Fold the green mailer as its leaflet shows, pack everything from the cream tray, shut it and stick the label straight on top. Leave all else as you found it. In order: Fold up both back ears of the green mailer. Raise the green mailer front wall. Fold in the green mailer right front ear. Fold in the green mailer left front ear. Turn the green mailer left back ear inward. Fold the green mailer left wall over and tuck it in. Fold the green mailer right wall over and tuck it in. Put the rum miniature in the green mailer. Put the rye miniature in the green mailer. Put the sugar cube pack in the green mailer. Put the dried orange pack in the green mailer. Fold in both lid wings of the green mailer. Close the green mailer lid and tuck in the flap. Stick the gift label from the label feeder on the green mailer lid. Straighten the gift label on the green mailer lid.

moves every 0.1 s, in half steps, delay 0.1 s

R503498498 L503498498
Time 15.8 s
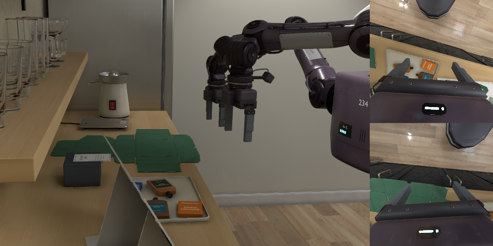C513 R532608684500600500534500406110e605522699 L539587558500600500534500406110e613516531

R503494498 L503494498
R503484498e495486499 L504486500e496488505
R503470501e495472499 L504472500e495474503
R504458500e495462499 L503460498e496464505
R503450498e495458496 L503450498e496460509
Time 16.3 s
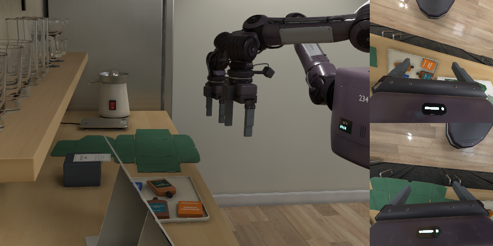C513 R532603684500600500534500406110e605519699 L539582558500600500534500406110e613512531

R503446498e494454494 L504448500e497458511
R502450499e495456496 L504452500e496460509
R502456499e493458497 L503458498e495462508
R504460500e495460499 L503460498e496462505
R504460500e495460499 L503462498e495462503
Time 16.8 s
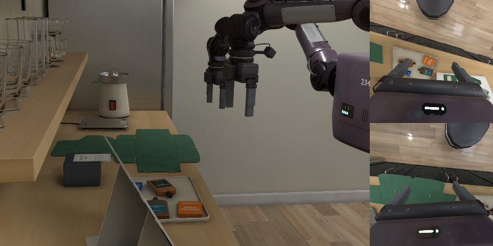C513 R532590684500600500534500406110e605506699 L539569558500600500534500406110e613500532

R503456498e495460499 L503458498e496462505
R503456498e493460497 L504458500e496462505
R503456498e493460497 L504458500e496462505
R504458500e493460497 L503458498e496462505
R503462498e493462500 L503462498e495464503
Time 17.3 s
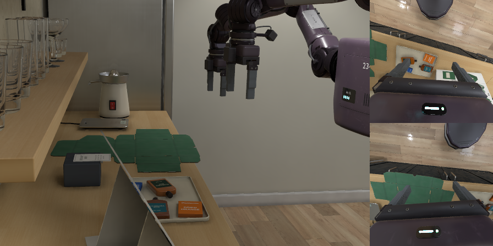C513 R532579684500600500534500406110e605495699 L539558558500600500534500406110e613489532

R503472498e491466501 L503472498e492468498
R503484498e491478501 L503486498e492482498
hold
hold
L504496500
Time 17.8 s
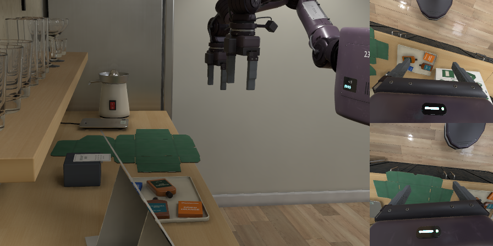C513 R532574684500600500534500406110e605488699 L539553558500600500534500406110e612482531

hold
R504496500
B500499500
B501495499
B502489497
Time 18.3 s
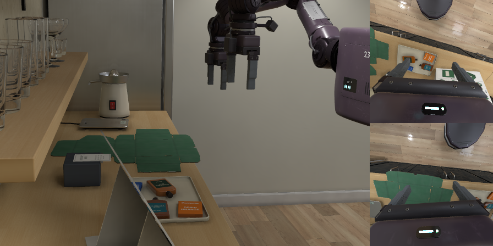C513 R532574684500600500534500406110e605488700 L539553558500600500534500406110e612482531

B504483496
B505478495
B505474494
B506469493
B507465492
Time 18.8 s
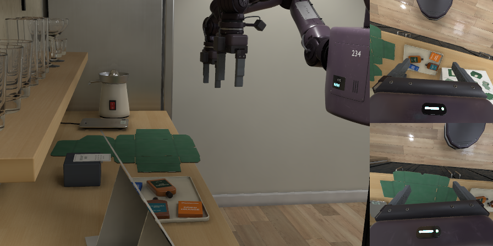C513 R527574697500600500532500405110e601488709 L532553570500600500532500405110e606482541

B508461490
B508457489
B509454489
B510451489
B510448488
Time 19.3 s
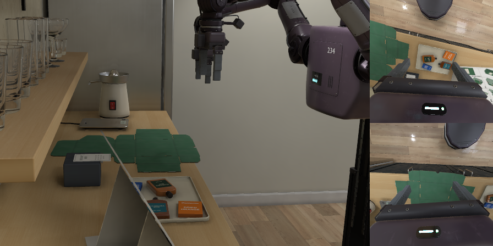C513 R519574723500600500528500404110e594488731 L519553596500600500528500404110e592482563

B510446487
B510445487
B511444487
B511444487
B511444486
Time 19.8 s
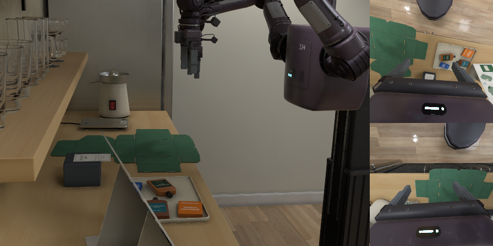C513 R511574757500600500523500403110e586488761 L504553630500600500523500403110e576482592

B511444487
B511446487
B510447487
B510449488
B510452489
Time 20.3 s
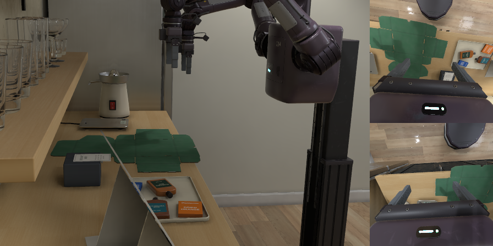C513 R503574791500600500518500402110e579488791 L490553665500600500518500402110e560482624

B509455489
B508458490
B508461491
B507466492
B506471493
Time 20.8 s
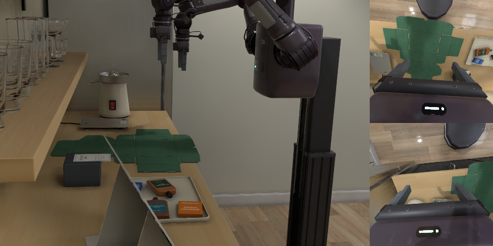C513 R498574818500600500515500401110e574488816 L480553692500600500514500401110e548482649

B505475494
B504480495
B503485497
B502491498
B500496499
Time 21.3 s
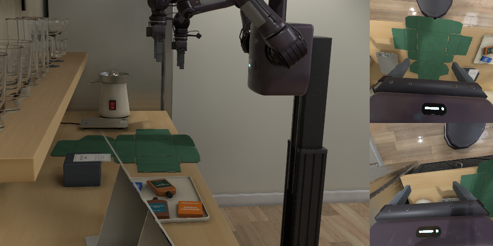C513 R497574831500600500513500401110e572488829 L476553706500600500513500401110e543482663

hold
hold
hold
hold
hold
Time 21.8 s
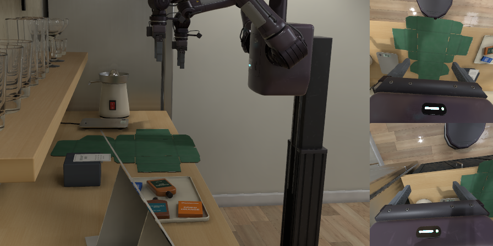C513 R497574831500600500513500401110e572488830 L476553706500600500513500401110e542482664

hold
hold
hold
hold
R503498498
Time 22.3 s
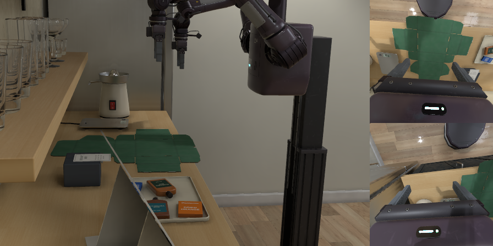C513 R497574831500600500513500401110e572488830 L476553706500600500512500401110e542482664

R504502502498502501500
R506506506497506502500
R507510508493510504500
R507516508490512503500
R510520508489514505500
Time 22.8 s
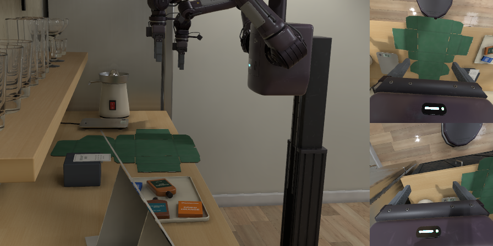C513 R497576833498600496507496400110e573490832 L476553706500600500512500401110e542482664

R509526506487516506500e513542529
R507534503484518505500e509552534
R506542499481518504500e509556534
R501548490480518502500e506562534
R496554479478516502500e501570532
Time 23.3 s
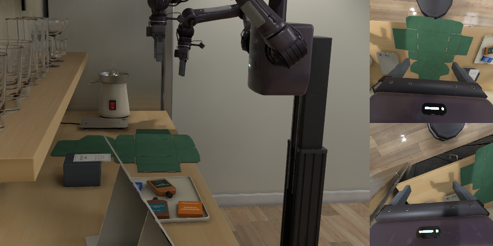C513 R498586834493598482491481402110e578502840 L476553706500600500512500401110e542482664

R493560465477516500500e494574529
R487562452477514500500e485580525
R482560439477510500500e477584521
R475558424477506497500e464582515 L503500498
R468554409479502496500e451580508
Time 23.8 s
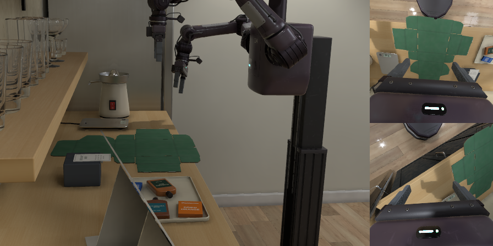C513 R494603822489591461479460411110e576522848 L476553706500600500512500401110e542482664

R464550398481500495500e440578501
R462538387484496496500e433572494
R463530382488490496500e425560485
R465522381493488497500e417544475
R462512376499486498500e405532467
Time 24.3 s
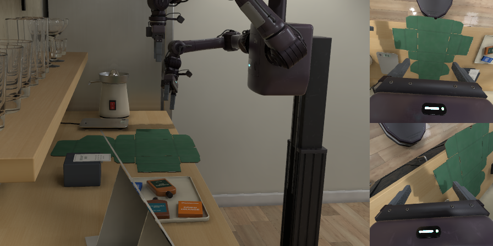C513 R484615793496585447480447417110e561541847 L476553706500600500512500401110e542482664

R469506383503484498500e408514460
R472498396507484500500e415502456
R473492406511484503500e419492451
R478490417515484505500e422476449
R476486430519486507500e430468447
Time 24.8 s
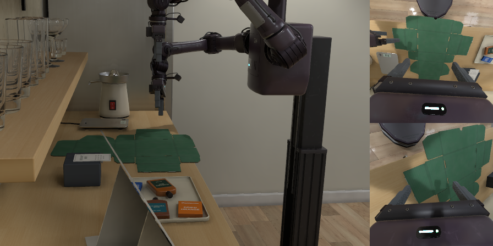C513 R474616763504588452493453412110e537544836 L476553706500600500513500401110e542482664

R476482445521488511500e437462447 Le496504509
R477480455521490511500e448452449
R477480465522492513500e456452450
R476480475522492513500e461454447
R476478484522494513500e468454451
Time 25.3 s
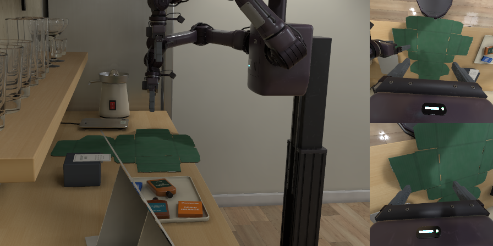C513 R467611751499596471506471405110e522532822 L476553706500600500513500401110e542482664

R478478490519496512500e477458458
R480478494516496511500e484464465
R484480496513498511500e487468468
R487484498512500509500e491474473
R491486501509500506500e491482477
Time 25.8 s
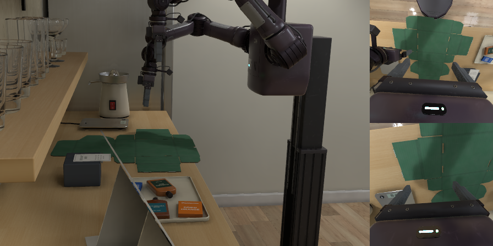C513 R461606749490599486512487401110e517521813 L476553706500600500512500401110e542482664

R496492500505500504500
R499496498
hold
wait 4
R505496497
R507496496
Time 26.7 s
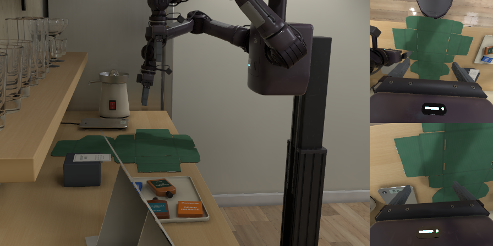C513 R459605749487599489512491401110e516518810 L476553706500600500512500401110e542481664

hold
hold
hold
R495512496502500499460 L493538474500500500460
R487526494502500496460 L482578448503500501460
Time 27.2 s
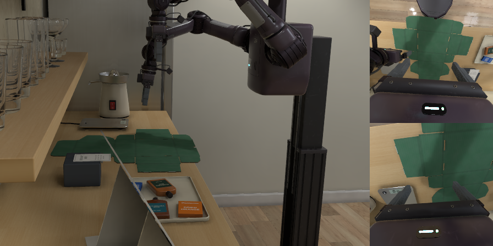C513 R460605749487599489512491401110e516518810 L476554706500600500512500401110e542481664

R481532493501500495460 L475594436504500500460
R482532490 L473592437504500500460
R484530493501500497460 L479588442504502502460
R487530498500500496461 L481586446e470556455
R488528496500500496500 L480586444503500501500e468568459
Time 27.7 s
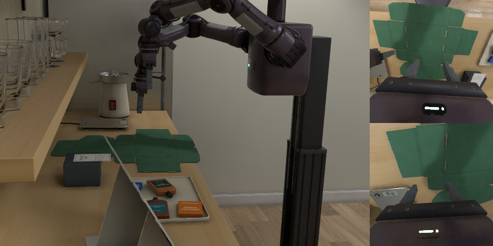C513 R454614747492599490512491401070e512522804 L469579689500600503512503401054e534492649

R487530494502500496500 L479588442503500501500e469574460
R484530493502498496500 L476590442503500501500e475572466
R484532493501500497500 L477590439503500501500e478566476
R485530495501500497500 L478588441504500502500e482566478
R486530497500500496500 L477588444e483568484
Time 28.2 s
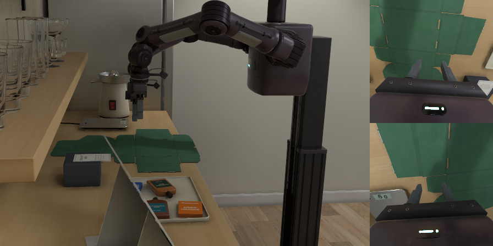C513 R449623746496600491512492401050e508527797 L462605674500600506511506401050e527510638

R487530494500500496500 L478588445501500502500e483576492
R485530495501500497500 L477588444503502501500
R485530495501500497500 L479588442
R485526495501500497500 L479580447502500503500
R493516497 L489548470
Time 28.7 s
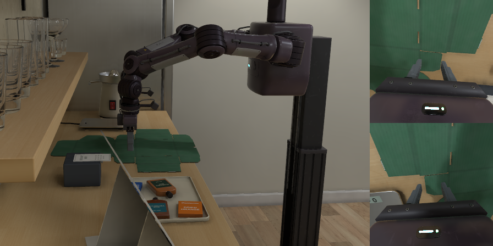C513 R444632744500600491512491401050e505533787 L455630658500600508511508401050e524529634

R502502499500500500500 L499514491501500502500
hold
hold
hold
R503500501
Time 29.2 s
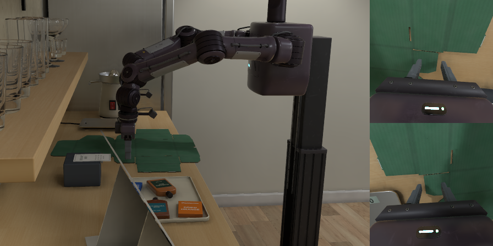C513 R444633744501600492512492401050e505535784 L454634655499600509511509401050e523533634

R503502501 L504498500
R502502503
hold
hold
hold
R504506500 L505506501
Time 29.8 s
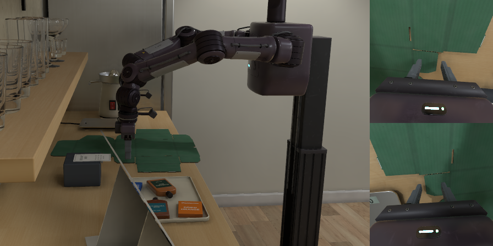C513 R443634744501600492512492401050e505535784 L454634655499600509511509401050e523533634

R506514499 L505514501
R507518496 L505518501
R507516496 L505518501
R508516498 L507518503
R506514499500502500500 L507514503
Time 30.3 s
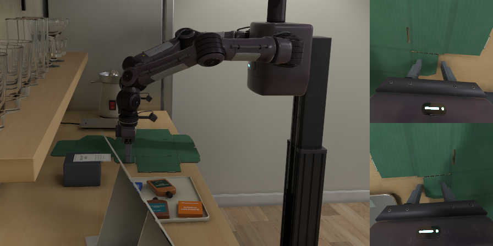C513 R444638744501600492512492401050e504538784 L454638656499600509511509401050e523536635

R504508500 L505508501
hold
R504504500499500498500
hold
hold
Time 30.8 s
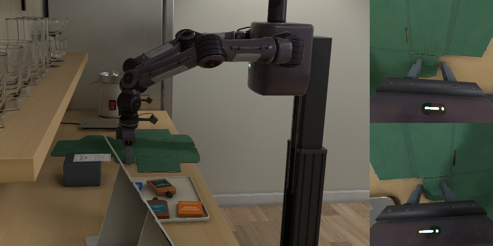C513 R444639743501600492511492401050e504539782 L454639656498600508511508401050e523537635

R506504494 L503504505
R505502490 L503502510
R506500487 L504502514
R507500484 L503502517
hold
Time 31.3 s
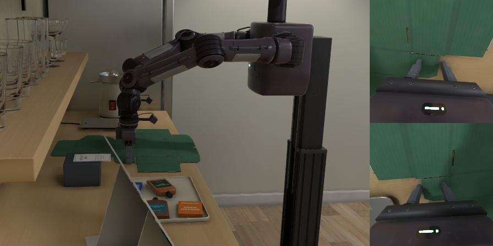C513 R444639742501600492511492401050e504539781 L454639656499600508511508401051e523537636

R506498494 L505500511
R506490494e499494491 L505490511
R506480494e498484492 L503480512
R505470490e499484491 L501470513503500501500
R506466487e499490491 L503468517
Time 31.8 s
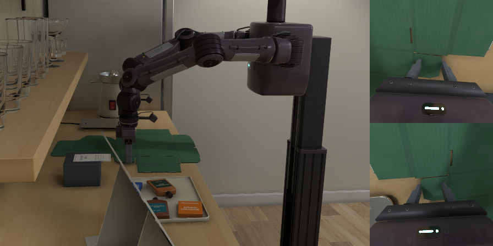C513 R444638742501600493511493401051e504537782 L454637657499600507511508401052e523536636

R506466482 L504468519
R507474484 L503472517504500500500
R504492500490498499500 L503490501510500501500
R501512518485498498500 L506514482515500502500
R501530521483500499500 L507530481517500501500
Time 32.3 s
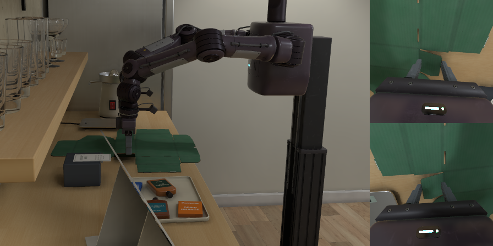C513 R445631740501600490511490401050e505534783 L454631659499600510511510401051e523532634

R502536511483502499500 L505534490517500501500
R505522497 L503522505
R505500485 L501500518
R506478480 L502478522e492490517
R507462477 L503462524e495480515
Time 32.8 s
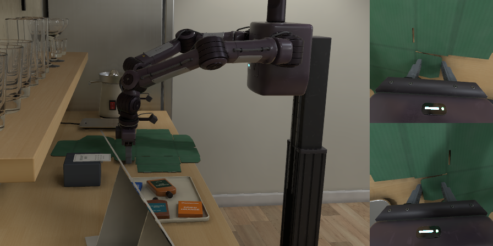C513 R444637742502598480510480403051e505539788 L454637658498598520511520403051e525537630

R510456466 L502456534503502501500e494478518
R511458456 L501460544
R512468446 L498468555
R508476448 L497474553
R507482446496500500500 L497482553503500501500
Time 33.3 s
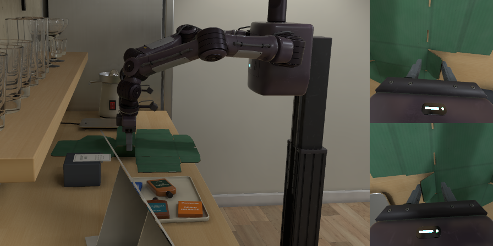C513 R446627734502598481511480402050e505534785 L453627665498598520511520403051e524531633

R509490445493500500500 L498490555505500501500
R510504447485500498500e495512477 L499504557515500502500
R509518450477500497500 L497518553523500503500
R511530456483500499500 L498530543517500501500
R507536465491500501500 L500536535510500501500
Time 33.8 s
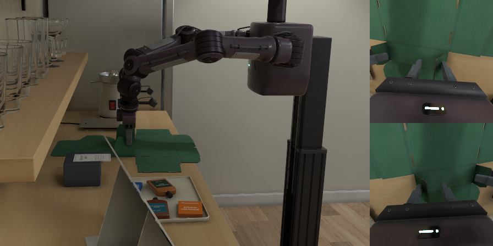C513 R447627719503595470510470405050e504536781 L452627680496595530510530405050e523534636

R505536474496500500500 L500536528
R504532484 L503532517
R505516492 L502518508
R504504500
hold
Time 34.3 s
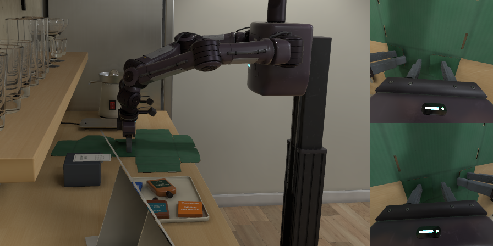C513 R448635713503594466510466406050e504542777 L451635686496594534510534407051e521540639

hold
R503476517514500501500 L505486492495500499500
R504452537527500502500 L505470485487500498500
R519452551533500504500 L506462475481500500500
R544472557535498504460 L512466469478500499500
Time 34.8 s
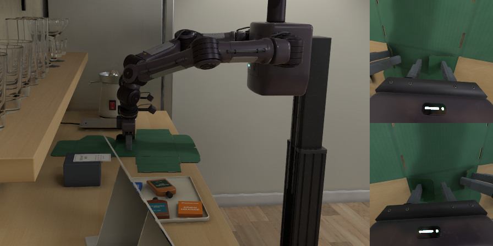C513 R447630716502597476510476404050e504537776 L451632685497596529511529405050e521538640

R574488544528492504460e505468523 L521474469477500497500e494468518
R597496528515484502460e506472545 L531484470476500496500
R605500518504462502500e509480553 L543490479480500498500
R605502511497440502460e512484554 L552496489486500499540
R608504505495428503473e512486547 L557502501490500499540
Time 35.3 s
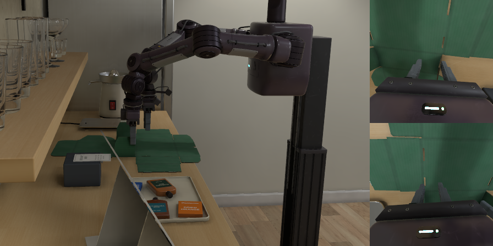C513 R468627726500600495527496404027e506528787 L457626677499600509511509401050e522529640

R609504502495424503500e511488533 L554508516493500500540
R606508497496422505500e508490521 L539512533495500503540
R603512492496420505500e504492507 L522516548496500505539
R599514486499420505500 L514518554496500505500
R595516482499420505500 L513518556497500507500
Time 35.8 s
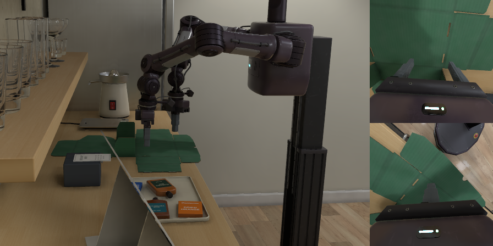C513 R497629726500600491584495447000e508524796 L468629683497600502511503401090e522528638

R594518478497420507500 L510516555497500507500
R590518478497426507500e492498463 L510516550497500507500
R557510486499454503500e493496474 L507508531
R519502496500484500500 L505502509499500503500
R502500499500498500500
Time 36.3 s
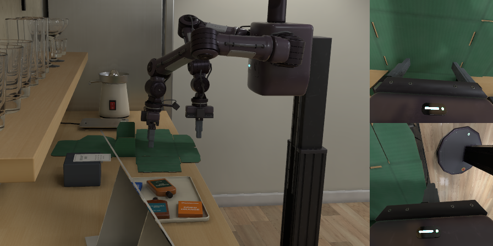C513 R519633721501599490599500510000e507523789 L470633697492600499511500401110e520532646

hold
R502498499 L502498499
hold
R503496498
L503496498
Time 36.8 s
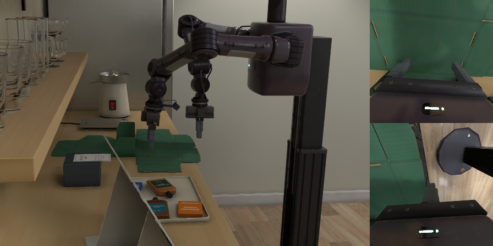C513 R519633721501599490599500511000e507523789 L470634697491600499511500401110e520532646

R501498497
hold
hold
R503498501
R503504501 L504508502
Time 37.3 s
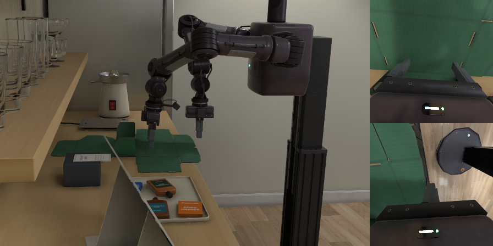C513 R519633721501599490599500511000e507523789 L470633697491600499511500401110e520531646

R503516501498500501500 L505524504
R501526502497500499500 L504530502
R501528502497500499500 L503524501
R501526502496500500500 L503520501
R504528502 L503518498
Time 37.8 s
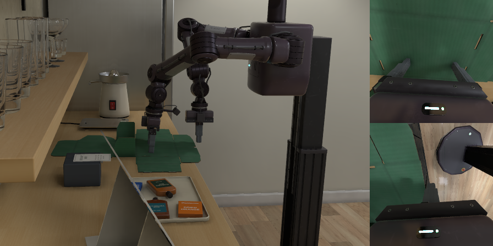C513 R519639721501599488599500511000e506527789 L471639697491600499511500401110e519535647

R498522501497500499500 L503524498
R489510497497500499500
R484500496
R485498495497500499500
R488498496
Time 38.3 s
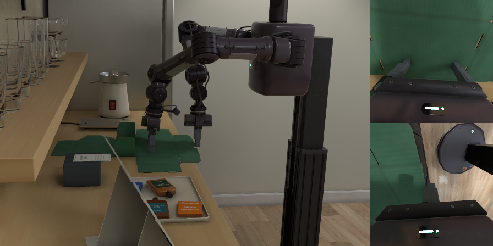C513 R517642721502599485599500511000e506530790 L471639697491600499511500401110e519536648

hold
R496492498496500500500e503490512
R495478496486500499500e511486538
R492464495476500498500e524500579
R486456497467502496500e539518603
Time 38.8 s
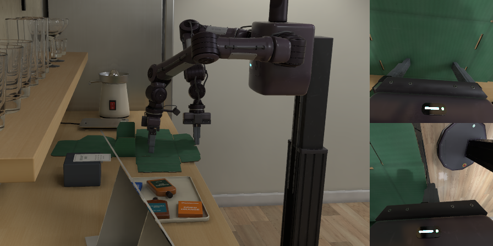C513 R517639720503597478599500512000e507529795 L471639697491600499511500401110e519535648

R479452496463502497500
R474452495461500498500
R468454494461500498500
R464458494463502497500
R453462500471502499500
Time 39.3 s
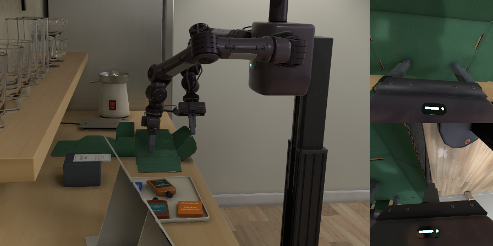C513 R512628720507584446599499511000e519533820 L470639697491600499511500401110e519536648

R440468509482500501500
R427480511491502501500
R421496506e485492483
R425512496
R430522493
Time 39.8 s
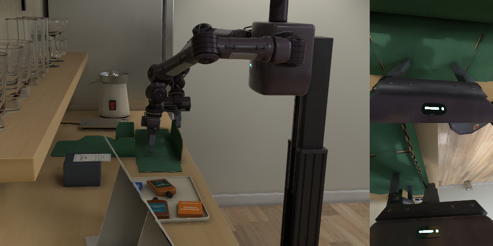C513 R495622721508576435599500512000e523533824 L470639697491600499512500401110e519536648

R442534493503502501500
R456540494
R474534495
R490520499
hold
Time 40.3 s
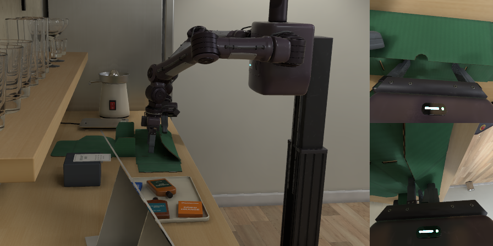C513 R484628719508576435599500511000e517536817 L470639697491600499512500401110e519536648

hold
R497510499
hold
hold
hold
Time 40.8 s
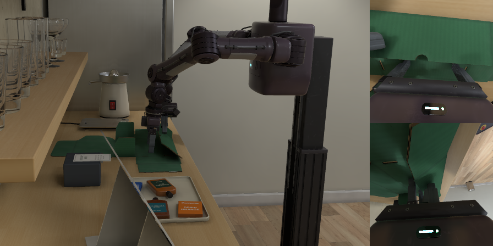C513 R483629719507576435599500511000e517537817 L470639697491600499512500401110e519536648

hold
hold
R524486502
R550466505
R568468508e527478533
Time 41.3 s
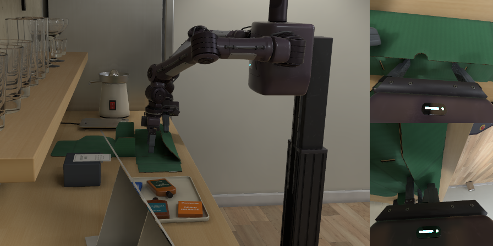C513 R487626720507576436599500511000e518536818 L470639697491600499512500401110e519536648

R573482512503502498500
R565502533515510493500
R551520558526518489500
R534524571529524487500
R520524575532526487500
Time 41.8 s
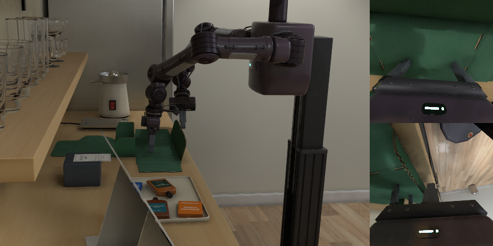C513 R503626730505584446600494500000e526532827 L470639697491600499512500401110e519535648

R507520573533528489500
R500516566530526491500
R498510539519514493500e500504504
R498502513
hold
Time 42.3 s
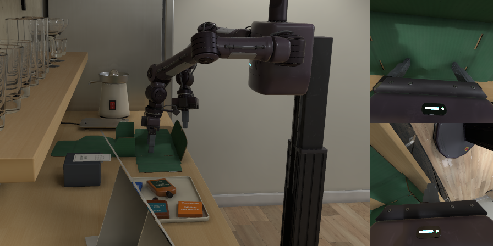C513 R505630746504594465597488479000e530532830 L470639697491600499512500401110e519535648

hold
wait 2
R498502497
hold
R498502497
hold
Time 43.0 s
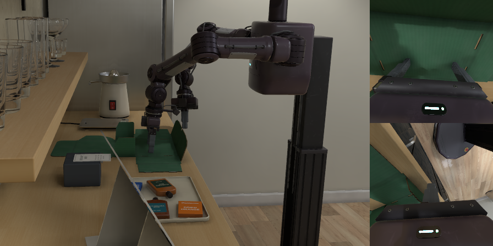C513 R504630746504594466597488479000e529532830 L470639697491600499512500401110e519535648

hold
hold
R471502506
R441506510
R431508502
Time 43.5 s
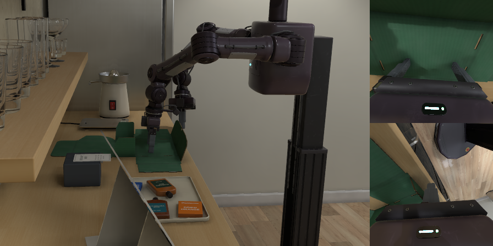C513 R500630747504594466597488479000e528532830 L470639697491600499512500401110e519535648

R433510487
R441510468e456498447
R448510452
R464512440
R481514430 L506524499
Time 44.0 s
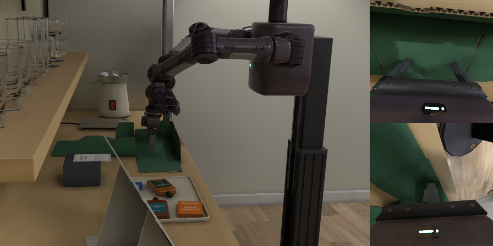C513 R484633740505594466597488479000e519532819 L470639697491600499512500401110e519536648

R507516430
R526514435
R539510456
R537504473
R527502486500498500500
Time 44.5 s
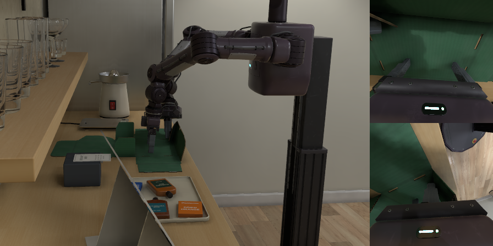C513 R488636725504594466597488479000e512536809 L470639697491600499512500401110e519536648

hold
hold
hold
hold
R482488520504500500500e501486502
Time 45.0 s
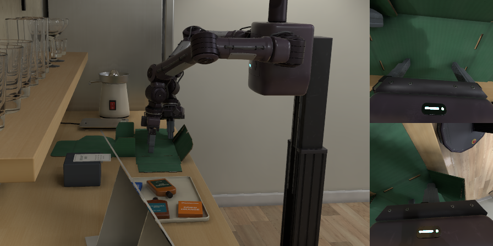C513 R490636724504594467597489479000e512536808 L470639697491600499512500401110e519536648

R456476543510502501540e502472499 L509516495500502500460
R432474542521510499540e488468472 L515482475502506499460
R424478518528522500540e473474437 L528442450503514498460
R442484489525542499540 L537418433510532501500
R467492473518558499540 L555426425513550499500
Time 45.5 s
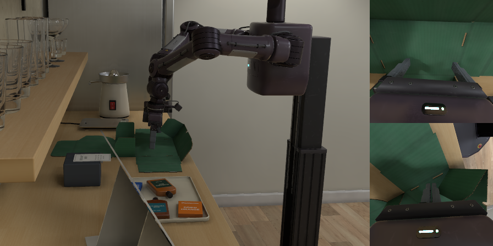C513 R474631732501598482594493466010e510530803 L473631691491600502503502400105e521531640

R484498470512566500540 L566434427513562499460
R487502471509568499540 L573440435514566501460
R490506468506568499540e486518443 L584454449514566503460
R493510462504568500540 L598468461514566508460
R501514455504564502535 L609482479513562511460
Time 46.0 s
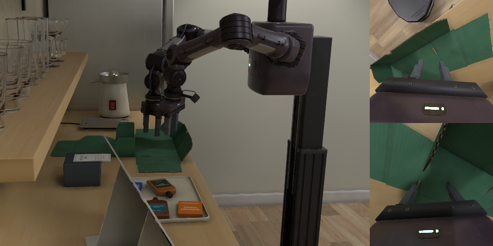C513 R469632722495600493555497416082e505533789 L493615673495598519447513416033e541520611

R510520452504558502500 L610498489513558513500
R512522458502546503500 L594522497513550513500e569522456
R510524470501532502500e497522457 L570544500511540510500e547536469
R505522485501518502500 L538560500507528508500e518548484
R501520497501508502500 L513564502505516504500
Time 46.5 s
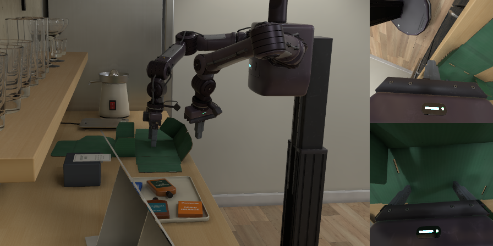C513 R471637711492600499514500401110e504540776 L517621670496595532413513452000e562525595

R501522502 L504542502502508503500
R500524504
R500524504500500500500
L497502499
hold
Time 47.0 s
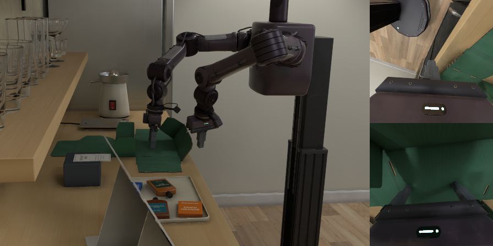C513 R471639711491600499512500401109e504542773 L518628671495594534411511457000e562530594

L498500501
L497500499
L477506486e497512502
L456512470e494514501
L443512471e482510509
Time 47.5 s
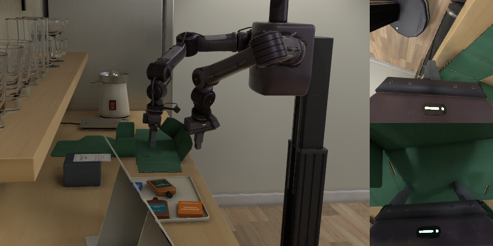C513 R471639711492600499512500401109e504542773 L515629668496594534411511457000e562531594

L436510480e468502517
L429522487
L430532496
L444538515
L449542536497498495500
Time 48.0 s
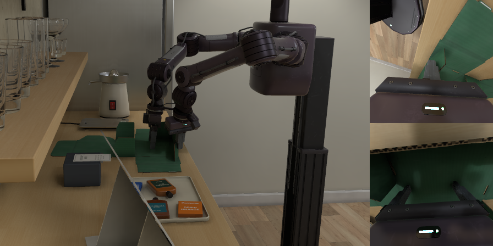C513 R471639711491600499511500401109e504542773 L498629665495594535410511457000e555531598

L454520556
L474510561
L496508563
L513508564e473504526
L524506551
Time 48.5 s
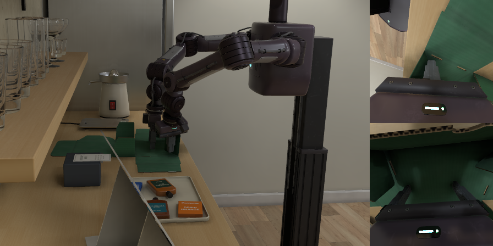C513 R471639711492600499511500401110e504542773 L491635680496594534411512457000e541535608

L527504533
L518502517
L511502510
hold
hold
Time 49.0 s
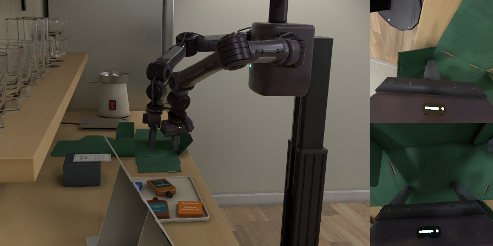C513 R471639711492600499511500401110e504542774 L495636685495594533411511456000e539536610

L493490476496502498500
L475476447491500496540
L448472441481490495500
L430476454475480494500e463470543
L434482472480460494500
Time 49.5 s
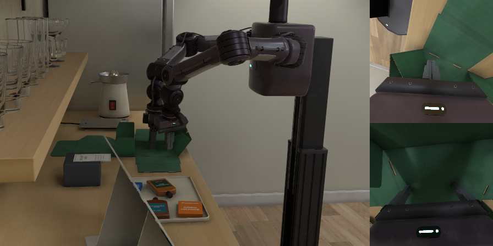C513 R471639711492600499511500401110e504542773 L487631675497597524413509451008e538532611

L450488483487442494500
L460492489492436495500
L463492490493434497500
L462494491495434499500
L455496495496436500500e479504531
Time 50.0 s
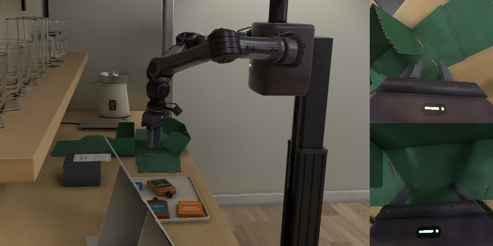C513 R471639711492600499511500401110e504542773 L475628671493599511448506415040e532532619

L443498495494436501500
L432498497492438502500
L430500496495452503500
L430500496497468502500
L432500492498480501500
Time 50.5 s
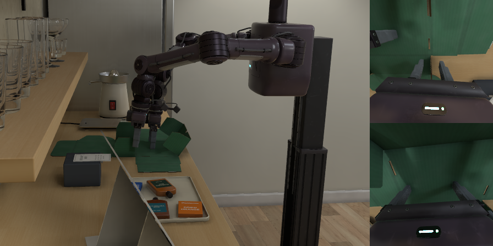C513 R471639711492600499511500401110e504542773 L457628669488599500505501400040e525534630

L438502493498490501500
L463500497
L488500500501498502500
hold
hold
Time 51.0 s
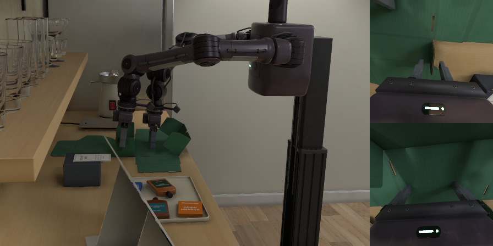C513 R471639711492600499511500401110e504542773 L447628668488599499512500401040e521537642

hold
hold
hold
L498502501
hold
hold
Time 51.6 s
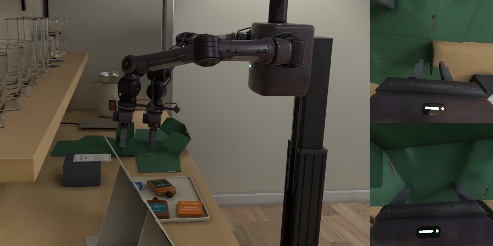C513 R471639711492600499511500401110e504542773 L446628668488599499513501401040e521537642

L500502500
hold
L500500500500502500500
L497500499
L497500499499502498500
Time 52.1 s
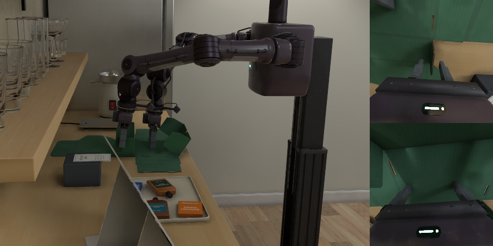C513 R471639711492600499511500401110e504542773 L446628668488599499512501401040e521537643

hold
hold
L500500500500500500497
hold
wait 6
L500500500500500500497
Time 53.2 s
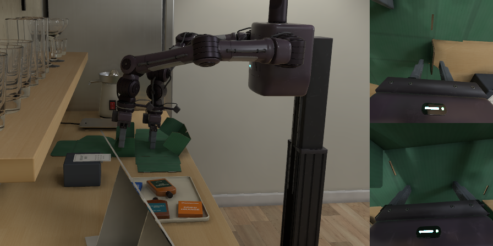C513 R471639711492600499511500401110e504542773 L446628668488599499511500401037e520537644

hold
L500500500500500500497
hold
L502502499500500500497
hold
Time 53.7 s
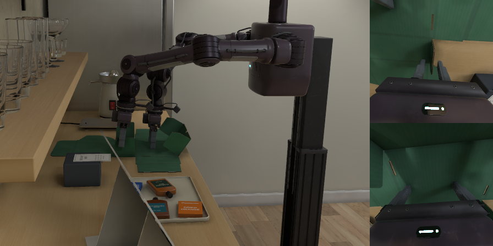C513 R471639711492600499511500401110e504542773 L446628668488599499511500401031e520537644

L500500500500500500497
hold
L501500502500500500497
hold
L500500500500500500497
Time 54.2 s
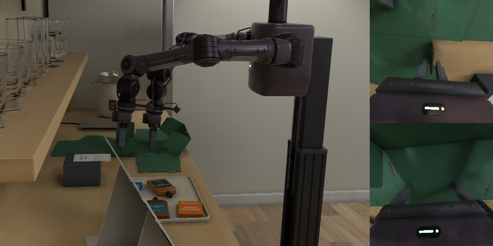C513 R471639711492600499511500401110e504542773 L446628668488599499511500401022e520537644

hold
L500502500500500500497
hold
L500500500500500500497
hold
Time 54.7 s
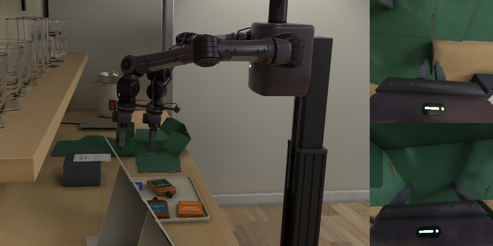C513 R471639711492600499511500401110e504542773 L446628668488599499511500401016e520538644

L500500500500500500497
hold
L503500501500500500497
hold
L500500500500500500497
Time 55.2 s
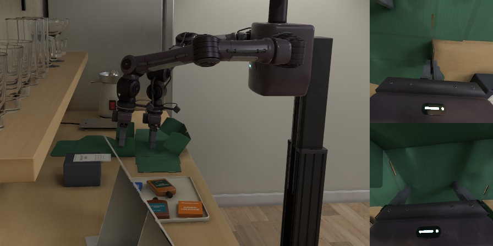C513 R471639711492600499511500401110e504542773 L446628668488599499511500401005e520537643

hold
hold
L512492500
L525484503
L541478506499500498506e510474470
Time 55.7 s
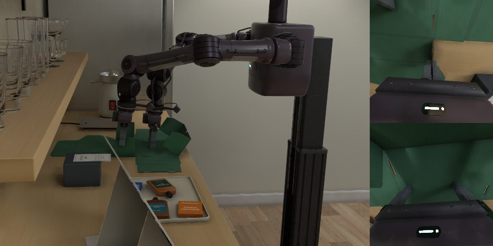C513 R471639711492600499511500401110e504542773 L446628669487599499511501401003e521537642

L551478507500502496506e512476469
L555482509
L556488511
L556496511
L555506509
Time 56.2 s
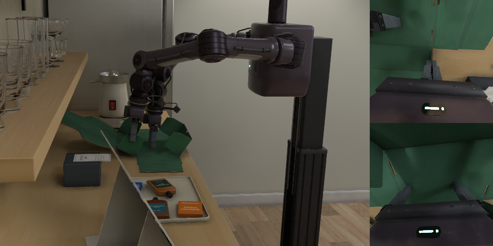C513 R471639711493600499513500401110e504542774 L457623669486599498511500401003e525532631

L555514509501502495506
L552522508
R499524505 L547530509
L543538509
L532544506
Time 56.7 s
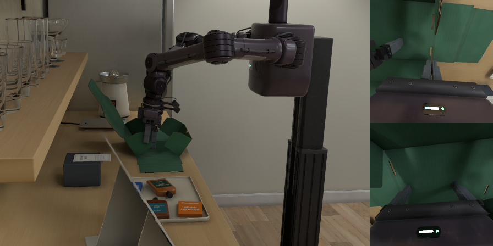C513 R471639711492600499513500401110e504542773 L469626671485599498511500401003e529534624

L518544503
L508544502
L503544501e495516508
L499538503
hold
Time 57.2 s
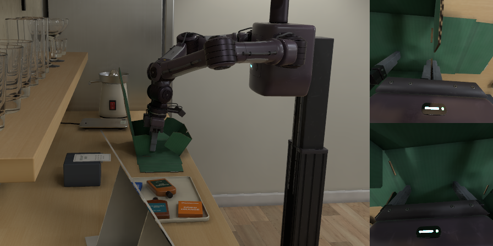C513 R471639711492600499513500401110e504542773 L474634672487599498511500401003e529538623

hold
hold
L501514502499498498500
L505520501499496498500
L505520501
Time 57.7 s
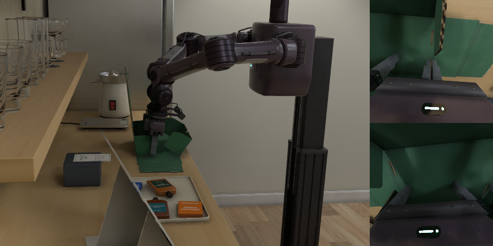C513 R471639711492600499512500401110e504542773 L475636672487599498512500401003e529539624

L504514500501500497500
hold
hold
L502508499501500497490
R499516505
R500476504
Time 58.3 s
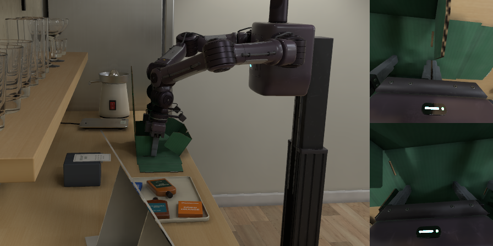C513 R471639711492600499512500401110e504542773 L475638672487599498513500401003e529539623

R505428504499500503460
R512396512498498508460e501440537 L503504501
R520394530498500515460
R521418558497500523500
R518450583497500530460
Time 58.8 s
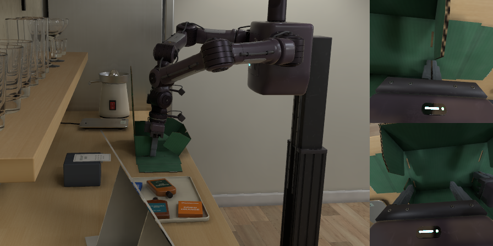C513 R473618715483599497513500401089e504531782 L474638672487599498513500401003e529539623

R516496588496500535460
R518538580496500533470e528520584
R519570547497500525500e516536546
R517584516498500520500e502546511
R507572500e496540493
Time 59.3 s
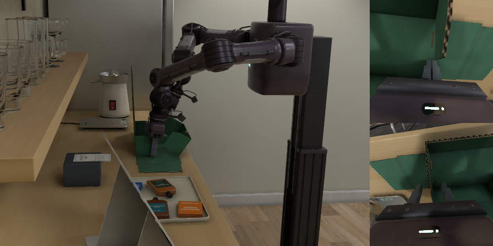C513 R478625734457590494513499401042e511532806 L475638672487599498513500401003e529539623

R495546496500500504500
R484524496
R475510497
R473510498
R473512498
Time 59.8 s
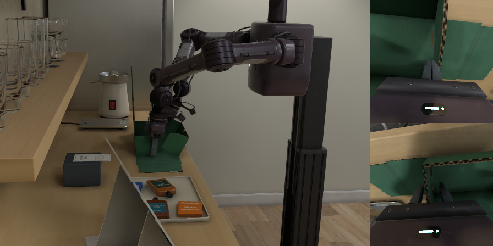C513 R474633733453588494512500401040e510538804 L475638672487599498513500401003e529539623

R475512497
R477514497
R485512498
R490510499
R493510500e496500493
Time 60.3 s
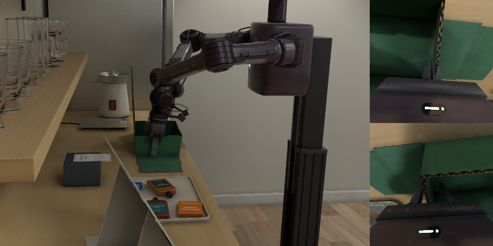C513 R467635732454589494512500401040e509540802 L475638672487599498513500401003e529539623

R495510499498498501460
R500508496
R504506495
R505504497501500502500
hold
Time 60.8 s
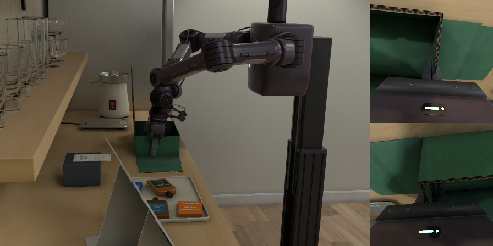C513 R465636731454589493513499401015e509539801 L475638672487599498513500401003e529539623

hold
hold
hold
L502500499500500500500
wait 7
L502498499500500500523
hold
hold
hold
hold
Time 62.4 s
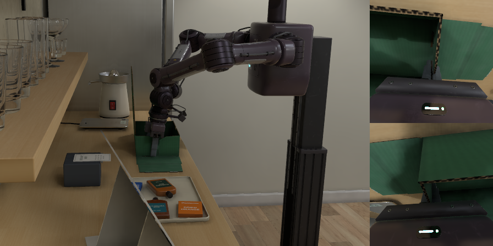C513 R465636731454589494512500401003e509539801 L475638672487599498513500401003e529539623

hold
L503500501
hold
hold
hold
L503488501
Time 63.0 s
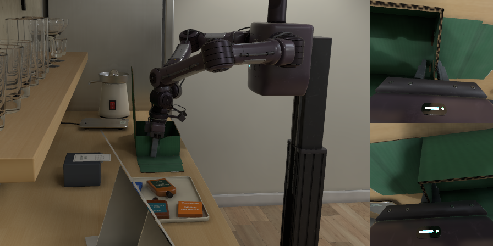C513 R465636731454589494513500401003e509539801 L475638672487599498513500401026e529539623

L502450499
L503414493500500500475
L512406477
R504504500498500501500 L520420453e531458462
R504504500494500501500 L529458424e547472446
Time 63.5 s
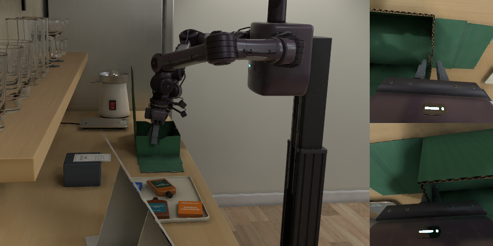C513 R465636731454589494513500401003e509539801 L476623670487599498513500401023e532532619

R504504500488500500500 L532496403501500497500
L523522395500500493500
L511534395501500490500
L505538396502500487500
L503540400502500487500
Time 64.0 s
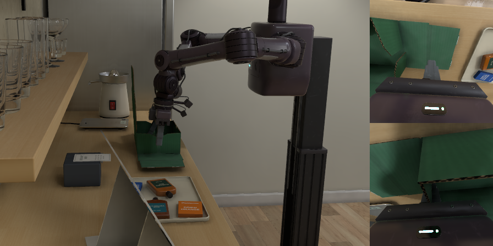C513 R466636731455589490513495401003e510540804 L481622644491600499513500401000e545531605

L504556418501500490500e498518501
L503566440500500493500e487522510
L500556469e484520512
L501540495e486518508
L501522509
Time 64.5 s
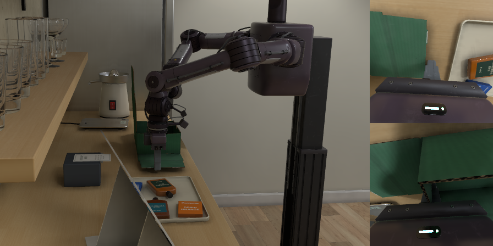C513 R466636731455589490513496401003e510540804 L482637624500600501513501401000e546536604

L500506516
L499500522
L499494522503500501500
R502506499504500502500 L497470530518502503500
R504506495507500503500 L497442534532502506500
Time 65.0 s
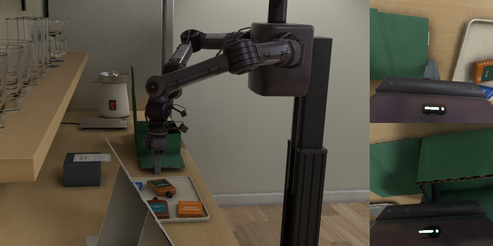C513 R466636731455589491512496401003e510540804 L482640626500600500514500401000e545538605

R504504495504498502500 L497432537538502512500
R504504495 L495432538539502514500
L495434545541504513500
L493438551542504515500
L494442555542504515500e531502486
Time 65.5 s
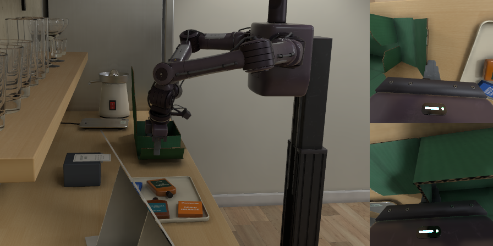C513 R465636731454589494512500401003e509540801 L480623635491594533510534406000e557536597

L494450553538502512500
L498470532523502507500
hold
L500494504
hold
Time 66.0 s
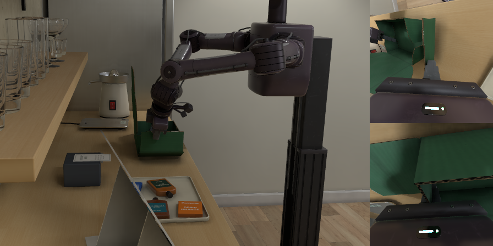C513 R466636731454589493513499401003e509540802 L479613644484582555504557418000e563537593

L501496506503500501526
L506490517509498506500
L510484529515498510540
L506488534518500506540
L497492537516502504540
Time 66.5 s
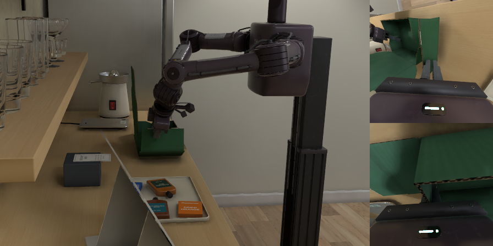C513 R466636731454588492514499401003e509540802 L480612648481577560503562421013e567538592

L494502541518502503540
L494508544518502503540
L495512545513502502536
L494516544508502502539
L494522541505502501500
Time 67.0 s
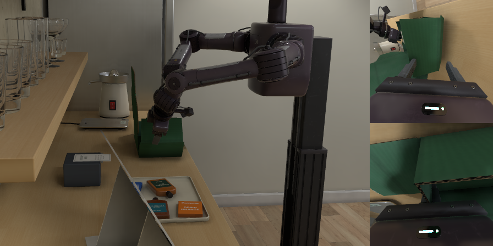C513 R466636730454588494513500401003e509540801 L478612658480566572500573432085e565542593

L494522541505500501483
L493518554503500501500e467510515
L496516563497500499465
R502506503500502500500 L503516559488500500500
L512518547481498500500
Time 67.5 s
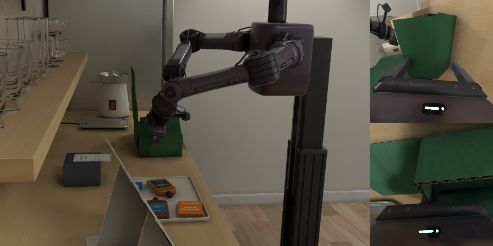C513 R466636730454588493514500401003e509540801 L475617672480564574499576435110e559546596

L509516530467494499500
L505516516455492499500
L500518507449492501463
L499522503449492501463e439474542
L497520502452492501500
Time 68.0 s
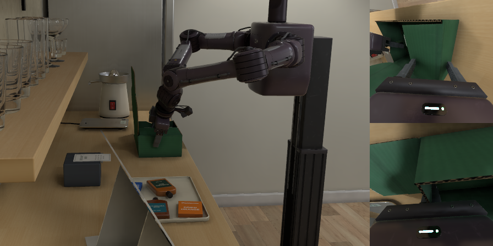C513 R466636731454588493513500401003e509540801 L477623679477584548504550414074e550543601

L495520503453492503490
L493524500453490503490
L490532495456490505490
L489540490471492506490
L493540488484496505500
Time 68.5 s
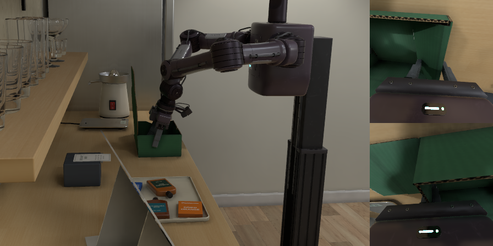C513 R466636731454588494513500401003e509540801 L475629677472596503512507401051e534538616

L499526487492498502500
L502510487
L503502486
L504502488e502494499
L503502489500500500460
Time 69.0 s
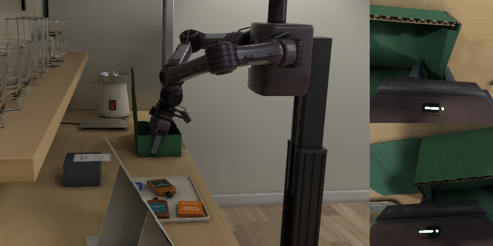C513 R466636731454588494513500401003e509540801 L474635674469595496514500401041e532541619

L504500491
L504500491
hold
hold
hold
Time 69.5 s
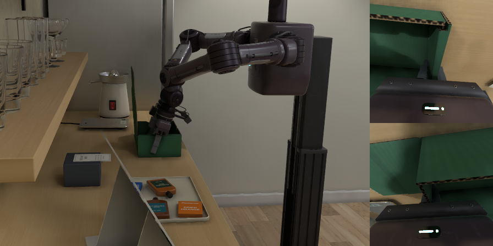C513 R466636731454588494513500401003e509539801 L474634672469595497515502401014e533540617

hold
L502512508500502500497
L502522508
L502530508
L502540508500502500506
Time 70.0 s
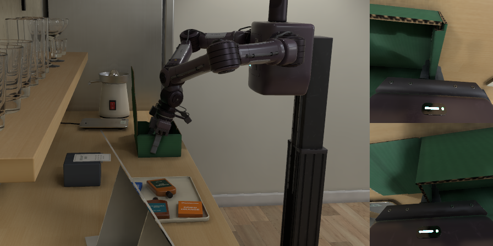C513 R466636731454588494513500401003e509539801 L474635671470595495515500401009e533540618

L502546508
L502540508502502499506
hold
L501538506
hold
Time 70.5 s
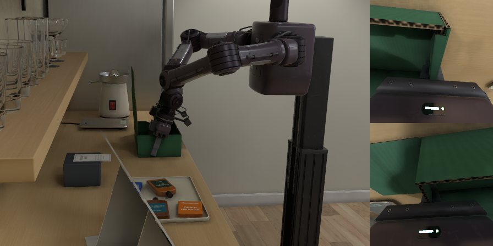C513 R466636731454588494513500401003e509540801 L474637671470595495515499401010e532541619

L500534507
L500520507
L500506507
L500504507
hold
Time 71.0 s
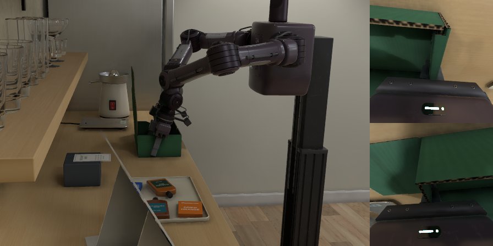C513 R466636731454588494513500401003e509540801 L475637671471595495515499401010e532542619

hold
R501498502
hold
L500504507
hold
R502498499500500500522 L501504506502500503490
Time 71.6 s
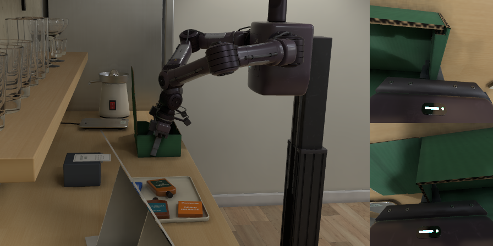C513 R466636731454588494513500401003e509539801 L474637672471596495515499401010e532541618

hold
hold
hold
hold
L500504504499500503500
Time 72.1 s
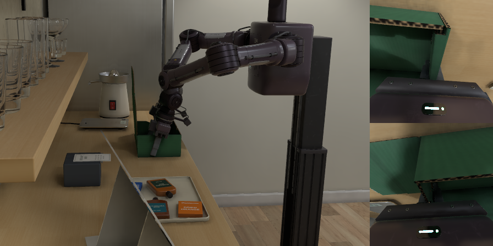C513 R466636731454588494513500401018e509539801 L474637672471596496515500401009e532541618

hold
hold
hold
R511470503500498493500
R525430503503498482475
R527414521504498472500
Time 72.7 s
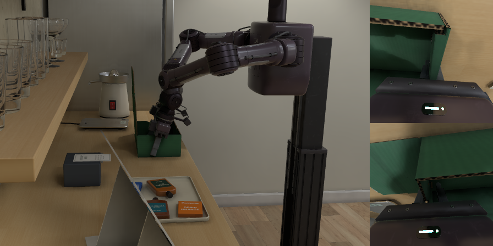C513 R467633731456589494513500401025e509538802 L474637672471596495515499401009e532541618

R521420546505498466500e513452522
R508450575505500466500e519468535 L502504503505500504500
R493486596504500467500e520488537 L502504503510500505500
R482514605502500473500
R476528603503500482500 L502504503505500504500
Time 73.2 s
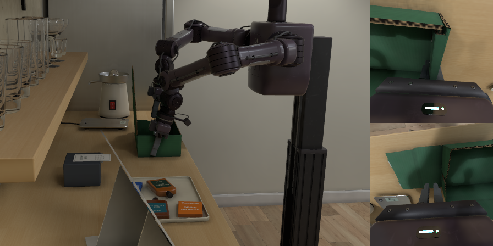C513 R470618746483599497515500401004e514529811 L474637672470595499514503401009e534542616

R477534601503500486500
R476536599503500486500
R479548585503500489500
R484566566502500492500e492520491 L501504502
R491564538e489520486
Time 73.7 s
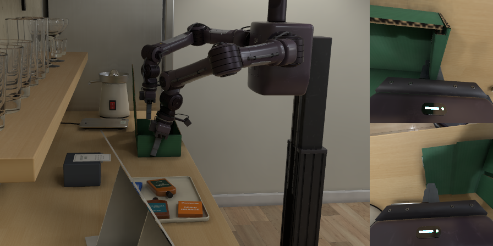C513 R463628773498600499515500401000e518533817 L474637672470595500514504401009e534542616

R497546514e490520487
R502526496e491518489
R503510486
R506502482
R504498476
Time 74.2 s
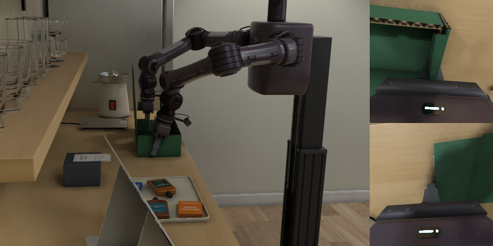C513 R461640778500600500514500401000e516538815 L474637672470595500514504401009e534542616

R506478468487498498500 L500504504498498504500
R507452461470498497500 L500504504494500501500
R507434458460498499500 L498504513497500502500
R506430456459496502500
R508434451457496503500
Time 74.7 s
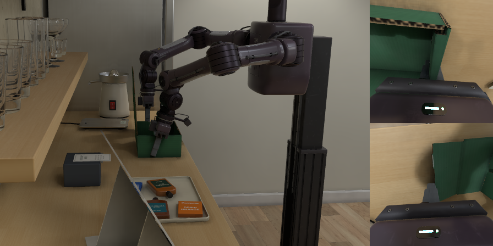C513 R462631774501599485514485402000e520536821 L475637671471596495514500401009e533541617

R508438448454496502500
R510442447454496502500
R511444444456496501500e523504519
R507460458469498500500
R505482481486498499500
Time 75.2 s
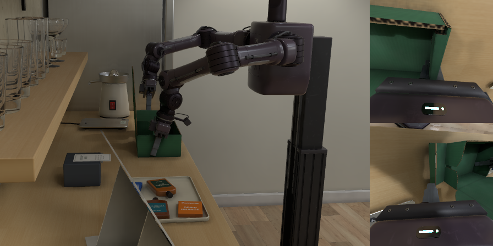C513 R464615760500585447517448416000e529537830 L474637672471596495514499401009e533542618

R503496493
hold
R503500498500500500526
R506494491495500503500
R511486484487502506540
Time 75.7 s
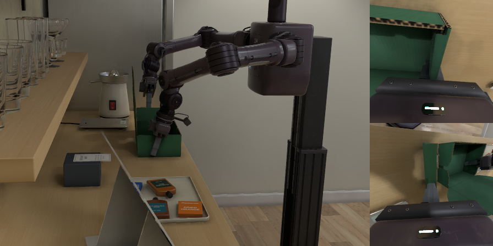C513 R464613758500581442518443420000e530537831 L474637672471596495514500401009e532542618

R511486475483500503540
R508492467481498500540
R506498459480496498540
R506504456482496497540
R505510455485498498539
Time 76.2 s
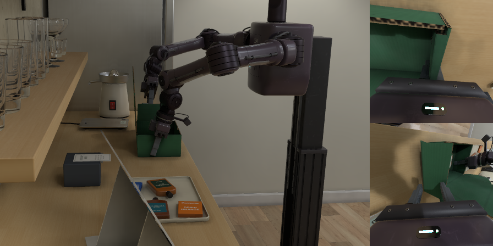C513 R465611751500571430519431430054e533540833 L474637672471596496513500401009e533542618

R506516456490500499540
R506520459493500500528
R506522459495498499486
R508520451e478508476
R510516440501500502465
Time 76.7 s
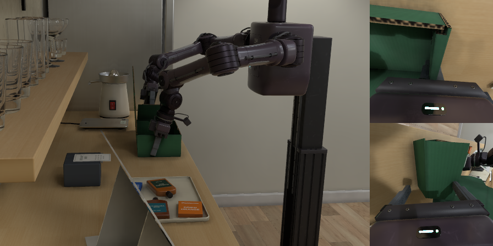C513 R466615740502564423519424438110e529545830 L474637672471596496513500401009e533542618

R519516442507502503500
R524518455514502503500
R521518469527504507500
R512518481540506511488
R507520489546506514500
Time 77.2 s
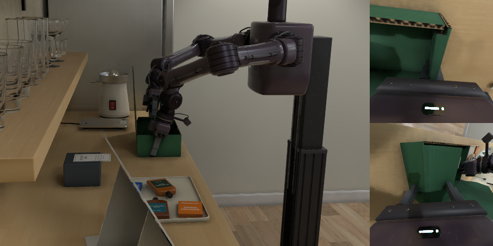C513 R470620727498572430519432430075e524546825 L474637672471596496513500401009e532541618

R505520485548506513484
R501522490548508513500e452476436
R500522488543508514490e453474430
R495528496543510516490e457486421
R492534498541510517490
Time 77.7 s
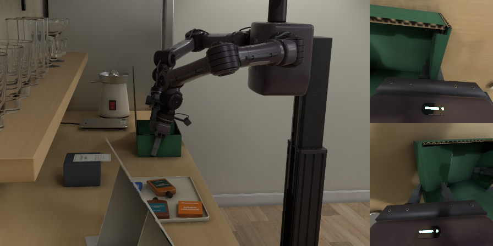C513 R470625727482594470519473406046e514539812 L475637672471596496514500401009e533542618

R490542499532508514490
R490546499518506510462
R495534503 L498504508500500504500
R499522503501500502500
R501524506
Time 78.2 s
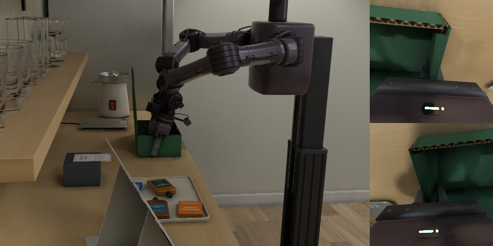C513 R467632729470595495513499401025e508539798 L475637671471596495515499401009e533541618

R499524510
R498526513
R499526517
hold
hold
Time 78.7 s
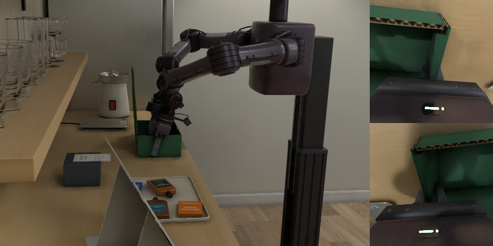C513 R467632729469595493514498401022e508539800 L475637671471596495515499401009e532541618

L499504510
hold
hold
R499526514
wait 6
R498520513
R498512508
R497504507
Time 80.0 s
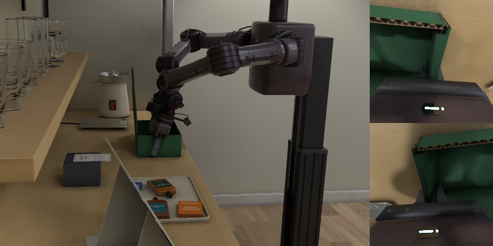C513 R467632729469595493514497401021e509539800 L475637671471596495515499401009e532541618

R498496504
R499496503504498500500
R500496500
hold
hold
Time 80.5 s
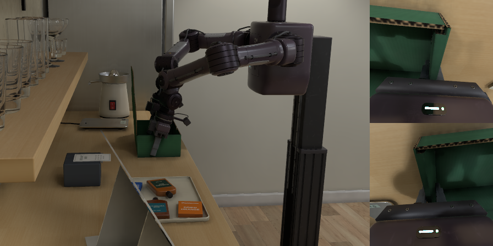C513 R466631730470595494514499401019e509539800 L474637672471596495515500401009e532541618

R502498499503500501500
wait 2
R501500495503500501513
R501500490
R500500488
R501502486e492496479
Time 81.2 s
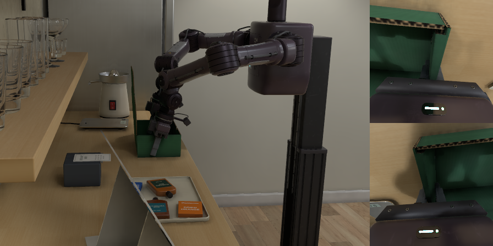C513 R466631730470595495514499401019e508539799 L474637672471596495515500401009e533541618

R503510486
R500516496
R501522497
R502524499500498500490
R502516503500498500490
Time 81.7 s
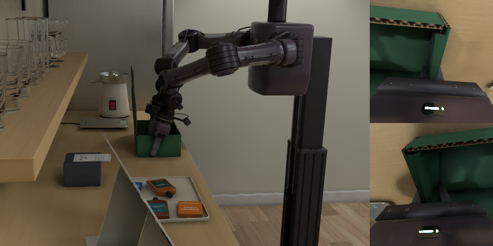C513 R466634728470595496514500401033e507540797 L474637671471596495515499401009e532542618

R501504506500500500467
R500500512
R499498514
hold
R502500503500500500500
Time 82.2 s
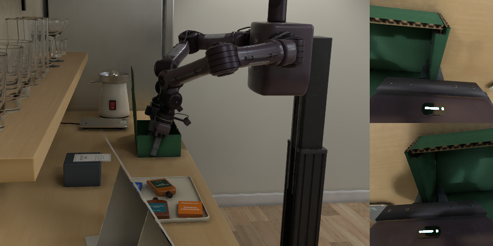C513 R466635730470595495515500401019e508540798 L474637672471596495515500401009e532542618

hold
hold
hold
R501510495500500500506
R501518495
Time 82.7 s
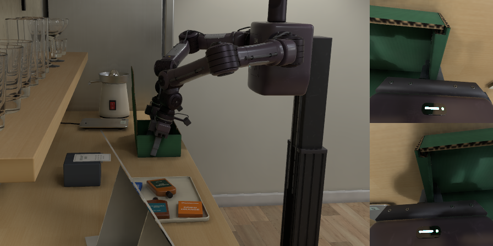C513 R466635731470595496514500401009e508540799 L474637672471596495515499401009e532542618

R501526495
R502534496
R502538496
R502538496500500500506
R502536496498500501500
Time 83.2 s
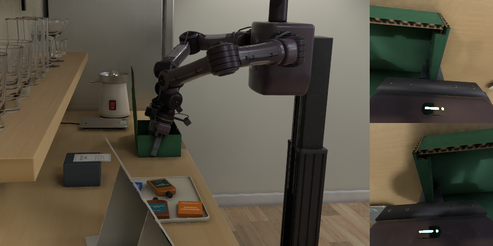C513 R466637731470595496515500401010e508542798 L475637672471596495515499401009e532542618

hold
hold
hold
R502518496
R502506496e500498500
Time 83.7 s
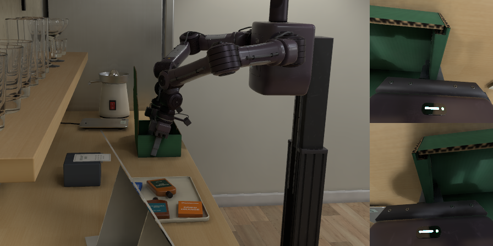C513 R466637731471596496515500401010e508542798 L475637672471596495515499401009e532542619

R501502495
hold
hold
R505490481498500504490 L502492492
R506482464 L506484475
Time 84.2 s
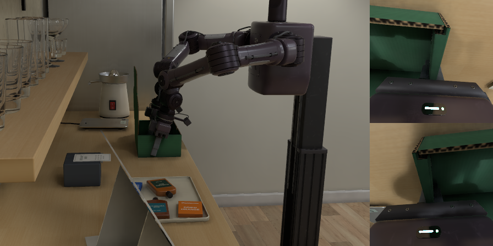C513 R466637731471596496515500401010e508541798 L475637671471596495515499401009e532541618

R510482440 L512484451
R513488422 L515490432
R514494415e485506425 L514496423
R514496415e489506420 L512498423
R512496416e493506420 L511498426e540490466
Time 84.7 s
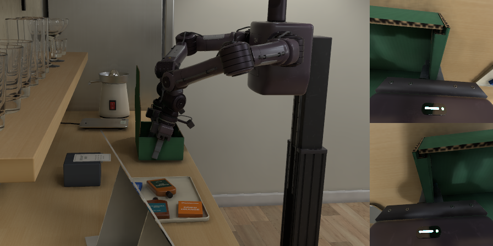C513 R468635714470595496514500401009e505542786 L477635654469595495515500401009e542540607

R512498423 L511500430
R509508445 L509506453
R506516468 L506516475
R503510489 L503512493
hold
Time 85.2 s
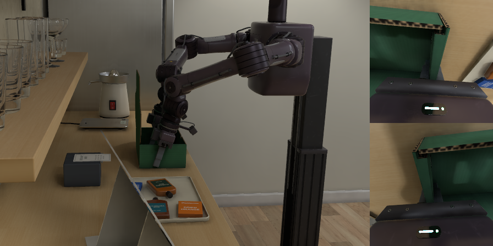C513 R470637699471596496515500401009e504544770 L479637639470595496515500401009e552539600

R499502498
hold
R501498502500500500500 L500498500500500500500
hold
R501498502 L501498502
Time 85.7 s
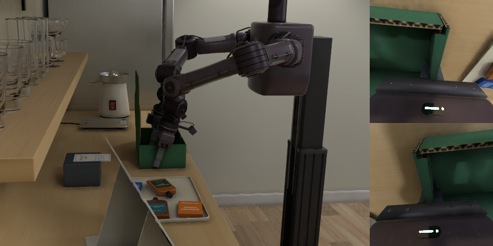C513 R470637699472596496514500401009e504545769 L479637639471596496515500401009e552539600

hold
R502498503498500501521 L504498502498500501521
hold
hold
hold
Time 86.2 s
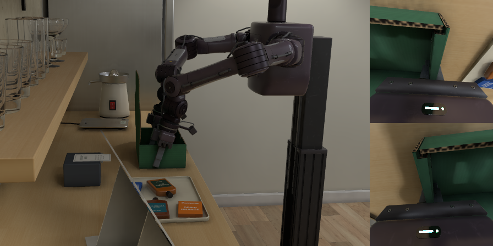C513 R470637699472596495515500401009e504545770 L479637639471596495515500401014e552539600

R501498502501500502500
hold
hold
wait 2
R503482501499500503500 L502486503501500502500
R503458498 L502468503
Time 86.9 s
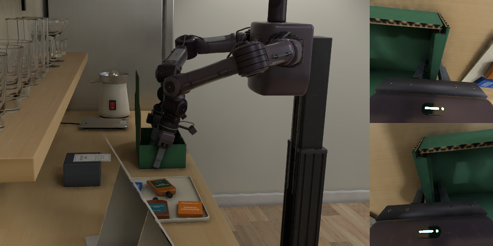C513 R470637699471596496515500401030e504544769 L479637639471596495515499401030e552539600

R512432500500496500500 L507450503
R521416508502490496500 L514440503499504498500
R526410527506484494500e498446524 L521430504497510495500e501490497
R525414545508476493500e504424537 L527422507496518493540e511466495
R513434572508466493500e511418557 L529430513493536492540
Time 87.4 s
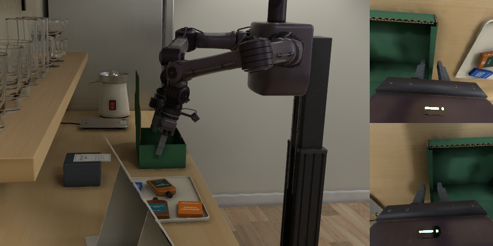C513 R474619700473596496522502402030e504535774 L481623639472596496511499401030e556535597

R502458595509460495500e518436580 L526442517490556492540
R495474608510456497500e523464591 L522456521489564493540
R492480610509456499500e528480593 L519466524488566496540
R491480608509456499500e534486591 L518474522488566496540
R493480605509456499500e539486584 L517478520488564496527
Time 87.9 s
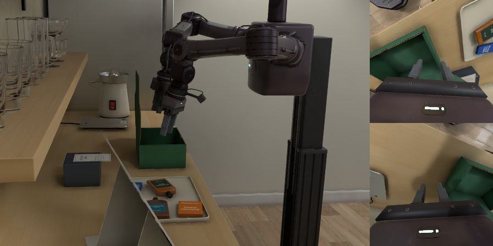C513 R474607725478597494556508418030e510520797 L488609644477597500461491408054e559527596

R493480605509456499500 L515480521489564497500
R493478605507456500500 L515482521489566497500e490474511
R494478606507456500500 L515482521489566497500e489468513
R493480607509456499500 L515480521489566497500
R492480606509456499500 L517482520488566496500
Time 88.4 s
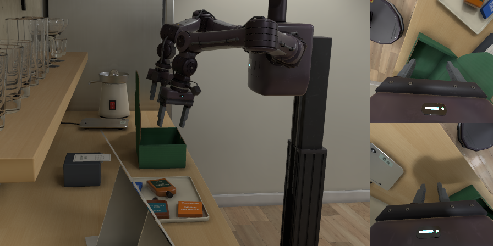C513 R471601754481598492585513449030e523517821 L492603649481598503415485450081e558521598

R492480603509458499500 L514482519489564497500e487468517
R497486568507472500500 L512488512493542497500e492468514
R501494525 L507494503497516499500
hold
hold
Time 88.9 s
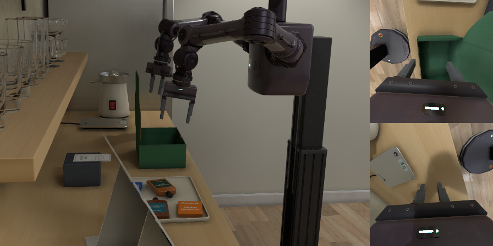C513 R470598775483598492596515477030e533519831 L494600653485599503401485494081e557516600

hold
L503498501
R504498502
R505496504 L505496501
hold
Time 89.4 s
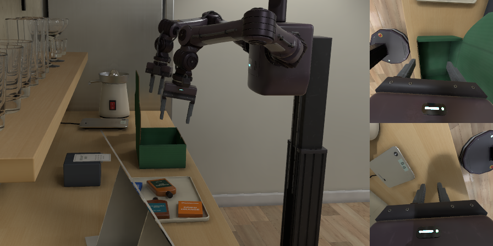C513 R469598775483598493596515477030e533519831 L494600653485599503401485493081e557516600

hold
hold
B500502500
B502511502
B505525504
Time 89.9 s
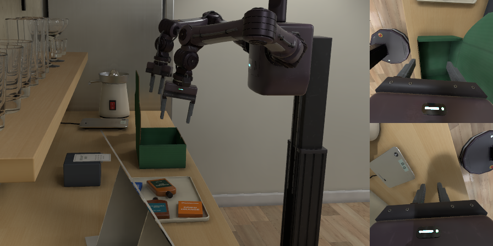C513 R470597775483598493596515477030e534519831 L495600653485599503401485493081e557516600

B507538506
B508545507
B508544508
B507535506
B504520503
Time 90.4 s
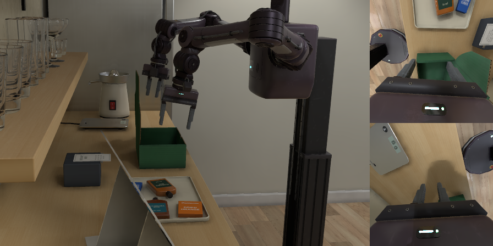C513 R468597754483598493597515479030e530518809 L495600632485599503402485491081e559516579

L504492521
hold
hold
hold
hold
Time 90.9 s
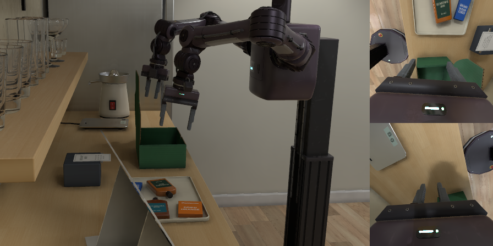C513 R467598748483598492597515479030e530519804 L495599627484599502402485491081e558515574

hold
hold
hold
hold
hold
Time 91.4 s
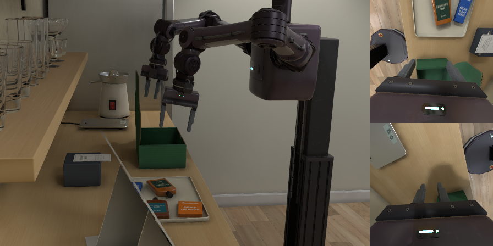C513 R467597746483598493597515479030e529519804 L495600624485599503402485491081e559516573

L495512449499500498500
L488526395500500496500
L487534375500500496500
L488532376500500496500e522516487
L488530381499498494500e512508493
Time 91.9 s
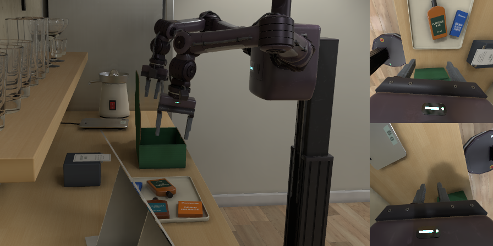C513 R467597746483598492597515479030e529519804 L493604607487599502401487491081e565520570

L486528384497498495500
L484530386497500495500
L485530383498500497500
L485528383498500497500
L487528382497500495500
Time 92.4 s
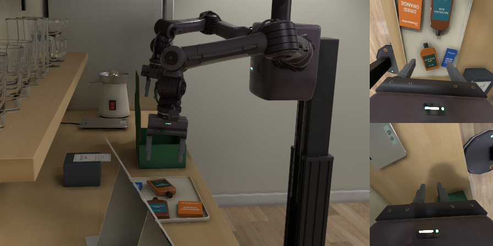C513 R467597746483598492597515479030e529519804 L489613574492600502401493490081e565523568

L486528384
L487526393498498497500
L492514437
L497502483
L501498502
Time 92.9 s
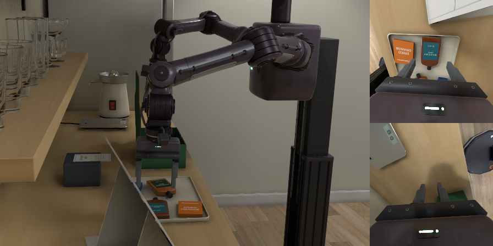C513 R467597746483598493597515479030e529519804 L485621546497600501401497490081e554528574

L503496505498500501500
L504502502
L503532493499500498500e478532511
L504562488499500494500
L506568491
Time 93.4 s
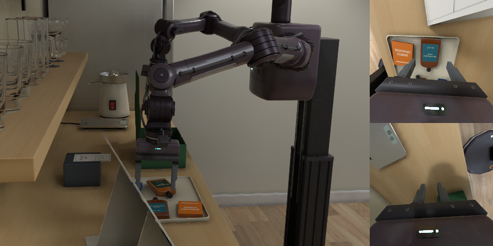C513 R467597746483598492597515479030e529519804 L485623545497600500401497490081e553531574

L503554498
L505538501500500500500
L505524504e482530513
L505512504
hold
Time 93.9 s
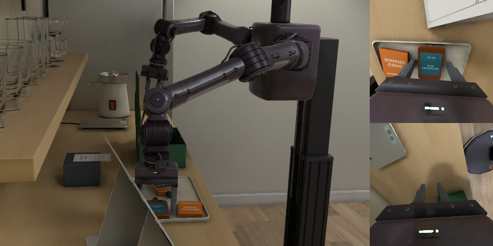C513 R467597746483598493597515479030e529519804 L485637543500600500401500490081e548540577

hold
L501496502500500500460
L504496502500500500460
L504498502500500500460
hold
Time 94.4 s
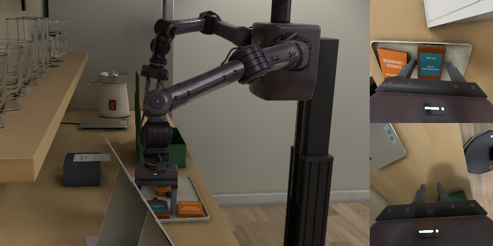C513 R467597746483598493597515479030e529519804 L486638543500600500401500490080e548540577

L504498502500500500460
L504498502500500500490
L504498502500500500490
L504498502500500500490
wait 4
L504472502
L503442505
L505414511499500505500
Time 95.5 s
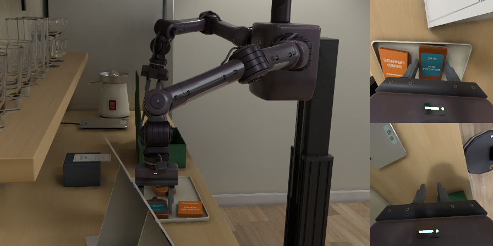C513 R467597746483598493597515479030e529519804 L486636543500600500401500490064e548539577

L509404523500498507500
L512412558500496504500
L516432596499492503500
L516450614499490503500e534476486
L515464622501490502500e519474496
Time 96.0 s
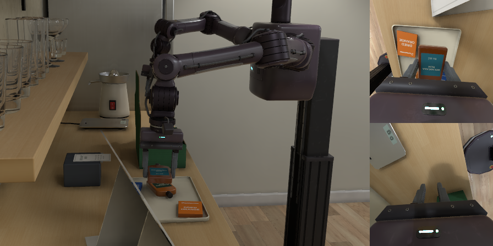C513 R467597746483598493597515479030e529519804 L487614555495600499401495487064e562529569

L516480623503490501500e503486501
L517490625503490501500e495494503
L518494627501490502500e485484509
L518494627501490502500e474476516
L516494626501492502500e463482520
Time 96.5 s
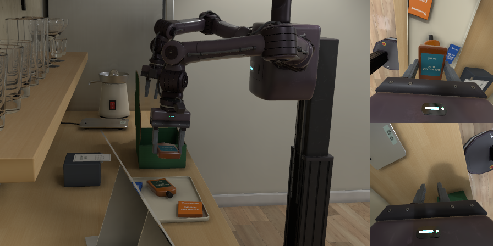C513 R467597746483598493597515479030e529519804 L491609589493600498403493477064e565524569

L513496625501492502500e451486527
L506498625e437472543
L497500626502502499500e425470557
L486502623501508497500e418484566
L480504622502512496500e417494576
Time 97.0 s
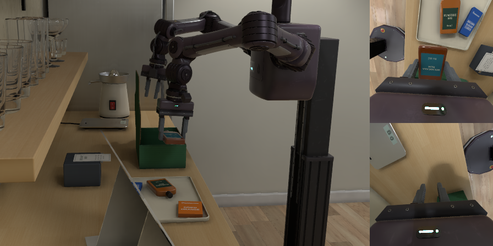C513 R467597746483598493597515479030e529519804 L493608623492600498404492472064e551517578

L475506621502512496500
L473516614500514496500
L477546593500512496500
L482578567502508496500
L489604532502504496500
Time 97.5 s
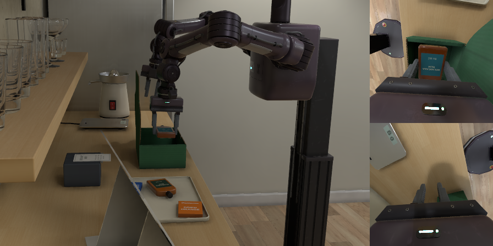C513 R467597747483598492597515479030e529519804 L486614655497600498401497484064e530519601

L497610507502502496500
L501582495
L503546493500500500511
L503516493
L502502496
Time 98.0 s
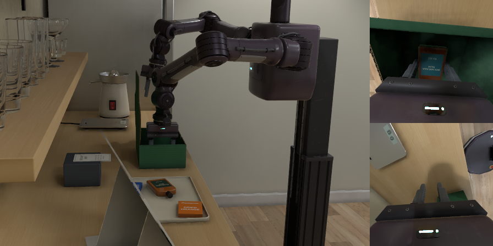C513 R467597746483598493597515479030e529519804 L484638660500600500401500486064e524533608

hold
hold
hold
hold
hold
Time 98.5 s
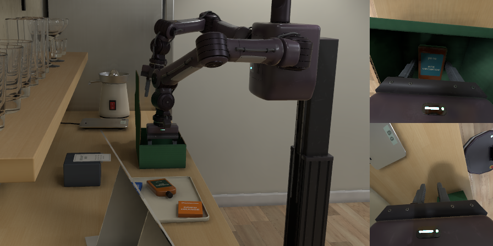C513 R467597746483598492597515479030e529519804 L484638660500600499401500486075e524534608

hold
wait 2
L502500496
L503500493
hold
hold
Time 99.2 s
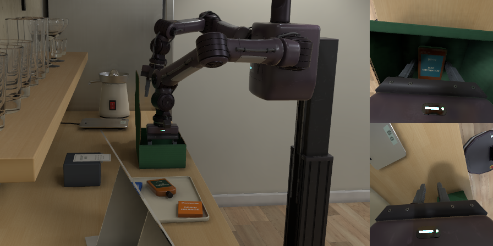C513 R467597746483598492597515479030e529519804 L484638659500600499401500486075e524534608

hold
L504450500499500503500
L506400499500500504508
L511386484500498504500
L516396465500496504500e531430467
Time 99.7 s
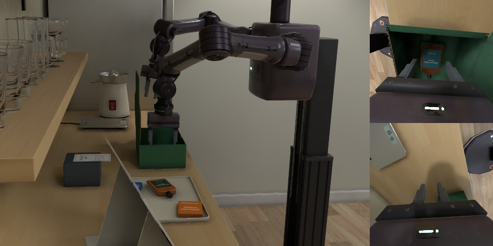C513 R467597747483598492597515479030e529519804 L484625659498600500401498486075e526528605

L522424435500492504500e545434451
L527452409500488504500e557462435
L529476394499488503500e561488428
L528486387499488503500e568500426
L525492387499486503500e569506432
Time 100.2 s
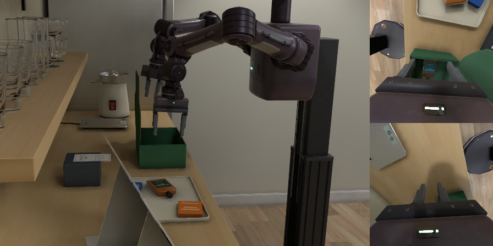C513 R467597746483598492597515479030e529519804 L490609637493600499403493477083e540515588

L519494388499486503500e566510443
L507498388500488500500e556512457
L494504389501488497500e539512472
L483512391501488497500
L475522393500488496500
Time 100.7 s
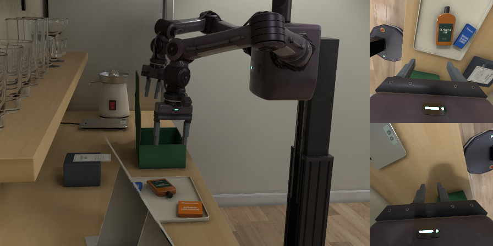C513 R467597746483598492597515479030e529519804 L492609606493600499407493465083e558518573

L478546406500490496500
L483564426501492497500
L493544458
hold
L502498503498500501500
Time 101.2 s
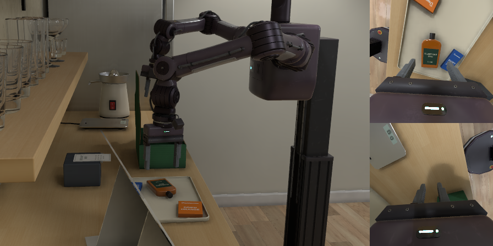C513 R467597746483598493597515479030e529519804 L487621586497600500409497458083e558524572

hold
L503504501
L504534495501502497500
L505562492501502495500
L504566495501502495500e474538511
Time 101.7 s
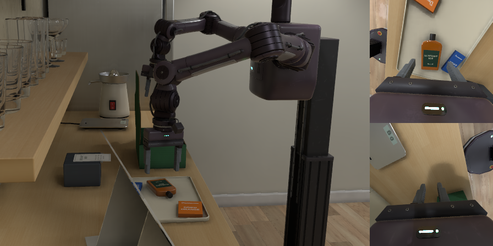C513 R467597746483598492597515479030e529519804 L487626586498600499409498459083e557525572

L504554500e484540505
L504538502e487526506
L504524500
L504512500
hold
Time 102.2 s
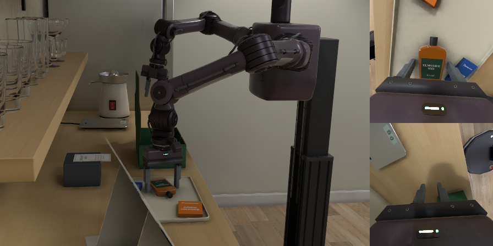C513 R467597746483598493597515479030e529519804 L488638585500600500409500460083e553533574

hold
L501498502500500500460
L501498502500500500460
L503498501500500500460
L503498501500500500460
L503498501500500500460
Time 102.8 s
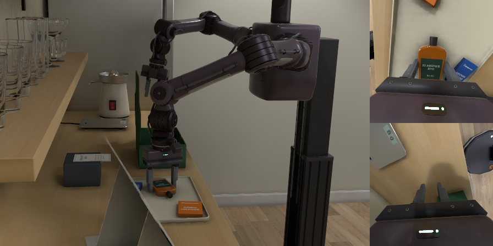C513 R467597746483598493597515479030e529519804 L488638585500600500409500460064e553533574

L503498501500500500490
L503498501500500500490
L503498501500500500490
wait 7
L504498502
L502498503
hold
hold
hold
L503474501
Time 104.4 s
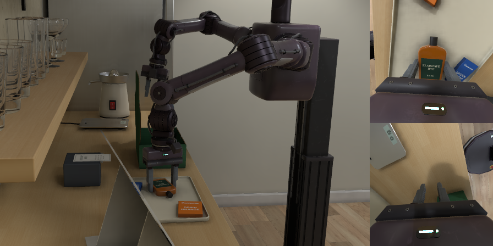C513 R467597746483598493597515479030e529519804 L488638586500600500409500460064e553533574

L503446501499500503500
L504422502499500505500
L506410510499500505500
L509406534499502505500
L515414563499506503500e508464502
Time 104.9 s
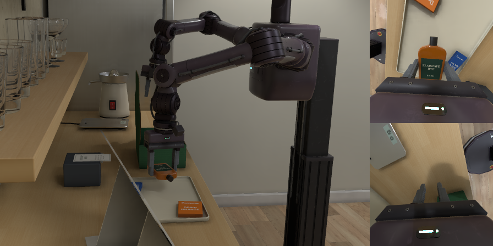C513 R467597746483598493597515479030e529519804 L488623586497600499409497460064e558527571

L521440588499508503500
L522466606498508504500
L522482613499510503500
L516490614501510502500e455470534
L504496615500510500500e439464549
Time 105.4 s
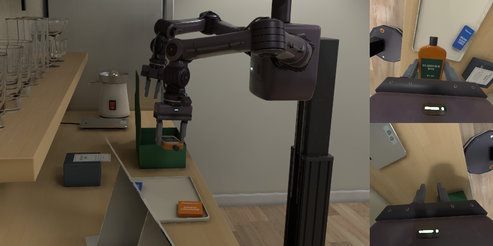C513 R467597746483598492597515479030e529519804 L493609611493600498406493467064e558522573

L491498613500512500500e427480561
L483502615501514497500e423490570
L477504612501512497500
L474504612501512497500
L477510608501512497500
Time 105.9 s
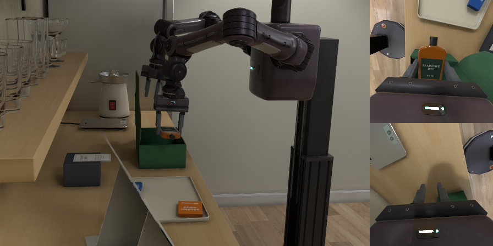C513 R467597746483598493597515479030e529519804 L489609642494600499403494477064e539516590

L480534594502510496500
L484562573501508495500e452532576
L490586537501506495500
L494594509
L500572496502500499500
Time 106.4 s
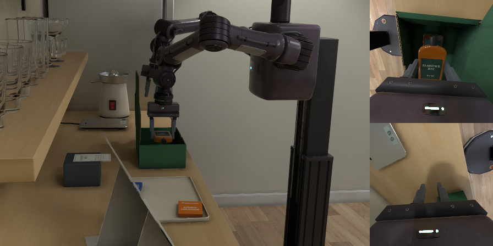C513 R467597747483598492597515479030e529519804 L483623665499600499401499486064e524523610

L503540493500500500511
L504514495
L503502498
hold
hold
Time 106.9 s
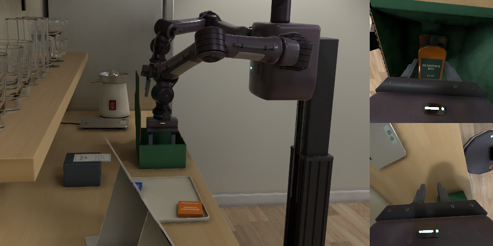C513 R467597746483598492597515479030e529519804 L483633665500600500401500486074e523530612

hold
hold
hold
hold
hold
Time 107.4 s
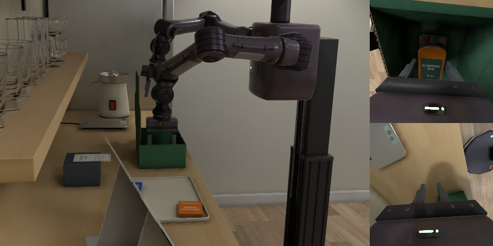C513 R467597746483598492597515479030e529519804 L483634665500600500401500486075e523530612

hold
hold
L502500496
hold
L502498496
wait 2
L504450500501500502500
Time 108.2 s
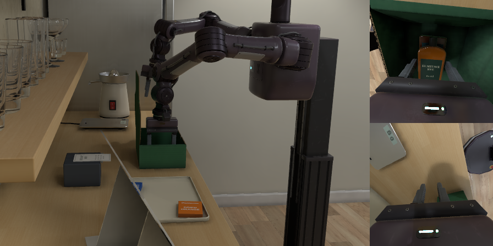C513 R467597746483598492597515479030e529519804 L483634664500600500401500486075e523530612

L507402496500498504485
L514394473500496507500
L522412444499494505500e538440451
L525444414500490504500e549452438
L527474395499488503500e557478424
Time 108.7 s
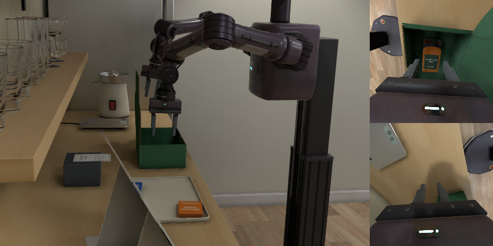C513 R467597747483598492597515479030e529519804 L485613659495600499402495483060e529518603

L529490386501488502500e562496420
L528492387499490503500e567502425
L525492387499490503500e569506432
L519492388499492503500e568506442
L503496389498502501500
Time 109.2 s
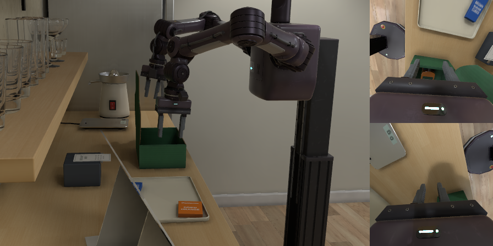C513 R467597746483598492597515479030e529519804 L492609628492600499404492473060e548515581

L482500389499512498500
L458504397498516497500
L440508408498520497500
L423512423498524497500
L414518435498524497500
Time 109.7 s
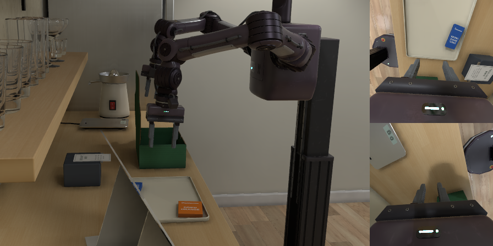C513 R467597746483598493597515479030e529519804 L484610599494600499402494483060e555518575

L420536438499524498500
L438548440499520498500e435546547
L467534461498512501500
L493512488498504501500
hold
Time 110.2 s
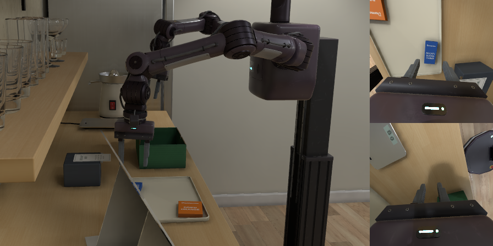C513 R467597746483598493597515479030e529519804 L466619583497600500400497502060e540524585

hold
hold
hold
L500502504
hold
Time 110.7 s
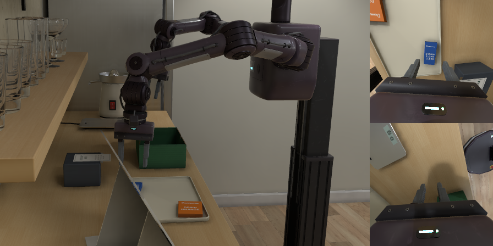C513 R467597746483598492597515479030e529519804 L466619583496600499400496502060e540525585

hold
hold
L504532500501502497500
L505564497501504495500
L505568497501502495500e475556520
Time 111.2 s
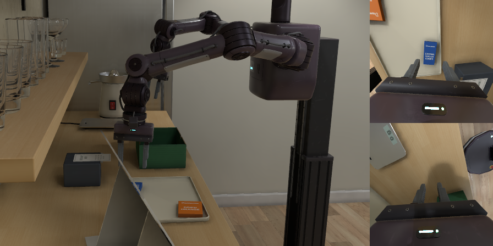C513 R467597746483598492597515479030e529519804 L466622583497600499400497503060e539526586

L504554500
L506540499
L504524500
L504512502
hold
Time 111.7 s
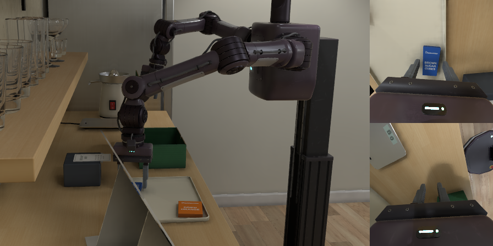C513 R467597746483598493597515479030e529519804 L466636583500600500400500504060e536536589

L503498501
L503498498500500500460
L504498500500500500460
L504498502500500500460
L503498501
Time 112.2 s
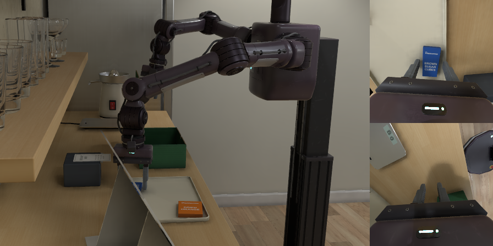C513 R467597746483598492597515479030e529519804 L466636583500600500400500504060e536536589

L503498501500500500460
L504498500500500500490
L504498500500500500490
L503498501500500500490
hold
hold
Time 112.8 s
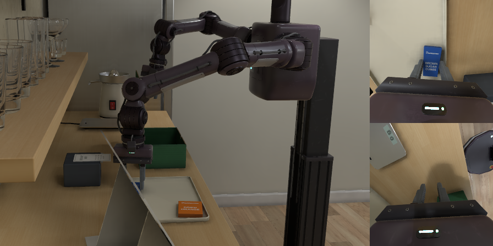C513 R467597746483598492597515479030e529519804 L466636583500600500400500504041e535536589

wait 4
L504498500
L506496499
hold
hold
hold
L503472501
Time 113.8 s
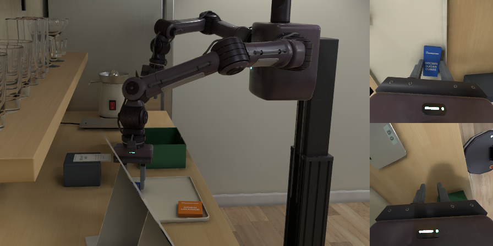C513 R467597746483598492597515479030e529519804 L466636582500600500400500504041e536536589

L505446501501500502500
L507422503500500504500
L513410511500498507500
L535414535499490505500
L559428558499482503500e549462465
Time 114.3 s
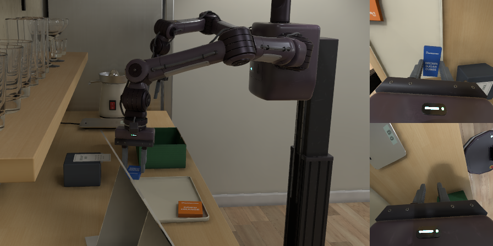C513 R467597746483598492597515479030e529519804 L467621584496600500400496503041e541528583

L578452567502476503500
L591472569502474503500
L585486579502474503500e539486479
L570492593503476501500e511480498
L547496605503480501500
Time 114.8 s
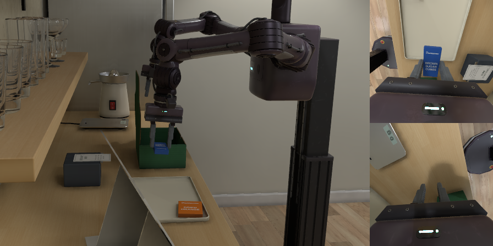C513 R467597746483598492597515479030e529519804 L487608602492600499402492482041e558521573

L526500615502486499500
L503502620501498497500e429472557
L486504619501508497500e421468571
L477504617501512497500e419486579
L476506615501512495500e423500584
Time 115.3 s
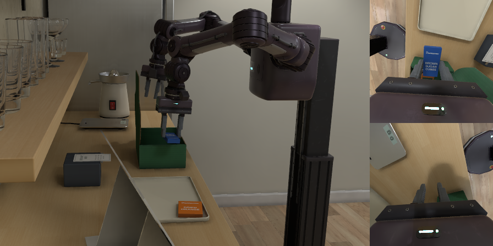C513 R467597746483598493597515479030e529519804 L492608630492600499404492473041e545516583

L476510611501512495500e428506590
L475522602501512497500e439512588
L483556569502508496500
L491584531501504495500
L496570505502502496500
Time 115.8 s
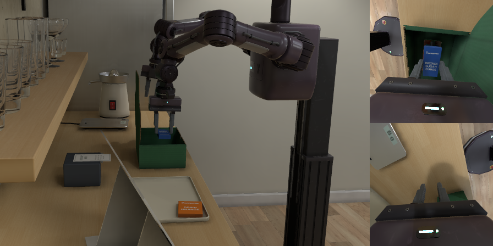C513 R467597747483598492597515479030e529519804 L484616661498600500401498485041e527519605

L500540496502502499511
L504516495
hold
hold
hold
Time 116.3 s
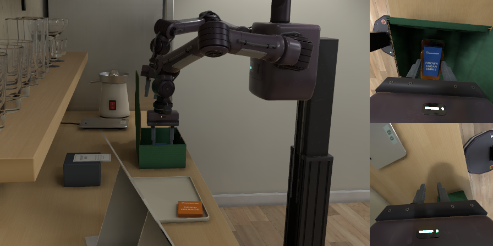C513 R467597746483598492597515479030e529519804 L484627662500600500401500486052e525526608

hold
hold
hold
hold
hold
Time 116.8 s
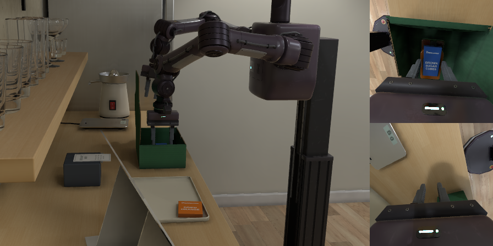C513 R467597746483598492597515479030e529519804 L484627662500600500401500486052e525525608

hold
L501500497
hold
hold
hold
L509448495499498503500
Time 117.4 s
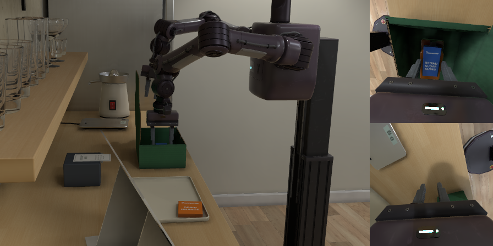C513 R467597746483598492597515479030e529519804 L483627662500600500401500486052e525526608

L514404484500498507540e524446474
L520416448500494507540e539450448
L529452412499490505540
L531474390500488504540
L528486385500486504533
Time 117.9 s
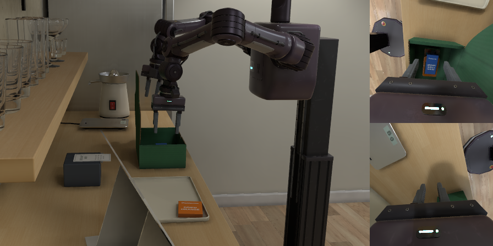C513 R467597747483598492597515479030e529519804 L488610648494600499402494480072e534516596

L527492383499484503500e570502427
L528492385501480502500e574504437
L525494387501472502500e574512441
L519496385501464502500e567518452
L513500382502454499500e559518462
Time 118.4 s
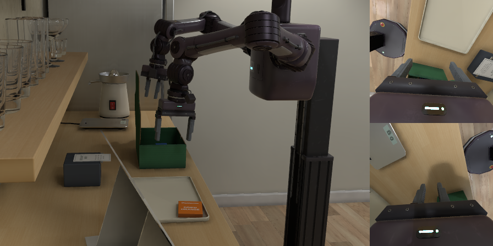C513 R467597746483598492597515479030e529519804 L495608616492600499409492460098e555518575

L510504382503446498500e549518473
L508504383503442498500
L508502385502440499500
L508504385502440499500
L512508385503440498500
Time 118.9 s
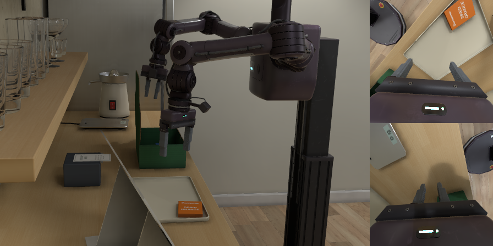C513 R467597746483598492597515479030e529519804 L497609584494600499442495419098e570523567

L520518390503442498500e515514493
L527530395502444499500e513512494
L536542401502446499500e513516494
L541548414502452499500
L527530448500472500500
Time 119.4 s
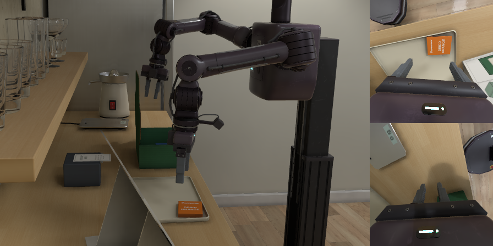C513 R467597746483598493597515479030e529519804 L504618554496600500493499400098e577528564

L510508485
hold
hold
L502496503500500500500
hold
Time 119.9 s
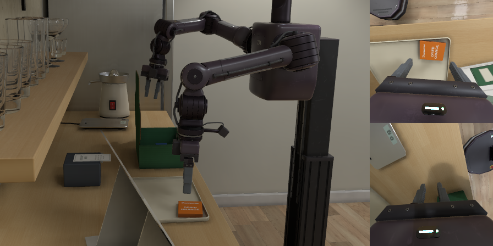C513 R467597746483598493597515479030e529519804 L506621550496600499501499400098e578530564

L502516503
L504550507500500496500
L506566506500500493500
L502560503
L502546503
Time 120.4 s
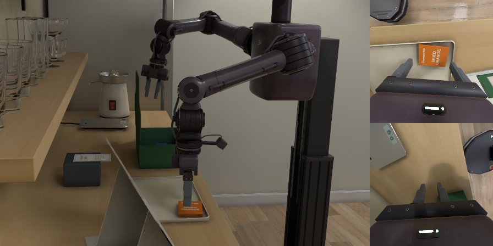C513 R467597746483598493597515479030e529519804 L506631550500600500501500400098e574532564

L504532502
L504518502
hold
L501498502500500500500
L501498502500500500460
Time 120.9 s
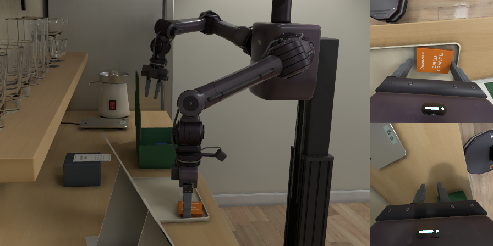C513 R467597746483598493597515479030e529519804 L506638550500600500501500400098e572534565

L503498501500500500460
L503498501500500500460
hold
L504498502500500500460
L504498502500500500490
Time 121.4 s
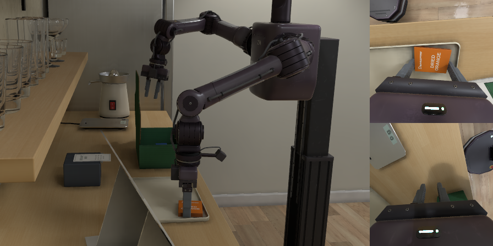C513 R467597746483598493597515479030e529519804 L506638550500600500501500400083e572534565

L501498502500500500490
L501498502500500500490
L503498501500500500490
L504498502
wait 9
L502498503
hold
hold
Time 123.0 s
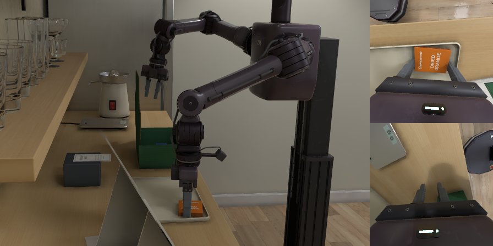C513 R467597746483598493597515479030e529519804 L506638550500600500501500400082e572534565

hold
L501472502
L502442503
L498418508499504505500
L494406520500510507500
L477414551498526504500
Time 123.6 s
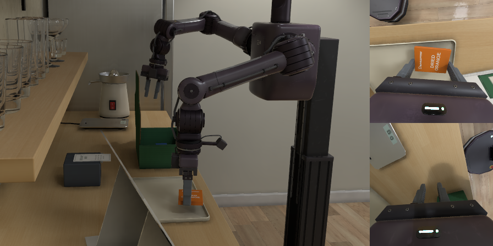C513 R467597746483598493597515479030e529519804 L506630551499600500500500400082e576532564

L462432584497544502500
L461450605496556500500
L472466615496560500500
L485478621497562502500e466478514
L495488622497564502500
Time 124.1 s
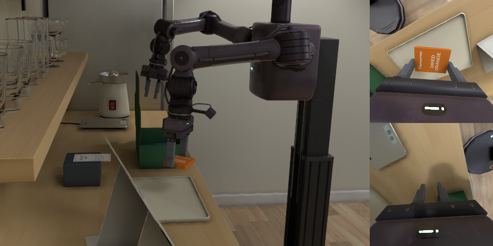C513 R467597746484598493597515479030e529519804 L497611574495600498459496409082e573527565

L499492622497564502500
L498494623498562501500
L494494625498558501500e438478533
L491496625498552501500
L489498624498542501500e424468553
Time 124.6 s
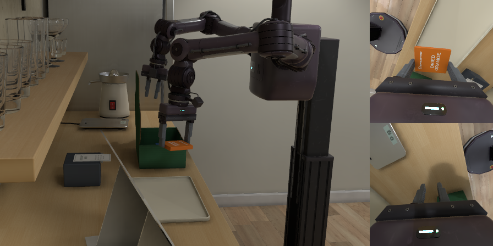C513 R467597746483598493597515479030e529519804 L495608608492600498415492448082e561522571

L486498623499532498500e418466566
L481498619499520498500e418478573
L479502620501512497500e421492578
L478504618502510499500e427498584
L478504618502508499500e432502593
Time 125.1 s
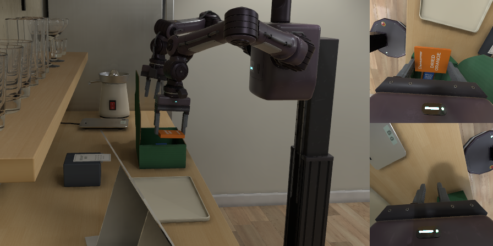C513 R467597746483598493597515479030e529519804 L490609642493600499404493474082e540515589

L477502619501508497500
L478502618501508497500
L478506618500508500500
L479516611502508499500
L481544591501506497500e473530598
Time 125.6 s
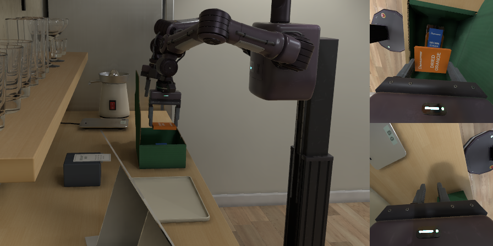C513 R467597747483598492597515479030e529519804 L483610675496600499402496481082e524517616

L486578565501506497500e479546585
L491604531502504496500e484572554
L496610505502500496500e489582528
L500580493e495556515
L502544492501500502511
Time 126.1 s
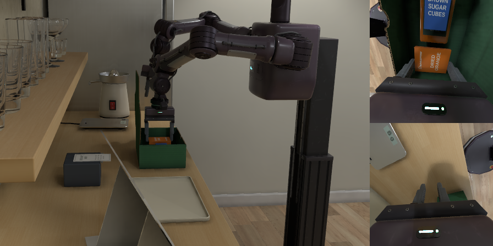C513 R467597747483598492597515479030e529519804 L479632691500600500401500485082e518532635

L504516495
hold
hold
hold
hold
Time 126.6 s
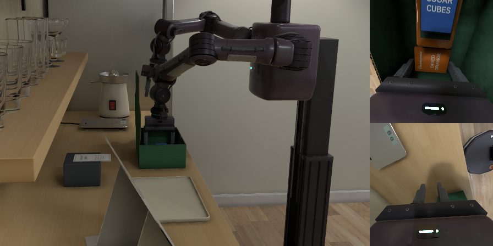C513 R467597747483598492597515479030e529519804 L479638691500600501401500485093e518535635

hold
hold
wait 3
L502500496
hold
hold
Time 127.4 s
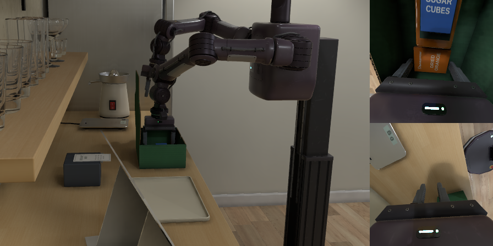C513 R467597747483598492597515479030e529519804 L479638690500600501401500485093e518535635

hold
R505492481504486502470 L503452498
R506486464506472506500 L506406499499500503500
R509484457507468508500 L509388492499504505500
R510486459507470508500 L512394481497510507460
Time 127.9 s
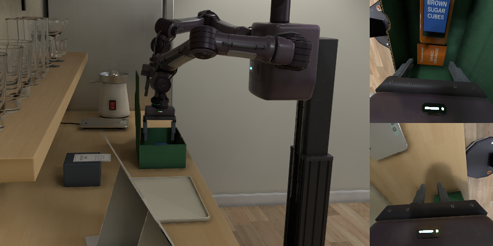C513 R467596742482598493598518493023e528517802 L479625690498600500401498486093e519530633

R508486460506470506500 L515406458495524508460e518430461
R506486459506468506500 L518420437494536509460e530416449
R505484457507468508500 L520436418493546511500e539422434
R507484458507468508500 L525450406493552511460e546444421
R507484458506468506500 L526456400493554511469e552456417
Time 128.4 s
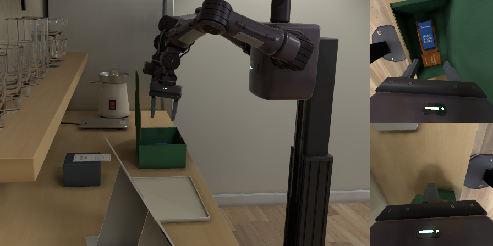C513 R468592731478597493594523524000e524514797 L484603675488599497402489518059e526509619

R507486458506470506500 L524456401491554512500
R507486458507470508500 L524456404491554512500e564480412
R507486461507468508500 L523456407490554511500e572492410
R507484461506468506500 L524456404490554511500e584496411
R508486463506470506500 L523460411491550512500e588502421
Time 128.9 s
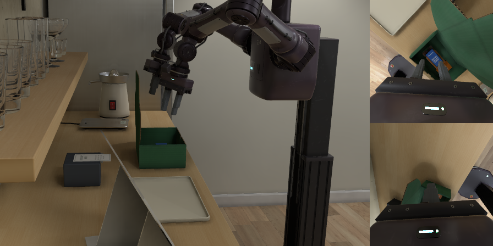C513 R470589720474596492581526553000e521510791 L490591648476597499426482565035e544501593

R504490476503482505500 L516476446495532508500
R502496492 L507492484
R499500503
hold
hold
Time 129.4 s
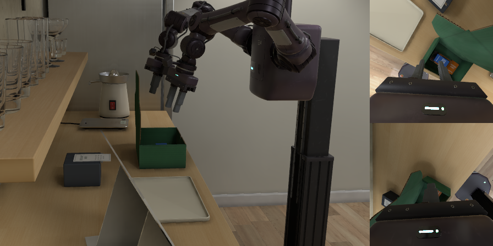C513 R470587715473596491574527562000e519508788 L492587638471596501441481579035e557501581

hold
hold
R505496497 L504498500
hold
hold
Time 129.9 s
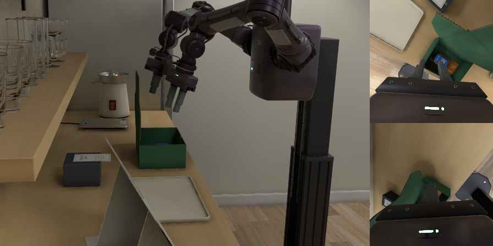C513 R470587715472596491574527561000e519508788 L492587638471596501441481578035e557501582

hold
B496502500
B485507500
B471513499
B464516499
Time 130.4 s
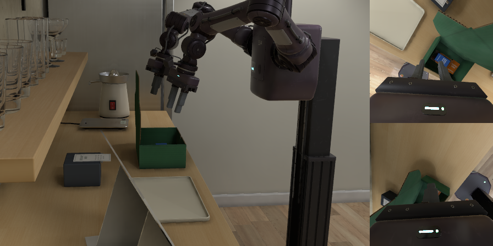C513 R473588715473596490574527561000e522508787 L495587638472596501441482579035e560501581

B466514499
B477509500
hold
hold
hold
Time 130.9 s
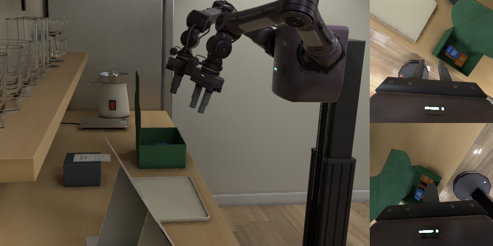C513 R490586710472595491574528561000e537508783 L512586633471596502441481578035e574501577

hold
hold
hold
hold
hold
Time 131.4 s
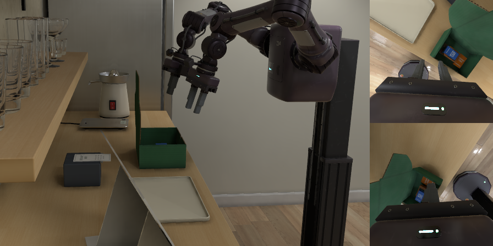C513 R488586711472596491574528561000e537508784 L510586634471596501441481579035e574501577

L494504501
hold
R500488488499496503500 L491492489502510499500
R499462456499488510500 L469476460505532497500
R495444426499482514500 L447466436509552495500
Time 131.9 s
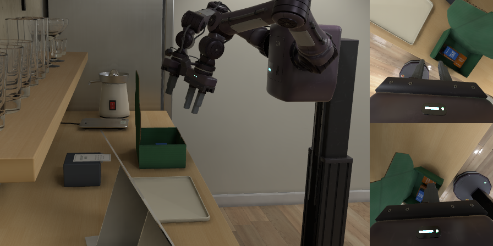C513 R487585709471595490572529563000e536508783 L507586633473596504446481582035e575502577

R489440413500480516500 L438466425509560492500
R487442412500478516500 L435470432508566493500
R485442418499478514500e493468441 L436476452503574501500e460498527
R484440423499478514500e497466441 L439482476500580507500e449500536
R482442424500478516500 L447488494498584513500e443502541
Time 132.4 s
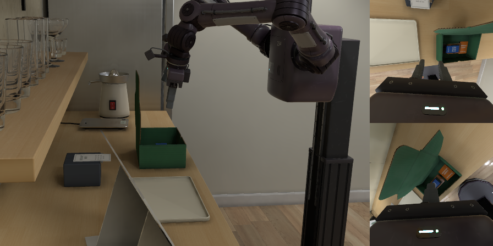C513 R483569685461590483553538576000e533500769 L489578615486596524504477597035e573503577

R475448424503474517500 L454494505498584515500e444502546
R459458424509468518500 L458500512497582518500e446504549
R440470429512464521500 L458504516496582521500e446504554
R426482440518460522500 L458504519496584521500e446508558
R418492449521458523500 L459504520496584521500e443512565
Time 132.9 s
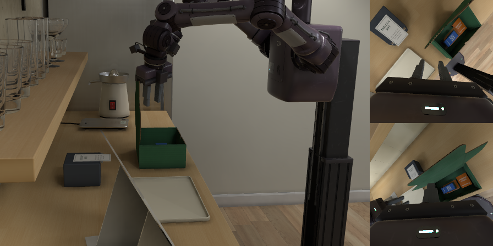C513 R471558664452585477522537590000e533494751 L476578617493595530575485564035e560503588

R415496453522458521500 L459506520496582521500e448512572
R429498464519466519500 L468502520497568518500e458508565
R466498483509482511500 L486498511497536511500
R496498500 L502496503498510504500
hold
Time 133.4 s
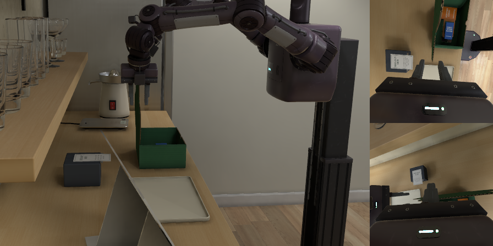C513 R453557654447581475491523597000e532495734 L466579621497595531599499514035e550504602

L507498503
hold
hold
R498502504 L502502503
R500502507 L503502505
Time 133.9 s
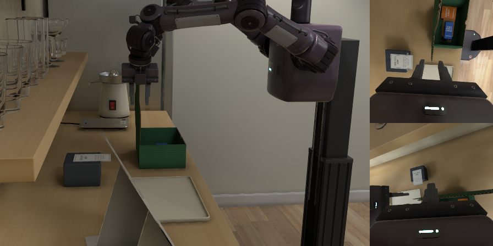C513 R453557654447581475491524597000e532495735 L467579621497595530599499514035e550504602

R502502508 L503500505
hold
R502498503
hold
R504500502 L504502502
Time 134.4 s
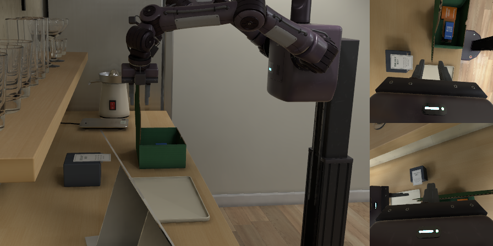C513 R453558655446581475491524597000e531495735 L467579621497595530599499514035e550504603

R507514503 L505520509500498500500
R509530504500498500500 L508540516
R509538504 L508550521501498502500
R508538502500498500500 L507548519501498502465
R507522500 L506530513
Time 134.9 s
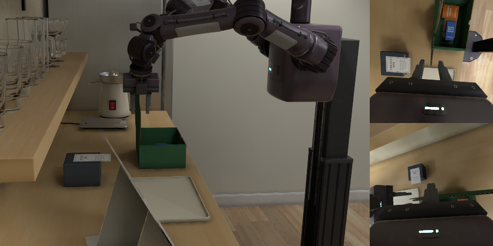C513 R454565655447581475490523597000e530497736 L467589624496595531599499515035e549508600

R505506504
R505500504
hold
L504498502
R505498504
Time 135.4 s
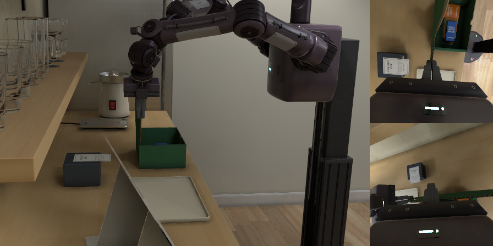C513 R455567655447581475489523597000e529499737 L468591625496595531599500515002e549510598

R527498507
R553498510
R564504513
R566514512
R558530514e500500516 L504498500499496498500
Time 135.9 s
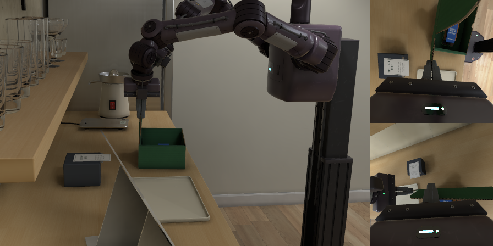C513 R465567656447581474489524597000e530497742 L468591625495595531599500514002e549510598

R549542512e497506511
R538554509e490516503
R526564508
R511562507
R503550505
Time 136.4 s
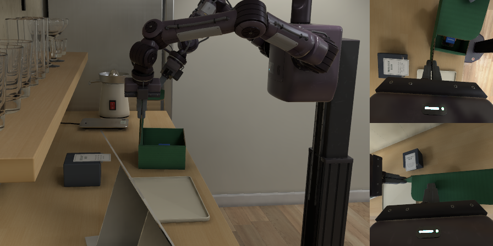C513 R475579658446580474489524596000e529498744 L468591625495595531599501515002e550510598

R501506506
R500456507
R486434520
R471436537
R461444544e511484530
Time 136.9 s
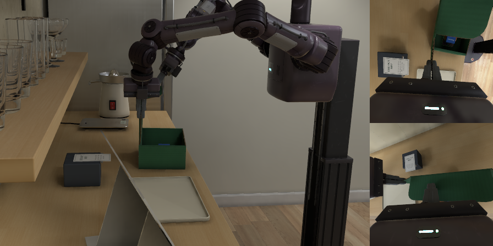C513 R473574661447581475489523597000e530498747 L468591625495595531599500516002e549510598

R461450544e511486526
R475468532
hold
hold
R503498501
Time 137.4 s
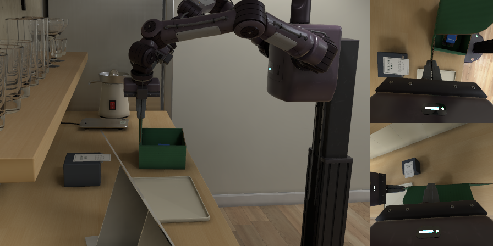C513 R466566668447581474489523597000e532495753 L468591625495595531599500516002e549510598

hold
hold
R504496502
R505494501 L507496503
hold
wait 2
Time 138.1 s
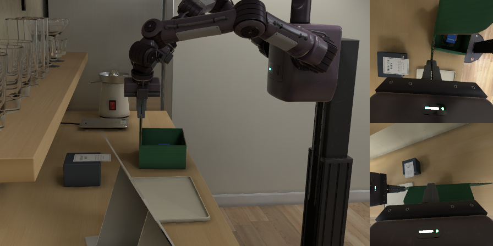C513 R466565668447581475489523597000e532494753 L468591625495595530599500516002e550510598

R500500542512468497535
R497500584526436493500
R498500604529424494500
R498500604529424494500e523492545
R497504600529424494500e515494524
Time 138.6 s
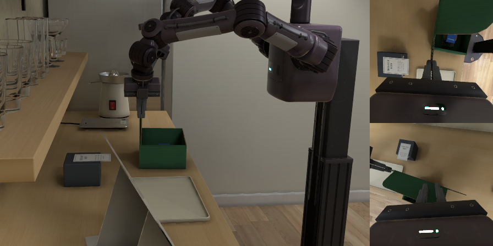C513 R465565685463588470447507585026e536494765 L468591625495595530599500516002e549509598

R497506591527424495500e501506513
R496522582520422495500e485526509
R492540572514420496500e473538502
R490554565510420497500e466544490
R491556555505424497500e465542477
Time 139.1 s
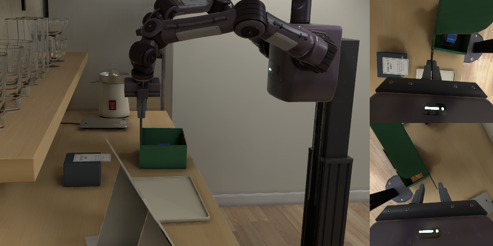C513 R463572708490595470404498527035e536497771 L468591625496595531599500516002e549510598

R498536532502452499500
R502510508500484500500
hold
hold
hold
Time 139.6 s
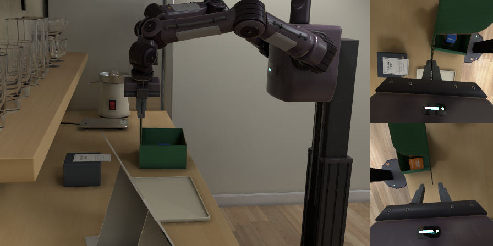C513 R462579714500595469400499498035e532503770 L468591625495595530599500516002e550510598

hold
hold
R503500498
hold
hold
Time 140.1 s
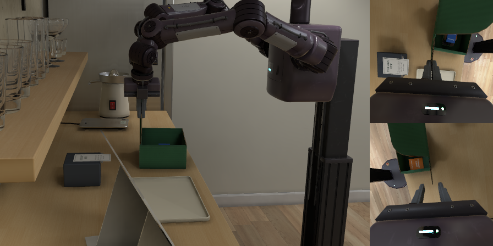C513 R461579714500595469400499498035e532503769 L468591625496595531599500516002e549510598

hold
hold
R501522495
R501546486501498497500
R501554483
R500548484500498500465
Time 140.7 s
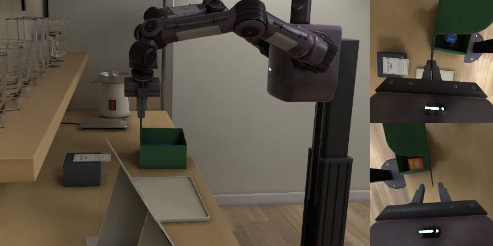C513 R461584712501595470400500498035e530505768 L468591625495595530599500516002e549510598

R504530491500498500500
R505508497500500500500
hold
hold
hold
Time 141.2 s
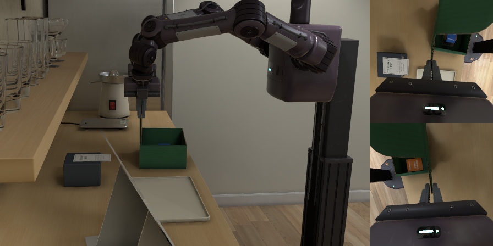C513 R461591710502595470400501497003e528508767 L468591625495595530599500516002e550510598

R504498500500504500500 L505498501500496500500
R515498498500526500500 L515498505500474500500
R527498495500550500500 L527498509500452500500
R535498493500560500500 L533496515500444500500
R533498489500560500500 L530496519502442499500
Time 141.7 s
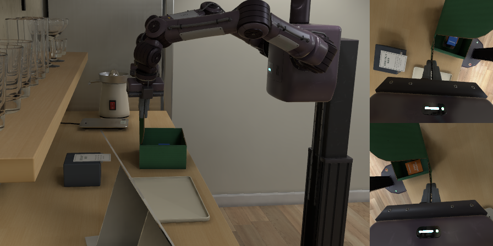C513 R463591709496595470401501516002e530509772 L470591626490595529594500534002e553510592

R531500486500560500500 L527498521502440499500
R529502482500560500500 L524500525501440502500
R527502479499560503500 L524500525501442502500
R529500478499560503500 L524498528502444503500
R527502474498560504500e489496478 L522500529503442505500
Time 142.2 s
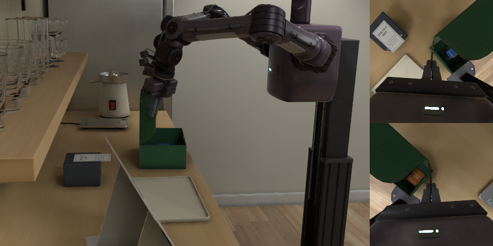C513 R471591706479595478427499568002e532512779 L477591631475595518560500580002e560513582

R526504473496558505500e486494469 L520502530503442505500
R524504474495558508500 L519502531502444508500
R526506473495558510500 L520504532505444511500
R529512475494552518500 L525512529505450520500
R534520479493542527500 L533520524504460530500e495508503
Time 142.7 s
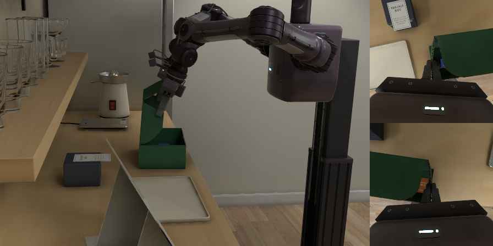C513 R477592699463593492476499597002e529511772 L482592638462592502509501600002e558514583

R540528490494524536500 L537528515502478538500
R541534498495508543500 L539532507500494542500
R539540502496502544500e480516456 L538538505498500543500
R533542501498500543500e478508425 L534540505498500543500
R526538501500500538500e480506405 L525536503498500536500
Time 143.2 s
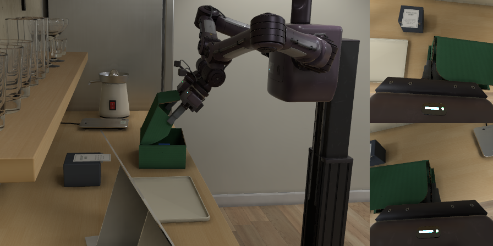C513 R487600697431572497497502600002e525513763 L491600642430571494490498599002e560520580

R520534502500500531500e485512394 L519530505499502529500
R519532500499500526500e499504367 L518526506498502524500e485486518
R514520501500498519500e509496384 L515518502499500517500e479470531
Re509496445 L510506501499502505500e490478518
R504502502503500501500
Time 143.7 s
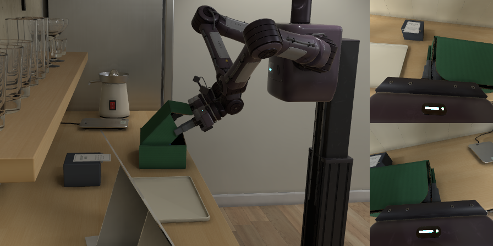C513 R491608697413549495496503600002e523514732 L495608642413548492490497599002e556522582

hold
R504498502500500500500
hold
hold
hold
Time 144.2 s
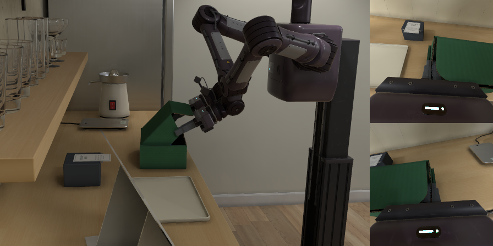C513 R492608697413549495495502600002e523514731 L496608642413548493490498599002e557521582

R501500502
R501500502500500500513
hold
hold
hold
hold
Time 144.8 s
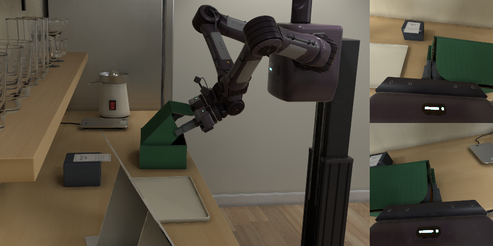C513 R491608697413549495495502600013e523514731 L496608642413548493490498599002e557521582

hold
R514498501e509488473
R536494502e532464425
R543488514500498496500e542446437
R539488533496492486500e527432521
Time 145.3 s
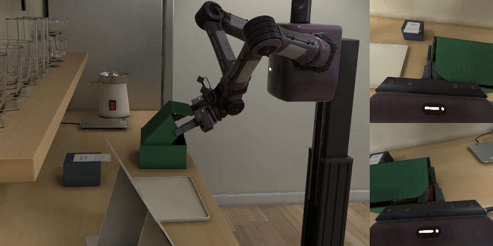C513 R496607697413550494495503600015e526510723 L496608642413548493490498600002e557521582

R526490543493490481500e512430593
R514492538491492482500
R505492527492494484500
R504492521493494485500e521466616
R504492519493494485500e518498648
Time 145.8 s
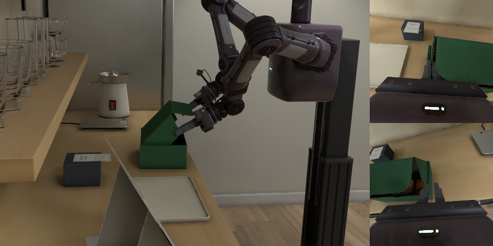C513 R500605706423562485489510599015e532494741 L496608642413548493490498600002e557521582

R504488519491496485500e524530678
R501462521483512473500e546536673
R500434519475530459500e558532638
R499422503472546454500e534526575
R500424484475558455540e500512512
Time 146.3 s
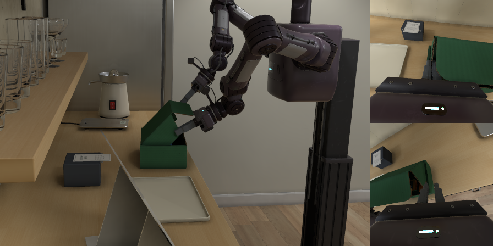C513 R500594710439577482506527596015e542498783 L496608642413549493490498600002e557521583

R499438463477564458540
R497456445477568462540
R497476429478568464540
R499492417479568466540
R500504407485568467500e456500389
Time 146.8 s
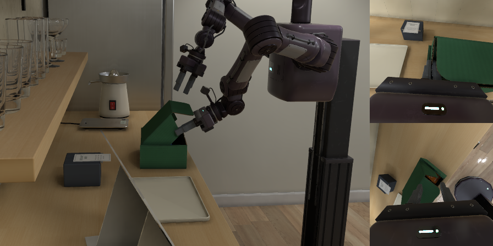C513 R499582697464593492570532564053e538497774 L496608642413548493491498600002e556521583

R501514401489568467500e468494374
R503520397493566465500e475506370
R504524402496560467500e484516377
R503516440498536480500e494510421
hold
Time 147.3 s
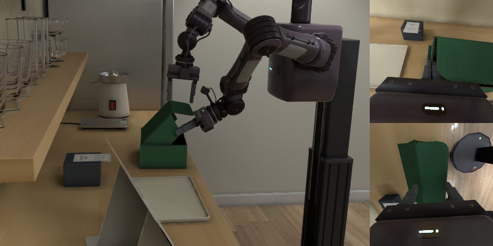C513 R499587670493600499599507509072e530498741 L496608642413548493491498600002e556521583

hold
R502498508498500501500
hold
hold
R498512501
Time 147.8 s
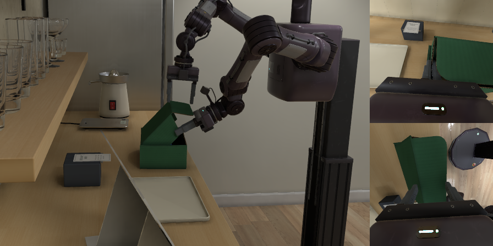C513 R499587670494600499600506507072e530498738 L496608642413548493491498600002e556521583

R495528503501498502500
R493534504501496502500
R495530503 L503500501502500499513
R498518504
L501498502
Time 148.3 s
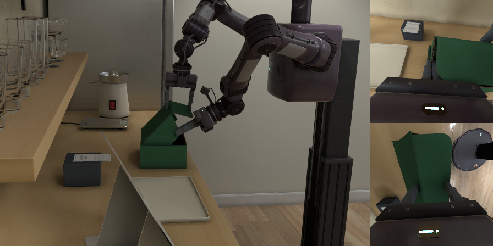C513 R497594670493600499599507509072e528501737 L496608642413549493491498600002e556520583

hold
hold
hold
L505496504500498500500
L525492506
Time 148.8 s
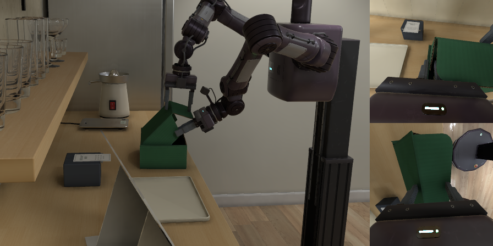C513 R497594670493600499599507509072e528501737 L496608642413549493491498600015e556520583

L545488505
L550488490505504492500
L543490474508508483500e553430475
L526490470511510479500e596474435
L514492468512512481500e614520419
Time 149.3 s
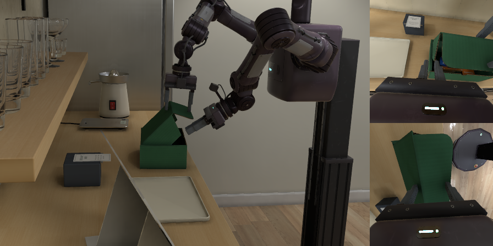C513 R497595670493600499599507509072e528501737 L506606639417556498494494600015e564516577

L505492466511514484500e609522436
L492496467510514478485e581520460
L464504463509514464500e536514483
L434508465508512455500e480506505
L412512486510508454500e424506530
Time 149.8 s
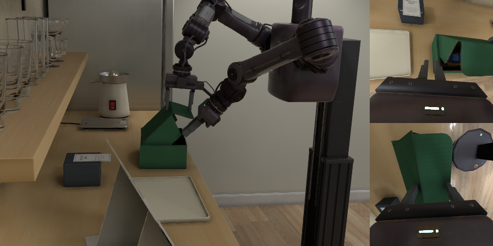C513 R497594670493600499599507509072e528501737 L501605628434574515504484599015e588521563

L401514506512506458500e395502550
L400514516511504460500
L403512521510504463500
L415516533510504466500
L426518547507502470500
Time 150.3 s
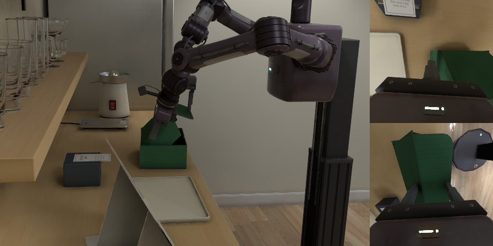C513 R496595670493600499599507509072e528501737 L474610631469591526500472596000e562521577

L442524570505500474500
L456530590503500477500
L473532594501500483500
L487528587500500488500
L501522563500500493500
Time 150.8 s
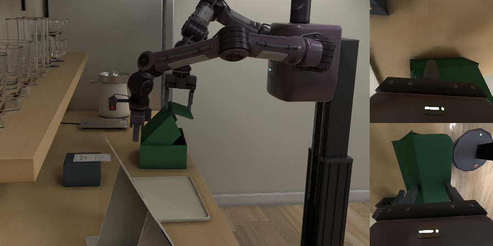C513 R497595670493600499599507509072e528501737 L460618652491595531494469595000e540528608

L510514543
L514510534
L514508531
L511506519
hold
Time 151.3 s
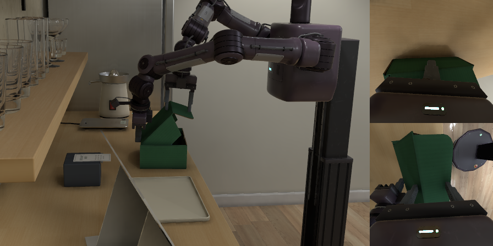C513 R497594670493600499599507509072e528501737 L462622663492595530494469595000e537532617

hold
hold
R491518501500500507500
R477534500500500512500
R472542500499500510500
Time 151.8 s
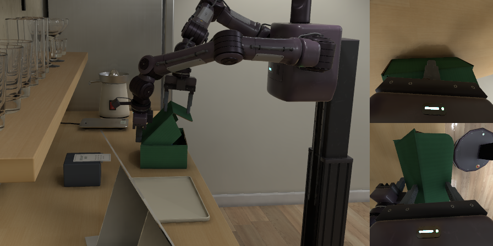C513 R495597670490599499599510509072e527502737 L462622664492595531494469595000e537532617

R472540500
R479538501
R491538501
R503536501
R513534502e495516491
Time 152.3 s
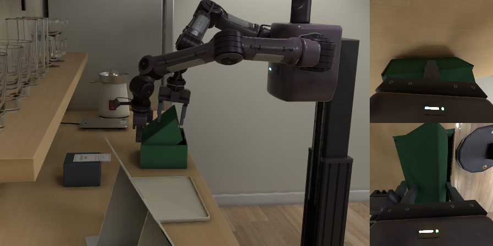C513 R490607670487599499599513509073e525508735 L462622664492595531494469595000e537532617

R518534503e496514493
R518534503500500500529
R516524504
R514512503
R514506503
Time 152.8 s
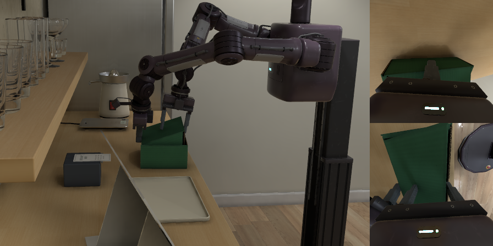C513 R493614670484599498598516508074e524511735 L462622664493595531494469595000e537532617

R516504504
R509508504
R505516501
R504522502
R503524501
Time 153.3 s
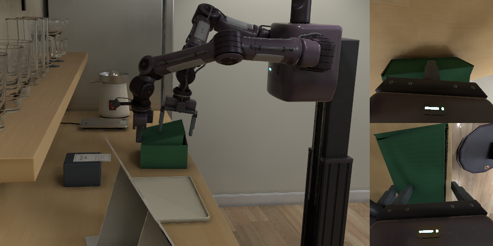C513 R495616670486599498599514508102e523512735 L462623664492595531494469595000e537532617

R501524502
R503522501
R503514501
hold
hold
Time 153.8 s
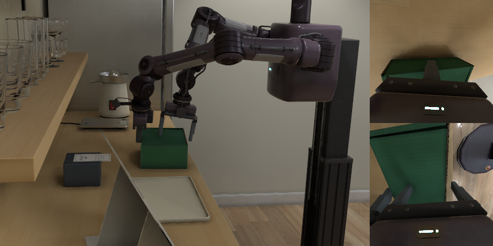C513 R495621670485599498599515508102e522515734 L462623664492595531494469595000e537532617

R499460510501498497460 L498458480
R495418522498494497460e514450534 L495420456499500503535
R487414548493488500460 L504422434500500512500
R481436577488482500500 L523448418500500519500
R475448590486478499460 L530466407500500523500e556474391
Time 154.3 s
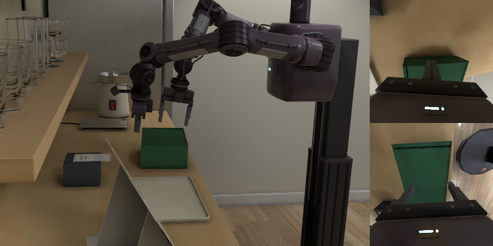C513 R492607678486599494598515515080e525506743 L462609652487594530495469595008e540524609

R472456585488478500460 L532478406501502525500
R484474552493486500460 L535484407502502527500
R496490516497496499460 L532484406505496527500
R502498499500500500460 L519486409521482527500
R502498496501500502460 L502490419539468526500
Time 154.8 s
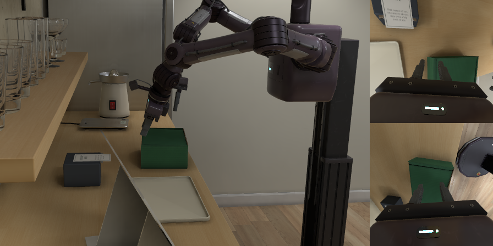C513 R487599693488598484595516526035e530503765 L470604627463587533501465594035e561521578

R503500498500500500472 L489494439552460520500
L477494458559456516500
R500500504 L470496469560454515500e540550481
L467496473562452514500
L468496475562454514500
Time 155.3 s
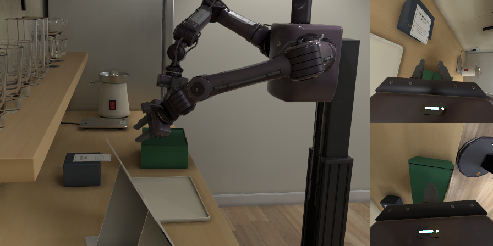C513 R488599692488598484595516526000e530503765 L465602612433556548478422559035e582536563

L469498472562454514500
L470498469563454511500
L472498473558456511500
L482498485537472508500
hold
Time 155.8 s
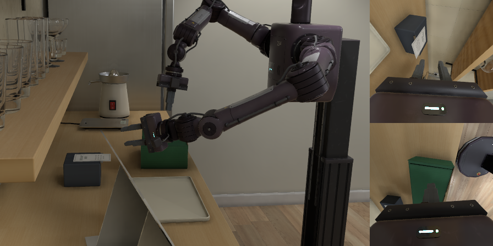C513 R488599692488598485595516526000e530503765 L456602603410523537475403498035e585549563

hold
hold
hold
hold
R500498504 L499500503
L498498504
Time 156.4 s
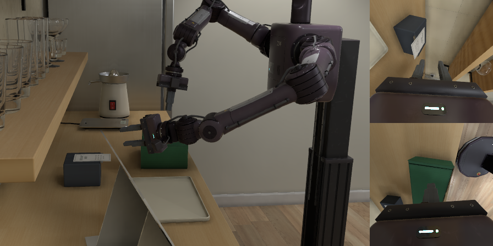C513 R488599692488598485595516526000e530503765 L456602603409521536476403496035e585551563

hold
R502498503
hold
hold
L494534506498502508500
L482570509497502518500e450556537
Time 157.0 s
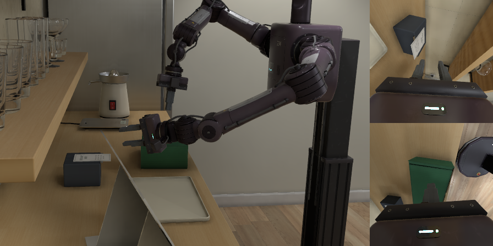C513 R487599692488598485595516526000e530503765 L455602603409520536477403496035e584551563

L475580513497502518500e441566550
L470564516498502515500
L470542516499500510500
L471520518
L468506517
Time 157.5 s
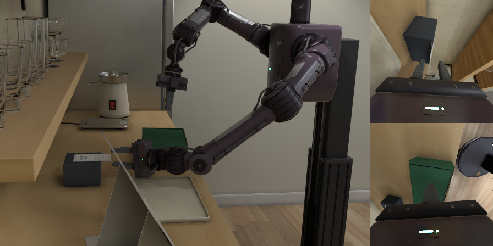C513 R487599692488598485595516526000e530503765 L447620606408509537490401498035e572566575

L470504516
L481502511
hold
L502496499
L504496500498500501465
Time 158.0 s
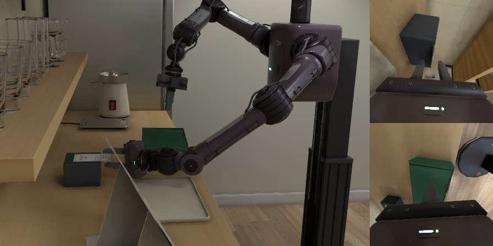C513 R487599692488598484595516526000e530503765 L441621609408509537490401498035e567569580

hold
hold
hold
hold
hold
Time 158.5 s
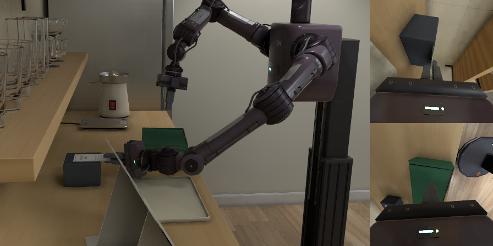C513 R487599692488598484595516526000e530503765 L441621609408508537491400499001e567569580

hold
hold
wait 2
L512496504
L522488505
L529480506
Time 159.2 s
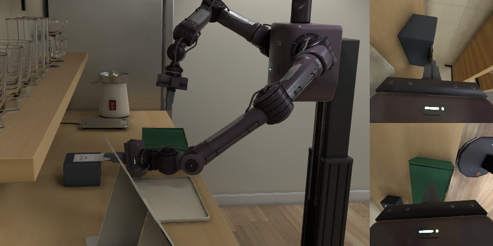C513 R487599692488598485595516526000e530503765 L441620609408508537491400499000e567568580

R505496501501500502500 L527470502
L525460506
L522450505
L523446507
L532450514500502500500e522466475
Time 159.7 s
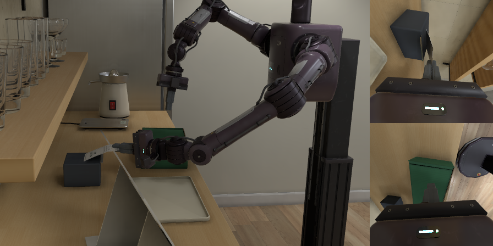C513 R487599692487598485595516526000e530503765 L448611610407509537490401499000e574562572

L556458527e535468472
L578466539500504500500e546478472
L590478548e547484476
L595488552501504502500e542488481
L596494554501504502500e540492485
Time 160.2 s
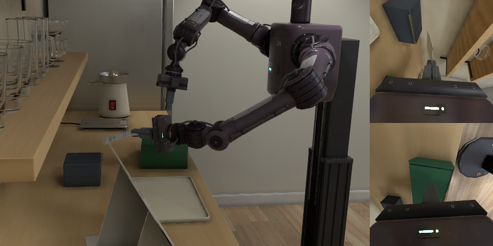C513 R487599692487598485595516526000e530503765 L465602618408509539489401499000e586553563

L596496554500504500500e539494488
L596496554500506500500e539496491
L595494557e534494491
L589496563501504502500
L577498573501504502500
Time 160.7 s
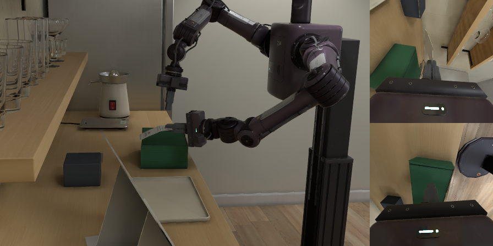C513 R487599692487598485595516526000e530503764 L491600632410509542489401499000e598551560

L547504589500504500500
L514508604
L484512605e415558542
L469514603e410558552
L465514601e417556560
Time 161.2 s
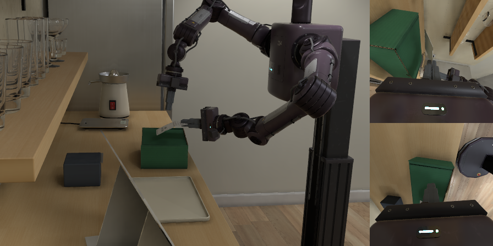C513 R487599692487598485595516526000e530503764 L500602656411509544490401499000e588561565

L468512594e429550564
L481504558
L498500520
hold
hold
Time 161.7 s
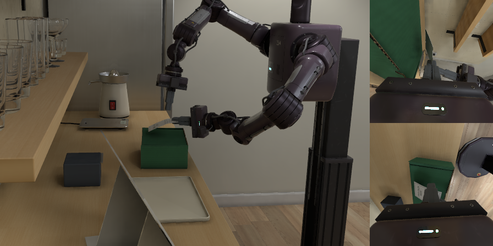C513 R487599693487598485595516526000e530503764 L493605676411509544490401499000e573571577

hold
hold
L500500500
L501500497
hold
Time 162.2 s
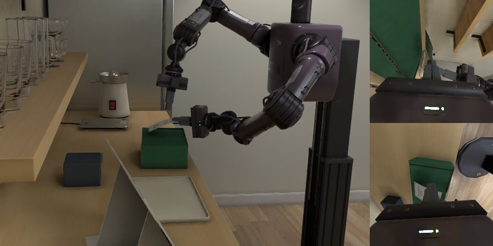C513 R487599692487598485595516526000e530503764 L493605675411509544490401499000e573571577

hold
hold
hold
R482512474503502498500 L503512501
R462526446507504496500 L503526501498502501500
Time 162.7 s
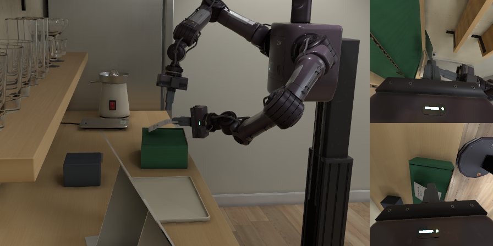C513 R487599692488598485595516526000e530503764 L493605675411509544490401499000e574571577

R454534432509504495500e472524393 L502530499
R455534434507504496500 L505528497
R465542446505502497500 L510524501
R475548463503502498500 L512520504
R488540484
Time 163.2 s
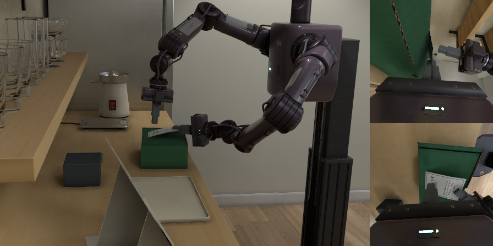C513 R475610675492599492597509524000e523510739 L494613674411509545490401499000e574574578

R497526499 L505502504
R502520503
R504520502
R501520502
R501518502
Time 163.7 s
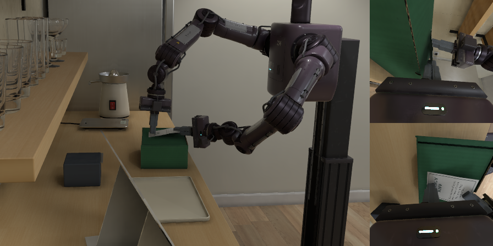C513 R474618674492599493597509523000e522517734 L494614675411509545490401500000e574575579

R501512502
hold
hold
L500500500
hold
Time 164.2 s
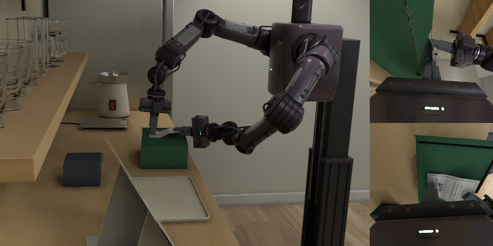C513 R474618674492599493597510523000e522518734 L494614675411509545490401500000e574575579

hold
hold
L500500500500500500514
hold
hold
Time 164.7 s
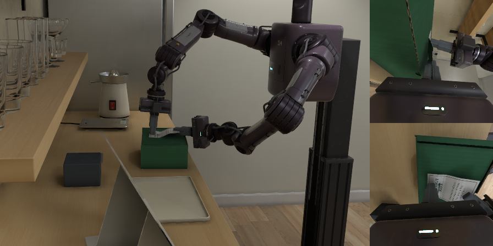C513 R474618674492599493597510523000e522518733 L494614675411509545490400499000e574575579

hold
hold
L501500502
hold
hold
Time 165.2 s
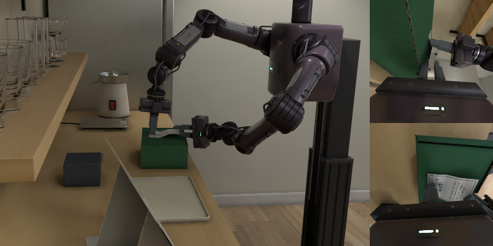C513 R474618674492599493597510523000e522518733 L494614675411509545490401500014e574575579

L504500502
L513498502
L523498503
L528498504
L530498503
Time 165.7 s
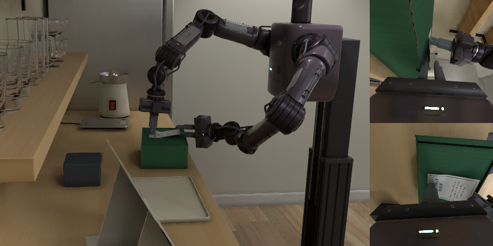C513 R474618673492599493597510523000e522518733 L497614675411509545490401500014e575575579

L539494502
L547486493500500500521
L549474468
R509506504 L546464444e543452451
R525490503 L540456431
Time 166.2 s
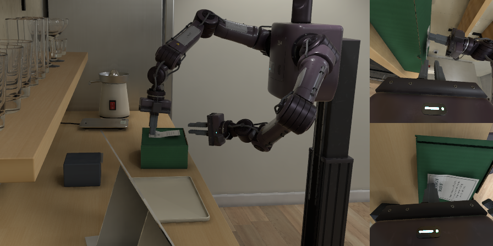C513 R474618673491599493597510523000e522518733 L509610670411509545489401500018e582574574

R540482504 L537454426
R536492506 L541452426
R526508505500500500500 L535458439
R512518504 L519478470
R504520502
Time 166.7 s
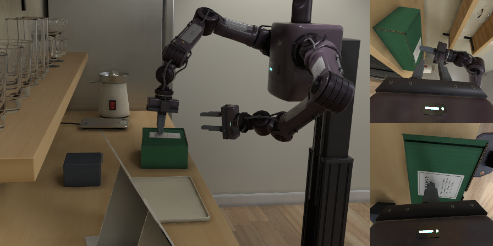C513 R481618674492599493597510523000e522516737 L519598651411509545490401500035e601555560

hold
hold
hold
R505506504
R522490505
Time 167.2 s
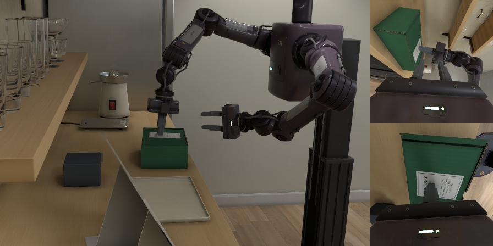C513 R481619674492599493597510523000e521516737 L519598651411509545490401499035e602554560

R536482506
R535492504
R526506505
R514518503
R504518502
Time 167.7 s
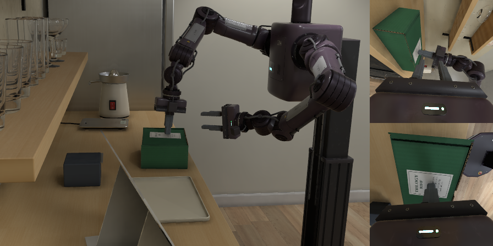C513 R488618674492599493597510523000e522515741 L519598651411509545490401500035e602554560

R501512502
hold
hold
R508504502
R523488503e505486504
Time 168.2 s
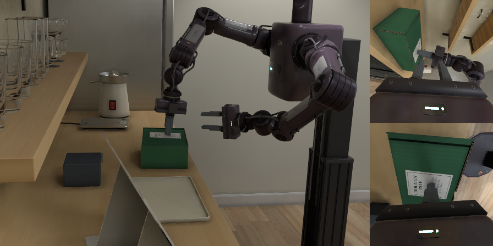C513 R488619674491599493597510523000e521516740 L519598651411509545490401499035e602554560

R537480503
R536490506
R527508507
R512520504
R503520501
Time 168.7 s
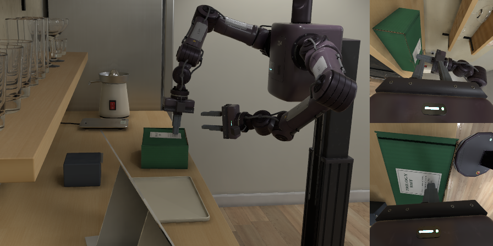C513 R495618675492599493597510523000e522513743 L519598651411509545490401500035e602555560

hold
R501510502
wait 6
L499500503
hold
hold
R502466511498498501540
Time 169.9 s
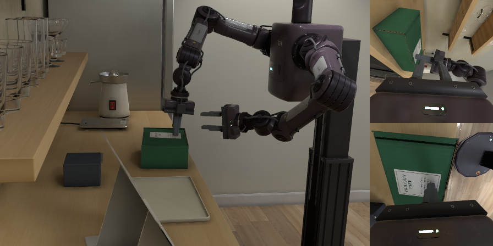C513 R495619675492599493597510523000e522514742 L518599651411509545490401499035e602555560

R505426523497498502540
R509412546493500504540e524448567
R518422571491500505540
R519428582491498505540
R517432581491498505540
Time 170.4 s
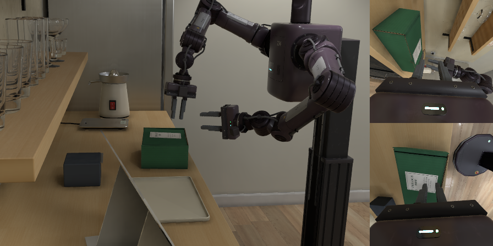C513 R497603684489599489596513523028e527504757 L518599651411509545490401499035e602555560

R514432578492500507540 L501500502
R513438572494500506534e555486586
R511462545495498503500e536492551
hold
hold
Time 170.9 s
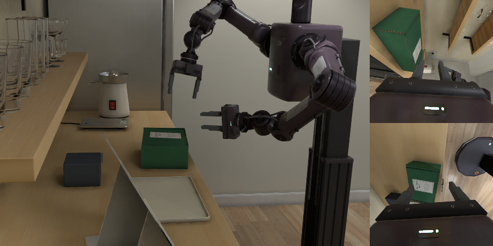C513 R500586703484597482595520523090e540500782 L518598652411509545490401500035e602555560

hold
hold
R504498502
hold
hold
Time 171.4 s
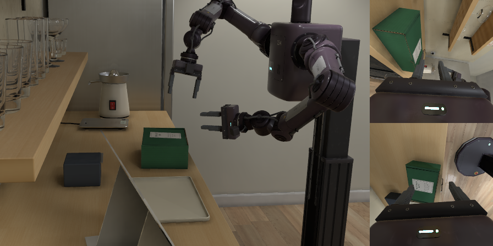C513 R500587703484597482595520523090e540500782 L518599651411509545490401500035e602555560

hold
hold
hold
hold
hold
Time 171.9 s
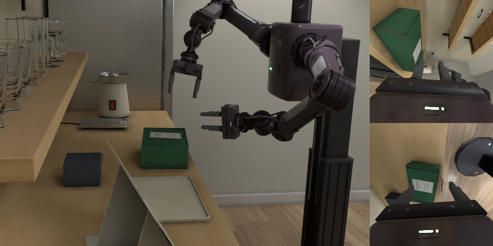C513 R500587703484597482595520523090e540500782 L518599651411509545490401500035e602555560

hold
hold
hold
hold
hold
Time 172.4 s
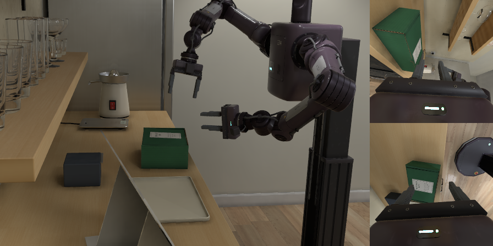C513 R500587703484597482595520523090e540500782 L518599651411509545490401500035e602555560

done
